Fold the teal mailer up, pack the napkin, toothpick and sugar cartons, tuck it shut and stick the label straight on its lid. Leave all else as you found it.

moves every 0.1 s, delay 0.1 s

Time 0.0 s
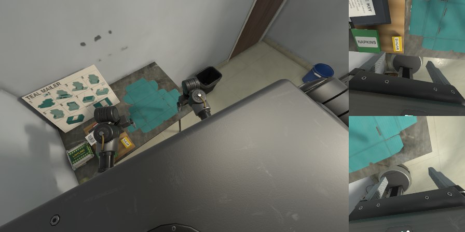C565 R522689356500600500588500548110e551642284 L432679311500600500588500548110e439640235 E471565

hold
B500500498
B500500492
B500500483
B500500474
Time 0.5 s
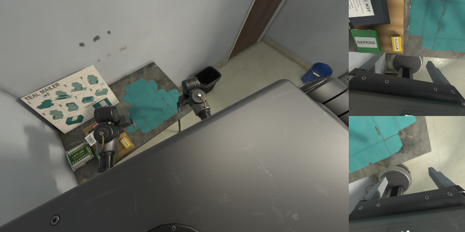C565 R522689356500600500588500548110e551642285 L432679311500600500588500548110e439640234 E471565

R502500500 B500500467
B500500459
L501500501 B500500452
B500500445
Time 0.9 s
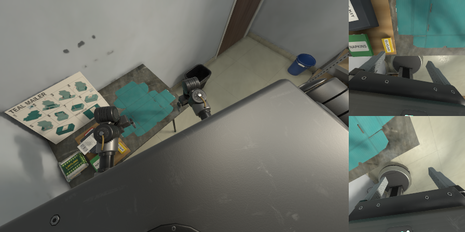C565 R523689356500600500588500548110e550642285 L432679311500600500588500548110e439640234 E471565

B500500438
R501500500 B500500432
L501499500 B500500427
B500500424
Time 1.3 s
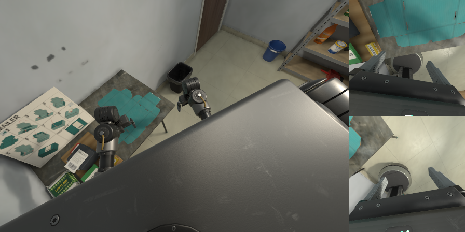C565 R523689356500600500588500548110e552642284 L432679311500600500588500548110e439640235 E471565

B500500419
B500500417
B500500416
B500500415
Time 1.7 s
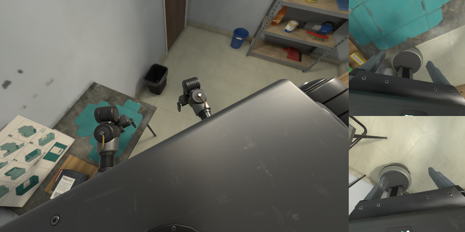C565 R523689356500600500588500548110e551642284 L432679311500600500588500548110e439640235 E471565

B500500413
B500500414
B500500416
B500500418
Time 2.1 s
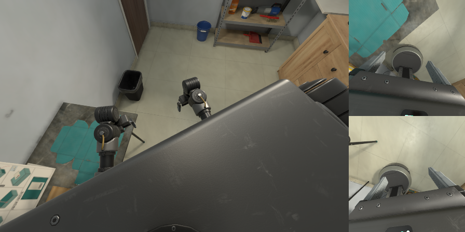C565 R523689356500600500588500548110e550642285 L432679311500600500588500548110e439640233 E471565

B500500421
B500500426
B500500430
B500500435
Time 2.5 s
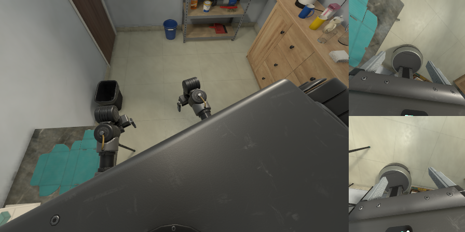C565 R523689356500600500588500548110e550642285 L432679311500600500588500548110e439640233 E471565

B500500441
B500500447
B500500454
R499500500 B500500462
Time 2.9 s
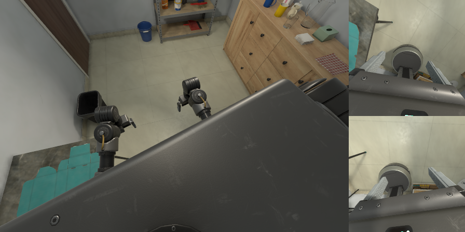C565 R523689356500600500588500548110e550642285 L432679311500600500588500548110e439640234 E471565

L499500499 B500500470
B500500479
B500500487
R499499500 L499500499 B501500495
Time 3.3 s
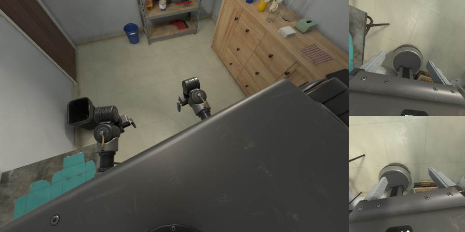C565 R522689356500600500588500548110e551642284 L432679311500600500588500548110e439640235 E471565

B508500500
R499500500 B519500502
B533500503
B545500503
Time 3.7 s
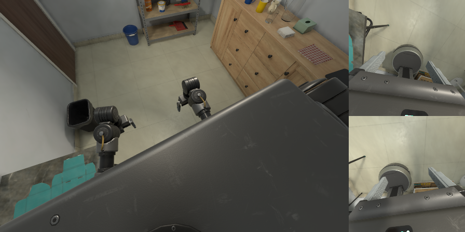C564 R522689357500600500588500548110e551642285 L431679311500600501588500548110e439640235 E471565

B555500504
B560500504
B565500504
B565500504
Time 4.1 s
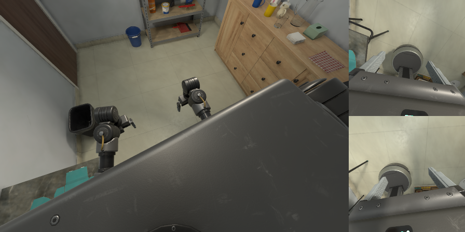C565 R522689356500600500588500548110e551642284 L432679310500600500588500548110e439640235 E471565

B563500504
B557500504
B550500503
B539500503
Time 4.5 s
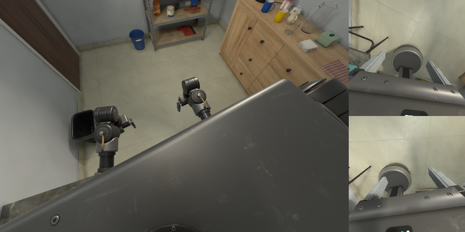C565 R522689356500600500588500548110e553642281 L432679310500600500588500548110e441640232 E471565

B527500502
B513500501
B503500503
B499500508
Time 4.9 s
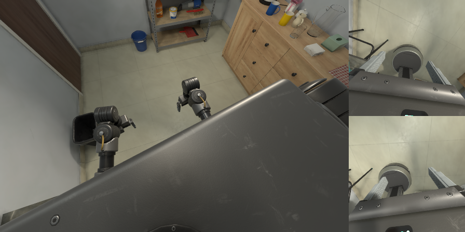C565 R522690356500600500588500548110e552642284 L432679310500600500588500547110e439640234 E471565

B499500516
B499500524
B499500531
R498500501 B499500539
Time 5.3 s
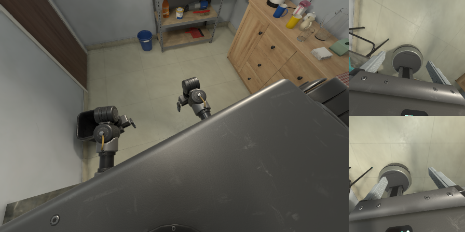C565 R522689356500600500588500548110e552642284 L431679311500600500588500548110e439640236 E471565

R499499499 L499500499 B499500546
B499500554
R499500499 B498500559
B498500564
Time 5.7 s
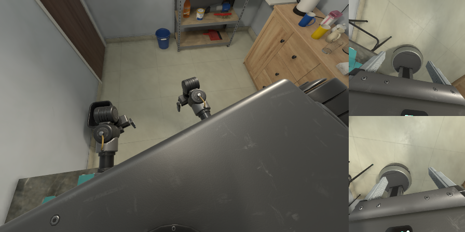C565 R522689356500600500588500548110e552642284 L431679311500600500588500547110e439640237 E471565

B498500569
L500500499 B498500575
B498500578
B498500582
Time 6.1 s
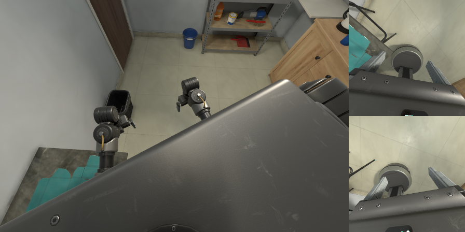C565 R522689356500600500588500548110e551642284 L431679310500600500588500548110e439640234 E471565

B498500583
B498500585
B498500586
B498500587
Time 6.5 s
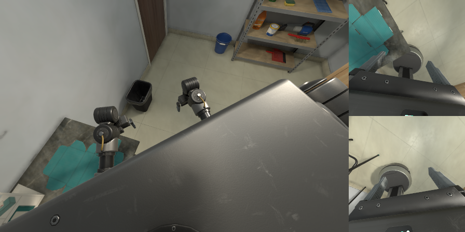C565 R522689356500600500588500548110e553642283 L431679310500600500588500548110e439640237 E471565

B497500586
B497500585
B498500583
B498500580
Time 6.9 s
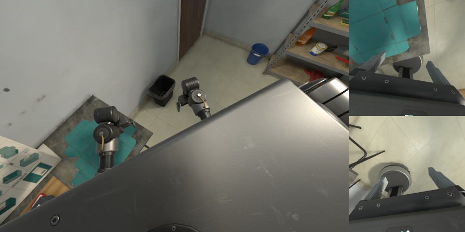C565 R522689356500600500588500548110e553642283 L431679310500600500588500548110e439640237 E471565

B498500577
B498500574
B498500568
B498500562
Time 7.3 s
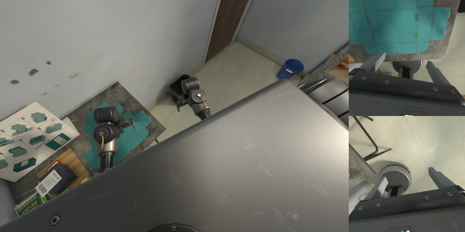C565 R522689356500600500588500548110e553642283 L431679310500600500588500548110e439640236 E471565

B498500556
B499500551
B499500543
R501500500 B499500536
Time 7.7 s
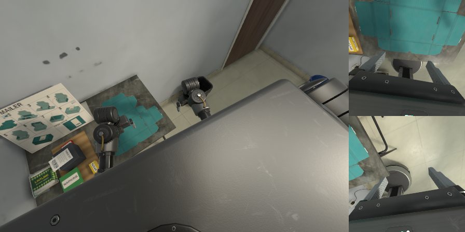C565 R522689356500600500588500548110e552642284 L431679310500600500588500548110e439640236 E471565

L501499501 B499500528
B500500521
B500500513
R501500500 B500500505
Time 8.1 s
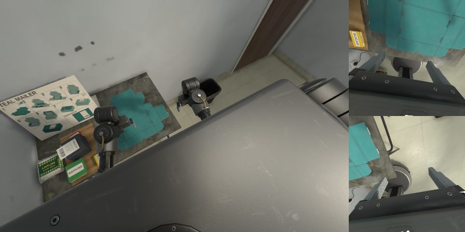C565 R522689356500600500588500548110e552642284 L432679311500600500588500548110e439640235 E471565

hold
hold
hold
R500500500 L500500500
hold
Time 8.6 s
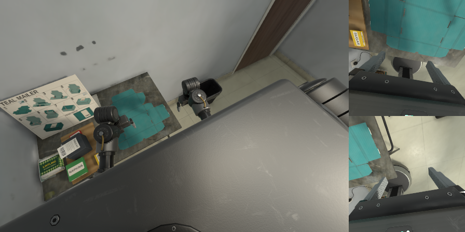C565 R522689356500600500588500548110e551642284 L432679311500600500588500548110e439640235 E471565

hold
hold
hold
Re500503500 Le500503501
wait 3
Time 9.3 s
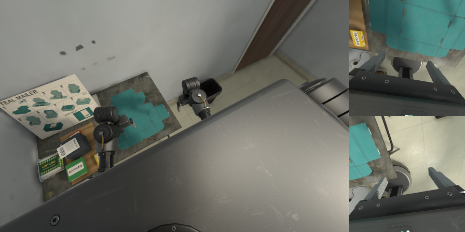C565 R522689356500600500588500548110e551642284 L432678311500600500588500548110e439640235 E471565

hold
E508499
E532496
E565492
E597488
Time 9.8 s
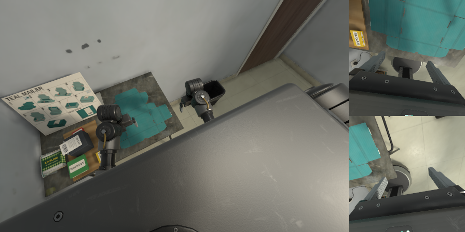C564 R530689354500600500591500542110e554642281 L436678315500600500591500542110e439640239 E475564

E618486
E619486
E601488
E567492
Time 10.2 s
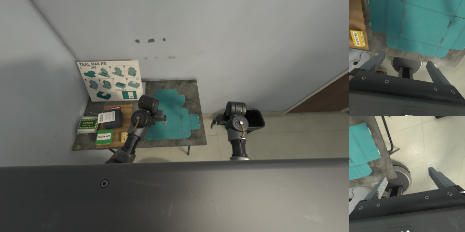C561 R585690324500600500600500491110e570643248 L484679336500600500600500491110e449641269 E505561

hold
hold
hold
hold
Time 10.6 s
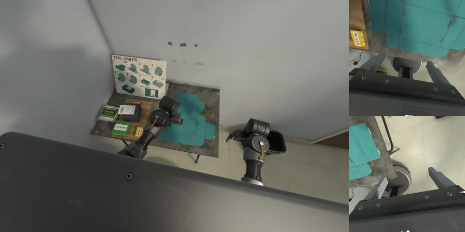C560 R595690313500600500598500479110e571644239 L496679337500600500598500479110e453641274 E512560

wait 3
R500499504501500499500
R499498516504499497500
R498495535509498493500
R495490554515497491500
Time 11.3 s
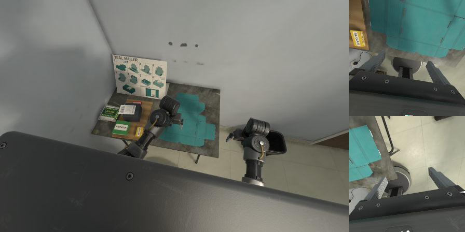C560 R595689317503600504598498480110e573643241 L497679337500600500598500479110e453641275 E512560

R488486568521495490500
R478483574525493491500e523493521
R468483572526491494500e527491522
R460484564525489499500e527489522
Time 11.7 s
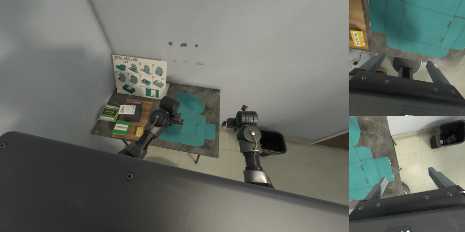C560 R590684341515595529598490484110e580641248 L497679337500600500598500479110e453641274 E512560

R456488552522488503500e526488520
R457494537518488506500e523488517
R462499524513489507500e520489513
R471502513508491506500e516491510
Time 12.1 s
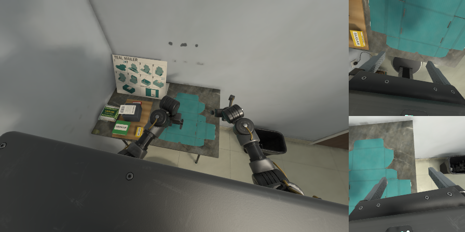C560 R572680364505580560600495499110e593635258 L497679337500600500598500479110e453641274 E512560

R483502505504495505500e510495506
R493501501502498503500
hold
hold
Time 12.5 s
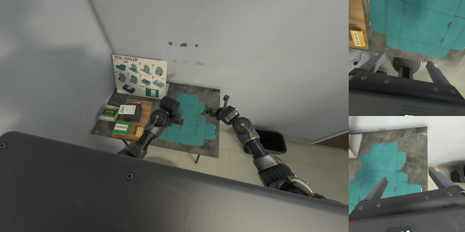C560 R566681367497577564600500505110e596633259 L497679337500600500598500479110e453641275 E512560

hold
L499500503502500500500
L499499513506500501500
R499500500 L498498528513500502500
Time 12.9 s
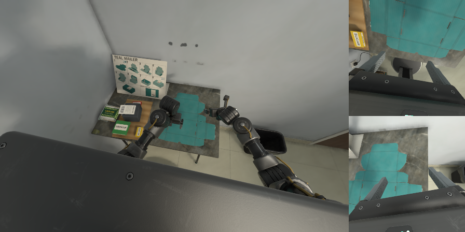C560 R566680367497577564600500505110e596634259 L496679338500600502598501479110e453641275 E512560

L496496544519501502500
L495495554524503501500
L496492560528504499500
L495491560528506496500e454483538
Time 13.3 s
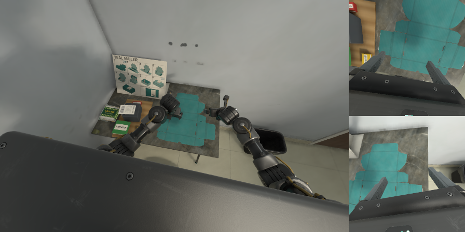C560 R566681367497577564600500505110e596634259 L495677357498595531597509478110e443639285 E512560

L493492555526509494500e449477540
L489497545520511492500e446472538
L482502536514511492500e446468534
L474506525508511492500e449466528
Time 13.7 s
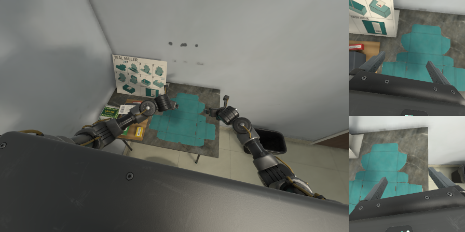C560 R566681367497577564600500505110e595634259 L492675378511579560595510470110e423630301 E512560

L470510515503509493500e454468521
L468511508499507494500e461470516
L471510503497505496500e471476510
L478506501497503497500e480483506
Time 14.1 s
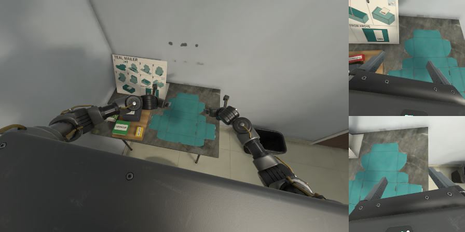C560 R566680367497577564600500505110e596634259 L480679384525576561591503459110e405617311 E512560

L488504500e489491503
L496501500
L500500499499500500500
hold
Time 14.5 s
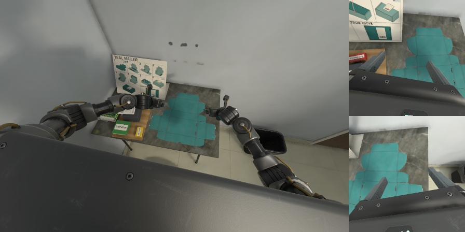C560 R566681367497577564600500505110e596634259 L475681384527576559591500457110e399612313 E512560

hold
R500501500 L500502500
R500507500e501506501 L499507500e500507500
R500515500e501515501 L500515500e500516500
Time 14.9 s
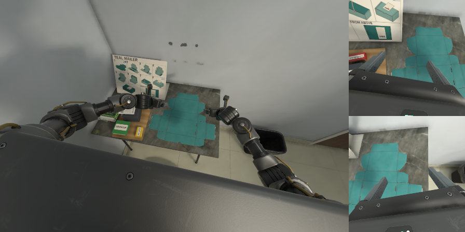C560 R566681367497577564600500505110e596633260 L475681384527577558591500458110e400612313 E512560

R500523500e500522500 L500523500e500522500
R500527500e499523500 L500528500e502524499
R500526500e499522500 L500526500e501523499
R500522500e500521500 L500522500e501522500
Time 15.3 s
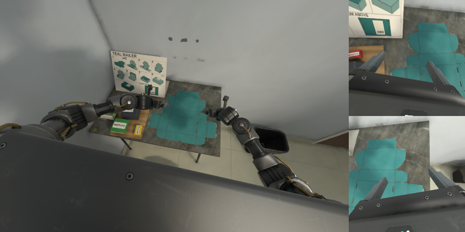C560 R566682366497577564600500505110e596632259 L475682384527577558591500458110e400612313 E512560

R500521500e500522500 L500520500e500522500
R500521500e500522500 L500520500e500522500
R500519500e500522500 L501519500e499521501
R500513500e501520500 L500513500e498517502
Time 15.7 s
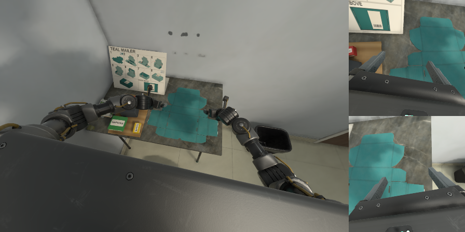C560 R566682367497577564600500505110e596634260 L475682384527577558591500458110e400613313 E512560

hold
hold
hold
hold
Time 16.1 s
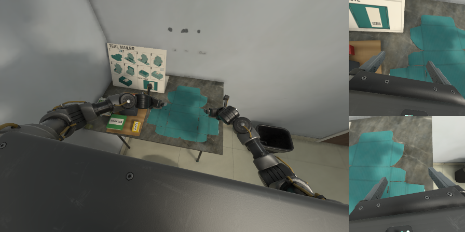C560 R566680367497577564600500505110e596633260 L475680385527577558591500458110e399612313 E512560

hold
R500506500500500500477 L500507500500500500477
R500512500500500500460 L500512500500500500460
R500515499500500500460 L500515499500500500460
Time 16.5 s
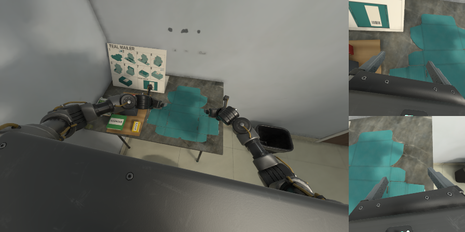C560 R566683367497577564600500505092e596634259 L475683384527577558591500458105e400613312 E512560

R500514500500500500460 L501514500500500500460
R500514500500500500463 L501514500500500500460
R500513500500500500460 L500514500500500500460
R500514499500500500468 L500514500500500500460
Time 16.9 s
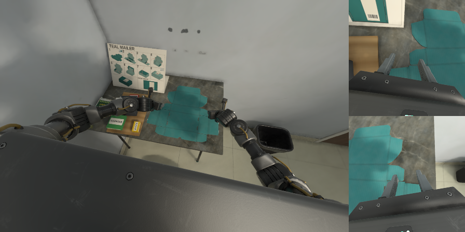C560 R566688367497577564600500505042e595634260 L475688384527577558591500458055e402615312 E512560

R500515499500500500466 L500515499500500500460
R500514500 L501514499501500500467
R501514500 L500514499
R500514500 L500513501
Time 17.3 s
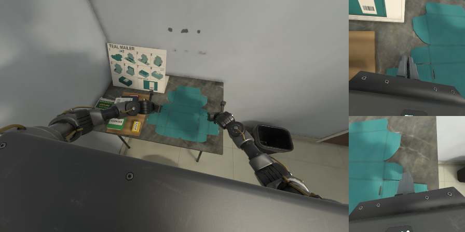C560 R566695367497577564600500505000e593634260 L475695384527576558591500458000e405618310 E512560

R499513499 L500512500
R497508495 L501508494
R497502489 L501503487
R498502480 L502502478e492501493
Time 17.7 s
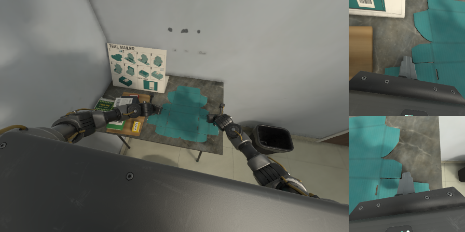C560 R565698366497576565600500505000e592635260 L475698383527576559591500458000e406619309 E512560

R499502472 L502502470
R501502468499499500500 L502503466
R501503468 L502503466
R502504468 L501503467
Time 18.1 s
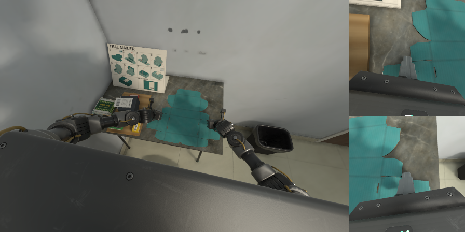C560 R565698354496576565600500505000e596637249 L476698371527576559591500458000e401620304 E512560

R501504467 L501504466
R502504467e513500474 L501503466
R501504467e513499476 L502504466498500501500
R502504468 L502504467
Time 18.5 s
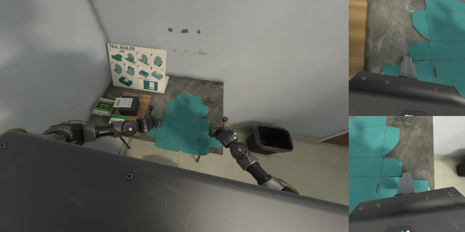C560 R566697343496576565600500505000e600637240 L476698359527576559591500458000e398622299 E512560

R501504470 L502504468e495503490
R501504476 L501504474e496502493
R501504484 L501504483
R501504491 L501504490
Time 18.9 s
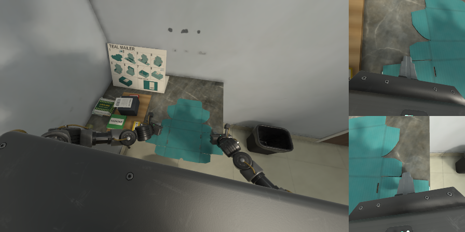C560 R566697333496576565600501505000e604637231 L477698349527576559591500458000e396623296 E512560

hold
R500504497
hold
hold
R502492504499499499500 L501492500500501500510
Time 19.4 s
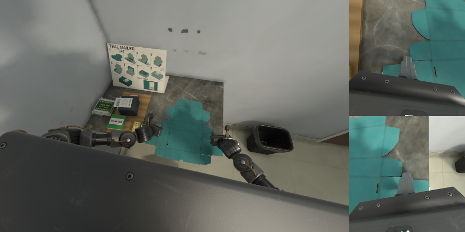C560 R566698331496576565600501505000e604637229 L477698347527576559591500458000e395623294 E512560

R506482510500497500500 L504482501500502500524
R513478514504491501500 L516482492503504498500
R518484511507484502500 L530492477505506497540
R521487509510480503500 L538498466506507496534e521518489
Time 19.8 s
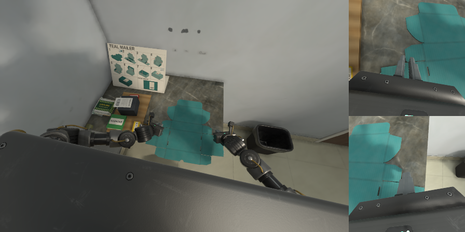C560 R571690335488573568598500518000e612633230 L483692342532574560588500453026e396624293 E512560

R521489508511478504500 L541498464507507496540e525519487
R518491508510479505500 L540499465507508496526e526519484
R515492510508479507500 L540500464507508496534e528519482
R507497513506480510500 L540500465507508496500
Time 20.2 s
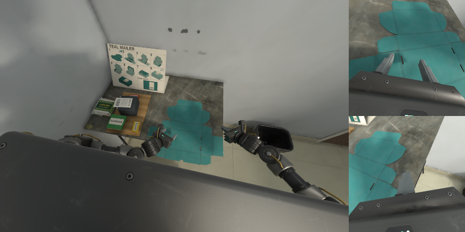C560 R577687339465562570590502543000e621626232 L498692330541567562583500445073e404630289 E512560

R501500517503480513500 L539500465506507496518
R495503519500481515500 L531501472505506496500
R493503520499482516500 L522503480504504497500
R490503517499484515500 L512507490
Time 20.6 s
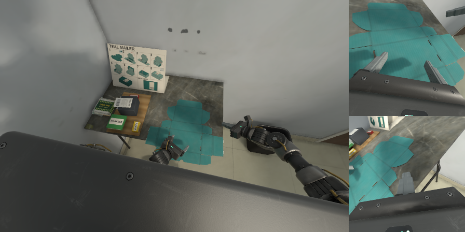C560 R577688346436550558573516566000e624621247 L512692317551559563578500437098e414637281 E512560

R492502515499486513500e482482564 L505509496501501499500
R495502513499489511500e476480563 L501510499
R500500509499493506500e480486542 L500511498500501500500
Re490494517 L500510499
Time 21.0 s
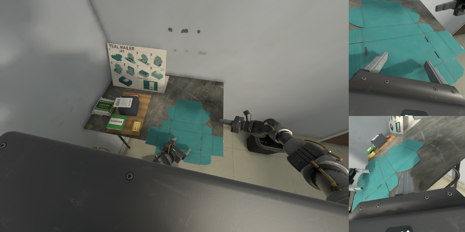C560 R575688351419538544555528578000e617615273 L515696315552557563577500436098e418639278 E512560

R498501500 L500507499501500502500
R496501502 L500505499502500504500
R494502504 L499505499503500506500
R494502505 L498505501503499507500
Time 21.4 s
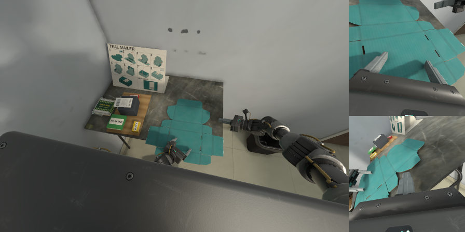C560 R574688353418537543554528579000e613613279 L515697315552556564577503436098e419639279 E512560

R494501504 L498506501503499507500
R494501504 L498506501504499507500e511503498
R493501504 L498506501504498507500
R491501505 L499505502503498507500
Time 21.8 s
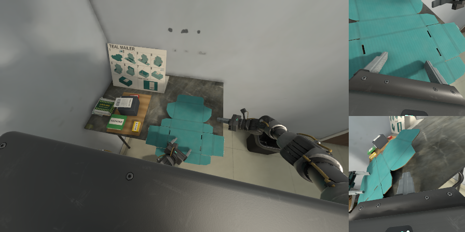C560 R571688355418538543555528579000e611614280 L515696314547556569577512437098e424641277 E512560

R484500508 L499506503503498506500
R476500510 L499506503503498506500
R470499511 L499506503502498505500
R467499512
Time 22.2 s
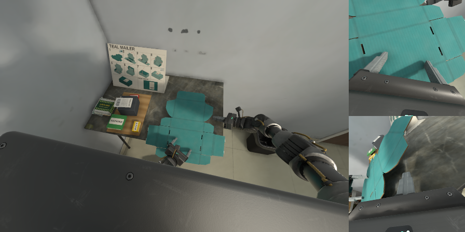C560 R563688357418538543554528579000e609615281 L515696314543555572577519439099e426641275 E512560

R467499513
R467499513501500500500
R480498507504497499500 L499508504498500500500
R494496501507495499500 L499509505496501498500
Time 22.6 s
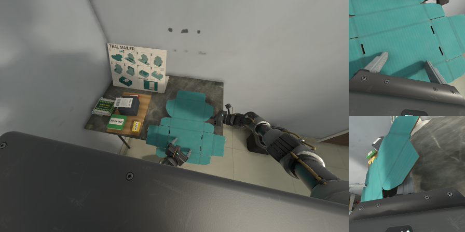C560 R550687362418537543554527580000e603617283 L516696314543555572577519440098e427642274 E512560

R501494499508493499500 L499511505495501497500
R502495499508493499500 L498512504495501497500
R501494499509492499500 L498513504494501496500
R501494498510492499500 L498514504493501496500
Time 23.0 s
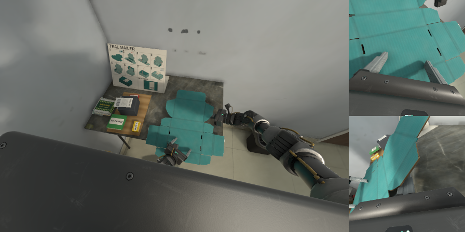C560 R550685361414533539545515588000e602615286 L515697315549555568577510437099e422640277 E512560

R501493497510491499500 L498514503492501496500
R501492496510490498500 L498514502492501496500
R499491496507491498500
R498491493504492498500
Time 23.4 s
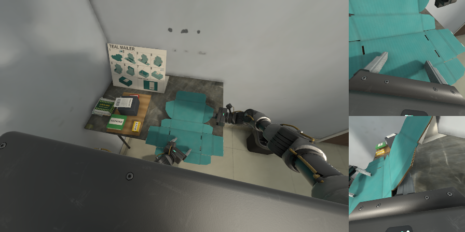C560 R550682359410530532534502594000e602613288 L515697315553555565577502436098e420640278 E512560

R496487484500490496500
R495484474498488494500 L497513499496500502500
R494483468498490494500
R494484466499494494500
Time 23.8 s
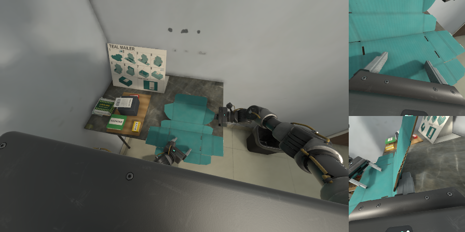C560 R548676351409536519521500598000e610609286 L516697315553554565577501436098e419639278 E512560

R492484466499497495500
R490484466499499497500
R489490466
R491498465499500499500 L497513500
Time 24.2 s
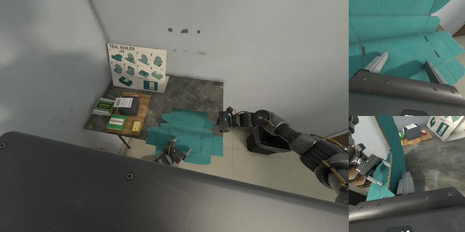C560 R545670336411542516518499598000e624609273 L516697315554554564577500436098e419639278 E512560

R493509467499499497500
R495519470499499494500
R496531479498500490500
R498534489497500488500
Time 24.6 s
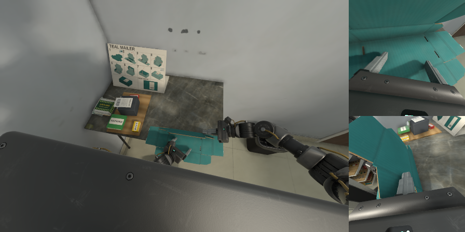C560 R542674323414548515517499599000e628612263 L516697315554554564577500436098e419639279 E512560

R501507505499500496500
R505477519500500504500
R508471533501500505500
R511483542500501501500
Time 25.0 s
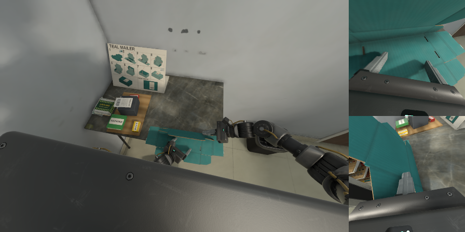C560 R543673326415551515518500598000e628612264 L516697315554554564577500436098e419639279 E512560

R515500547499503498500
R520512546499504497500
R527517536499504497500
R536515526499504497500
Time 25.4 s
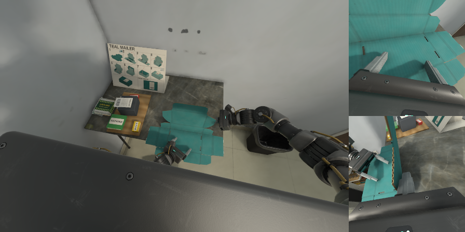C560 R552675345418554519522500598000e622607278 L516697315554554564577500436098e419639278 E512560

R544511512499502497500
R548506501500501497510
R540501488499499496507
R526496476499497495510e527487481 L497513499
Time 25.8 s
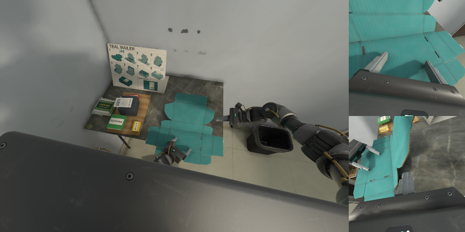C560 R568678347420557520524500597000e623604280 L516697315554554564577500436098e419639279 E512560

R510491464499496494500
R500488458498495494500
R496490469499496496500
R498495486499498498500
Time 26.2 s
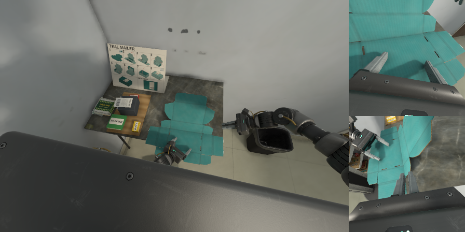C560 R571673331424564514518499598010e637599268 L515697316554554564577500436098e419639279 E512560

R499500498
hold
hold
hold
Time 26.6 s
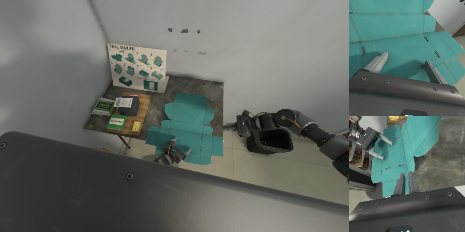C560 R571673330425564513517500598010e637598267 L515697315554554564577500436098e419639278 E512560

hold
hold
R500501503
R500501503
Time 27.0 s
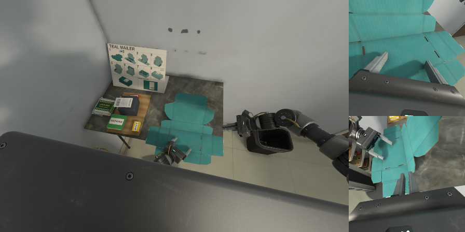C560 R571673330425564513517500599010e637598267 L515697315554554564577500436098e419639279 E512560

hold
R500501502
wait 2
R484499489499500497504 L497501499e499498505
R468498478499499493508 L496490495496499503473e496498504
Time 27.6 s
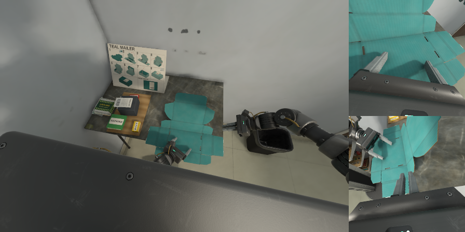C560 R571673331425564513517500599010e637598268 L515697315554554564577500436098e419639279 E512560

R457500479499499491500 L491486483495497504500
R454505488499500490505 L483490466493496505460
R451510495498500490500 L478495456492496506460
R450513500498500489504 L477499455492495507460e496504468
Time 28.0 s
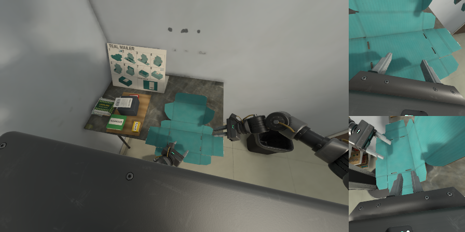C560 R555673323432573512517500599023e635602266 L511693307549562562579500438070e416639275 E512560

R451514504498500489500 L480508457491496507460e500504471
R452515504498500489503 L484516461490497508460e502504476
R456518504498500490500 L493522475491498507500
R457523504499500492500 L502526489493499505500
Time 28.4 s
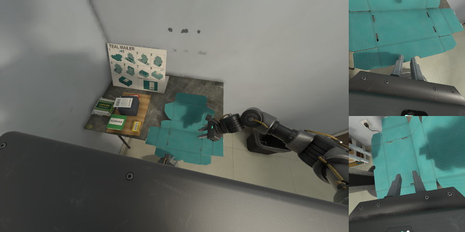C560 R535679324445583509517500599030e620608278 L503695289539574555582500443013e415641263 E512560

R463532504 L510526503
R470538504 L513523510
R481533503 L510514508
R490524501 L504505503
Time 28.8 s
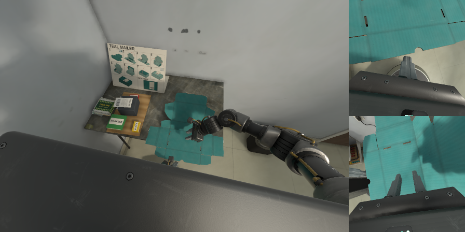C560 R519691325451587508517500599030e603615285 L506705288535579551582500443000e420642263 E512560

R497517500
R499513499
R500510500
hold
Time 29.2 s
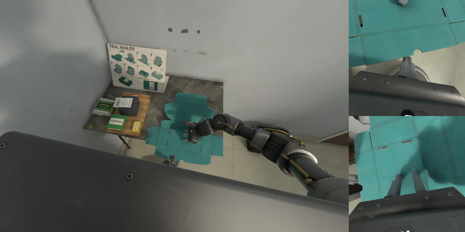C560 R516698327450586509516500599030e598618285 L507707290535579551582500443000e420642264 E512560

R500511500
hold
hold
hold
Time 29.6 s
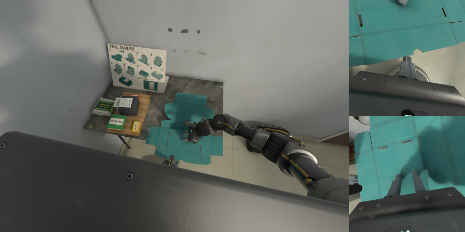C560 R516698327450586509516500599030e598618285 L507707290535579551582500443000e420642264 E512560

hold
L500501503
hold
L500500503
hold
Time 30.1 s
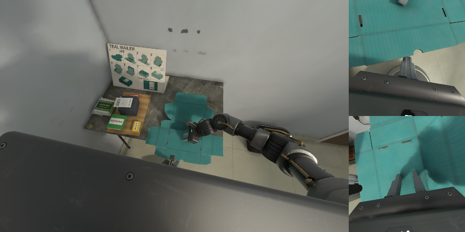C560 R516698327450586509516500599030e598618285 L507707290535579551582500443000e420642265 E512560

hold
L499491501
L499481501
L500476503e500499504
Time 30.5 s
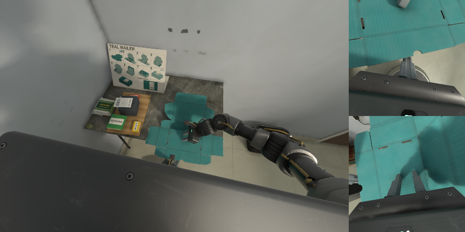C560 R516698327450586509516500599030e598618285 L506703290535579551582500443000e419642264 E512560

L502476508e503500507
L503478513
L503479516
L503481521
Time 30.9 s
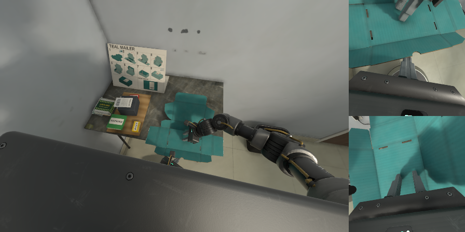C560 R516698327450586509517500599030e598618285 L507695293535579550582500443000e420642266 E512560

L502485524
L502490527
L503495529
L503500530e497494522
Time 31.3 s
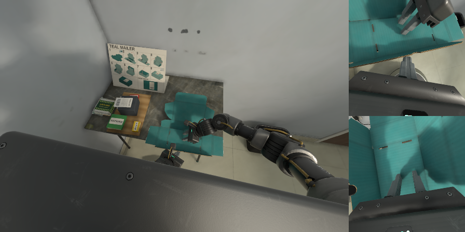C560 R516698327450586509517499599030e598618285 L508689302535579550582500443000e420641273 E512560

L504505530
L505508529
L504508524
L501502508
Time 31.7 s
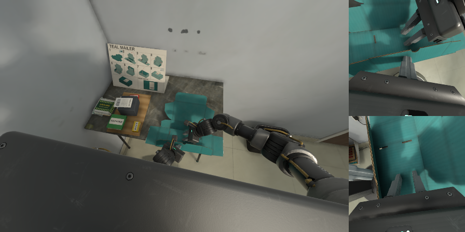C560 R516698327450586509517500599030e598618285 L510691310535579550582500443000e419639278 E512560

L497496491
L495495478e504503492
L494498475e505504489
L493503476
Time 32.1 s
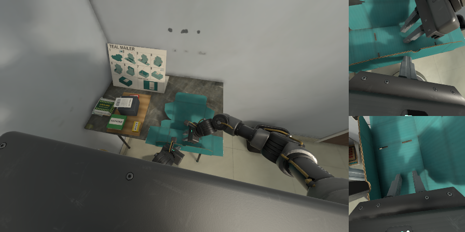C560 R516698327450586509517500599030e598618285 L508689305535579551582500443000e419640277 E512560

R501509499 L490507477
R501502499499500498500e500497503 L476506484
R502495498499500497519e503494505 L462504491
R508494494498499492500 L456503497500499500500
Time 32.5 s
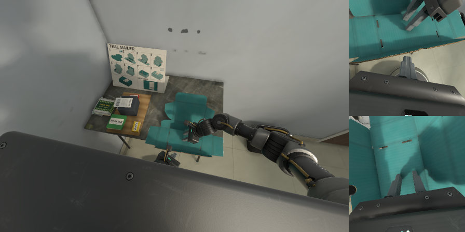C560 R516697326451587508517500599030e598617285 L501690297535579551582500443000e416640270 E512560

R516496489498500487537 L455505499500498500500
R520499486498500484500 L458508506500495500500e465484507
R521501486497500484516 L463510512500493500500e473486509
R515505490498500488500 L477508511500494500500e485491506
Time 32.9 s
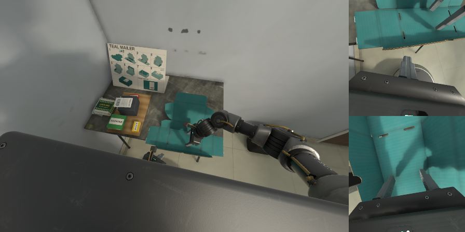C560 R523696322467594506517500599072e598614288 L483693298532579553585500447000e400634271 E512560

R509509495499500493500 L491503505
R505511497
R502510499
R502511499
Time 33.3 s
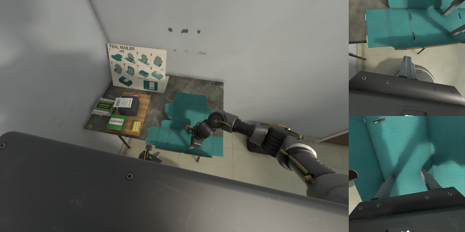C560 R526698320475597505517500599072e596614289 L479694300530579554587500451000e396632273 E512560

hold
hold
hold
hold
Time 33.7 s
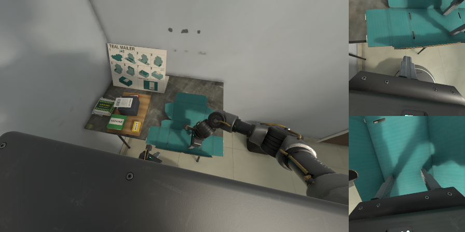C560 R526698320475597505517500599072e596614290 L479694300530579554587500451000e396632273 E512560

hold
hold
L501501501
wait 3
R501512499
Re495500497 L501501501e501495500
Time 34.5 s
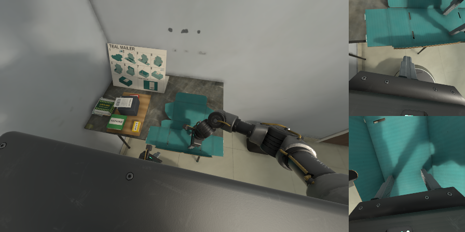C560 R526698320476597505517500599072e596614290 L479694300530579554587500451000e396632273 E512560

Re494496496 Le501490501
Re492494494 L500501501e501486502
Re492494493 Le502484502
Re491493493 Le502484501
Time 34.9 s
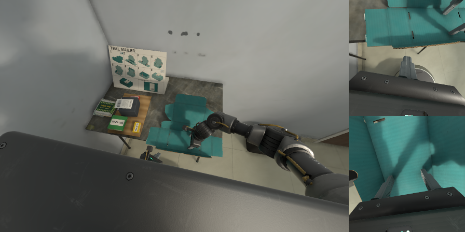C560 R526704320476597504517500599072e594616289 L479700300530578554587500451000e397632274 E512560

R502511499e492494494 Le502486501
Re493497495 L500500502
hold
hold
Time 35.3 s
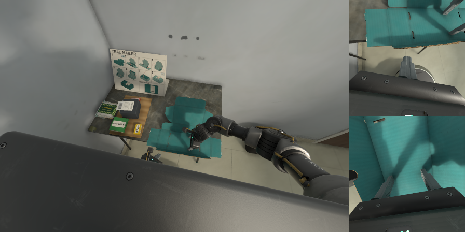C560 R526708320476597504517500599072e593617288 L479704300530579554587500451000e397633274 E512560

hold
hold
L496496514
L493492527
L496491535
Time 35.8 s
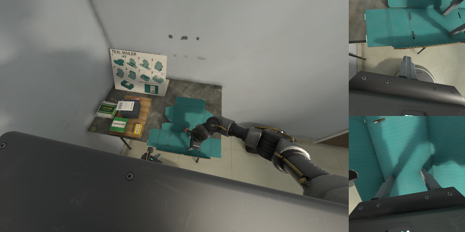C560 R526708320476597505517500599072e593617288 L478703303530579554587500451000e395631277 E512560

L504491534
L513491531
L521492527500501500500e512499521
L528493518e520504516
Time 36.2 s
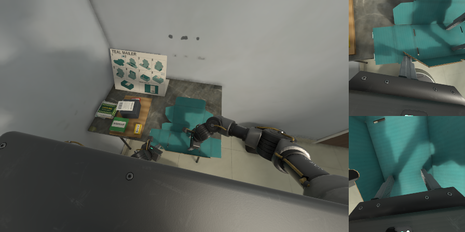C560 R526708320476597504517500599072e593617288 L480700314530579554587500451000e395629283 E512560

L532494508e526509508
L533496495e529513499
L530498486e530514494
L526502478e529515489
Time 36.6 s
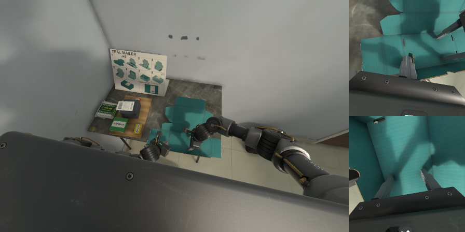C560 R526709320476597504517500599072e593617288 L493697317531579554587500450000e408633286 E512560

L520505477e524513488
L505503499
L490497523
L475486530
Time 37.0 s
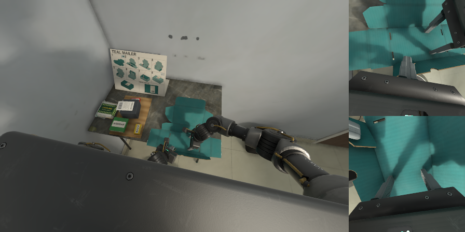C560 R526708320475597505517500599072e593617288 L499698311531579554586500450000e412636284 E512560

L468478525499501500500
L468480526501507499500e454469520
L471487532502514498500
L475496536502521497500
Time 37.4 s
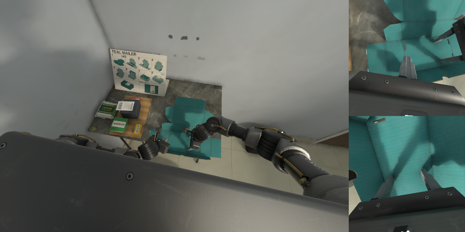C560 R526708320476597505517500599072e593617288 L486690324535578553583501444000e393623294 E512560

L476502539502525497500
L477506539502526497500
L478506540502525497500
L483509542501523497500
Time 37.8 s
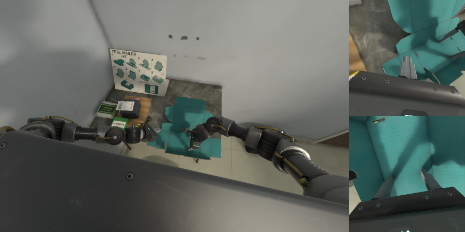C560 R526708320476597504517500599072e593617288 L478690337552574543563500422000e383610301 E512560

L490513542501520497500e511487525
L501518542501515497500e524499525
L511521538501510497500e533509521
L523521525e535515515
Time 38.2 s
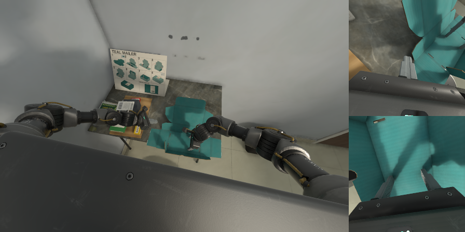C560 R526709320476597504517500599072e593617288 L473695355565571527539500408000e387605311 E512560

L530519512
L534518502500500500500
L533515499
L524508493
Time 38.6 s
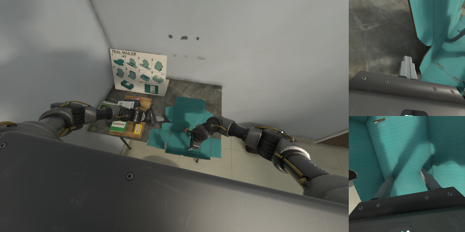C560 R526708320476597505517500599072e593617288 L486704361568569525534500406000e404613315 E512560

L512499486
L501491478500498501500
L497487472499495501500
L495488469498490502500
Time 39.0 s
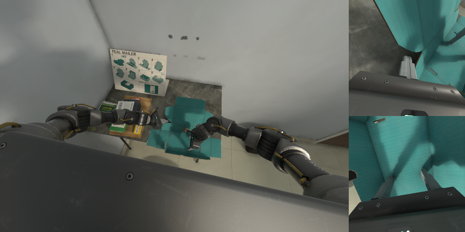C560 R526708320475597504517500599072e593617288 L490703355567570526535500406000e402614314 E512560

L495490471498486502500e481503482
L496493471498483502500e486506480
L497495474497481503500
L504496481497481503500
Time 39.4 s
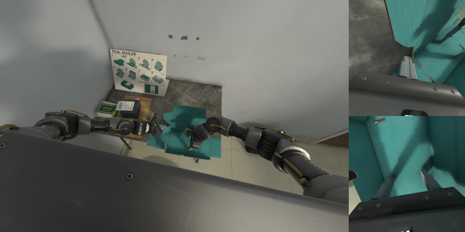C560 R526709320476597504517500599072e593617288 L488698341558573537555499417000e393616304 E512560

L512497488497481503500
L519497494497480503500
L523498498498481503500
L527500504498482502500
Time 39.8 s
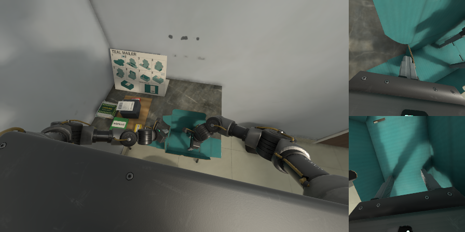C560 R526709320476597504517500599072e593617288 L491697337544577547574499433000e398622300 E512560

L530503510498485502500
L531508517499491502500
L526511519e532507507
L507505503500499500500e508501504
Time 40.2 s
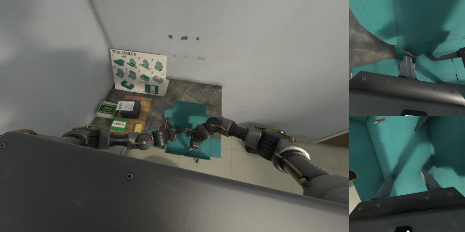C560 R526709320476597505517500599072e593617288 L503698339531579553586500450000e414630299 E512560

L488496485
L475489475
L470485476
L465482482
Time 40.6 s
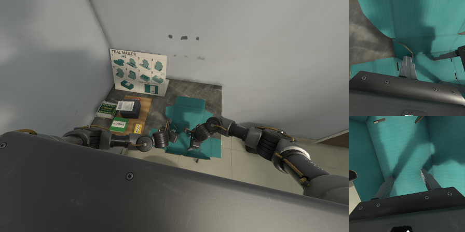C560 R526708320475597505517500599072e593617288 L500697336530579554587500450000e411629298 E512560

L461481485500499500511
L459489482501496500500
L458501476502493499524
L459510473503490499500e486505472
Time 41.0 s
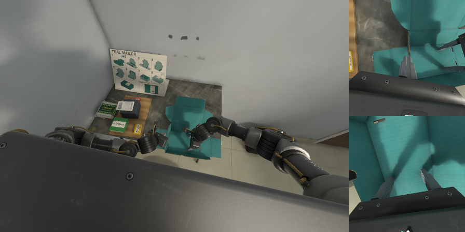C560 R526708320476597504517500599072e593617288 L485690327529579554588500452002e396624295 E512560

L460514472503489499520e491509467
L461516472503488500500e492509464
L462518472503488500508e492508465
L467526478503489500500
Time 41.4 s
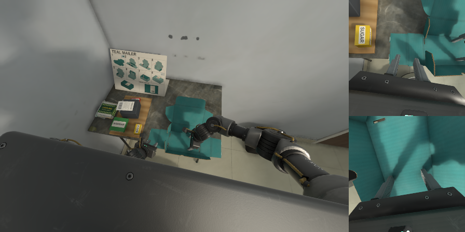C560 R526709320476597504517500599072e593617288 L466695314521576562595500468043e390627278 E512560

L475534486502491500506
L482541494501492500500
L487542498500493500500
L492529500e509506497
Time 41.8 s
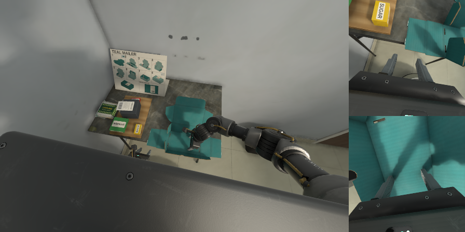C560 R526709320476597504517500599072e593617288 L456710308513574566598500480050e393631271 E512560

L497514500
hold
hold
hold
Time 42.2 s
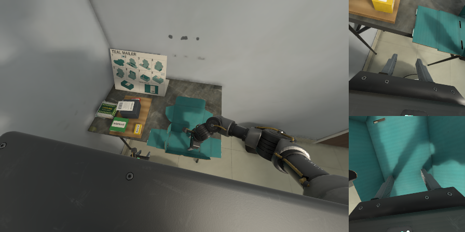C560 R526709320476597504517500599072e593617288 L454716308512574566598500482050e394631271 E512560

L502502515
L505503527
L506499531500499500500
L506492524
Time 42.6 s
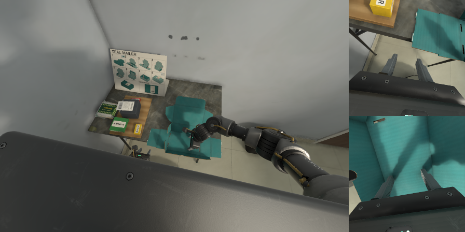C560 R526709320476597505517500599072e593617288 L455716313512574566598500482050e394631274 E512560

L505480515e494493513
L506471506e492493510
L509466504500500499500
L513466503500500498500
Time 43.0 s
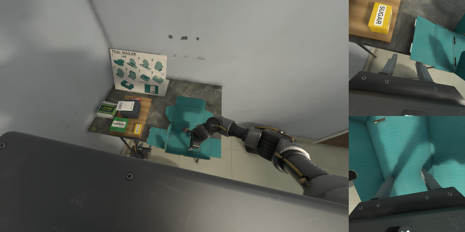C560 R526709320476597505517500598072e593617288 L458707319512574566598500483050e392628279 E512560

R501511498 L517468503499500496500
L521470502499499494500
L526473501499499489500e503500505
L531478499498499485500e501498508
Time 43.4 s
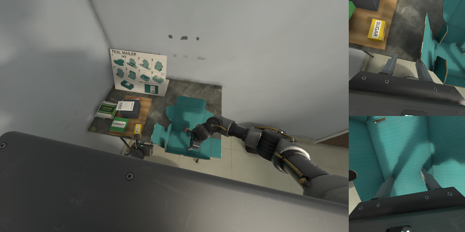C560 R526708320476597505518500598072e593617288 L464695319515575565598495482050e392628280 E512560

L535483498497500483500e500497509
L537487498497500482500e502498508
L537492503497500482500e504498511
L533494511497500484500e504497515
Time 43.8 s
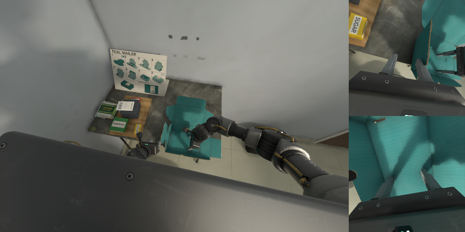C560 R526709320476597505518500598072e593617288 L479687317534571562594469484050e394627284 E512560

L512497516498500493500e497493515
L489498519500500502481e490489512
L480497516502500510500e493493507
L483494511503500515462e504502502
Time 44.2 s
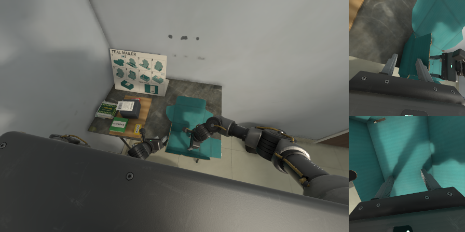C560 R526708320476597505518500598072e593617288 L482686323539569561591462485050e392625288 E512560

L487492507503500517500
L490491504502502517487
L494485503499512516500
L498477503495521514510e480469535
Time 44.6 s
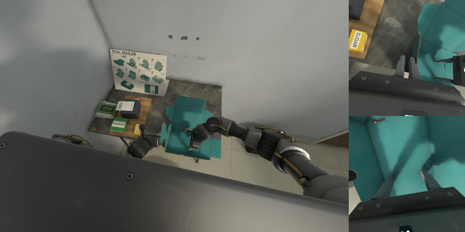C560 R526709320476597505518500598072e593617288 L476682326525573564597483482012e396627288 E512560

R501511498499498499500 L499480503495519510500e477460542
L500488502497514507500e483466533
L503492499497511505500
L504492499497511505500
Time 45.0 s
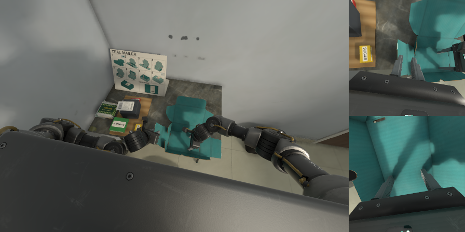C560 R527709320476597505518500598072e593617288 L476675327527580554591496459022e389614301 E512560

L503493499497511505500
R501509498 L506495499497513505511
R502503498 L514498498496517506500e523482539
R502497498 L521502497496521507500e533485540
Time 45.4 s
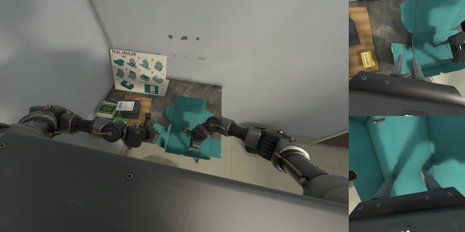C560 R527708320477597505518500598072e593617288 L479671327531584546582502442023e390604314 E512560

R504487499500499501491 L528502497496525508513
R507474501501500503500 L534502494495529509500
R514464502501500505473 L536501494495532510510
R520458503501500507500 L536501494495533510500
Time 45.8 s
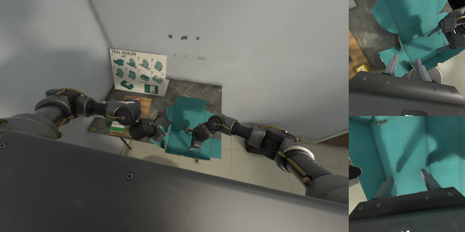C560 R528703319475597505517500598072e597615287 L489671325535588531559505419043e402601324 E512560

R529462505502502509472 L536501495495533510510
R537473507503506511500 L536501495495533509500e553485522
R544486508504510513486 L535503495496531509508
R549496509504513514500 L531508495496528508500
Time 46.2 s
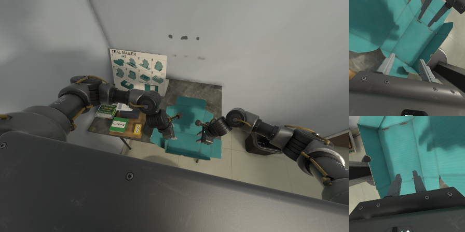C560 R539688321464593509521499598031e615609282 L504672322532594509514504401063e423595335 E512560

R552501511505515515490 L524520496497521506500
R553503512506516515500 L515535497498511503500
R547506517506516514495e523497465 L507547498
R538512525506515512500 L503553499
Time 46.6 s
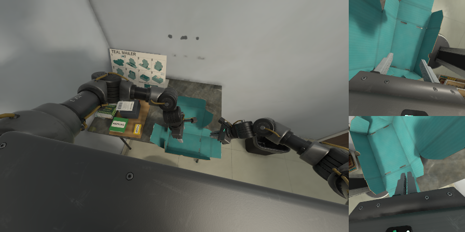C560 R560687326449583524541499591005e631608264 L514679321524597496483500401072e439596336 E512560

R527520534506515510500 L499551501501500499500
R518527541505515509500 L491545502e497519486
R510524535504512506500 L486536503
R503513519 L485529502
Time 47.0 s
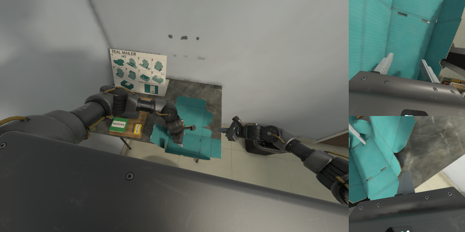C560 R573695339444572541559500580000e630611260 L514700321524597496482500402072e441606330 E512560

L489521501
L495515500
L499510500
L499511500
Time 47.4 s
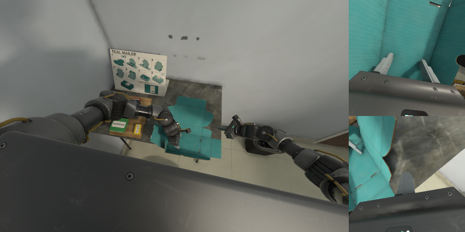C560 R574698344445570546564500577000e627614262 L510709322524597496483500402071e439610327 E512560

R500502502
hold
hold
hold
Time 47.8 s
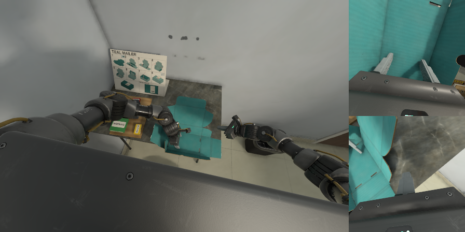C560 R574698344445570546564500577000e626614262 L510709323524597496483500402071e439610327 E512560

R489507506500501500500
R477513511
R469517513
R471515512
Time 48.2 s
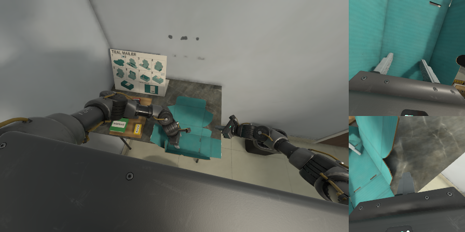C560 R568702346445569547564500577000e619618266 L510709323524597496483500402071e439610328 E512560

R473513508500501500500
R478509503
R487499490
R496489478499502500500
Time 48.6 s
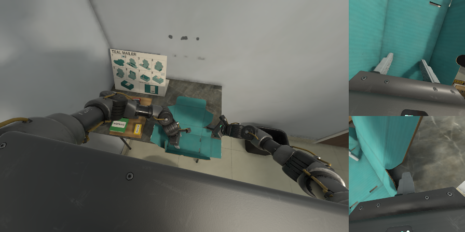C560 R558706349445569547565500576000e613621268 L510709323524597496483500402071e439610327 E512560

R497486471498505500500
R494487471498509499500
R494489473498513499500e513504468
R494492474497516499500
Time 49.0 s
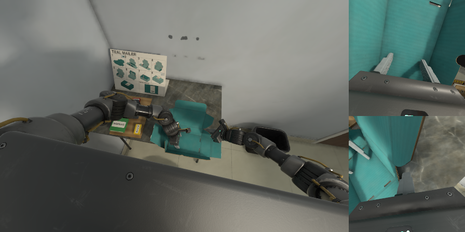C560 R555700337451571551572500570000e621622254 L510709323524597496483500402071e439610328 E512560

R494495477497517499500
R493496481497518498500
R489496490497518498500
R484496498497518498500
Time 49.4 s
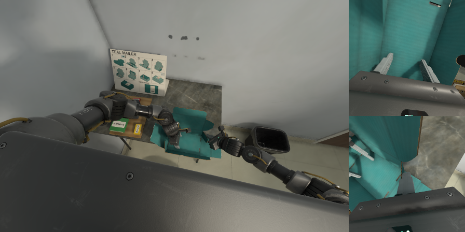C560 R553698327466574558587501549000e619627244 L510709323524597496483500402071e439610328 E512560

R480497505497518499500
R478498509497518499500
R477501514497516498500e464516513
R477506519497513498500
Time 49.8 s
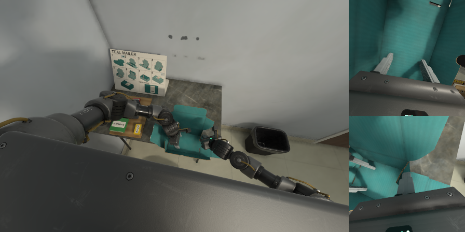C560 R546696328481577561596501528000e610632243 L510709323524597496483500402071e439610328 E512560

R479510525
R483512524
R495506503500501500500
R505497478
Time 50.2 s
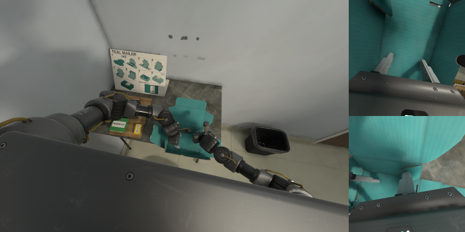C560 R538700337490579561599500517000e597636250 L510709322524597496483500402071e439610327 E512560

R512490463
R515485462
R518480464e532490477
R521476464
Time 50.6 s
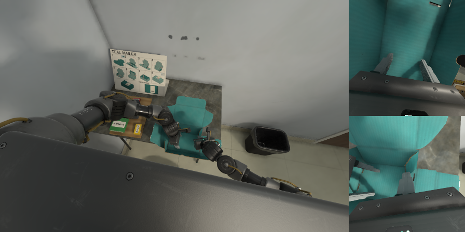C560 R541696324490579561599500516000e604635242 L510709323524597496483500402071e439610328 E512560

R520482459
R517492453
R514500449
R511505451
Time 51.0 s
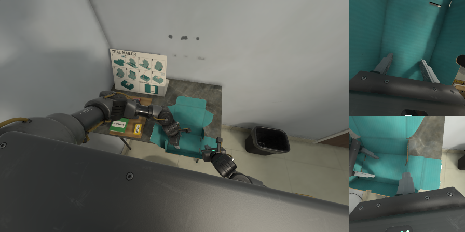C560 R549688303490579561599500516000e616630226 L510709323524597496483500402071e439610328 E512560

R505515461
R498526476
R491536488
R490539495e485509502
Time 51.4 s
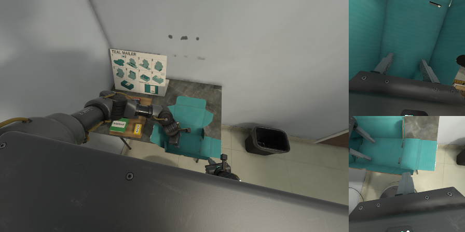C560 R551694290490579561599500516000e616630218 L510709323524597496483500402071e439610328 E512560

R498524506
R508506516
R512494525
R509490531
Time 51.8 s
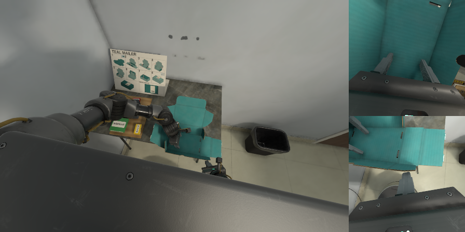C560 R550704290490579561599500516000e613632220 L510709323524597496483500402071e439610328 E512560

R502488534
R492489534
R482490528e488507523
R473492520
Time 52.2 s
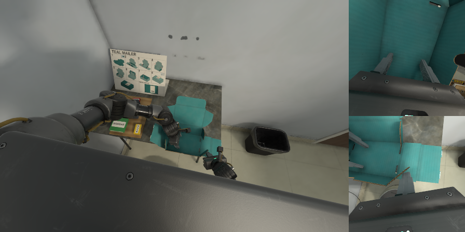C560 R550699304491579561599500516000e613632230 L510709323524597496483500402071e439610328 E512560

R468495509
R466499498
R467504488
R473507486
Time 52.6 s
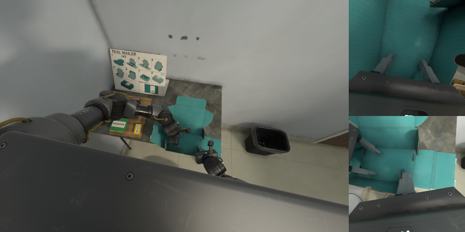C560 R539697307490579561599500516000e604636233 L510708323524597496483500402071e439610328 E512560

R494504501
R516497519e516493510
R533487521e533485509
R539481509500500500510
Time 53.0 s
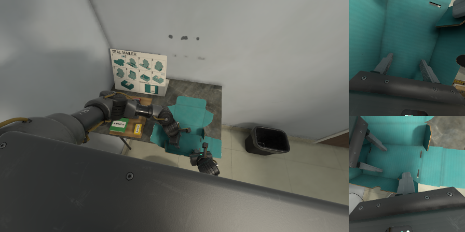C560 R535697307490579561599500516000e601638234 L510708323525597496483500402071e439610328 E512560

R541484493501502500500
R541492481501506500525
R541503471502510500500
R540513467503513500515
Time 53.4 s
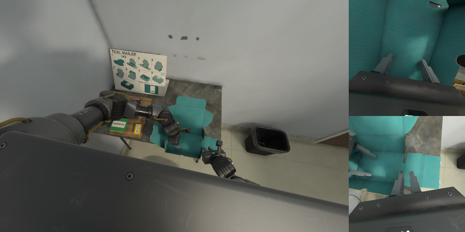C560 R553691304494578562599500510025e616630226 L510709323524597496483500402071e439610328 E512560

R538520465504514500500
R535525468504514500508e501497471
R527534477502512500500e495501483
R520543487501509500504e489506493
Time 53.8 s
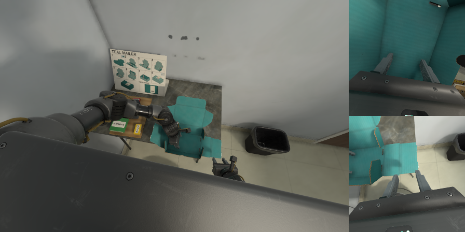C560 R567698291504575566600500493046e618629215 L510709323524597496483500402071e439610328 E512560

R514542500500507500500e486509502
R510535509500505500500e487509508
R508519520
R506504525499501500500
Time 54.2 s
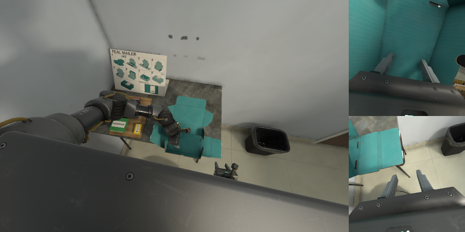C560 R574716290512574566598500482050e612632216 L510708323524597496483500402071e439610328 E512560

R502485520
R498472511
R495465508
R492464511500500501500e506497504
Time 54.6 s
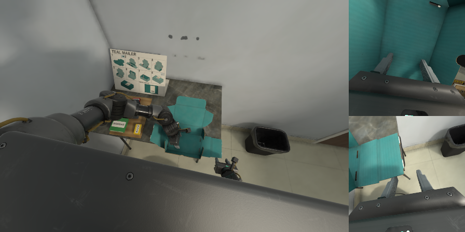C560 R575710296512574566598500482050e614631218 L510709323524597496483500402071e439610327 E512560

R487466513501500503500e503498506
R482468513502500505500e501500506
R476471512502501510500
R471475512503501515500
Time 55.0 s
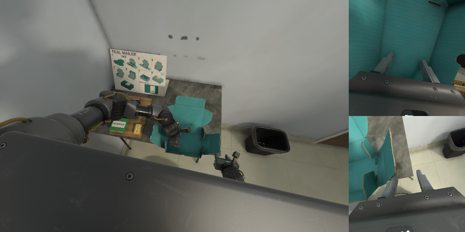C560 R569696299509574566598504482050e616630219 L510709323524597496484500401071e439610327 E512560

R466480512504501518500
R464486512504500519500
R465491517503500518500
R471495521503500516500
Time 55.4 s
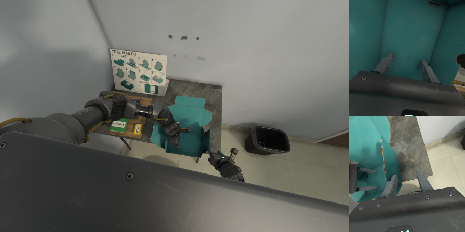C560 R554687304490571570594531482050e616630222 L510708323524597496484500401071e439610327 E512560

R495498519501499508500e509495515
R520500514500499500509e520487512
R535504507499500496500e524483505
R534508502499500497500e521484499
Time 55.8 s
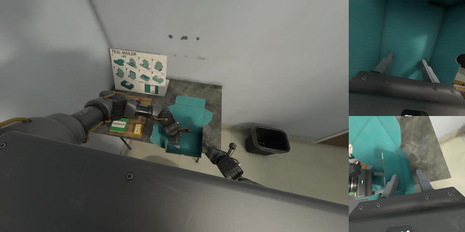C560 R555686311484569571591538483055e622627226 L510709323525597496484500401071e439610327 E512560

R522506501e514490499
hold
hold
hold
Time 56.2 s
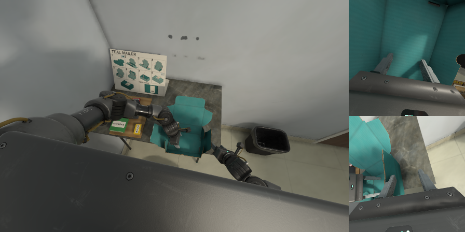C560 R562688311486569571591537483059e625624226 L510708323524597496484500401071e439610327 E512560

hold
hold
hold
R514505500500500499511
R528509499500500498521
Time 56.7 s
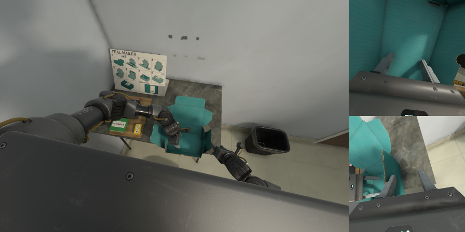C560 R562688311486569571591537483059e625624226 L510708323524597496484500401071e439610327 E512560

R535512498
R531510499499500499500
R521507500
R509503501
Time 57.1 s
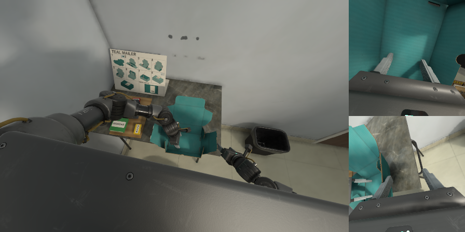C560 R576692310487570571592534483080e632618224 L510708323524597496484500401071e438610327 E512560

hold
hold
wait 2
L499503498500502501500
L499495499500502501506
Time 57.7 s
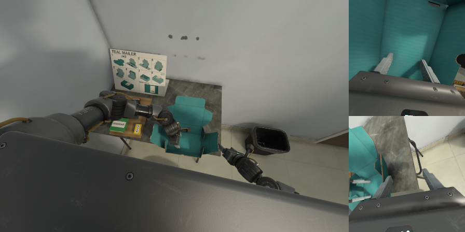C560 R577693310487570570592534482080e632618224 L510708323524597496484500401071e439610327 E512560

L498483500500502501500
L496472502501502501521
L491462503501501503500e493477516
L485457505500500504508e493472519
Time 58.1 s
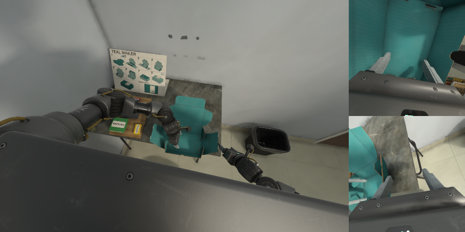C560 R577692309487570570592534482080e632618223 L509702322523597496482500402091e437607329 E512560

L480462510498500506500
L476473514494501507500
L472487519490501508500
L471497520488500508500
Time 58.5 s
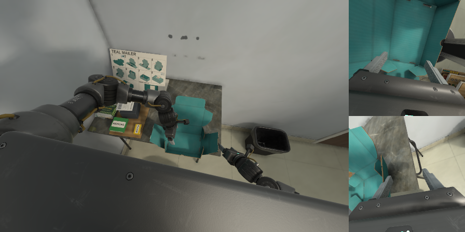C560 R577692309487570570592534482080e632618223 L501687326515599493481496402099e434596336 E512560

L479501514491500506500
L490500507496500503500
hold
L499500500
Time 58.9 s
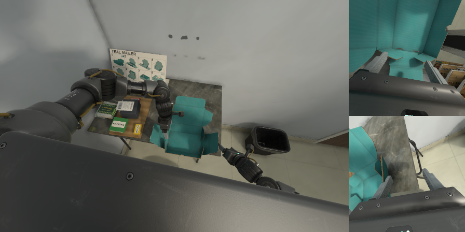C560 R577692309487570570592534482080e632618223 L493686332507598481482482403099e433592338 E512560

hold
hold
hold
hold
L500501499
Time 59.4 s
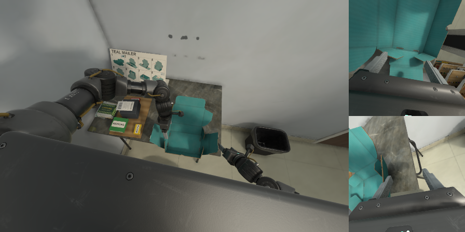C560 R577692309487570570592534482080e632618223 L492686332507598481482482403099e433592338 E512560

hold
L499500499
hold
hold
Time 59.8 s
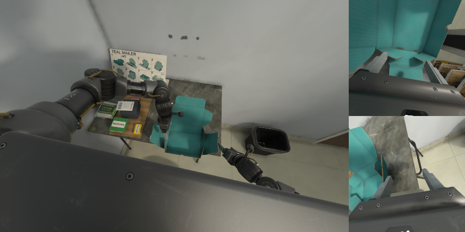C560 R577692309487570570592534482080e632618223 L492686332507598481482482403099e433592338 E512560

L499508500
L498514499499499500500
L497513495499498500500
L498507491
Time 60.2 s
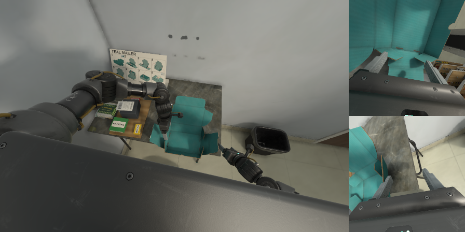C560 R577692309487570570592534482080e632618223 L492689332507598480483482403099e433594337 E512560

L497507485
L496507482
L496509482498500501500
L496510485499500501497
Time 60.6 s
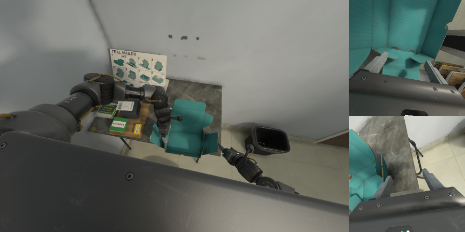C560 R577693310487570570592534482080e632618224 L491690327508598483483484403099e431596337 E512560

L497511490503500500500
L498512496506500499493
L499511500506500499500
L500508502505500499493
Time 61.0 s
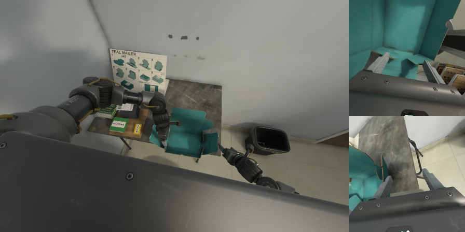C560 R577692310487570570592534482080e632618224 L491693324509599491483493402091e429599335 E512560

L501509503503500500500
L502509503502500500492
L502509503503500499500
L502509503504500499493
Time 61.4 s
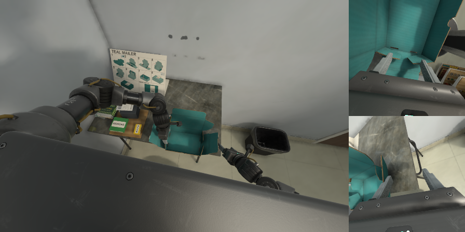C560 R577693309487570570592534482080e632618224 L491693325509599494483495402074e429599334 E512560

L503509503505500499500
L503509503506500499494
L503509502507500498500
L502509502506499498500
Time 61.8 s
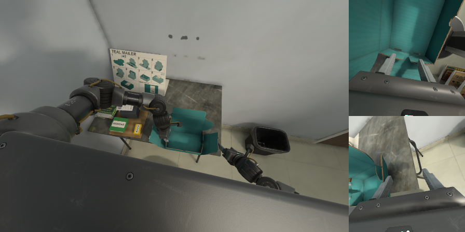C560 R577692310487570570592534482080e632618224 L492694328511599502483504402059e429600334 E512560

L501509500504499499500e500504497
L501509500
hold
hold
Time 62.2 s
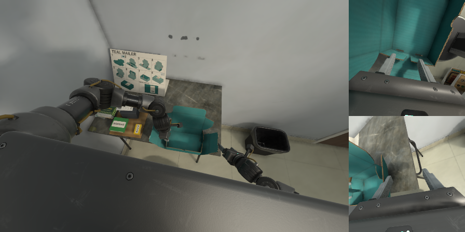C560 R577693310487570570592534482080e632618224 L492694328511599506483508402059e429600334 E512560

hold
R487497506500499502503
R473494511501499504505
R466492515501499505500e487512513
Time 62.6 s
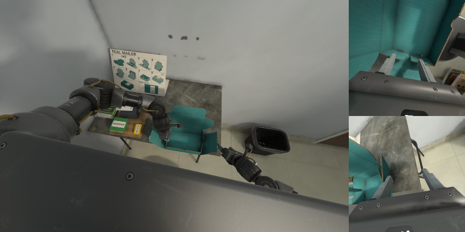C560 R573692311485569571592536483080e631618225 L492694329511599506483508402059e429600334 E512560

R466493515501499505500e486512514
R466496515501499508500e485512513
R466500514501499510500e483513510
R470503513502500509500e484512510
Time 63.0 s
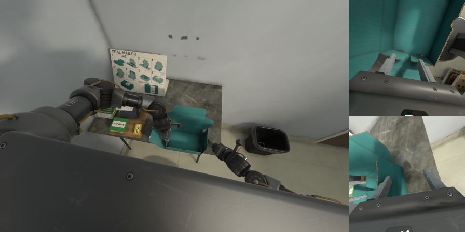C560 R557690317477566572587547486085e624625231 L493694328511599507484508402059e429600334 E512560

R476504512502500508503e486510508 L500509498499500500496
R484504510501500506500 L499509497497500500500
R490503508500500505500 L499510495495500500491
R493503507500500504496 L499511495494500501500
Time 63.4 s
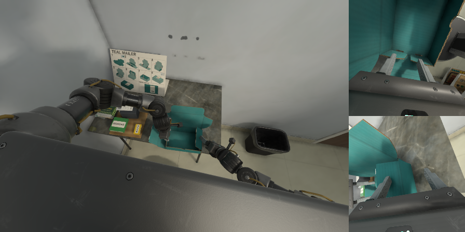C560 R550691321471562573583554486088e620628233 L492694328511599504484506402049e429599334 E512560

R492503507500500504486 L499509495494500501500
R489504509501500503500
R487503511501500503475
R487504511
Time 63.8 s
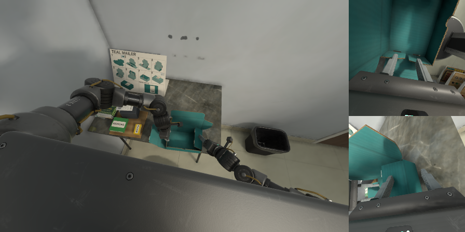C560 R546692324467559574579560487062e616630235 L492695327510599499484501401049e429600334 E512560

R489505510499500499492
R490506509499500495500
R494507509498500491495
R496508506497500486500
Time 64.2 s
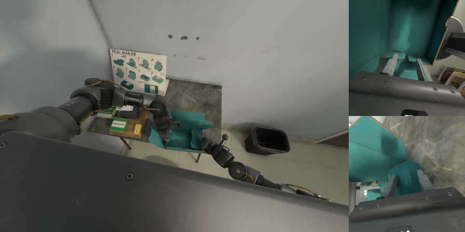C560 R542693327470561573581557487049e613632238 L493695327511599499484501401048e429600334 E512560

R498508505496500482496
R499510504496500479500e481507515
R500511504496500479500e478506517
R501512503496501479500e476506517
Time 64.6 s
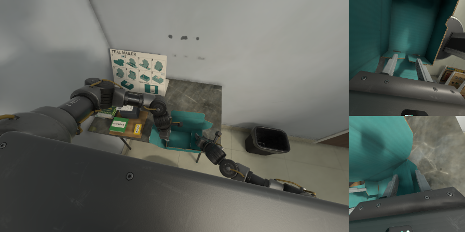C560 R541697329486570570593533485045e606634243 L493695327511599499484501401048e430600334 E512560

R501513502497501480489e474506518
R502515501497500482500
R503517501497500485490
R506513501498500491482
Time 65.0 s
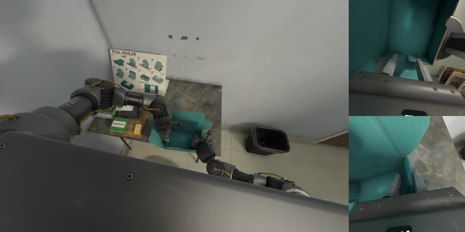C560 R542702329506574567598506484029e596637250 L493695327511599499484501401049e430600334 E512560

R506507500499500496490
R508506499498501498490
R509506499498501498490
R509505499498501497490
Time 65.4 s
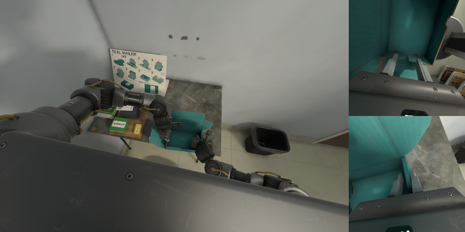C560 R544702329509573567599503485020e595637251 L493695327511599499484501401048e430600334 E512560

R508504499498502497491
R506503500498502497492
R505502500498501498493
R504502500498501498494
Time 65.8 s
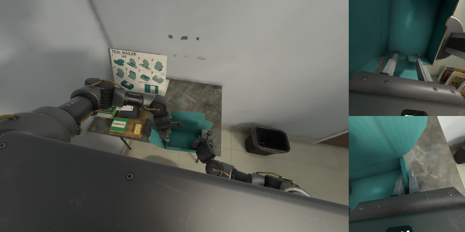C560 R545702329509574567599501485010e596637251 L493695327511599499483501401048e430600334 E512560

R503501501499502499495 L499508498499500500500
R503501501499502499495
hold
R503502502499503500507
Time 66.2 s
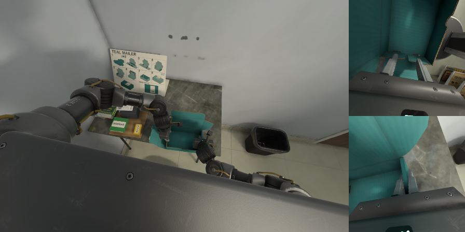C560 R545702328509574567599500486009e596637251 L493695327511599499483500401048e430600334 E512560

R503507501
R503513501
R503517501
R503519501499502499507
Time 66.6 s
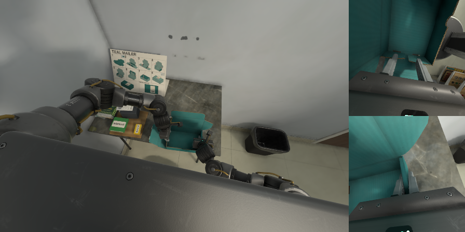C560 R545704329510574567599501485010e595637251 L493695327511599499483501401049e430600334 E512560

R503518501
R503518501
R503517502
hold
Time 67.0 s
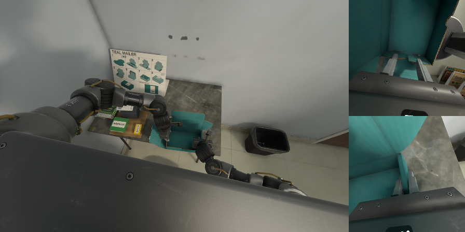C559 R545706329510576564599501485010e594638251 L493695328511599499483501401048e430600335 E512560

R504516503
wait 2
R504513503504501499490 L502502498
R503510503 L504495498499499500504
R503507503 L498484497499493497500
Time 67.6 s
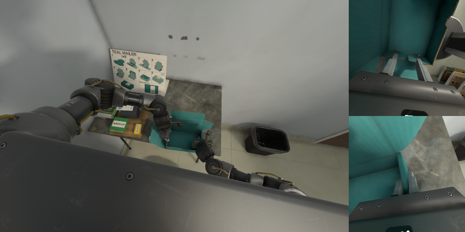C560 R545706329510577563599500485010e595637250 L493695328511599499483501401049e430600335 E512560

R503504503e497500504 L489474498500486493507
L478471499501479490500
L473474499501475488500
R502504503 L472481500501473486500
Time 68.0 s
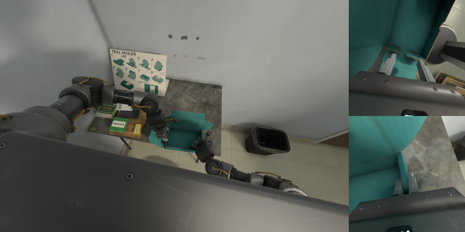C560 R545706328510576564599500484009e595637250 L487684325521598503506502400057e411596332 E512560

L474488502501471485500e437498470
L474496504501469484500
L475502505501468484500
L474506506501469484500
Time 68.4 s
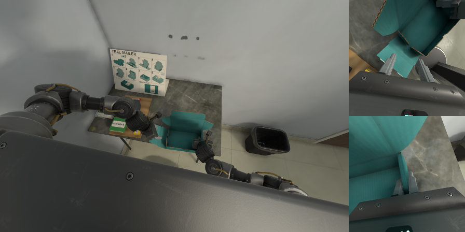C560 R545706328510576564599500484009e595637250 L478679326535592515542498409057e392596322 E512560

L474507506502469484496
L475507506502470484500
L475506506502470485494
L474507507502470485500e483508464
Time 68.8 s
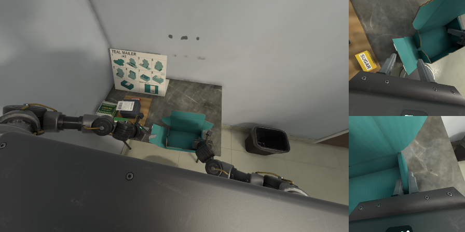C560 R545706328510576564599500484009e595637250 L467682328544583534575486436053e375600302 E512560

L475508507502471485500e490511469
L476513506502472486500e496516470
L480518505502475487500e504521474
L490528502502483492500e512524482
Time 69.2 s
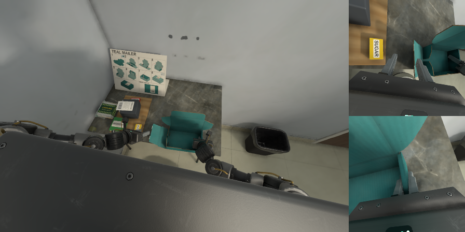C560 R545706328510576564599500484009e595637250 L455686331541572556591468475051e370606287 E512560

L500536500501492496500e518526490
L505528500
L503514500
L501504501
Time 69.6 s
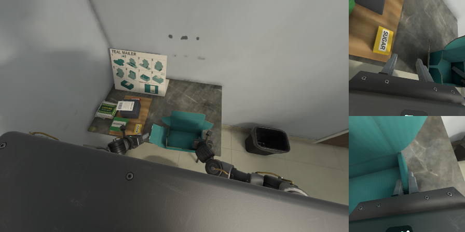C560 R545706328510576564599500484009e595637250 L454697331539569561591462485051e375612284 E512560

hold
hold
hold
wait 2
L501500501
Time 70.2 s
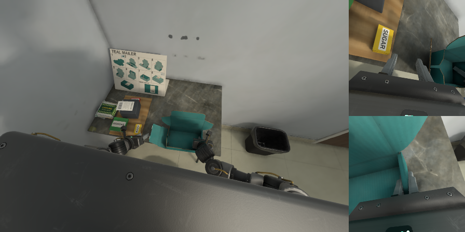C560 R545706328510576564599500484009e595637250 L454698331539569561591462484051e375613284 E512560

hold
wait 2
L514494498500498500519
L527487496500496500533
L533484496
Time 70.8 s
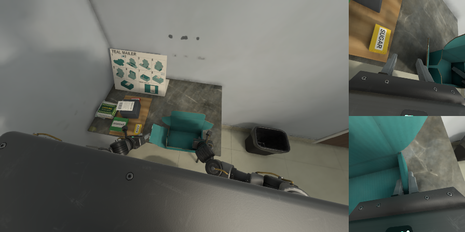C560 R545706328510576564599500484009e595637250 L458696330538569562592462486059e376614284 E512560

L532484499500499499519
L533488502500500496500e517511506
L535492504499500494500
R502504503 L535498504499500492500
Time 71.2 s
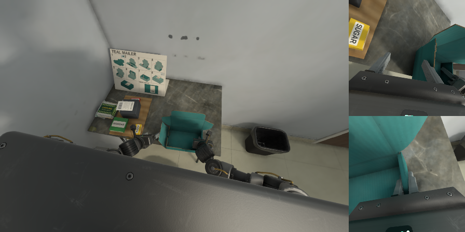C560 R545706328511576564599500484009e595637250 L474690330540567562590458488085e385621285 E512560

L535501504499500491503
L529504504499500491500
L523505505499500492496
L519505505499500493500
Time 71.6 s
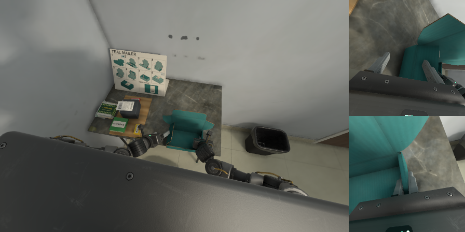C560 R546706328511576563598500482009e594637250 L485691331548563561584447488087e391625286 E512560

L518504506499500494486
L517504506499500495500
L516504507499500497489e512503507
L515504507e513503508
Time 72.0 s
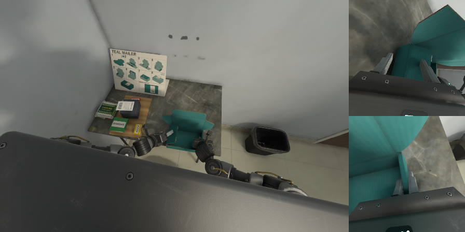C560 R546706328512577563598500482009e594637251 L492692333553560560580441489067e395627286 E512560

L513505507500500501492
L511506505500500505500
L508506505501500509495
L505507504502500514500
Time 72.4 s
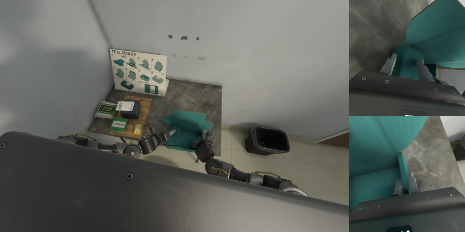C560 R546706328511577563599500483009e594637250 L497694335550561561582444489049e400629289 E512560

L504509504502500518496
L503510504502500521500
L502511503502500521500e529508508
L501513503502500520500e531506509
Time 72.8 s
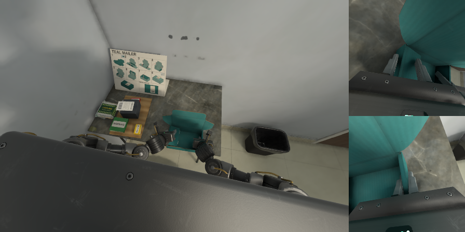C560 R546706328511577563599499483009e594637251 L498697337530571564595471487045e412633291 E512560

L500514502502500520489e532506508
L497515501502500518500e529505505
L498517500501500514490e525504503
L496513501501500509481
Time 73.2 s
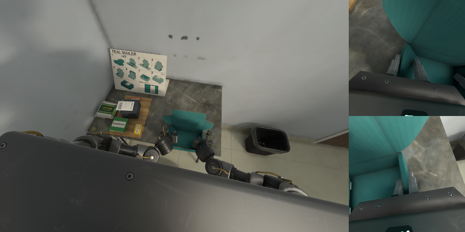C560 R546706328511577563599499483009e595637251 L497701337513574566599494487030e421634294 E512560

L496507501500501504490
L494506501499500502490
L492505501499499502490
L492504501499499502490
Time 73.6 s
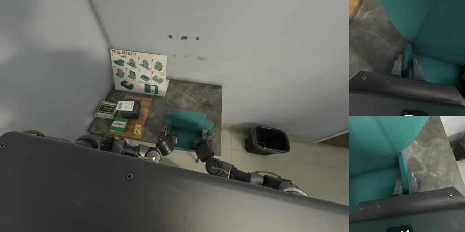C560 R546706328511577563599499483009e594637251 L496703338511573567599498486022e423634294 E512560

L494503501499499503490
L497502502498499502492
L498500502499499502492
L498500501499499502494
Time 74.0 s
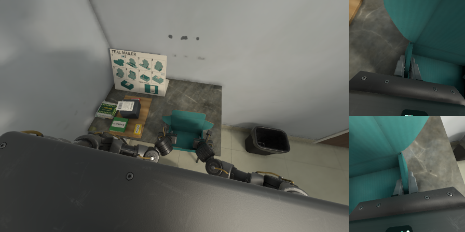C560 R546706328511577563599500484009e595637250 L494703338511574566599499486010e422634294 E512560

L500500501500499501495
L500500501499499501495
hold
hold
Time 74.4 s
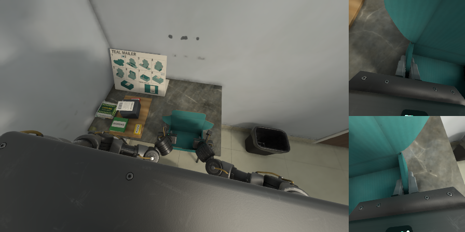C560 R546706328511577563599500484009e595637250 L494702338510574567599500485009e422634295 E512560

L500507501499498500507
L500512501
L500516500
L499518500500499501507
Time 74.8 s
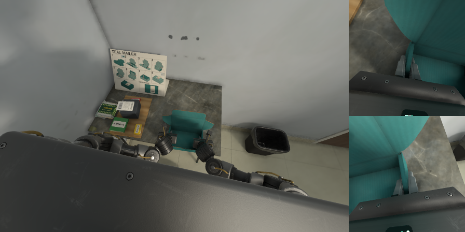C560 R546706329511577563599499484009e595637251 L494704338510574566599499486010e423634294 E512560

L499518501
L499517501
L499517502
hold
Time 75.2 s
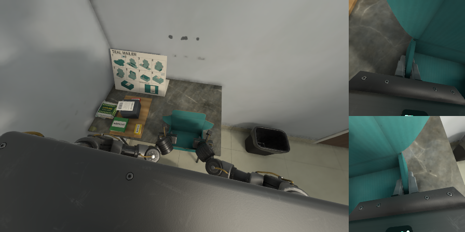C559 R546706329511576563599499484009e595637252 L494707338509577564599500486010e423635293 E512560

hold
R499503509504498500507 L499508502
R499501517504497500500 L499502504
R499501524 L499500513
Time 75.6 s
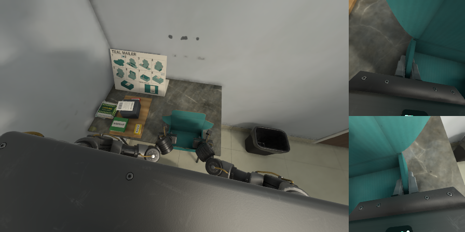C560 R545706330510576564599499486009e595637251 L494706338508577564599500487010e422635292 E512560

R499501527503502500500 L500501523504503499500e498495508
R497502529 L499502528
R496502529502503500500 L498502528502504499500
R497502528502503500500 L499502528
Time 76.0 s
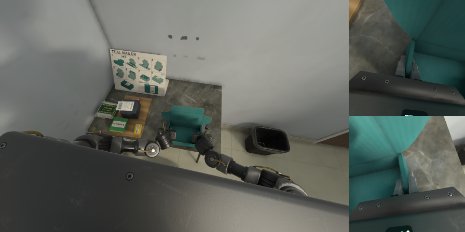C560 R545706339509575565599499486009e592637255 L493706347509575565599500487010e422634295 E512560

R497502527502503501500 L499502528502504500500
R497502528502503501500 L499502529
R497502527501503500500 L498502528501503500500
R497502526501503500500 L498502528501503500500
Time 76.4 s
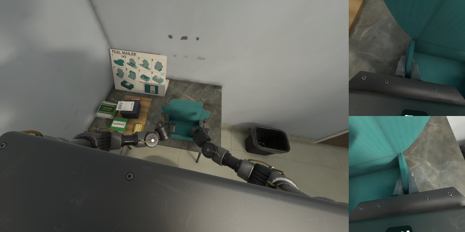C560 R543706350512575565599499483009e584636262 L492706360511575565599500483010e421632298 E512560

R497502523 L498502525501503500500e502495511
R498502517 L499501517
R499502509 L500502508
R500501504502501500500 L501501503
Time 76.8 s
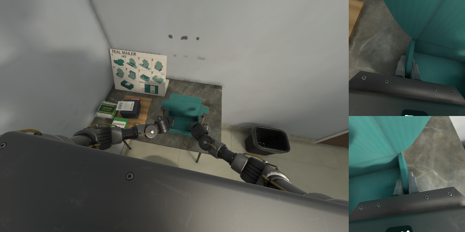C560 R543706356513576564598499482009e581635265 L491706366512576564598500482010e422631300 E512560

L501501501502501499500
hold
hold
B501500500
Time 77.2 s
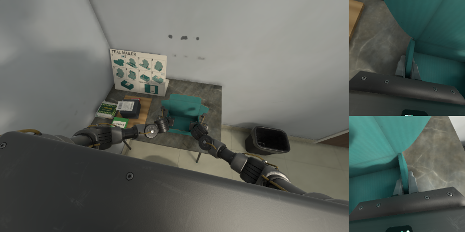C560 R542706356513575565598499481009e580635266 L491706367512575565598500481010e422631300 E512560

B510500500
L501502501 B525500500
B539500500
B544500500
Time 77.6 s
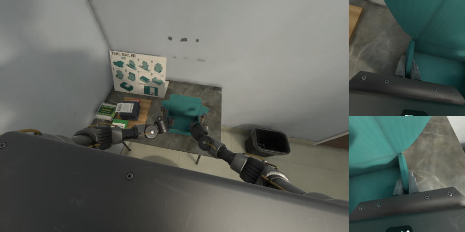C559 R543705357513574566598499481009e580635266 L491705368512574566598500481010e422631300 E512560

B541500500
R500502502 B529500500
hold
hold
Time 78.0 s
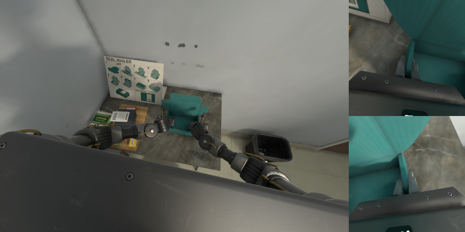C560 R542706355513576564598499481009e580635264 L491706366512576564598500481010e421630298 E512560

hold
hold
hold
R500503503501501501510 L501503501501501500510
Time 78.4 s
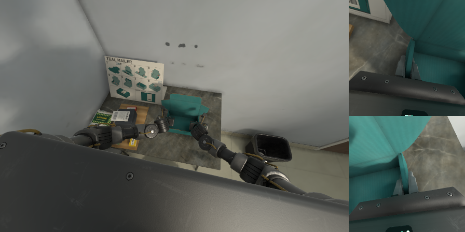C560 R543705357513575565598499481009e580635266 L491705367512575565598500481010e422631301 E512560

hold
R500501502502501500515 L501501500502501499514
R500502502502500500500
R500501501502500500503 L499501500501500500504
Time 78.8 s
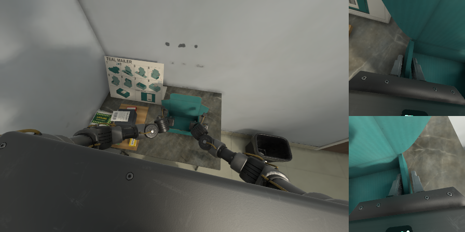C560 R542705357513575564598499481024e580635266 L492705367513575565598500481024e422631301 E512560

R499489493 L497489491
R496472481 L495472479501500500511
R496462473501499500500 L491461473501502500500
R498461472501496500500 L486460474500504500533
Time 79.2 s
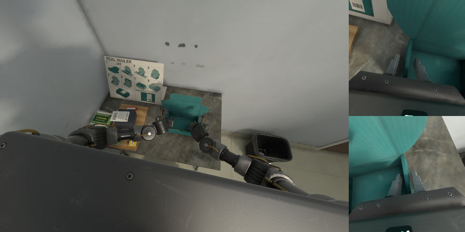C560 R541698351513575565598500481027e584635263 L490698361513575565598500480039e417630299 E512560

R507467480500489500500 L474469485498510501500e454483498
R516475490500480501503e547492479 L462480498496516502540e445476496
R522478495501475501500 L452486505495519502532e443470496
R524478495501473500500 L449488502494518502528e447465498
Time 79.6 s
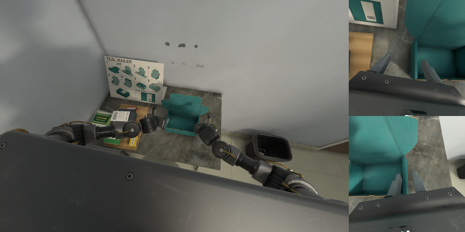C560 R546684344496574567600500506030e604632254 L476686356524578558592501461096e393620298 E512560

R523479494500472500500 L449491495494512502500
R522480494500472501500 L448493490494505502500
R521480498499472501500 L447497485494499502500
R518481502499473501500 L448499481494493502500
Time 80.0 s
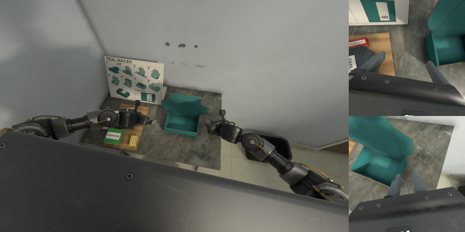C560 R554677342474574562592499539030e618625252 L457683354528582550588500452109e379610297 E512560

R515482508499473501500 L448501479495490502500
R511483512499472501500 L448501479495490502500
R508483518499472501500 L448501478495490502500
R505484521498473500500 L449501478495489502500
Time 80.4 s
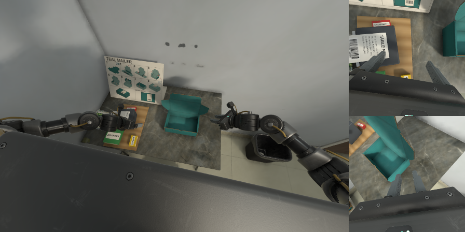C560 R560669346452574547570500572030e628613260 L435683345519587546593499464109e366600289 E512560

R504484523498473500500 L449501478495489502500e478469488
R504484524499473500500 L449501478495489502500
R503487517499481501500 L454505480496491502500
R501494507 L464512483496493501500
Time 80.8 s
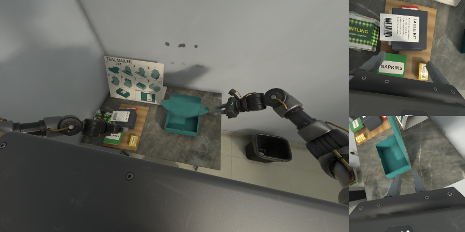C560 R562662356437574523536501593030e624599282 L412684335509590542598500480109e356585282 E512560

L476511489497495501500
L488505494
hold
L499501500
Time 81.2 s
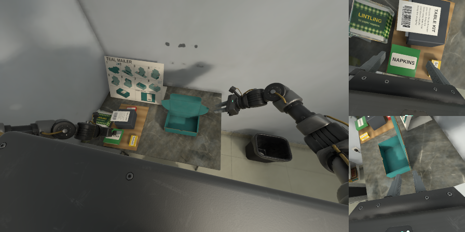C560 R562662356437574522535502594030e624599284 L405687332506591540599500485109e354583281 E512560

L500501501
hold
hold
hold
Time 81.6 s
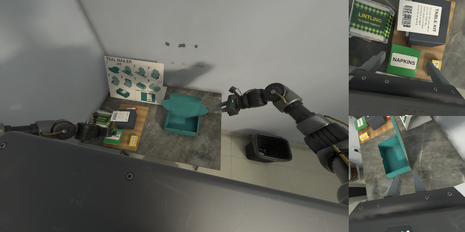C560 R562662356437575522535502594030e624599283 L405687332506591540599500485109e354583280 E512560

R501500499
R501499498 L500499499
hold
hold
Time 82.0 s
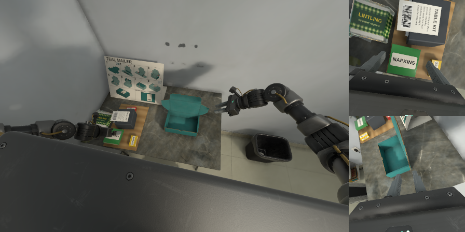C560 R562662356437575522535502593030e624599283 L405687332506591540599500485109e354583280 E512560

hold
hold
L499514500
L498527499501499500500
L498529499
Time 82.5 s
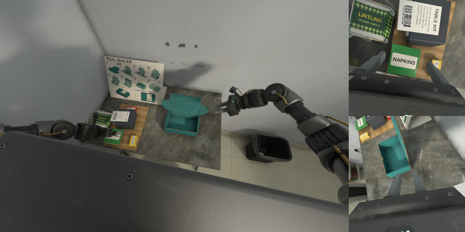C560 R562662356437574522535502593030e624599283 L405690332506591540599500485109e356587280 E512560

L499523499
L500518500
L500515499
L500509499
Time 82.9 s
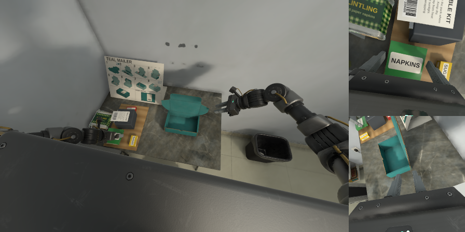C560 R562662356437575522535502593030e624599283 L404700332506591541599500486109e359593279 E512560

hold
hold
L500499500500500500497
hold
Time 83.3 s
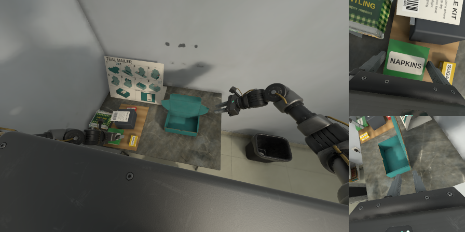C560 R562662356437575522535502593030e624599283 L404702331506591541599500486109e359594279 E512560

hold
L500500500500500500497
hold
L500500500500500500497
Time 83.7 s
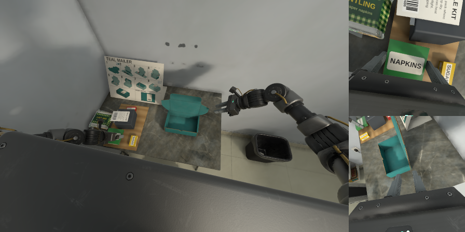C560 R562662356437575522535502593030e624599283 L404701332506591541599500486103e359594279 E512560

hold
L500500500500500500497
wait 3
L500500500500500500497
hold
hold
L499483495
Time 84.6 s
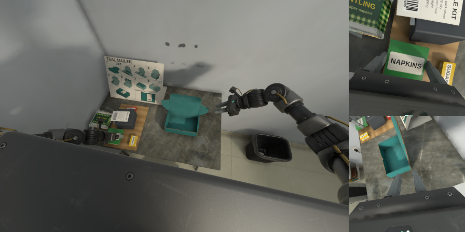C560 R562662356437575522535502593030e624599283 L404701332506591541599500486098e359594279 E512560

L499465491
L502458489500501500500
L509462492501502499500
L523474504502505499500
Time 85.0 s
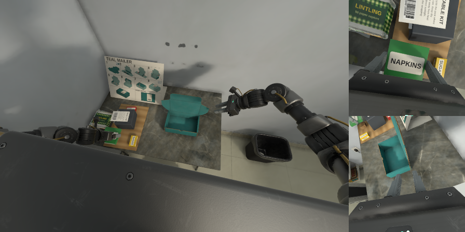C560 R562662356437575522535502593030e624599283 L404690328506591541599500485098e354585278 E512560

L536487516503507499500
L546496524504509498500
L549498527505509498500e519529517
L550499528505509498500
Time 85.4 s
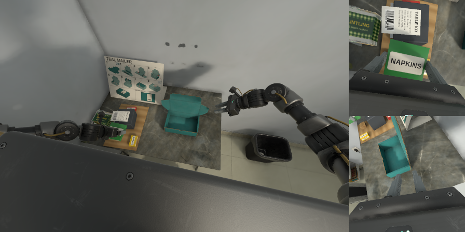C560 R562662356437575522535502593030e624599283 L420683335513589544597499474098e359590283 E512560

L549499527504509498500
L550499527504510498500
L549499526505510499500
L550499526505509498500
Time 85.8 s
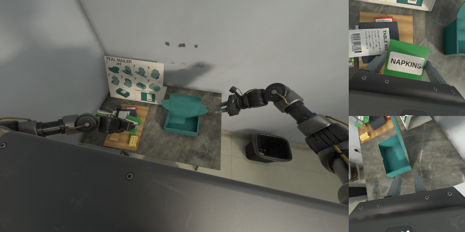C560 R562662356437575522535502593030e624599283 L441682346521585548592499461098e369602291 E512560

L550500526504508498500
L549500522503506499500
L550500517502504500500e537519521
L552501510500500500500e541520520
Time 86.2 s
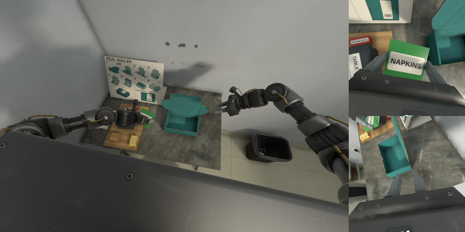C560 R562662356437575522535502593030e624599283 L459682355527582549588499452098e380610297 E512560

L552503503498496501500e546522517
R500500499500499500500 L552504497496492501500e552525513
L553504495495490502500e557525510
L552505494495490502500e561523506
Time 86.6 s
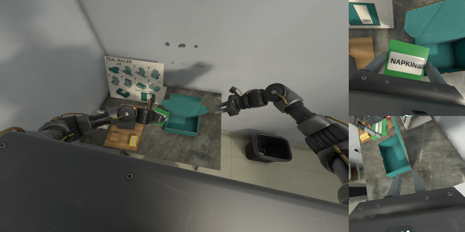C560 R562662355437575522535502594030e624599283 L481684357524584549590499456098e399619304 E512560

R500500500 L553504494495490502500e564521502
L552504494495490502500e564517499
L552504493494490502500e565512498
L550504493495490502500
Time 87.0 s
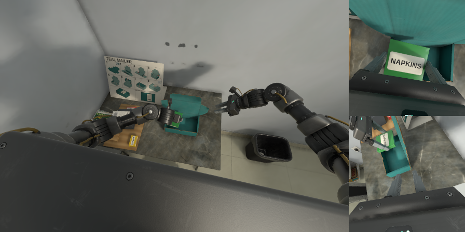C560 R562662355437575522535502594030e624599283 L503686355515588545595499470098e425628305 E512560

L546504494496491502500
L531503495497494501500
L513500498
L502500500
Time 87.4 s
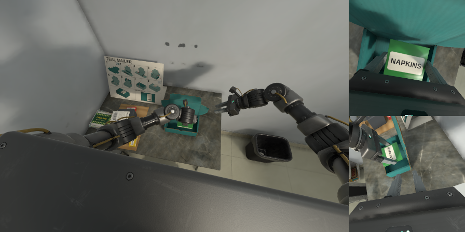C560 R562662355437574522535502594030e623599283 L522688353507591540598500483098e448629305 E512560

hold
L499500500500500500500
hold
L501502500
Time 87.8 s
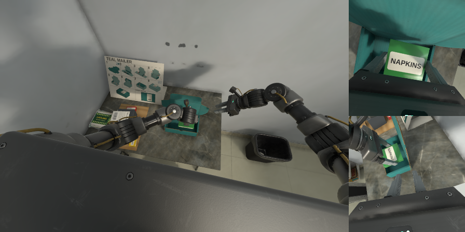C560 R562662355437575522535502594030e624599283 L523688353507591540598500483098e449629305 E512560

L501516502
L500531504
L499538504
L500535502
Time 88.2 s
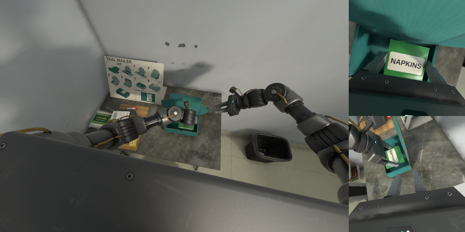C560 R562662356437575522535502594030e624599283 L523696354507591540599500483098e450627307 E512560

L500527500
L500518500500500500507
L500509499
hold
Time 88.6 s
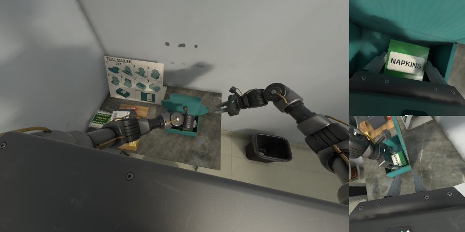C560 R562662355437575522535502594030e624599283 L523707354507591540599500483105e452627307 E512560

hold
hold
L500500500
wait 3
L500484499e493499503
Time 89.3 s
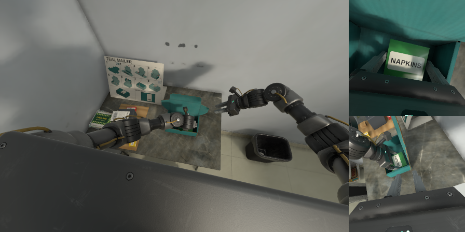C560 R562662355437575522535502594030e624599283 L522707354507591540599500483105e452627307 E512560

L500466497e488500502
L498454496
L492453494500501500496
L477464498502504499500
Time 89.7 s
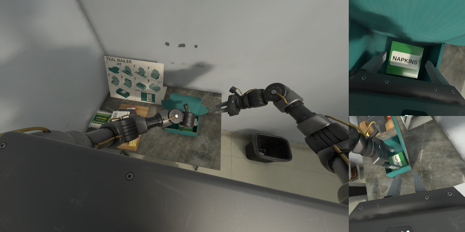C560 R562662355437575522535502594030e624599283 L522693353507591540598500482105e447629305 E512560

L461480503504507499492
L450491506505509499500e442498500
L445495507505510498496e435491504
L445497507505510498500
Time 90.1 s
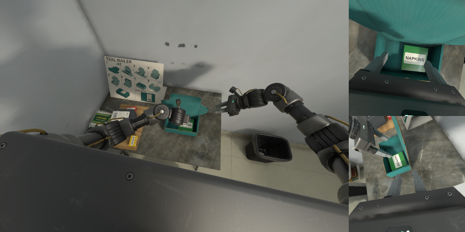C560 R562662356437574522535502594030e624599283 L509685353512589544597499474097e432630304 E512560

L445497507505510498496
L445496506505511498500
L446497506505510498497e438472495
L447498508504508498500e446472493
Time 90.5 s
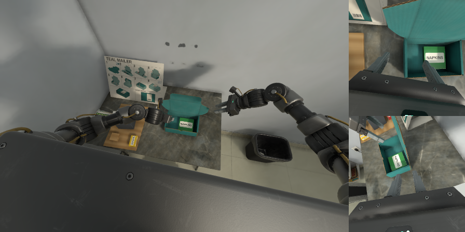C560 R562662355437575522535502594030e624599283 L486683356522585548591499459089e404622304 E512560

L447498512502505499500e456474493
L448498517498499500500e469477497
L450499523494493501500e481480504
L452500527491488503500e493483512
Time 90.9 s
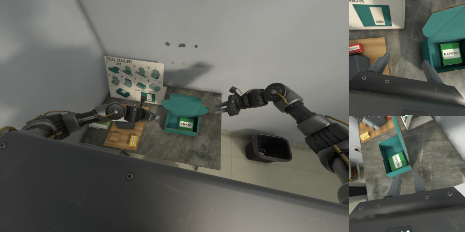C560 R562662356437575522535502594030e624599283 L464683361526584548589499454086e385611302 E512560

L452501530488485504500
L453501531487483504500
L452501532486482504500
L453502531487483504500
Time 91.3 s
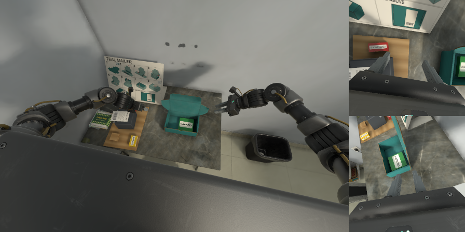C560 R562662355437575522535502594030e624599283 L443683374514591539596497473086e384605308 E512560

L455503529487483504500
L466513522490487503500
L480522513494492503500
L490520506497496502500
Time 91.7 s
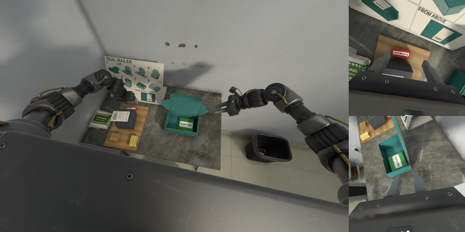C560 R562662355437575522535502594030e624599283 L424687386502597522600499497086e394601319 E512560

L496509503
L498503500
hold
L500500500
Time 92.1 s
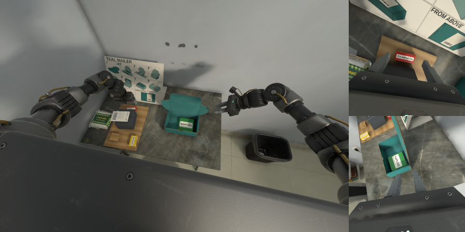C560 R562662355437575522535502594030e624599283 L422691387500598521600500499086e396602320 E512560

hold
hold
hold
L500515500500501500500
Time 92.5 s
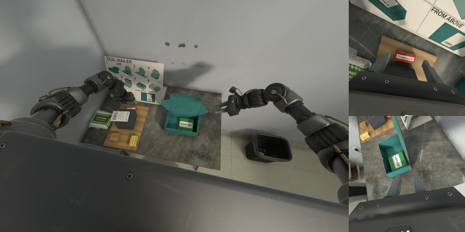C560 R562662355437575522535502594030e624599283 L422691387500598521600500499086e396602320 E512560

L500530500
L499532500500501500500
L499524501
L500519500
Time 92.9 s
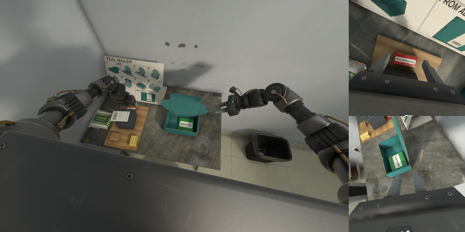C560 R562662355437575522535502594030e624599283 L422701387501598521600500498086e402606320 E512560

L501516499
L500509500
hold
L499500500
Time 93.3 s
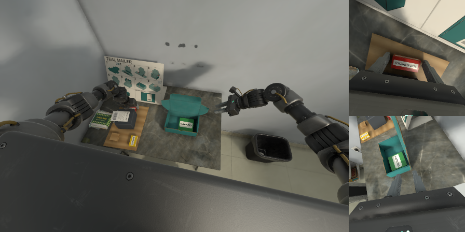C560 R562662356437575522535502594030e624599283 L423706387501598521600500498086e406608321 E512560

L499500500500501500497
hold
hold
L501500500500500500497
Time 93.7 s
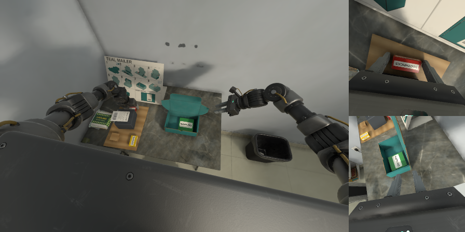C560 R562662355437575522535502594030e624599283 L422707387501598521600500497083e406608321 E512560

hold
L500499500500500500497
hold
L500500499500500500497
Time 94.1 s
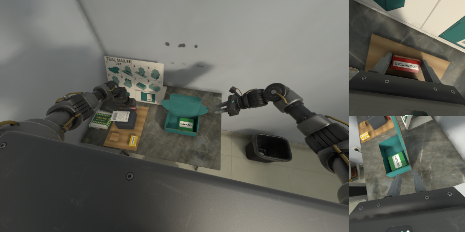C560 R562662355437575522535502594030e624599283 L422707387501598521600500497077e406608321 E512560

L500500499
L500500500500500500497
hold
L500500500500500500497
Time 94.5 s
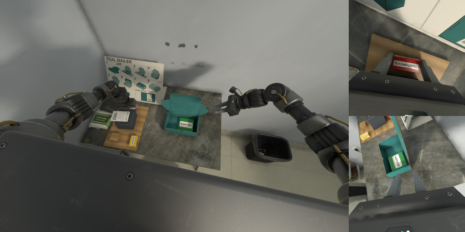C560 R562662355437575522535502594030e624599283 L422707387501598521600500497071e406608321 E512560

hold
L500500500500500500497
hold
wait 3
L500486500
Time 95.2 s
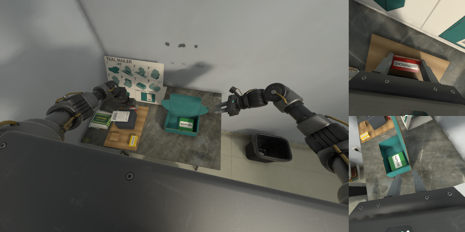C560 R562662355437575522535502594030e624599283 L422707387501598521600500497069e406608321 E512560

L500470500e478488499
L499457500e473482499
L502455498500501500500e476482499
L510460493502505499500
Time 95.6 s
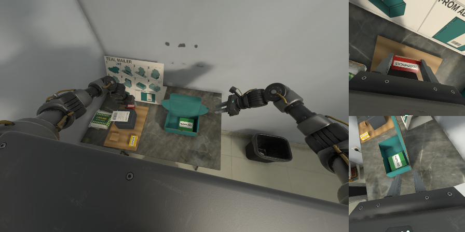C560 R562662355437575522535502594030e624599283 L422696387501598521600500497069e398603320 E512560

L521471487505511498500
L531484480508518496500
L539493475510522495500
L543499472511524494500
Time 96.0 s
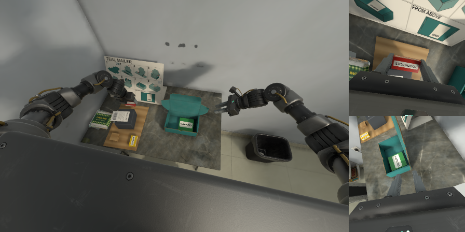C560 R562662355437574522535502594030e624599283 L430683383507596528598498483069e389601316 E512560

L544500471511525494500
L545499471511525494500
L544498472511524494500
L542499473509524495500
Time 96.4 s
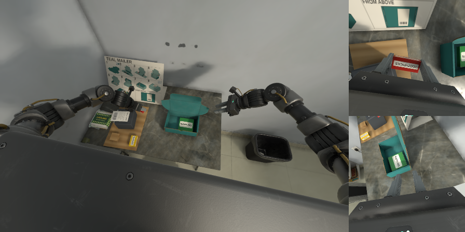C560 R562662355437575522535502594030e624599283 L450683369528589537584496446069e382605305 E512560

L541500476507524497500e503506497
L541501480505524500500e512505507
L541503483503524503500e520505515
L541505486500525507500
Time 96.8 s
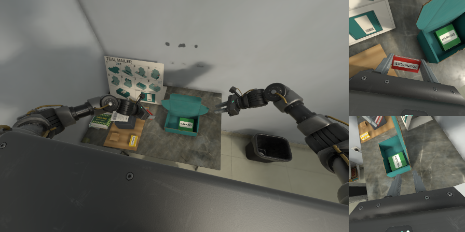C560 R562662356437575522535502594030e624599283 L468683360543584533560501420069e387608307 E512560

L541505489498525510500
L540505492497525511500
L537506492497525512500
L536505492497524512500
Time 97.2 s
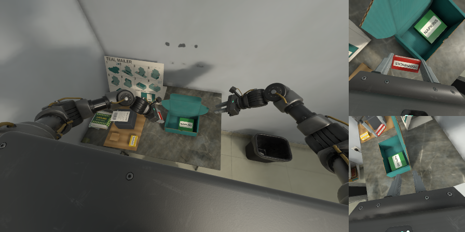C560 R562662355437575522535502594030e624599283 L482685355540590518531505405069e399608316 E512560

L536505493497524512500
L535505493496523512500
L531504494497520511500
L520502496498513507500
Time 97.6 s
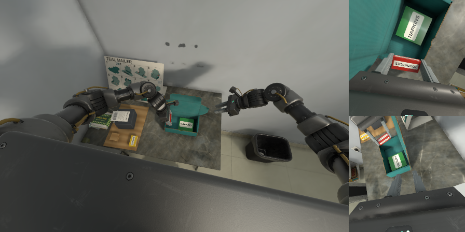C560 R562662355437575522535502594030e624599283 L498688352528596501496502400069e424606328 E512560

L509500498499507504500
hold
hold
hold
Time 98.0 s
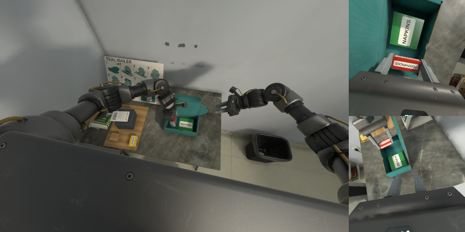C560 R562662355437575522535502594030e624599283 L503688351520598496482500402069e435604331 E512560

hold
L501516503
L501532506
L500539504
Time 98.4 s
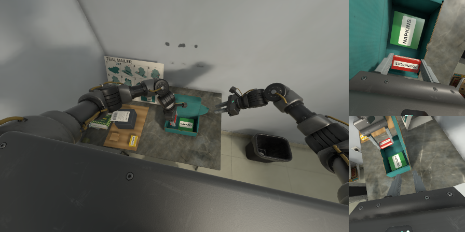C560 R562662356437575522535502594030e624599283 L503692352520598496483500402069e437606330 E512560

L500536502
L500528500
L500520499501500500506
L500509500
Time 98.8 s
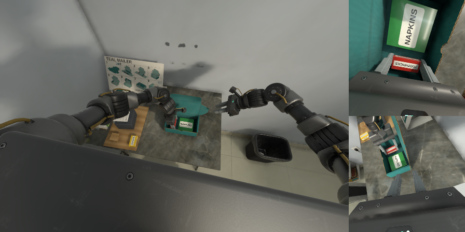C560 R562662355437575522535502594030e624599283 L503705353521598496483499402069e442609327 E512560

hold
L500500500
hold
hold
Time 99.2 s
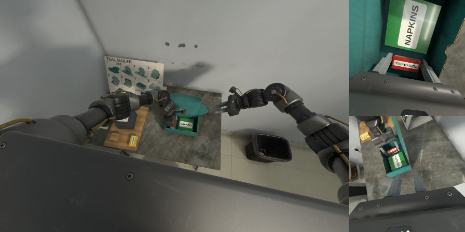C560 R562662355437575522535502594030e624599283 L503708353521598497483500402075e443610326 E512560

hold
L500485499
L499469498
L498457497e478484512
L496454495500499499497
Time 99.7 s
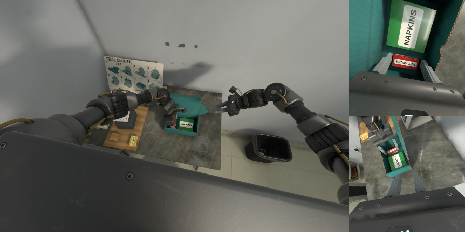C560 R562662355437574522535502594030e624599283 L503702352521598497483500401075e439609328 E512560

L487463497500493496500
L477476501501486492500
L468489504502480489495
L464494506502477488491
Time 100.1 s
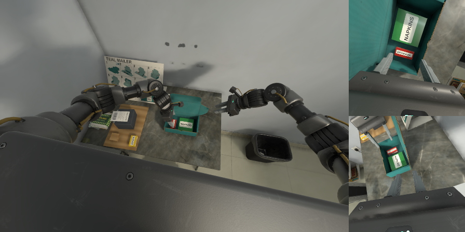C560 R562662355437574522535502594030e624599283 L498686352526597500493502400072e425605329 E512560

L462496507502476488500
L462496508503476487496
L463496507503476487500
L461496506503475488500
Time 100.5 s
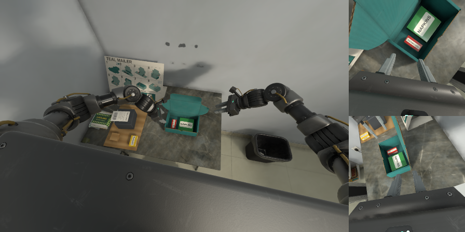C560 R562662355437575522535502594030e624599283 L483684355540591515527504404059e401608318 E512560

L462496501502475490500
L462497495501475493496
L465498487500475496500e469495470
L467499480499476498500
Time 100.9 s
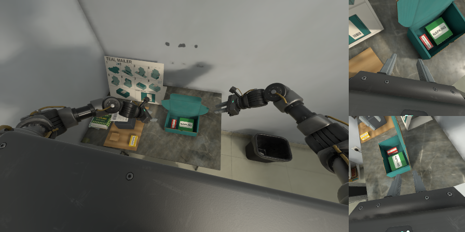C560 R562662355437575522535502594030e624599283 L465682355542584535563500422055e380607300 E512560

L468500472497475500500
L469501467495475502500
L469501464494475503500
L468501464494474503500
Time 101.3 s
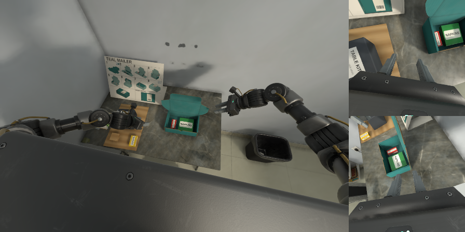C560 R562662355437574522535502594030e624599283 L453682344530586543584498446055e373606292 E512560

L467501462494474503500
L469504463494475504500
L477514473496482503500
L486524484498489502500e501507489
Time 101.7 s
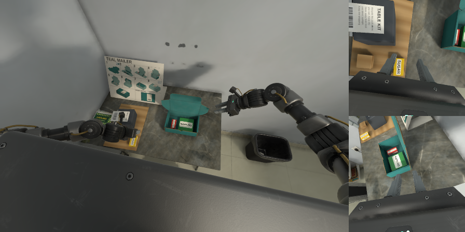C560 R562662356437575522535502594030e624599283 L439684328507590542599499485055e367605282 E512560

L493520492499495501500e502506494
L498509497e502503498
L500503499e501501499
Le501501500
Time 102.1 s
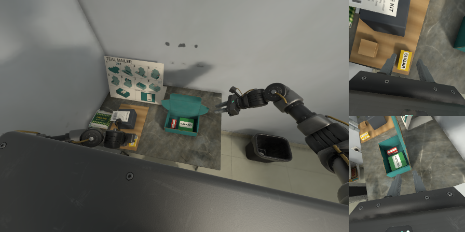C560 R562662355437575522535502594030e624599283 L436690324504591541600500491055e368606280 E512560

hold
hold
L499515501
L499530501
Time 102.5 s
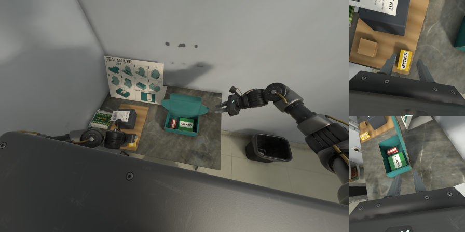C560 R562662355437575522535502594030e624599283 L436692325504591541600500491055e368607280 E512560

L500531499
L500523500500500500500
L500519499
L500517499
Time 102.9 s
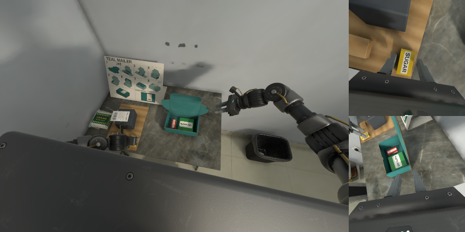C560 R562662355437575522535502594030e624599283 L436702325504591541600500491055e371611278 E512560

L501510500
hold
L499500500
L499500499500500500497
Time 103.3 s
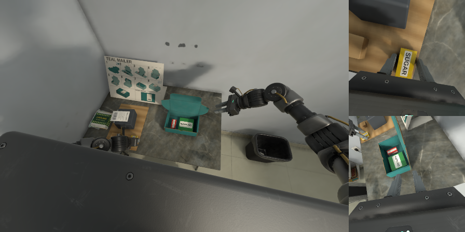C560 R562662355437575522535502594030e624599283 L436706325504591541600500491055e373614277 E512560

hold
hold
L500500500500500500497
hold
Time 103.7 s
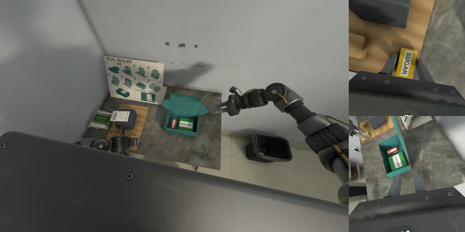C560 R562662355437575522535502594030e624599283 L436706324504591541600500491049e373614277 E512560

L500500500500500500497
hold
L500499500500500500497
hold
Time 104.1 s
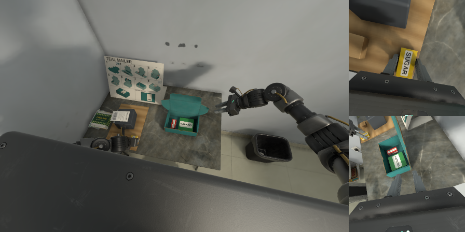C560 R562662355437575522535502594030e624599283 L436706324504591541600500491043e373614277 E512560

L500500500500500500497
hold
L500500500500500500497
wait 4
L500485500
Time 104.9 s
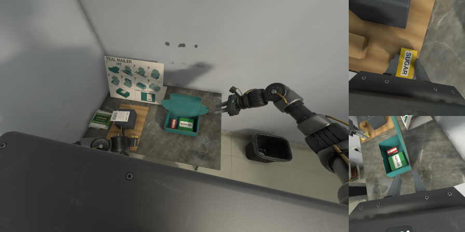C560 R562662355437575522535502594030e624599283 L436706325504591541600500491039e373614277 E512560

L500469500
L501456501e486480508
L503452503500501500500e488480512
L511460513502505499500e496487516
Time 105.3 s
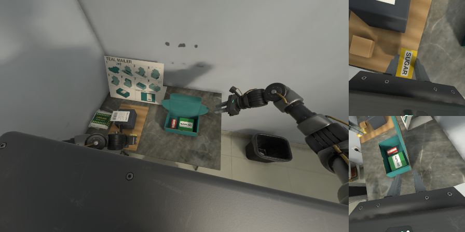C560 R562662355437575522535502594030e624599283 L436695325504591541600500491039e369609279 E512560

L520473525504509499500
L529486536506513498500
L535495542506516498500
L538499544507517498500
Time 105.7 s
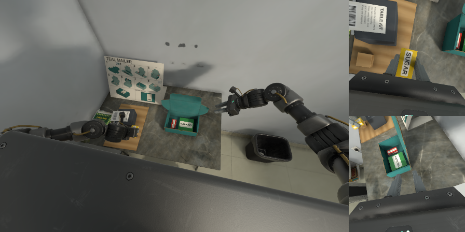C560 R562662355437575522535502594030e624599283 L443683334510589545598499479039e370607286 E512560

L539499544507517497500
L540499540507515497500
L542499534505512498500e529511524
L545501522e535514523
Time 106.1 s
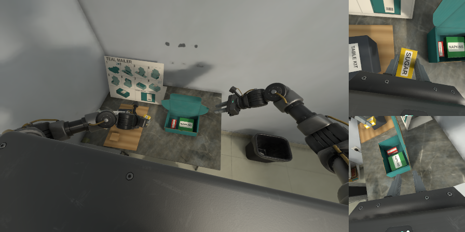C560 R562662355437575522535502594030e624599283 L459682352524584549590499457039e380612294 E512560

L548502512500500500500
L552504502497495501500
L554504496495491502500
L555504493495489502500
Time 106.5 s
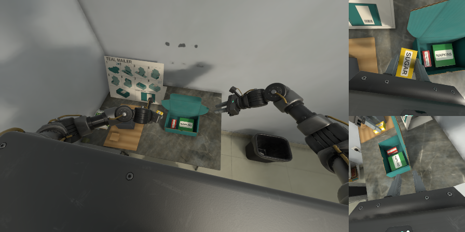C560 R562662355437575522535502594030e624599283 L479684358526584548589499455039e397620302 E512560

L555504493495489502500
L553505493494489503500e566516502
L553505493494489503500
L552504493495490502500
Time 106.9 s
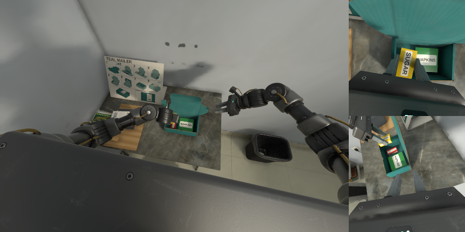C560 R562662355437575522535502594030e624599283 L505686355514589544596499471039e431630304 E512560

L547504493496491502500
L531502496497494501500
L514501498
L503500500500499500500
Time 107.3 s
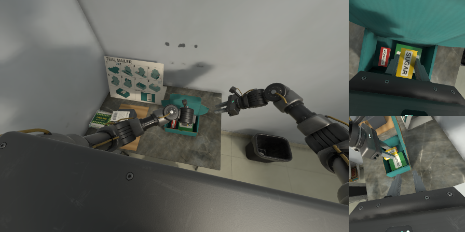C560 R562662355437574522535502594030e624599283 L521688353507591540598500482039e446630304 E512560

hold
hold
hold
L501513502
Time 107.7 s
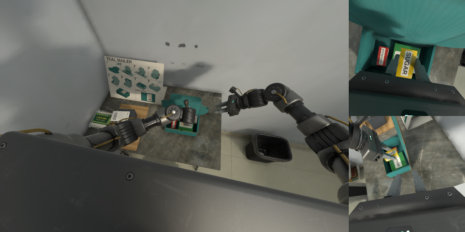C560 R562662355437575522535502594030e624599283 L522688353507591540598500483039e448630304 E512560

L501526505
L499531505
L499528501
L500521499
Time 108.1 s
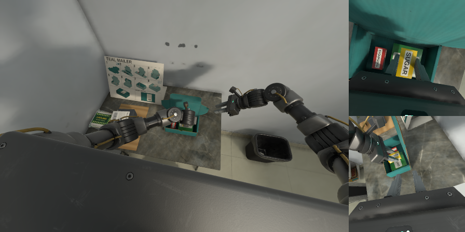C560 R562662355437575522535502594030e624599283 L522696354507591540598500483039e449628306 E512560

L500514499500500499506
L500507500
hold
hold
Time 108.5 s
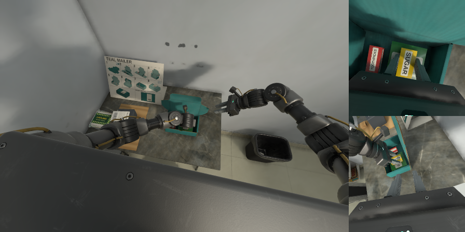C560 R562662356437575522535502594030e624599283 L522703354507591540598500483046e450628306 E512560

hold
hold
L500485498
L499469497e492501500
L495459496501501500500
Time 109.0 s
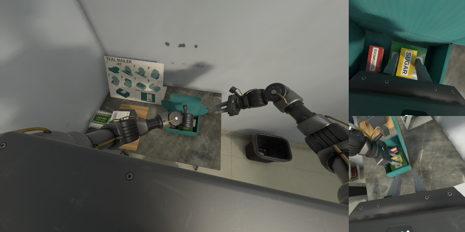C560 R562662355437575522535502594030e624599283 L522701354508591540598500482045e449628306 E512560

L488458495502504499496
L474466499504510498500
L460477505506515497496
L453483508507518496500
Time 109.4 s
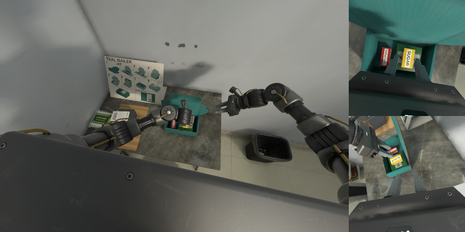C560 R562662356437574522535502594030e624599283 L517685352512590542597499476041e440630303 E512560

L451485509508520496497e427481508
L451486508508520496500e426474508
L452485507508519496500e429471502
L459486507507518496500
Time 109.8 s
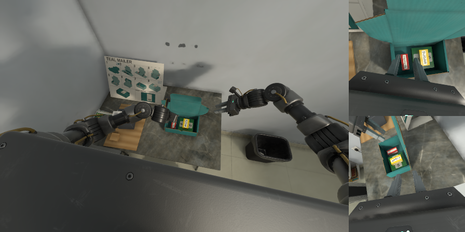C560 R562662355437575522535502594030e624599283 L497678356529584547587498450034e411624305 E512560

L466488507506518497496
L474490510504520497500
L481490514503522497500
L487491518501526497500
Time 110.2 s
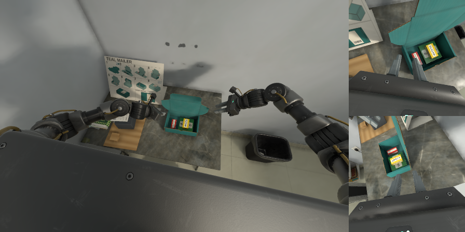C560 R562662356437575522535502594030e624599283 L481672360548577542567499426030e388611306 E512560

L491492520500530498500
L494492521500530499500
L497493519500529499500
L499493518499528499500
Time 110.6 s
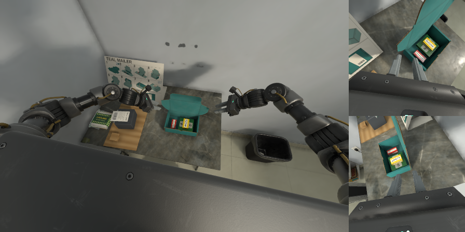C560 R562662355437575522535502594030e624599283 L478669368562576520531499405030e390602316 E512560

L498492519499527499500
L498493517499526499500
L497493516500524499500
L498495511500515499500
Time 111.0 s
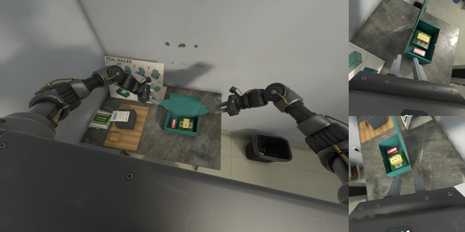C560 R562662355437575522535502594030e624599283 L477667375566575496497498400030e400595327 E512560

L499497505500507500500
hold
L499499500
hold
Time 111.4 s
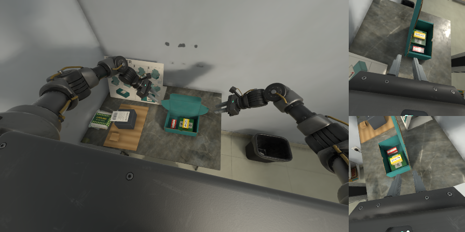C560 R562662355437575522535502594030e624599283 L476665378566574487482498402030e408590334 E512560

hold
hold
hold
hold
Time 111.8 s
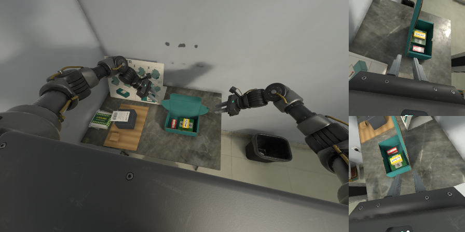C560 R562662355437575522535502594030e624599283 L476665378566574487482498402030e408590334 E512560

L499501499
hold
hold
hold
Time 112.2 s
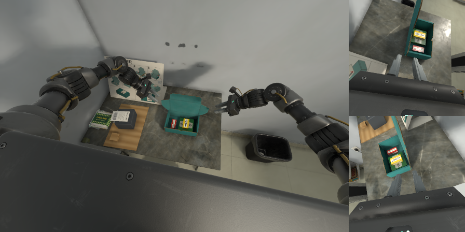C560 R562662355437575522535502594030e624599283 L476666378566574487482498402030e408590334 E512560

R489513508501499500500 L508508498500499500500
R479525516501497500497 L515517496
R478527515 L517520496500499500500
R483521511 L514517498500499500496
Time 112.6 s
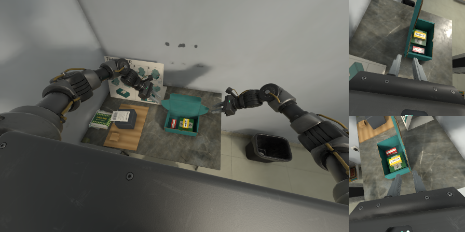C560 R558667359436574521533501595028e618600287 L479669377566574487483498401030e410592334 E512560

R488516505 L512514498
R490511503500500500486 L511510497501500500484
R494507501 L507506497
hold
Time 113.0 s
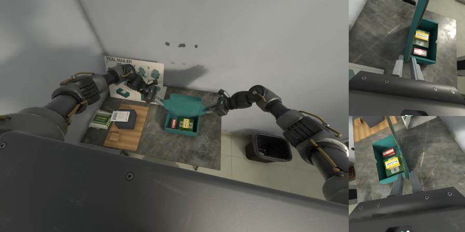C560 R551675362436574520532502595013e610602292 L485675376566574488484498401014e416596333 E512560

hold
R500499500500500500487 L499500500500500500487
hold
hold
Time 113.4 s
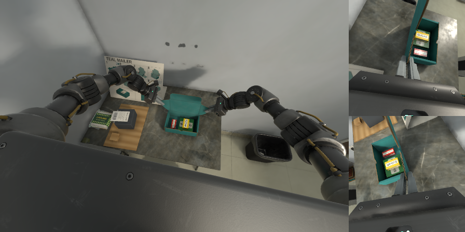C560 R551675362436574520532502595003e610603291 L485676375566574488484499401003e416596333 E512560

L500500500
R500500500500501500500 L500500499500498500500
R499500498500508500500 L500500497500491500500
R497500495500516499500 L500500493500483500500
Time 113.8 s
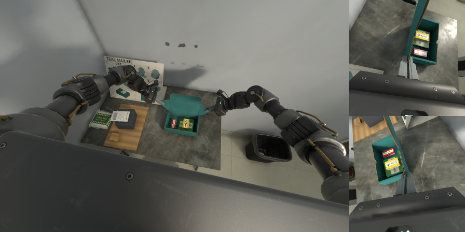C560 R551675362436574521532502595002e610603291 L485676375566574489485499401002e415596332 E512560

R495500492501521499500 L501500491500477500500
R495500492501523500500 L501500490500475499500e467520468
R494500493501523500500 L502500491501475499500e473518470
R494501494502523500500 L503501491502475498500
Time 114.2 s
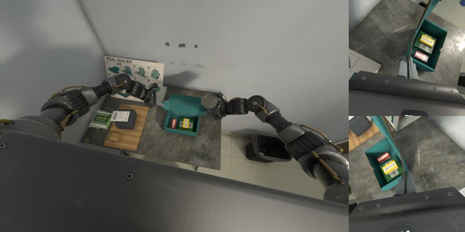C560 R550675360445575537556500583002e615611280 L485676373566575508514499401002e402604322 E512560

R493501493503523501500e499521472 L504501490503475498500
R493502492504523501500e495521473 L505501489503475498500
R492502493504523501500 L505502490504475497500
R491502494505523501500 L506502490505475496500
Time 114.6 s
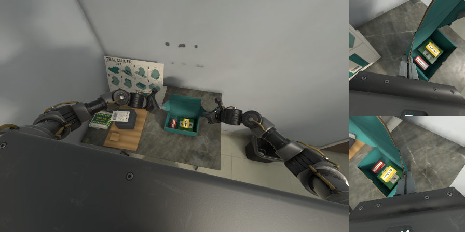C560 R547675356464573558583497556002e613622265 L486676368557573538553503415002e394615306 E512560

R491502494506523501500 L507502490505475496500
R491503494506522502500 L507502491505475495500
R491503494507522502500 L508503491506476495500e519528470
R491504494508521502500 L508504491507477494500
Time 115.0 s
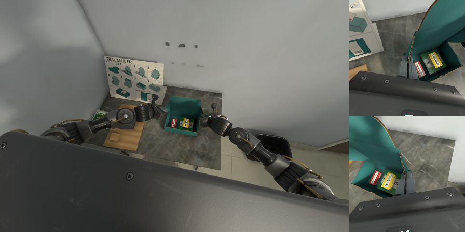C560 R545676354482568571596495529002e607629258 L488677365544568559577505437002e397623296 E512560

R491505494509520503500 L507504491507479494500
R491505494509518503500e464512501 L507505491508480493500
R492505494511517503500e462511500 L506505492509482493500
R493506494512515503500 L506506492510483493500
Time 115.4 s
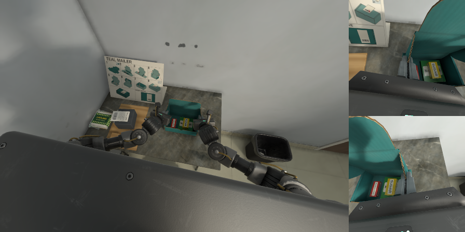C560 R541677352503559581600496499002e593635257 L490678362526559576594504465002e410634285 E512560

R494507494513512502500 L505507492512486493500
R495508494514510501500 L503508492513489494500
R497508493515506499500 L501508493514494495500
R498509493515502498500 L500508494515498497500
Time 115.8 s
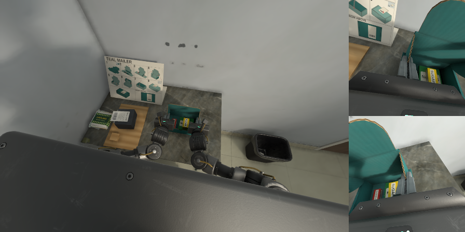C560 R539680350518544588598501480002e578640254 L492681358514544589599498486002e424641276 E512560

R499510494515501497500 L499509494515500497500
R499509494514501498500 L499509495515500497500
R499509494514500498500 L499509495514499498500
R499509495512500498500 L499508495512499498500
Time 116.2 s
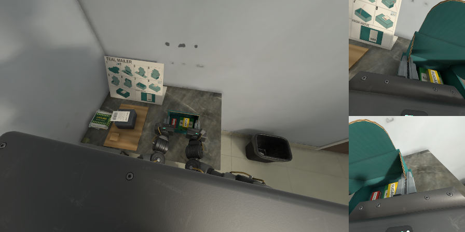C560 R538684347521520596598503478002e567642250 L492685356515520597599496486002e432643269 E512560

R500506497508500498500 L500505497508499499500
L500502499504500499500
R500501499
L500500500500500500500
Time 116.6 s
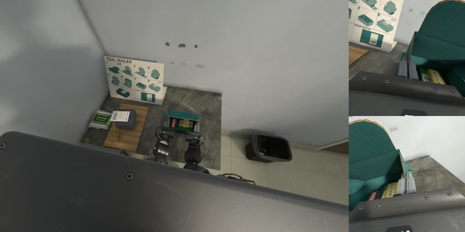C560 R538686346521510597598502479002e561641250 L491687355514510598599496486002e436643268 E512560

hold
hold
R500500500500500500510
R500500500500500500506
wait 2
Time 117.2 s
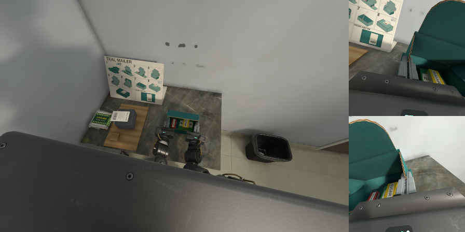C560 R538686346521511597598502479003e561642250 L491687355514510598599496486002e436643268 E512560

R499500500500500501507
hold
hold
hold
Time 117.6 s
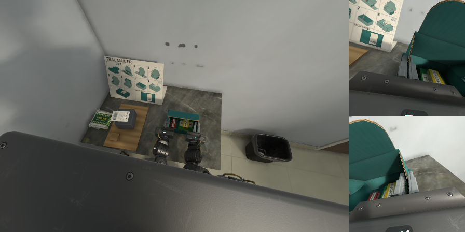C560 R538686346521511597598503479014e561642250 L491687355514511598599496486002e436643268 E512560

R499499491
R496497476
R497495469498496497500e522506474
R503490473496488494500e549504473
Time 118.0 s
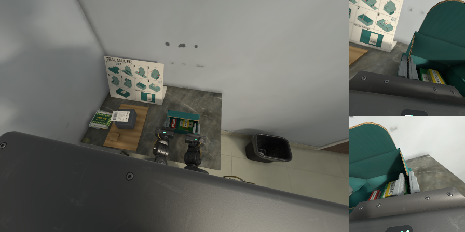C560 R537686339520511597598503480014e565643243 L491687354514511598599496486002e436643268 E512560

R511486481493481491496
R515484485491475488500
R515483488490473487500
R513481489489471487500
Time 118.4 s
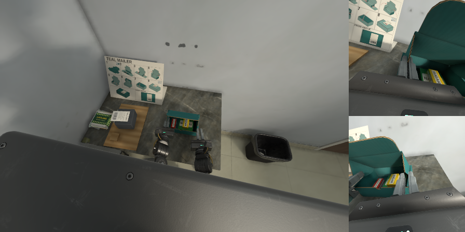C560 R540681332499519598599490503010e589641239 L491687355514511598599496486002e436643268 E512560

R508478494489471487500
R504475501490472487500
R499473508490473487500e555447540
R497471511489472487500
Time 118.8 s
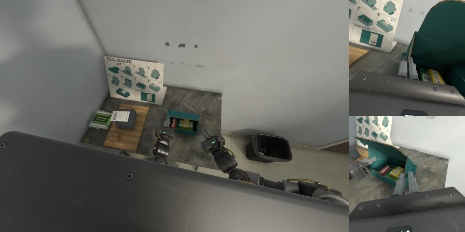C560 R543671330464539584584475548010e626619251 L491687355514510598599496486002e436643268 E512560

R496470513489472487500
R497469513489472486500
R492474514490476488500
R483482517492483491500
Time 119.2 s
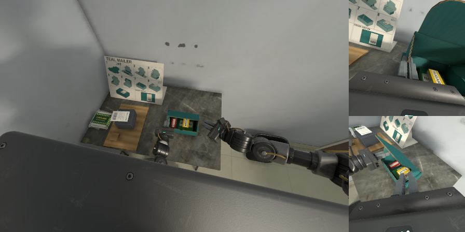C560 R541660334446556563558471576010e635601265 L491687355514511598599496486002e436643268 E512560

R471492520495490494500
R463499522e468497540
R464506516499499498504
R473512503499500496500
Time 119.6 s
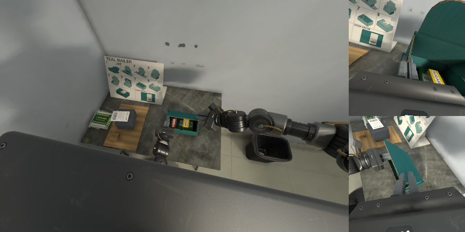C560 R529656342442566549542473587010e625593286 L491687355514511598599496486002e436643268 E512560

R481517494498499493517
R486519492497499490500
R487522496495498488518
R488523503494498488500
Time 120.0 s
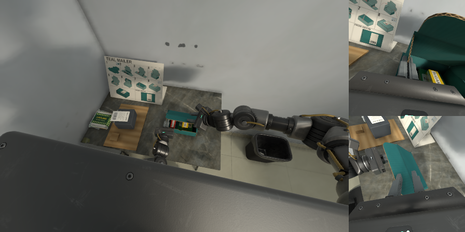C560 R522661341448572546539471588026e618595291 L491687355514510598599495486002e436643268 E512560

R489523508494497489508
R492522512494498491500
R493521514495499492496
R494520516496499492500
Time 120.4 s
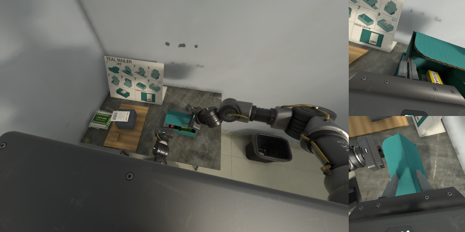C560 R519670343458583538531474591048e606594300 L491687355514510598599495486002e436643268 E512560

R495517517498499493485e472497514
R496512517499500496500
R498511511 L502498500500501500510
R499508507 L502498500500501500506
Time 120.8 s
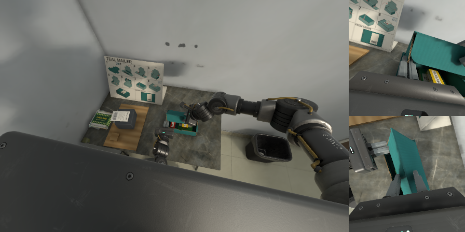C560 R517676350466588534527475593034e595593306 L491687355513511599599496487002e437643268 E512560

L502498500501501500512
L499499500
L498499491
L496497476e489501489
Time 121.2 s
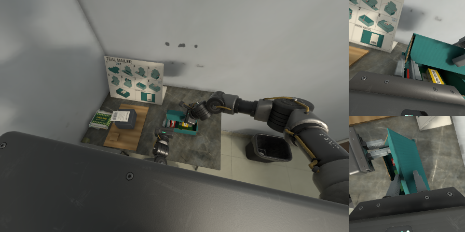C560 R516677351466588534527475593034e594593306 L491687355514510598599496486015e436643268 E512560

R500506499504500499500 L488495471497501499500e473499488
R499510495511500498500 L476493480491502498500
R499514492516500497500 L463491495485503497500
R499515492518501497500 L456490506481504496500
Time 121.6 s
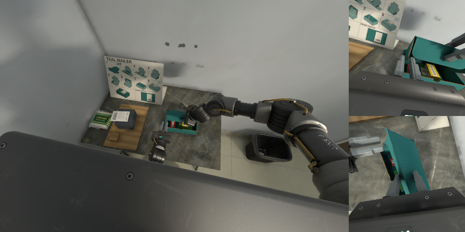C560 R516678351467586540527468591034e595595304 L485685346515516598599494485014e425643265 E512560

R499516493518501497500 L452489511479505496500e422469522
R499516493518500497500 L452488511479506496500e423460527
R500514494515500497500 L452487510479506496500e426450529
R500511494508501498500 L452487510479505496500
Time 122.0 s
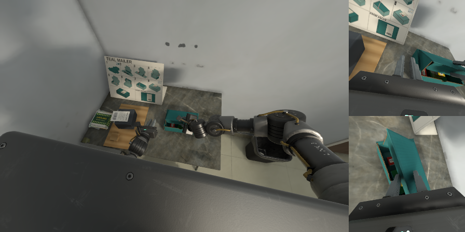C560 R515684348471574561525444579034e596603299 L467680349523542588597484482014e394631272 E512560

R499508495497502500507 L451488511479505496503
R498506495486502502500e500501499 L450490510478505496500
R497503496479502503513 L450493509477505496505
R498502496477501503500 L449496509477505496500
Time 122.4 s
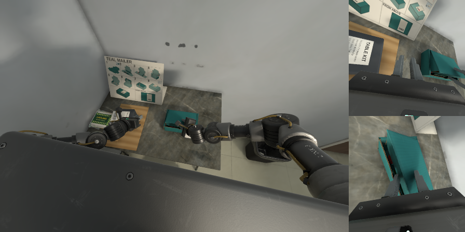C560 R514688345473575560526445580043e594606298 L446675353532564570595473481017e368605284 E512560

R499503493476499502509 L447499509476505495506
R500504492477495502500 L447500508475506495500
R500506492479493503500 L447500508475505496506
R501510494482493503500 L448501508476505496500
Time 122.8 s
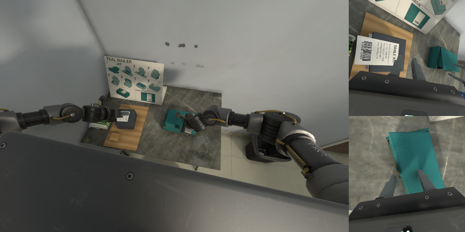C560 R513689343468590529525478594057e590603301 L422674357541582539591461485032e358582291 E512560

R501512496486495502500 L449501508476505495506
R501512498491497501500 L450500508477505495500e518499533
R501511499496498501500 L460504507480504496500e526503541
R501507499498499500500 L478516506486502497500e531511540
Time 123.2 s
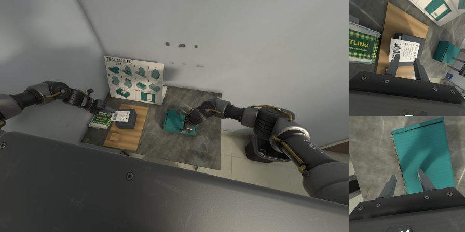C560 R514693341464593512519495598057e586602302 L403675359547587512588454492038e361580298 E512560

R501499499499500500500 L494523503491501498500e530517531
R502487498 L500516502
R503476501500504501484 L501505501
R505472511502511504500e519490501 L501500500
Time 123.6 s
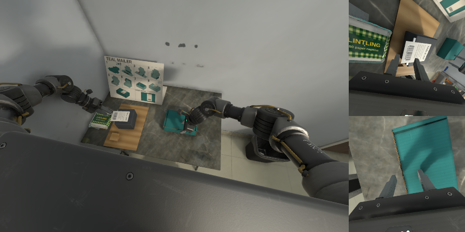C560 R514690340464593510519497598057e588601302 L397681360550587498587450497038e371584310 E512560

R506476520502517507464
R508478528503522510500
R508481530503523510463
R509482530503523509500
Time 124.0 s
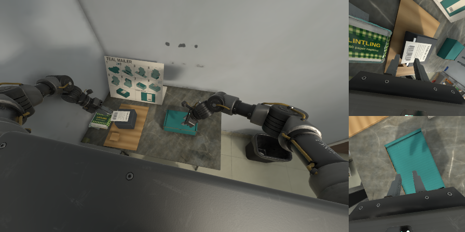C560 R516681348459589521540497592023e595600302 L397681360550587498587450497038e372585311 E512560

R507484525502520508500
R504490515502512505500
R501496505501505502500
hold
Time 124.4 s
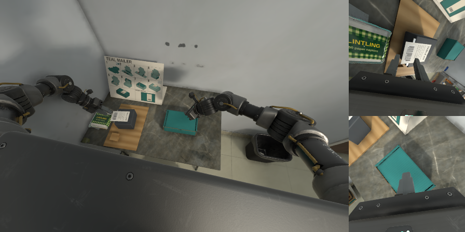C560 R519675358457583535563500578000e599602299 L397681360550587498587450497038e372585310 E512560

hold
L506508500500501500500
R500500500 L511516500
L513519500
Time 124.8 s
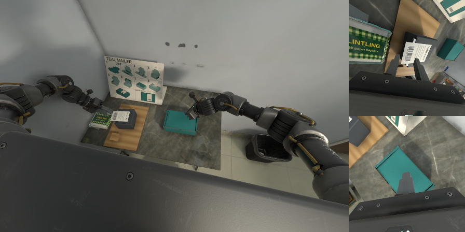C560 R519675358458583536564500577000e599602298 L398682360550587498587450497038e372585311 E512560

L511517500
L510512499
L508506499
L504497499
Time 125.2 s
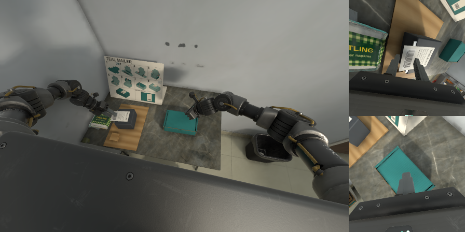C560 R519675358458583536564500577000e599602298 L403689360550587498587450497038e377590312 E512560

L502489500
L502485500
L503486500
L502491499
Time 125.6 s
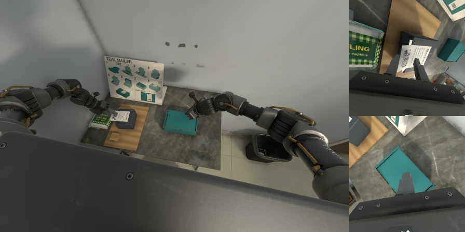C560 R519675358458583536564500577000e599602298 L404686360550587498587450496038e374588311 E512560

hold
hold
L500500500500501500462
hold
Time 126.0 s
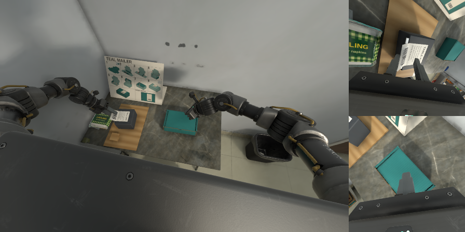C560 R519675358458583536564500577000e599602298 L405684360550587498587450496038e373587310 E512560

hold
hold
hold
hold
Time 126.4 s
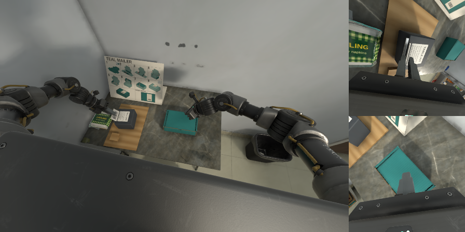C560 R519675358458583536564500577000e599602298 L405684360550587498587450496000e373587310 E512560

hold
hold
L499492500500500499500
L498483500500500497500
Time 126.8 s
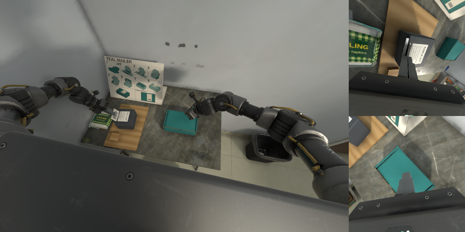C560 R519675358458583536564500577000e599602298 L405684360550587498587450496000e373587310 E512560

L497477500500500497500
L497474500500500496500
L500469500500500494500
L503465500500499493500
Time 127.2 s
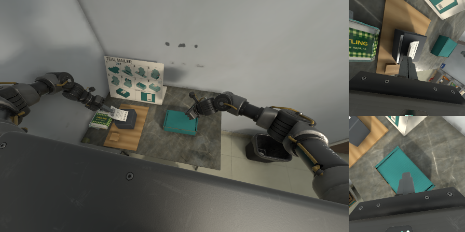C560 R519675358458583536564500577000e599602298 L404674360554584497584446496000e370583309 E512560

L512471498500496493500
L523480497501493493500
L537492495501488493500
L547502494502484494500e488507475
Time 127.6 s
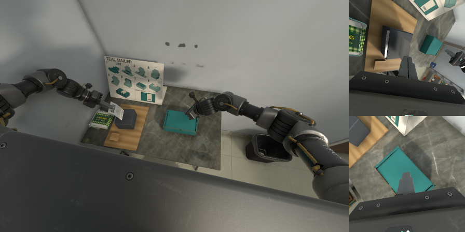C560 R519675358458583536564500577000e599602298 L410663360562578503578438501000e364579303 E512560

L554507492502481494500e491510477
L555507493502480494500
L555507493502480493500
L555507493502480493500
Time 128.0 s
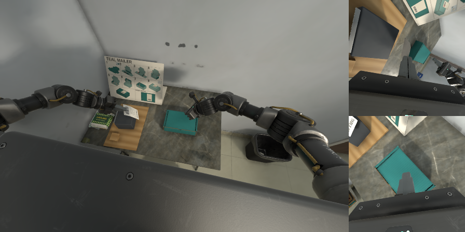C560 R519675358458583536564500577000e599602298 L432666357565573521570431520000e360583294 E512560

L555509492503480494500
L557509492503479494500
L556508492504479494500
L558508492505479494500e532552485
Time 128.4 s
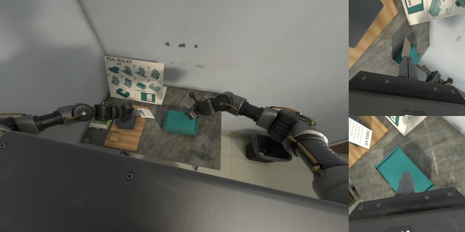C560 R519675358458583536564500577000e599602298 L458669353561565545553424537000e367601288 E512560

L559508493507479494500e542559480
L559508493509478494500e555565471
L559509491509478494500
L560510490509477495500
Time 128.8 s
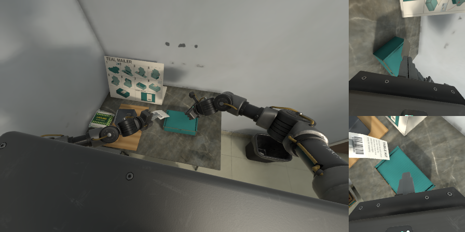C560 R519675358458583536564500577000e599602298 L480672351551555566536416542000e381619281 E512560

L560510490510477495500
L561510489510477495500
L558509489510478496500e608524467
L552507490509480497500e599509477
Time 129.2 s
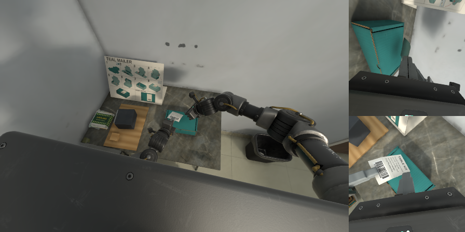C560 R519675358458583536564500577000e599602298 L504676347531542586515409539000e420642263 E512560

L536504492506486498500
L517501496503493499500
L505501499
L501500500
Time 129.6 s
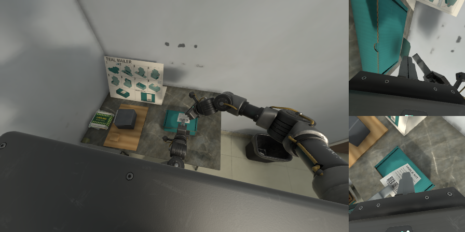C560 R519675358457583536564500577000e599602298 L516677344516534593506406534000e449644256 E512560

hold
hold
hold
hold
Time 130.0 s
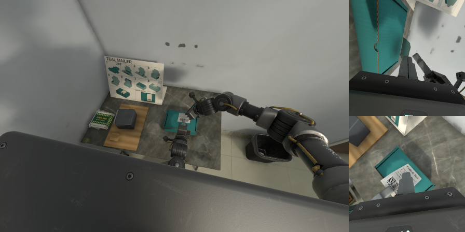C560 R519675358458583536564500577000e599602298 L516677344517534593506406534000e449644256 E512560

R499508508 L499510499
R498516515500500501500 L499521498
R497520519 L499525497
R499518518 L500523497
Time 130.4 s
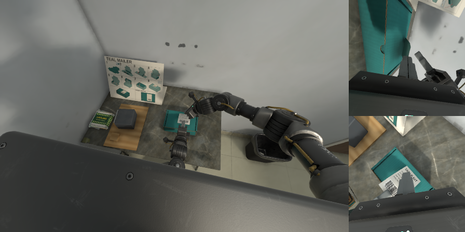C560 R519679362457583536564500577000e596603299 L516683344517534593506406533000e450644256 E512560

R499511511 L500518498
R499506504 L500513499
R500510500 L500506500
R500518499
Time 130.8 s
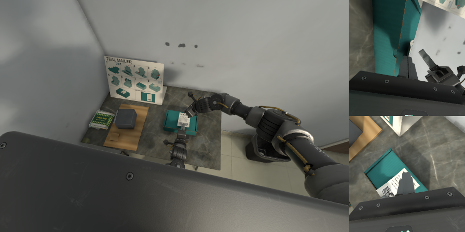C560 R518685366457583536564500577000e590604300 L516690343517534593506406533000e453644255 E512560

R500521499 L500500500
R500517500
R500512501
R500509500
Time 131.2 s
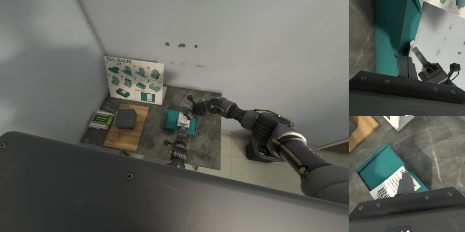C560 R518692366457583536564500577000e586607299 L516690343517534593506406534000e453644255 E512560

hold
L500500500500500500510
L500500500500500500507
L500499500500500500509
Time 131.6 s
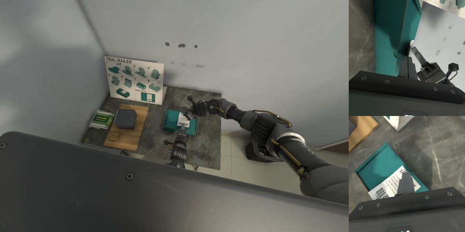C560 R518692367456582536564500577000e586608299 L516690344517534593506406533000e453644256 E512560

hold
L500499499
L499498494e496501498
L498498488
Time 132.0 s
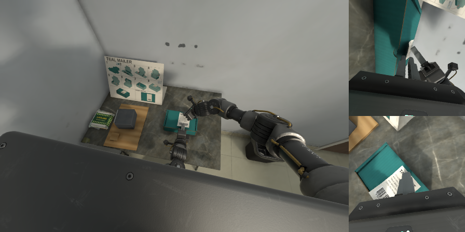C560 R518692367456582536564500577000e586608299 L516689343517534593506406533008e452644255 E512560

L497499485
R500505499 L494497486499500500509
R499498494e506497500 L481492489498503501500
R498493487 L467487492496507501508
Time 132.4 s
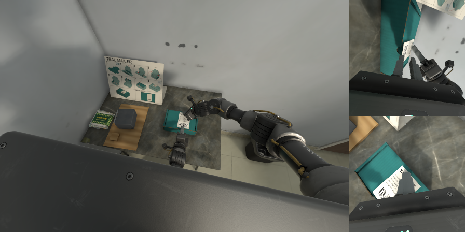C560 R518692366456582536564500577000e586608299 L514688337517535592506406534017e450644252 E512560

R495493478 L459483493495509501500e431499502
R494499471 L457481493495510501506
R496507478 L457483494495509502500
R499511492 L458484496495508502505
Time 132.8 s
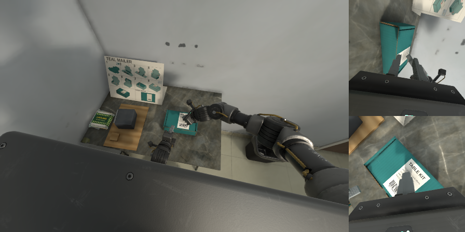C560 R517690356457583536564500577000e592609296 L497681334528542586513409540031e424643252 E512560

R501510500 L458485501495506502500
R501504500 L456486503495505502504e443477515
R500498495 L456486505494505502500
R499493489 L459487506495505502500
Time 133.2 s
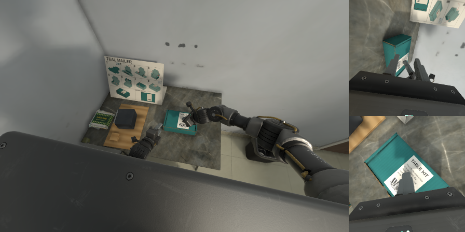C560 R516692356457582536564500577000e592610295 L479674334534549580520413545040e400636255 E512560

R497493480 L474491503497503501500
R496498472
R497507478 L500499499
R499512492
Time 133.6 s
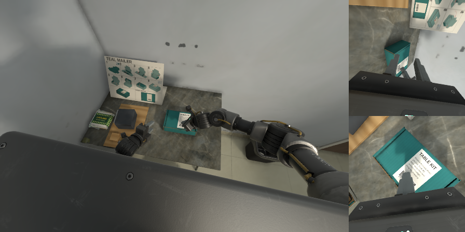C560 R515691347457583536564500577000e596612291 L470671334536553577522415548040e385627260 E512560

R500510500
hold
hold
hold
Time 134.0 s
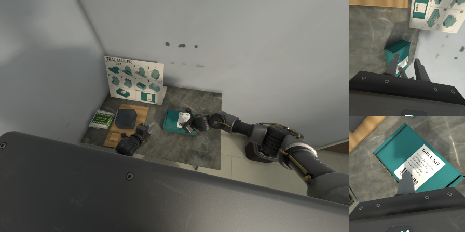C560 R515693346457582536564500577000e597613290 L470671335536553577522415548040e385627260 E512560

hold
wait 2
L500501502
hold
L500500501
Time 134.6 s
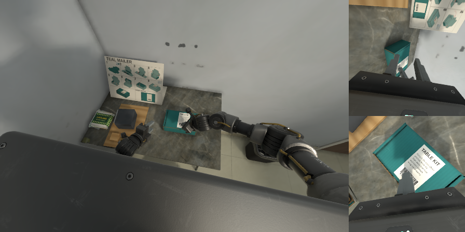C560 R515693346456582537564500577000e596614290 L470671335536553577522415548040e385627261 E512560

hold
hold
R501491499e504493505
R505478498499500499510
R516471496500503500500
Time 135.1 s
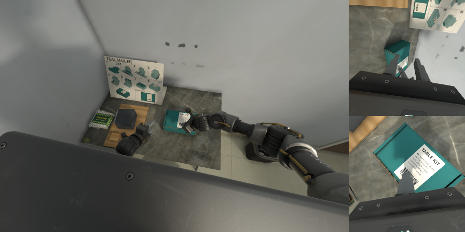C560 R515692346457583536564500577000e597613290 L470671335536553577522415548040e385627260 E512560

R530474490500506500519
R541475486501508501500
R546477484501509501511e545487479
R547478484500509501500
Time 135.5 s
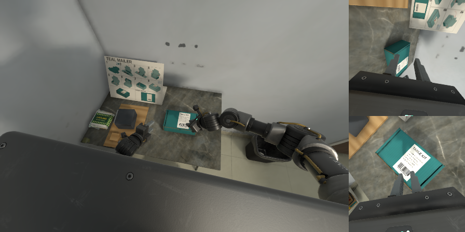C560 R526680342459582540570500572019e610608286 L470671335536553577522415548040e385627260 E512560

R547477485500509500510
R545478485500509500500
R540481486500508500500
R527488490500505501500
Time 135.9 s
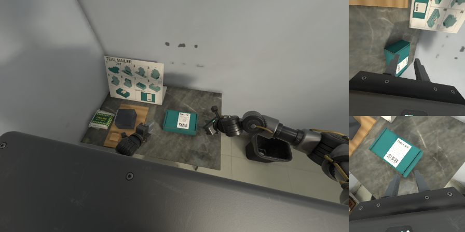C560 R545671335465582545579500562040e627602276 L470671335536553577522415548040e385627260 E512560

R512495496
R503499500500501500500
hold
R499500500
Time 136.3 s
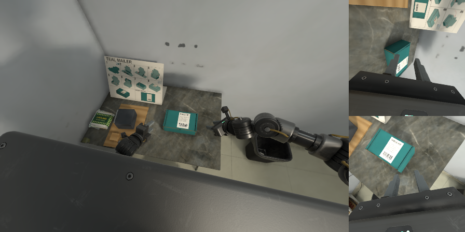C560 R553667333466582547582500558040e633599272 L470671335536553577522415548040e385627260 E512560

hold
hold
hold
hold
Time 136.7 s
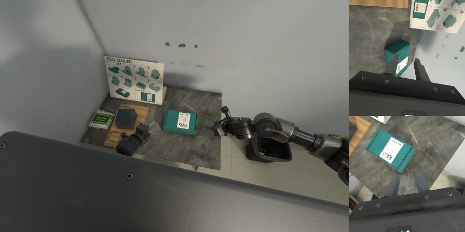C560 R553667333466582547582500558040e633599272 L470671335536553577522415548040e385627260 E512560

hold
hold
hold
hold
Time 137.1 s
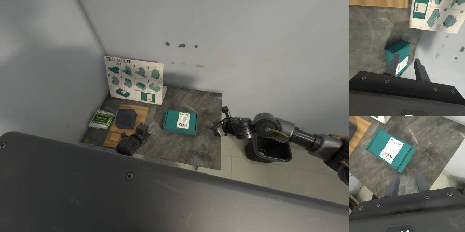C560 R553667333467582547582500558040e633599271 L470671335536553577522415548040e385627260 E512560

hold
hold
hold
hold
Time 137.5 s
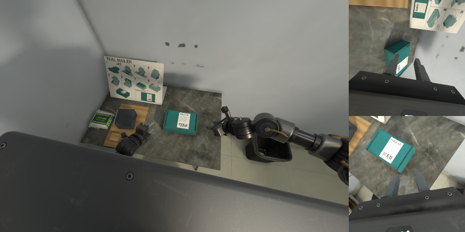C560 R553667333467582547582500558040e633599272 L470671335536553577522415548040e385627260 E512560

hold
hold
hold
hold
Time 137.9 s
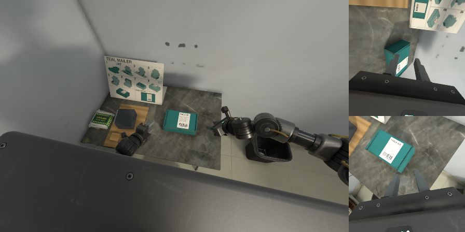C560 R553667333467582547582500558040e633599272 L470671335536553577522415548040e385627260 E512560

done
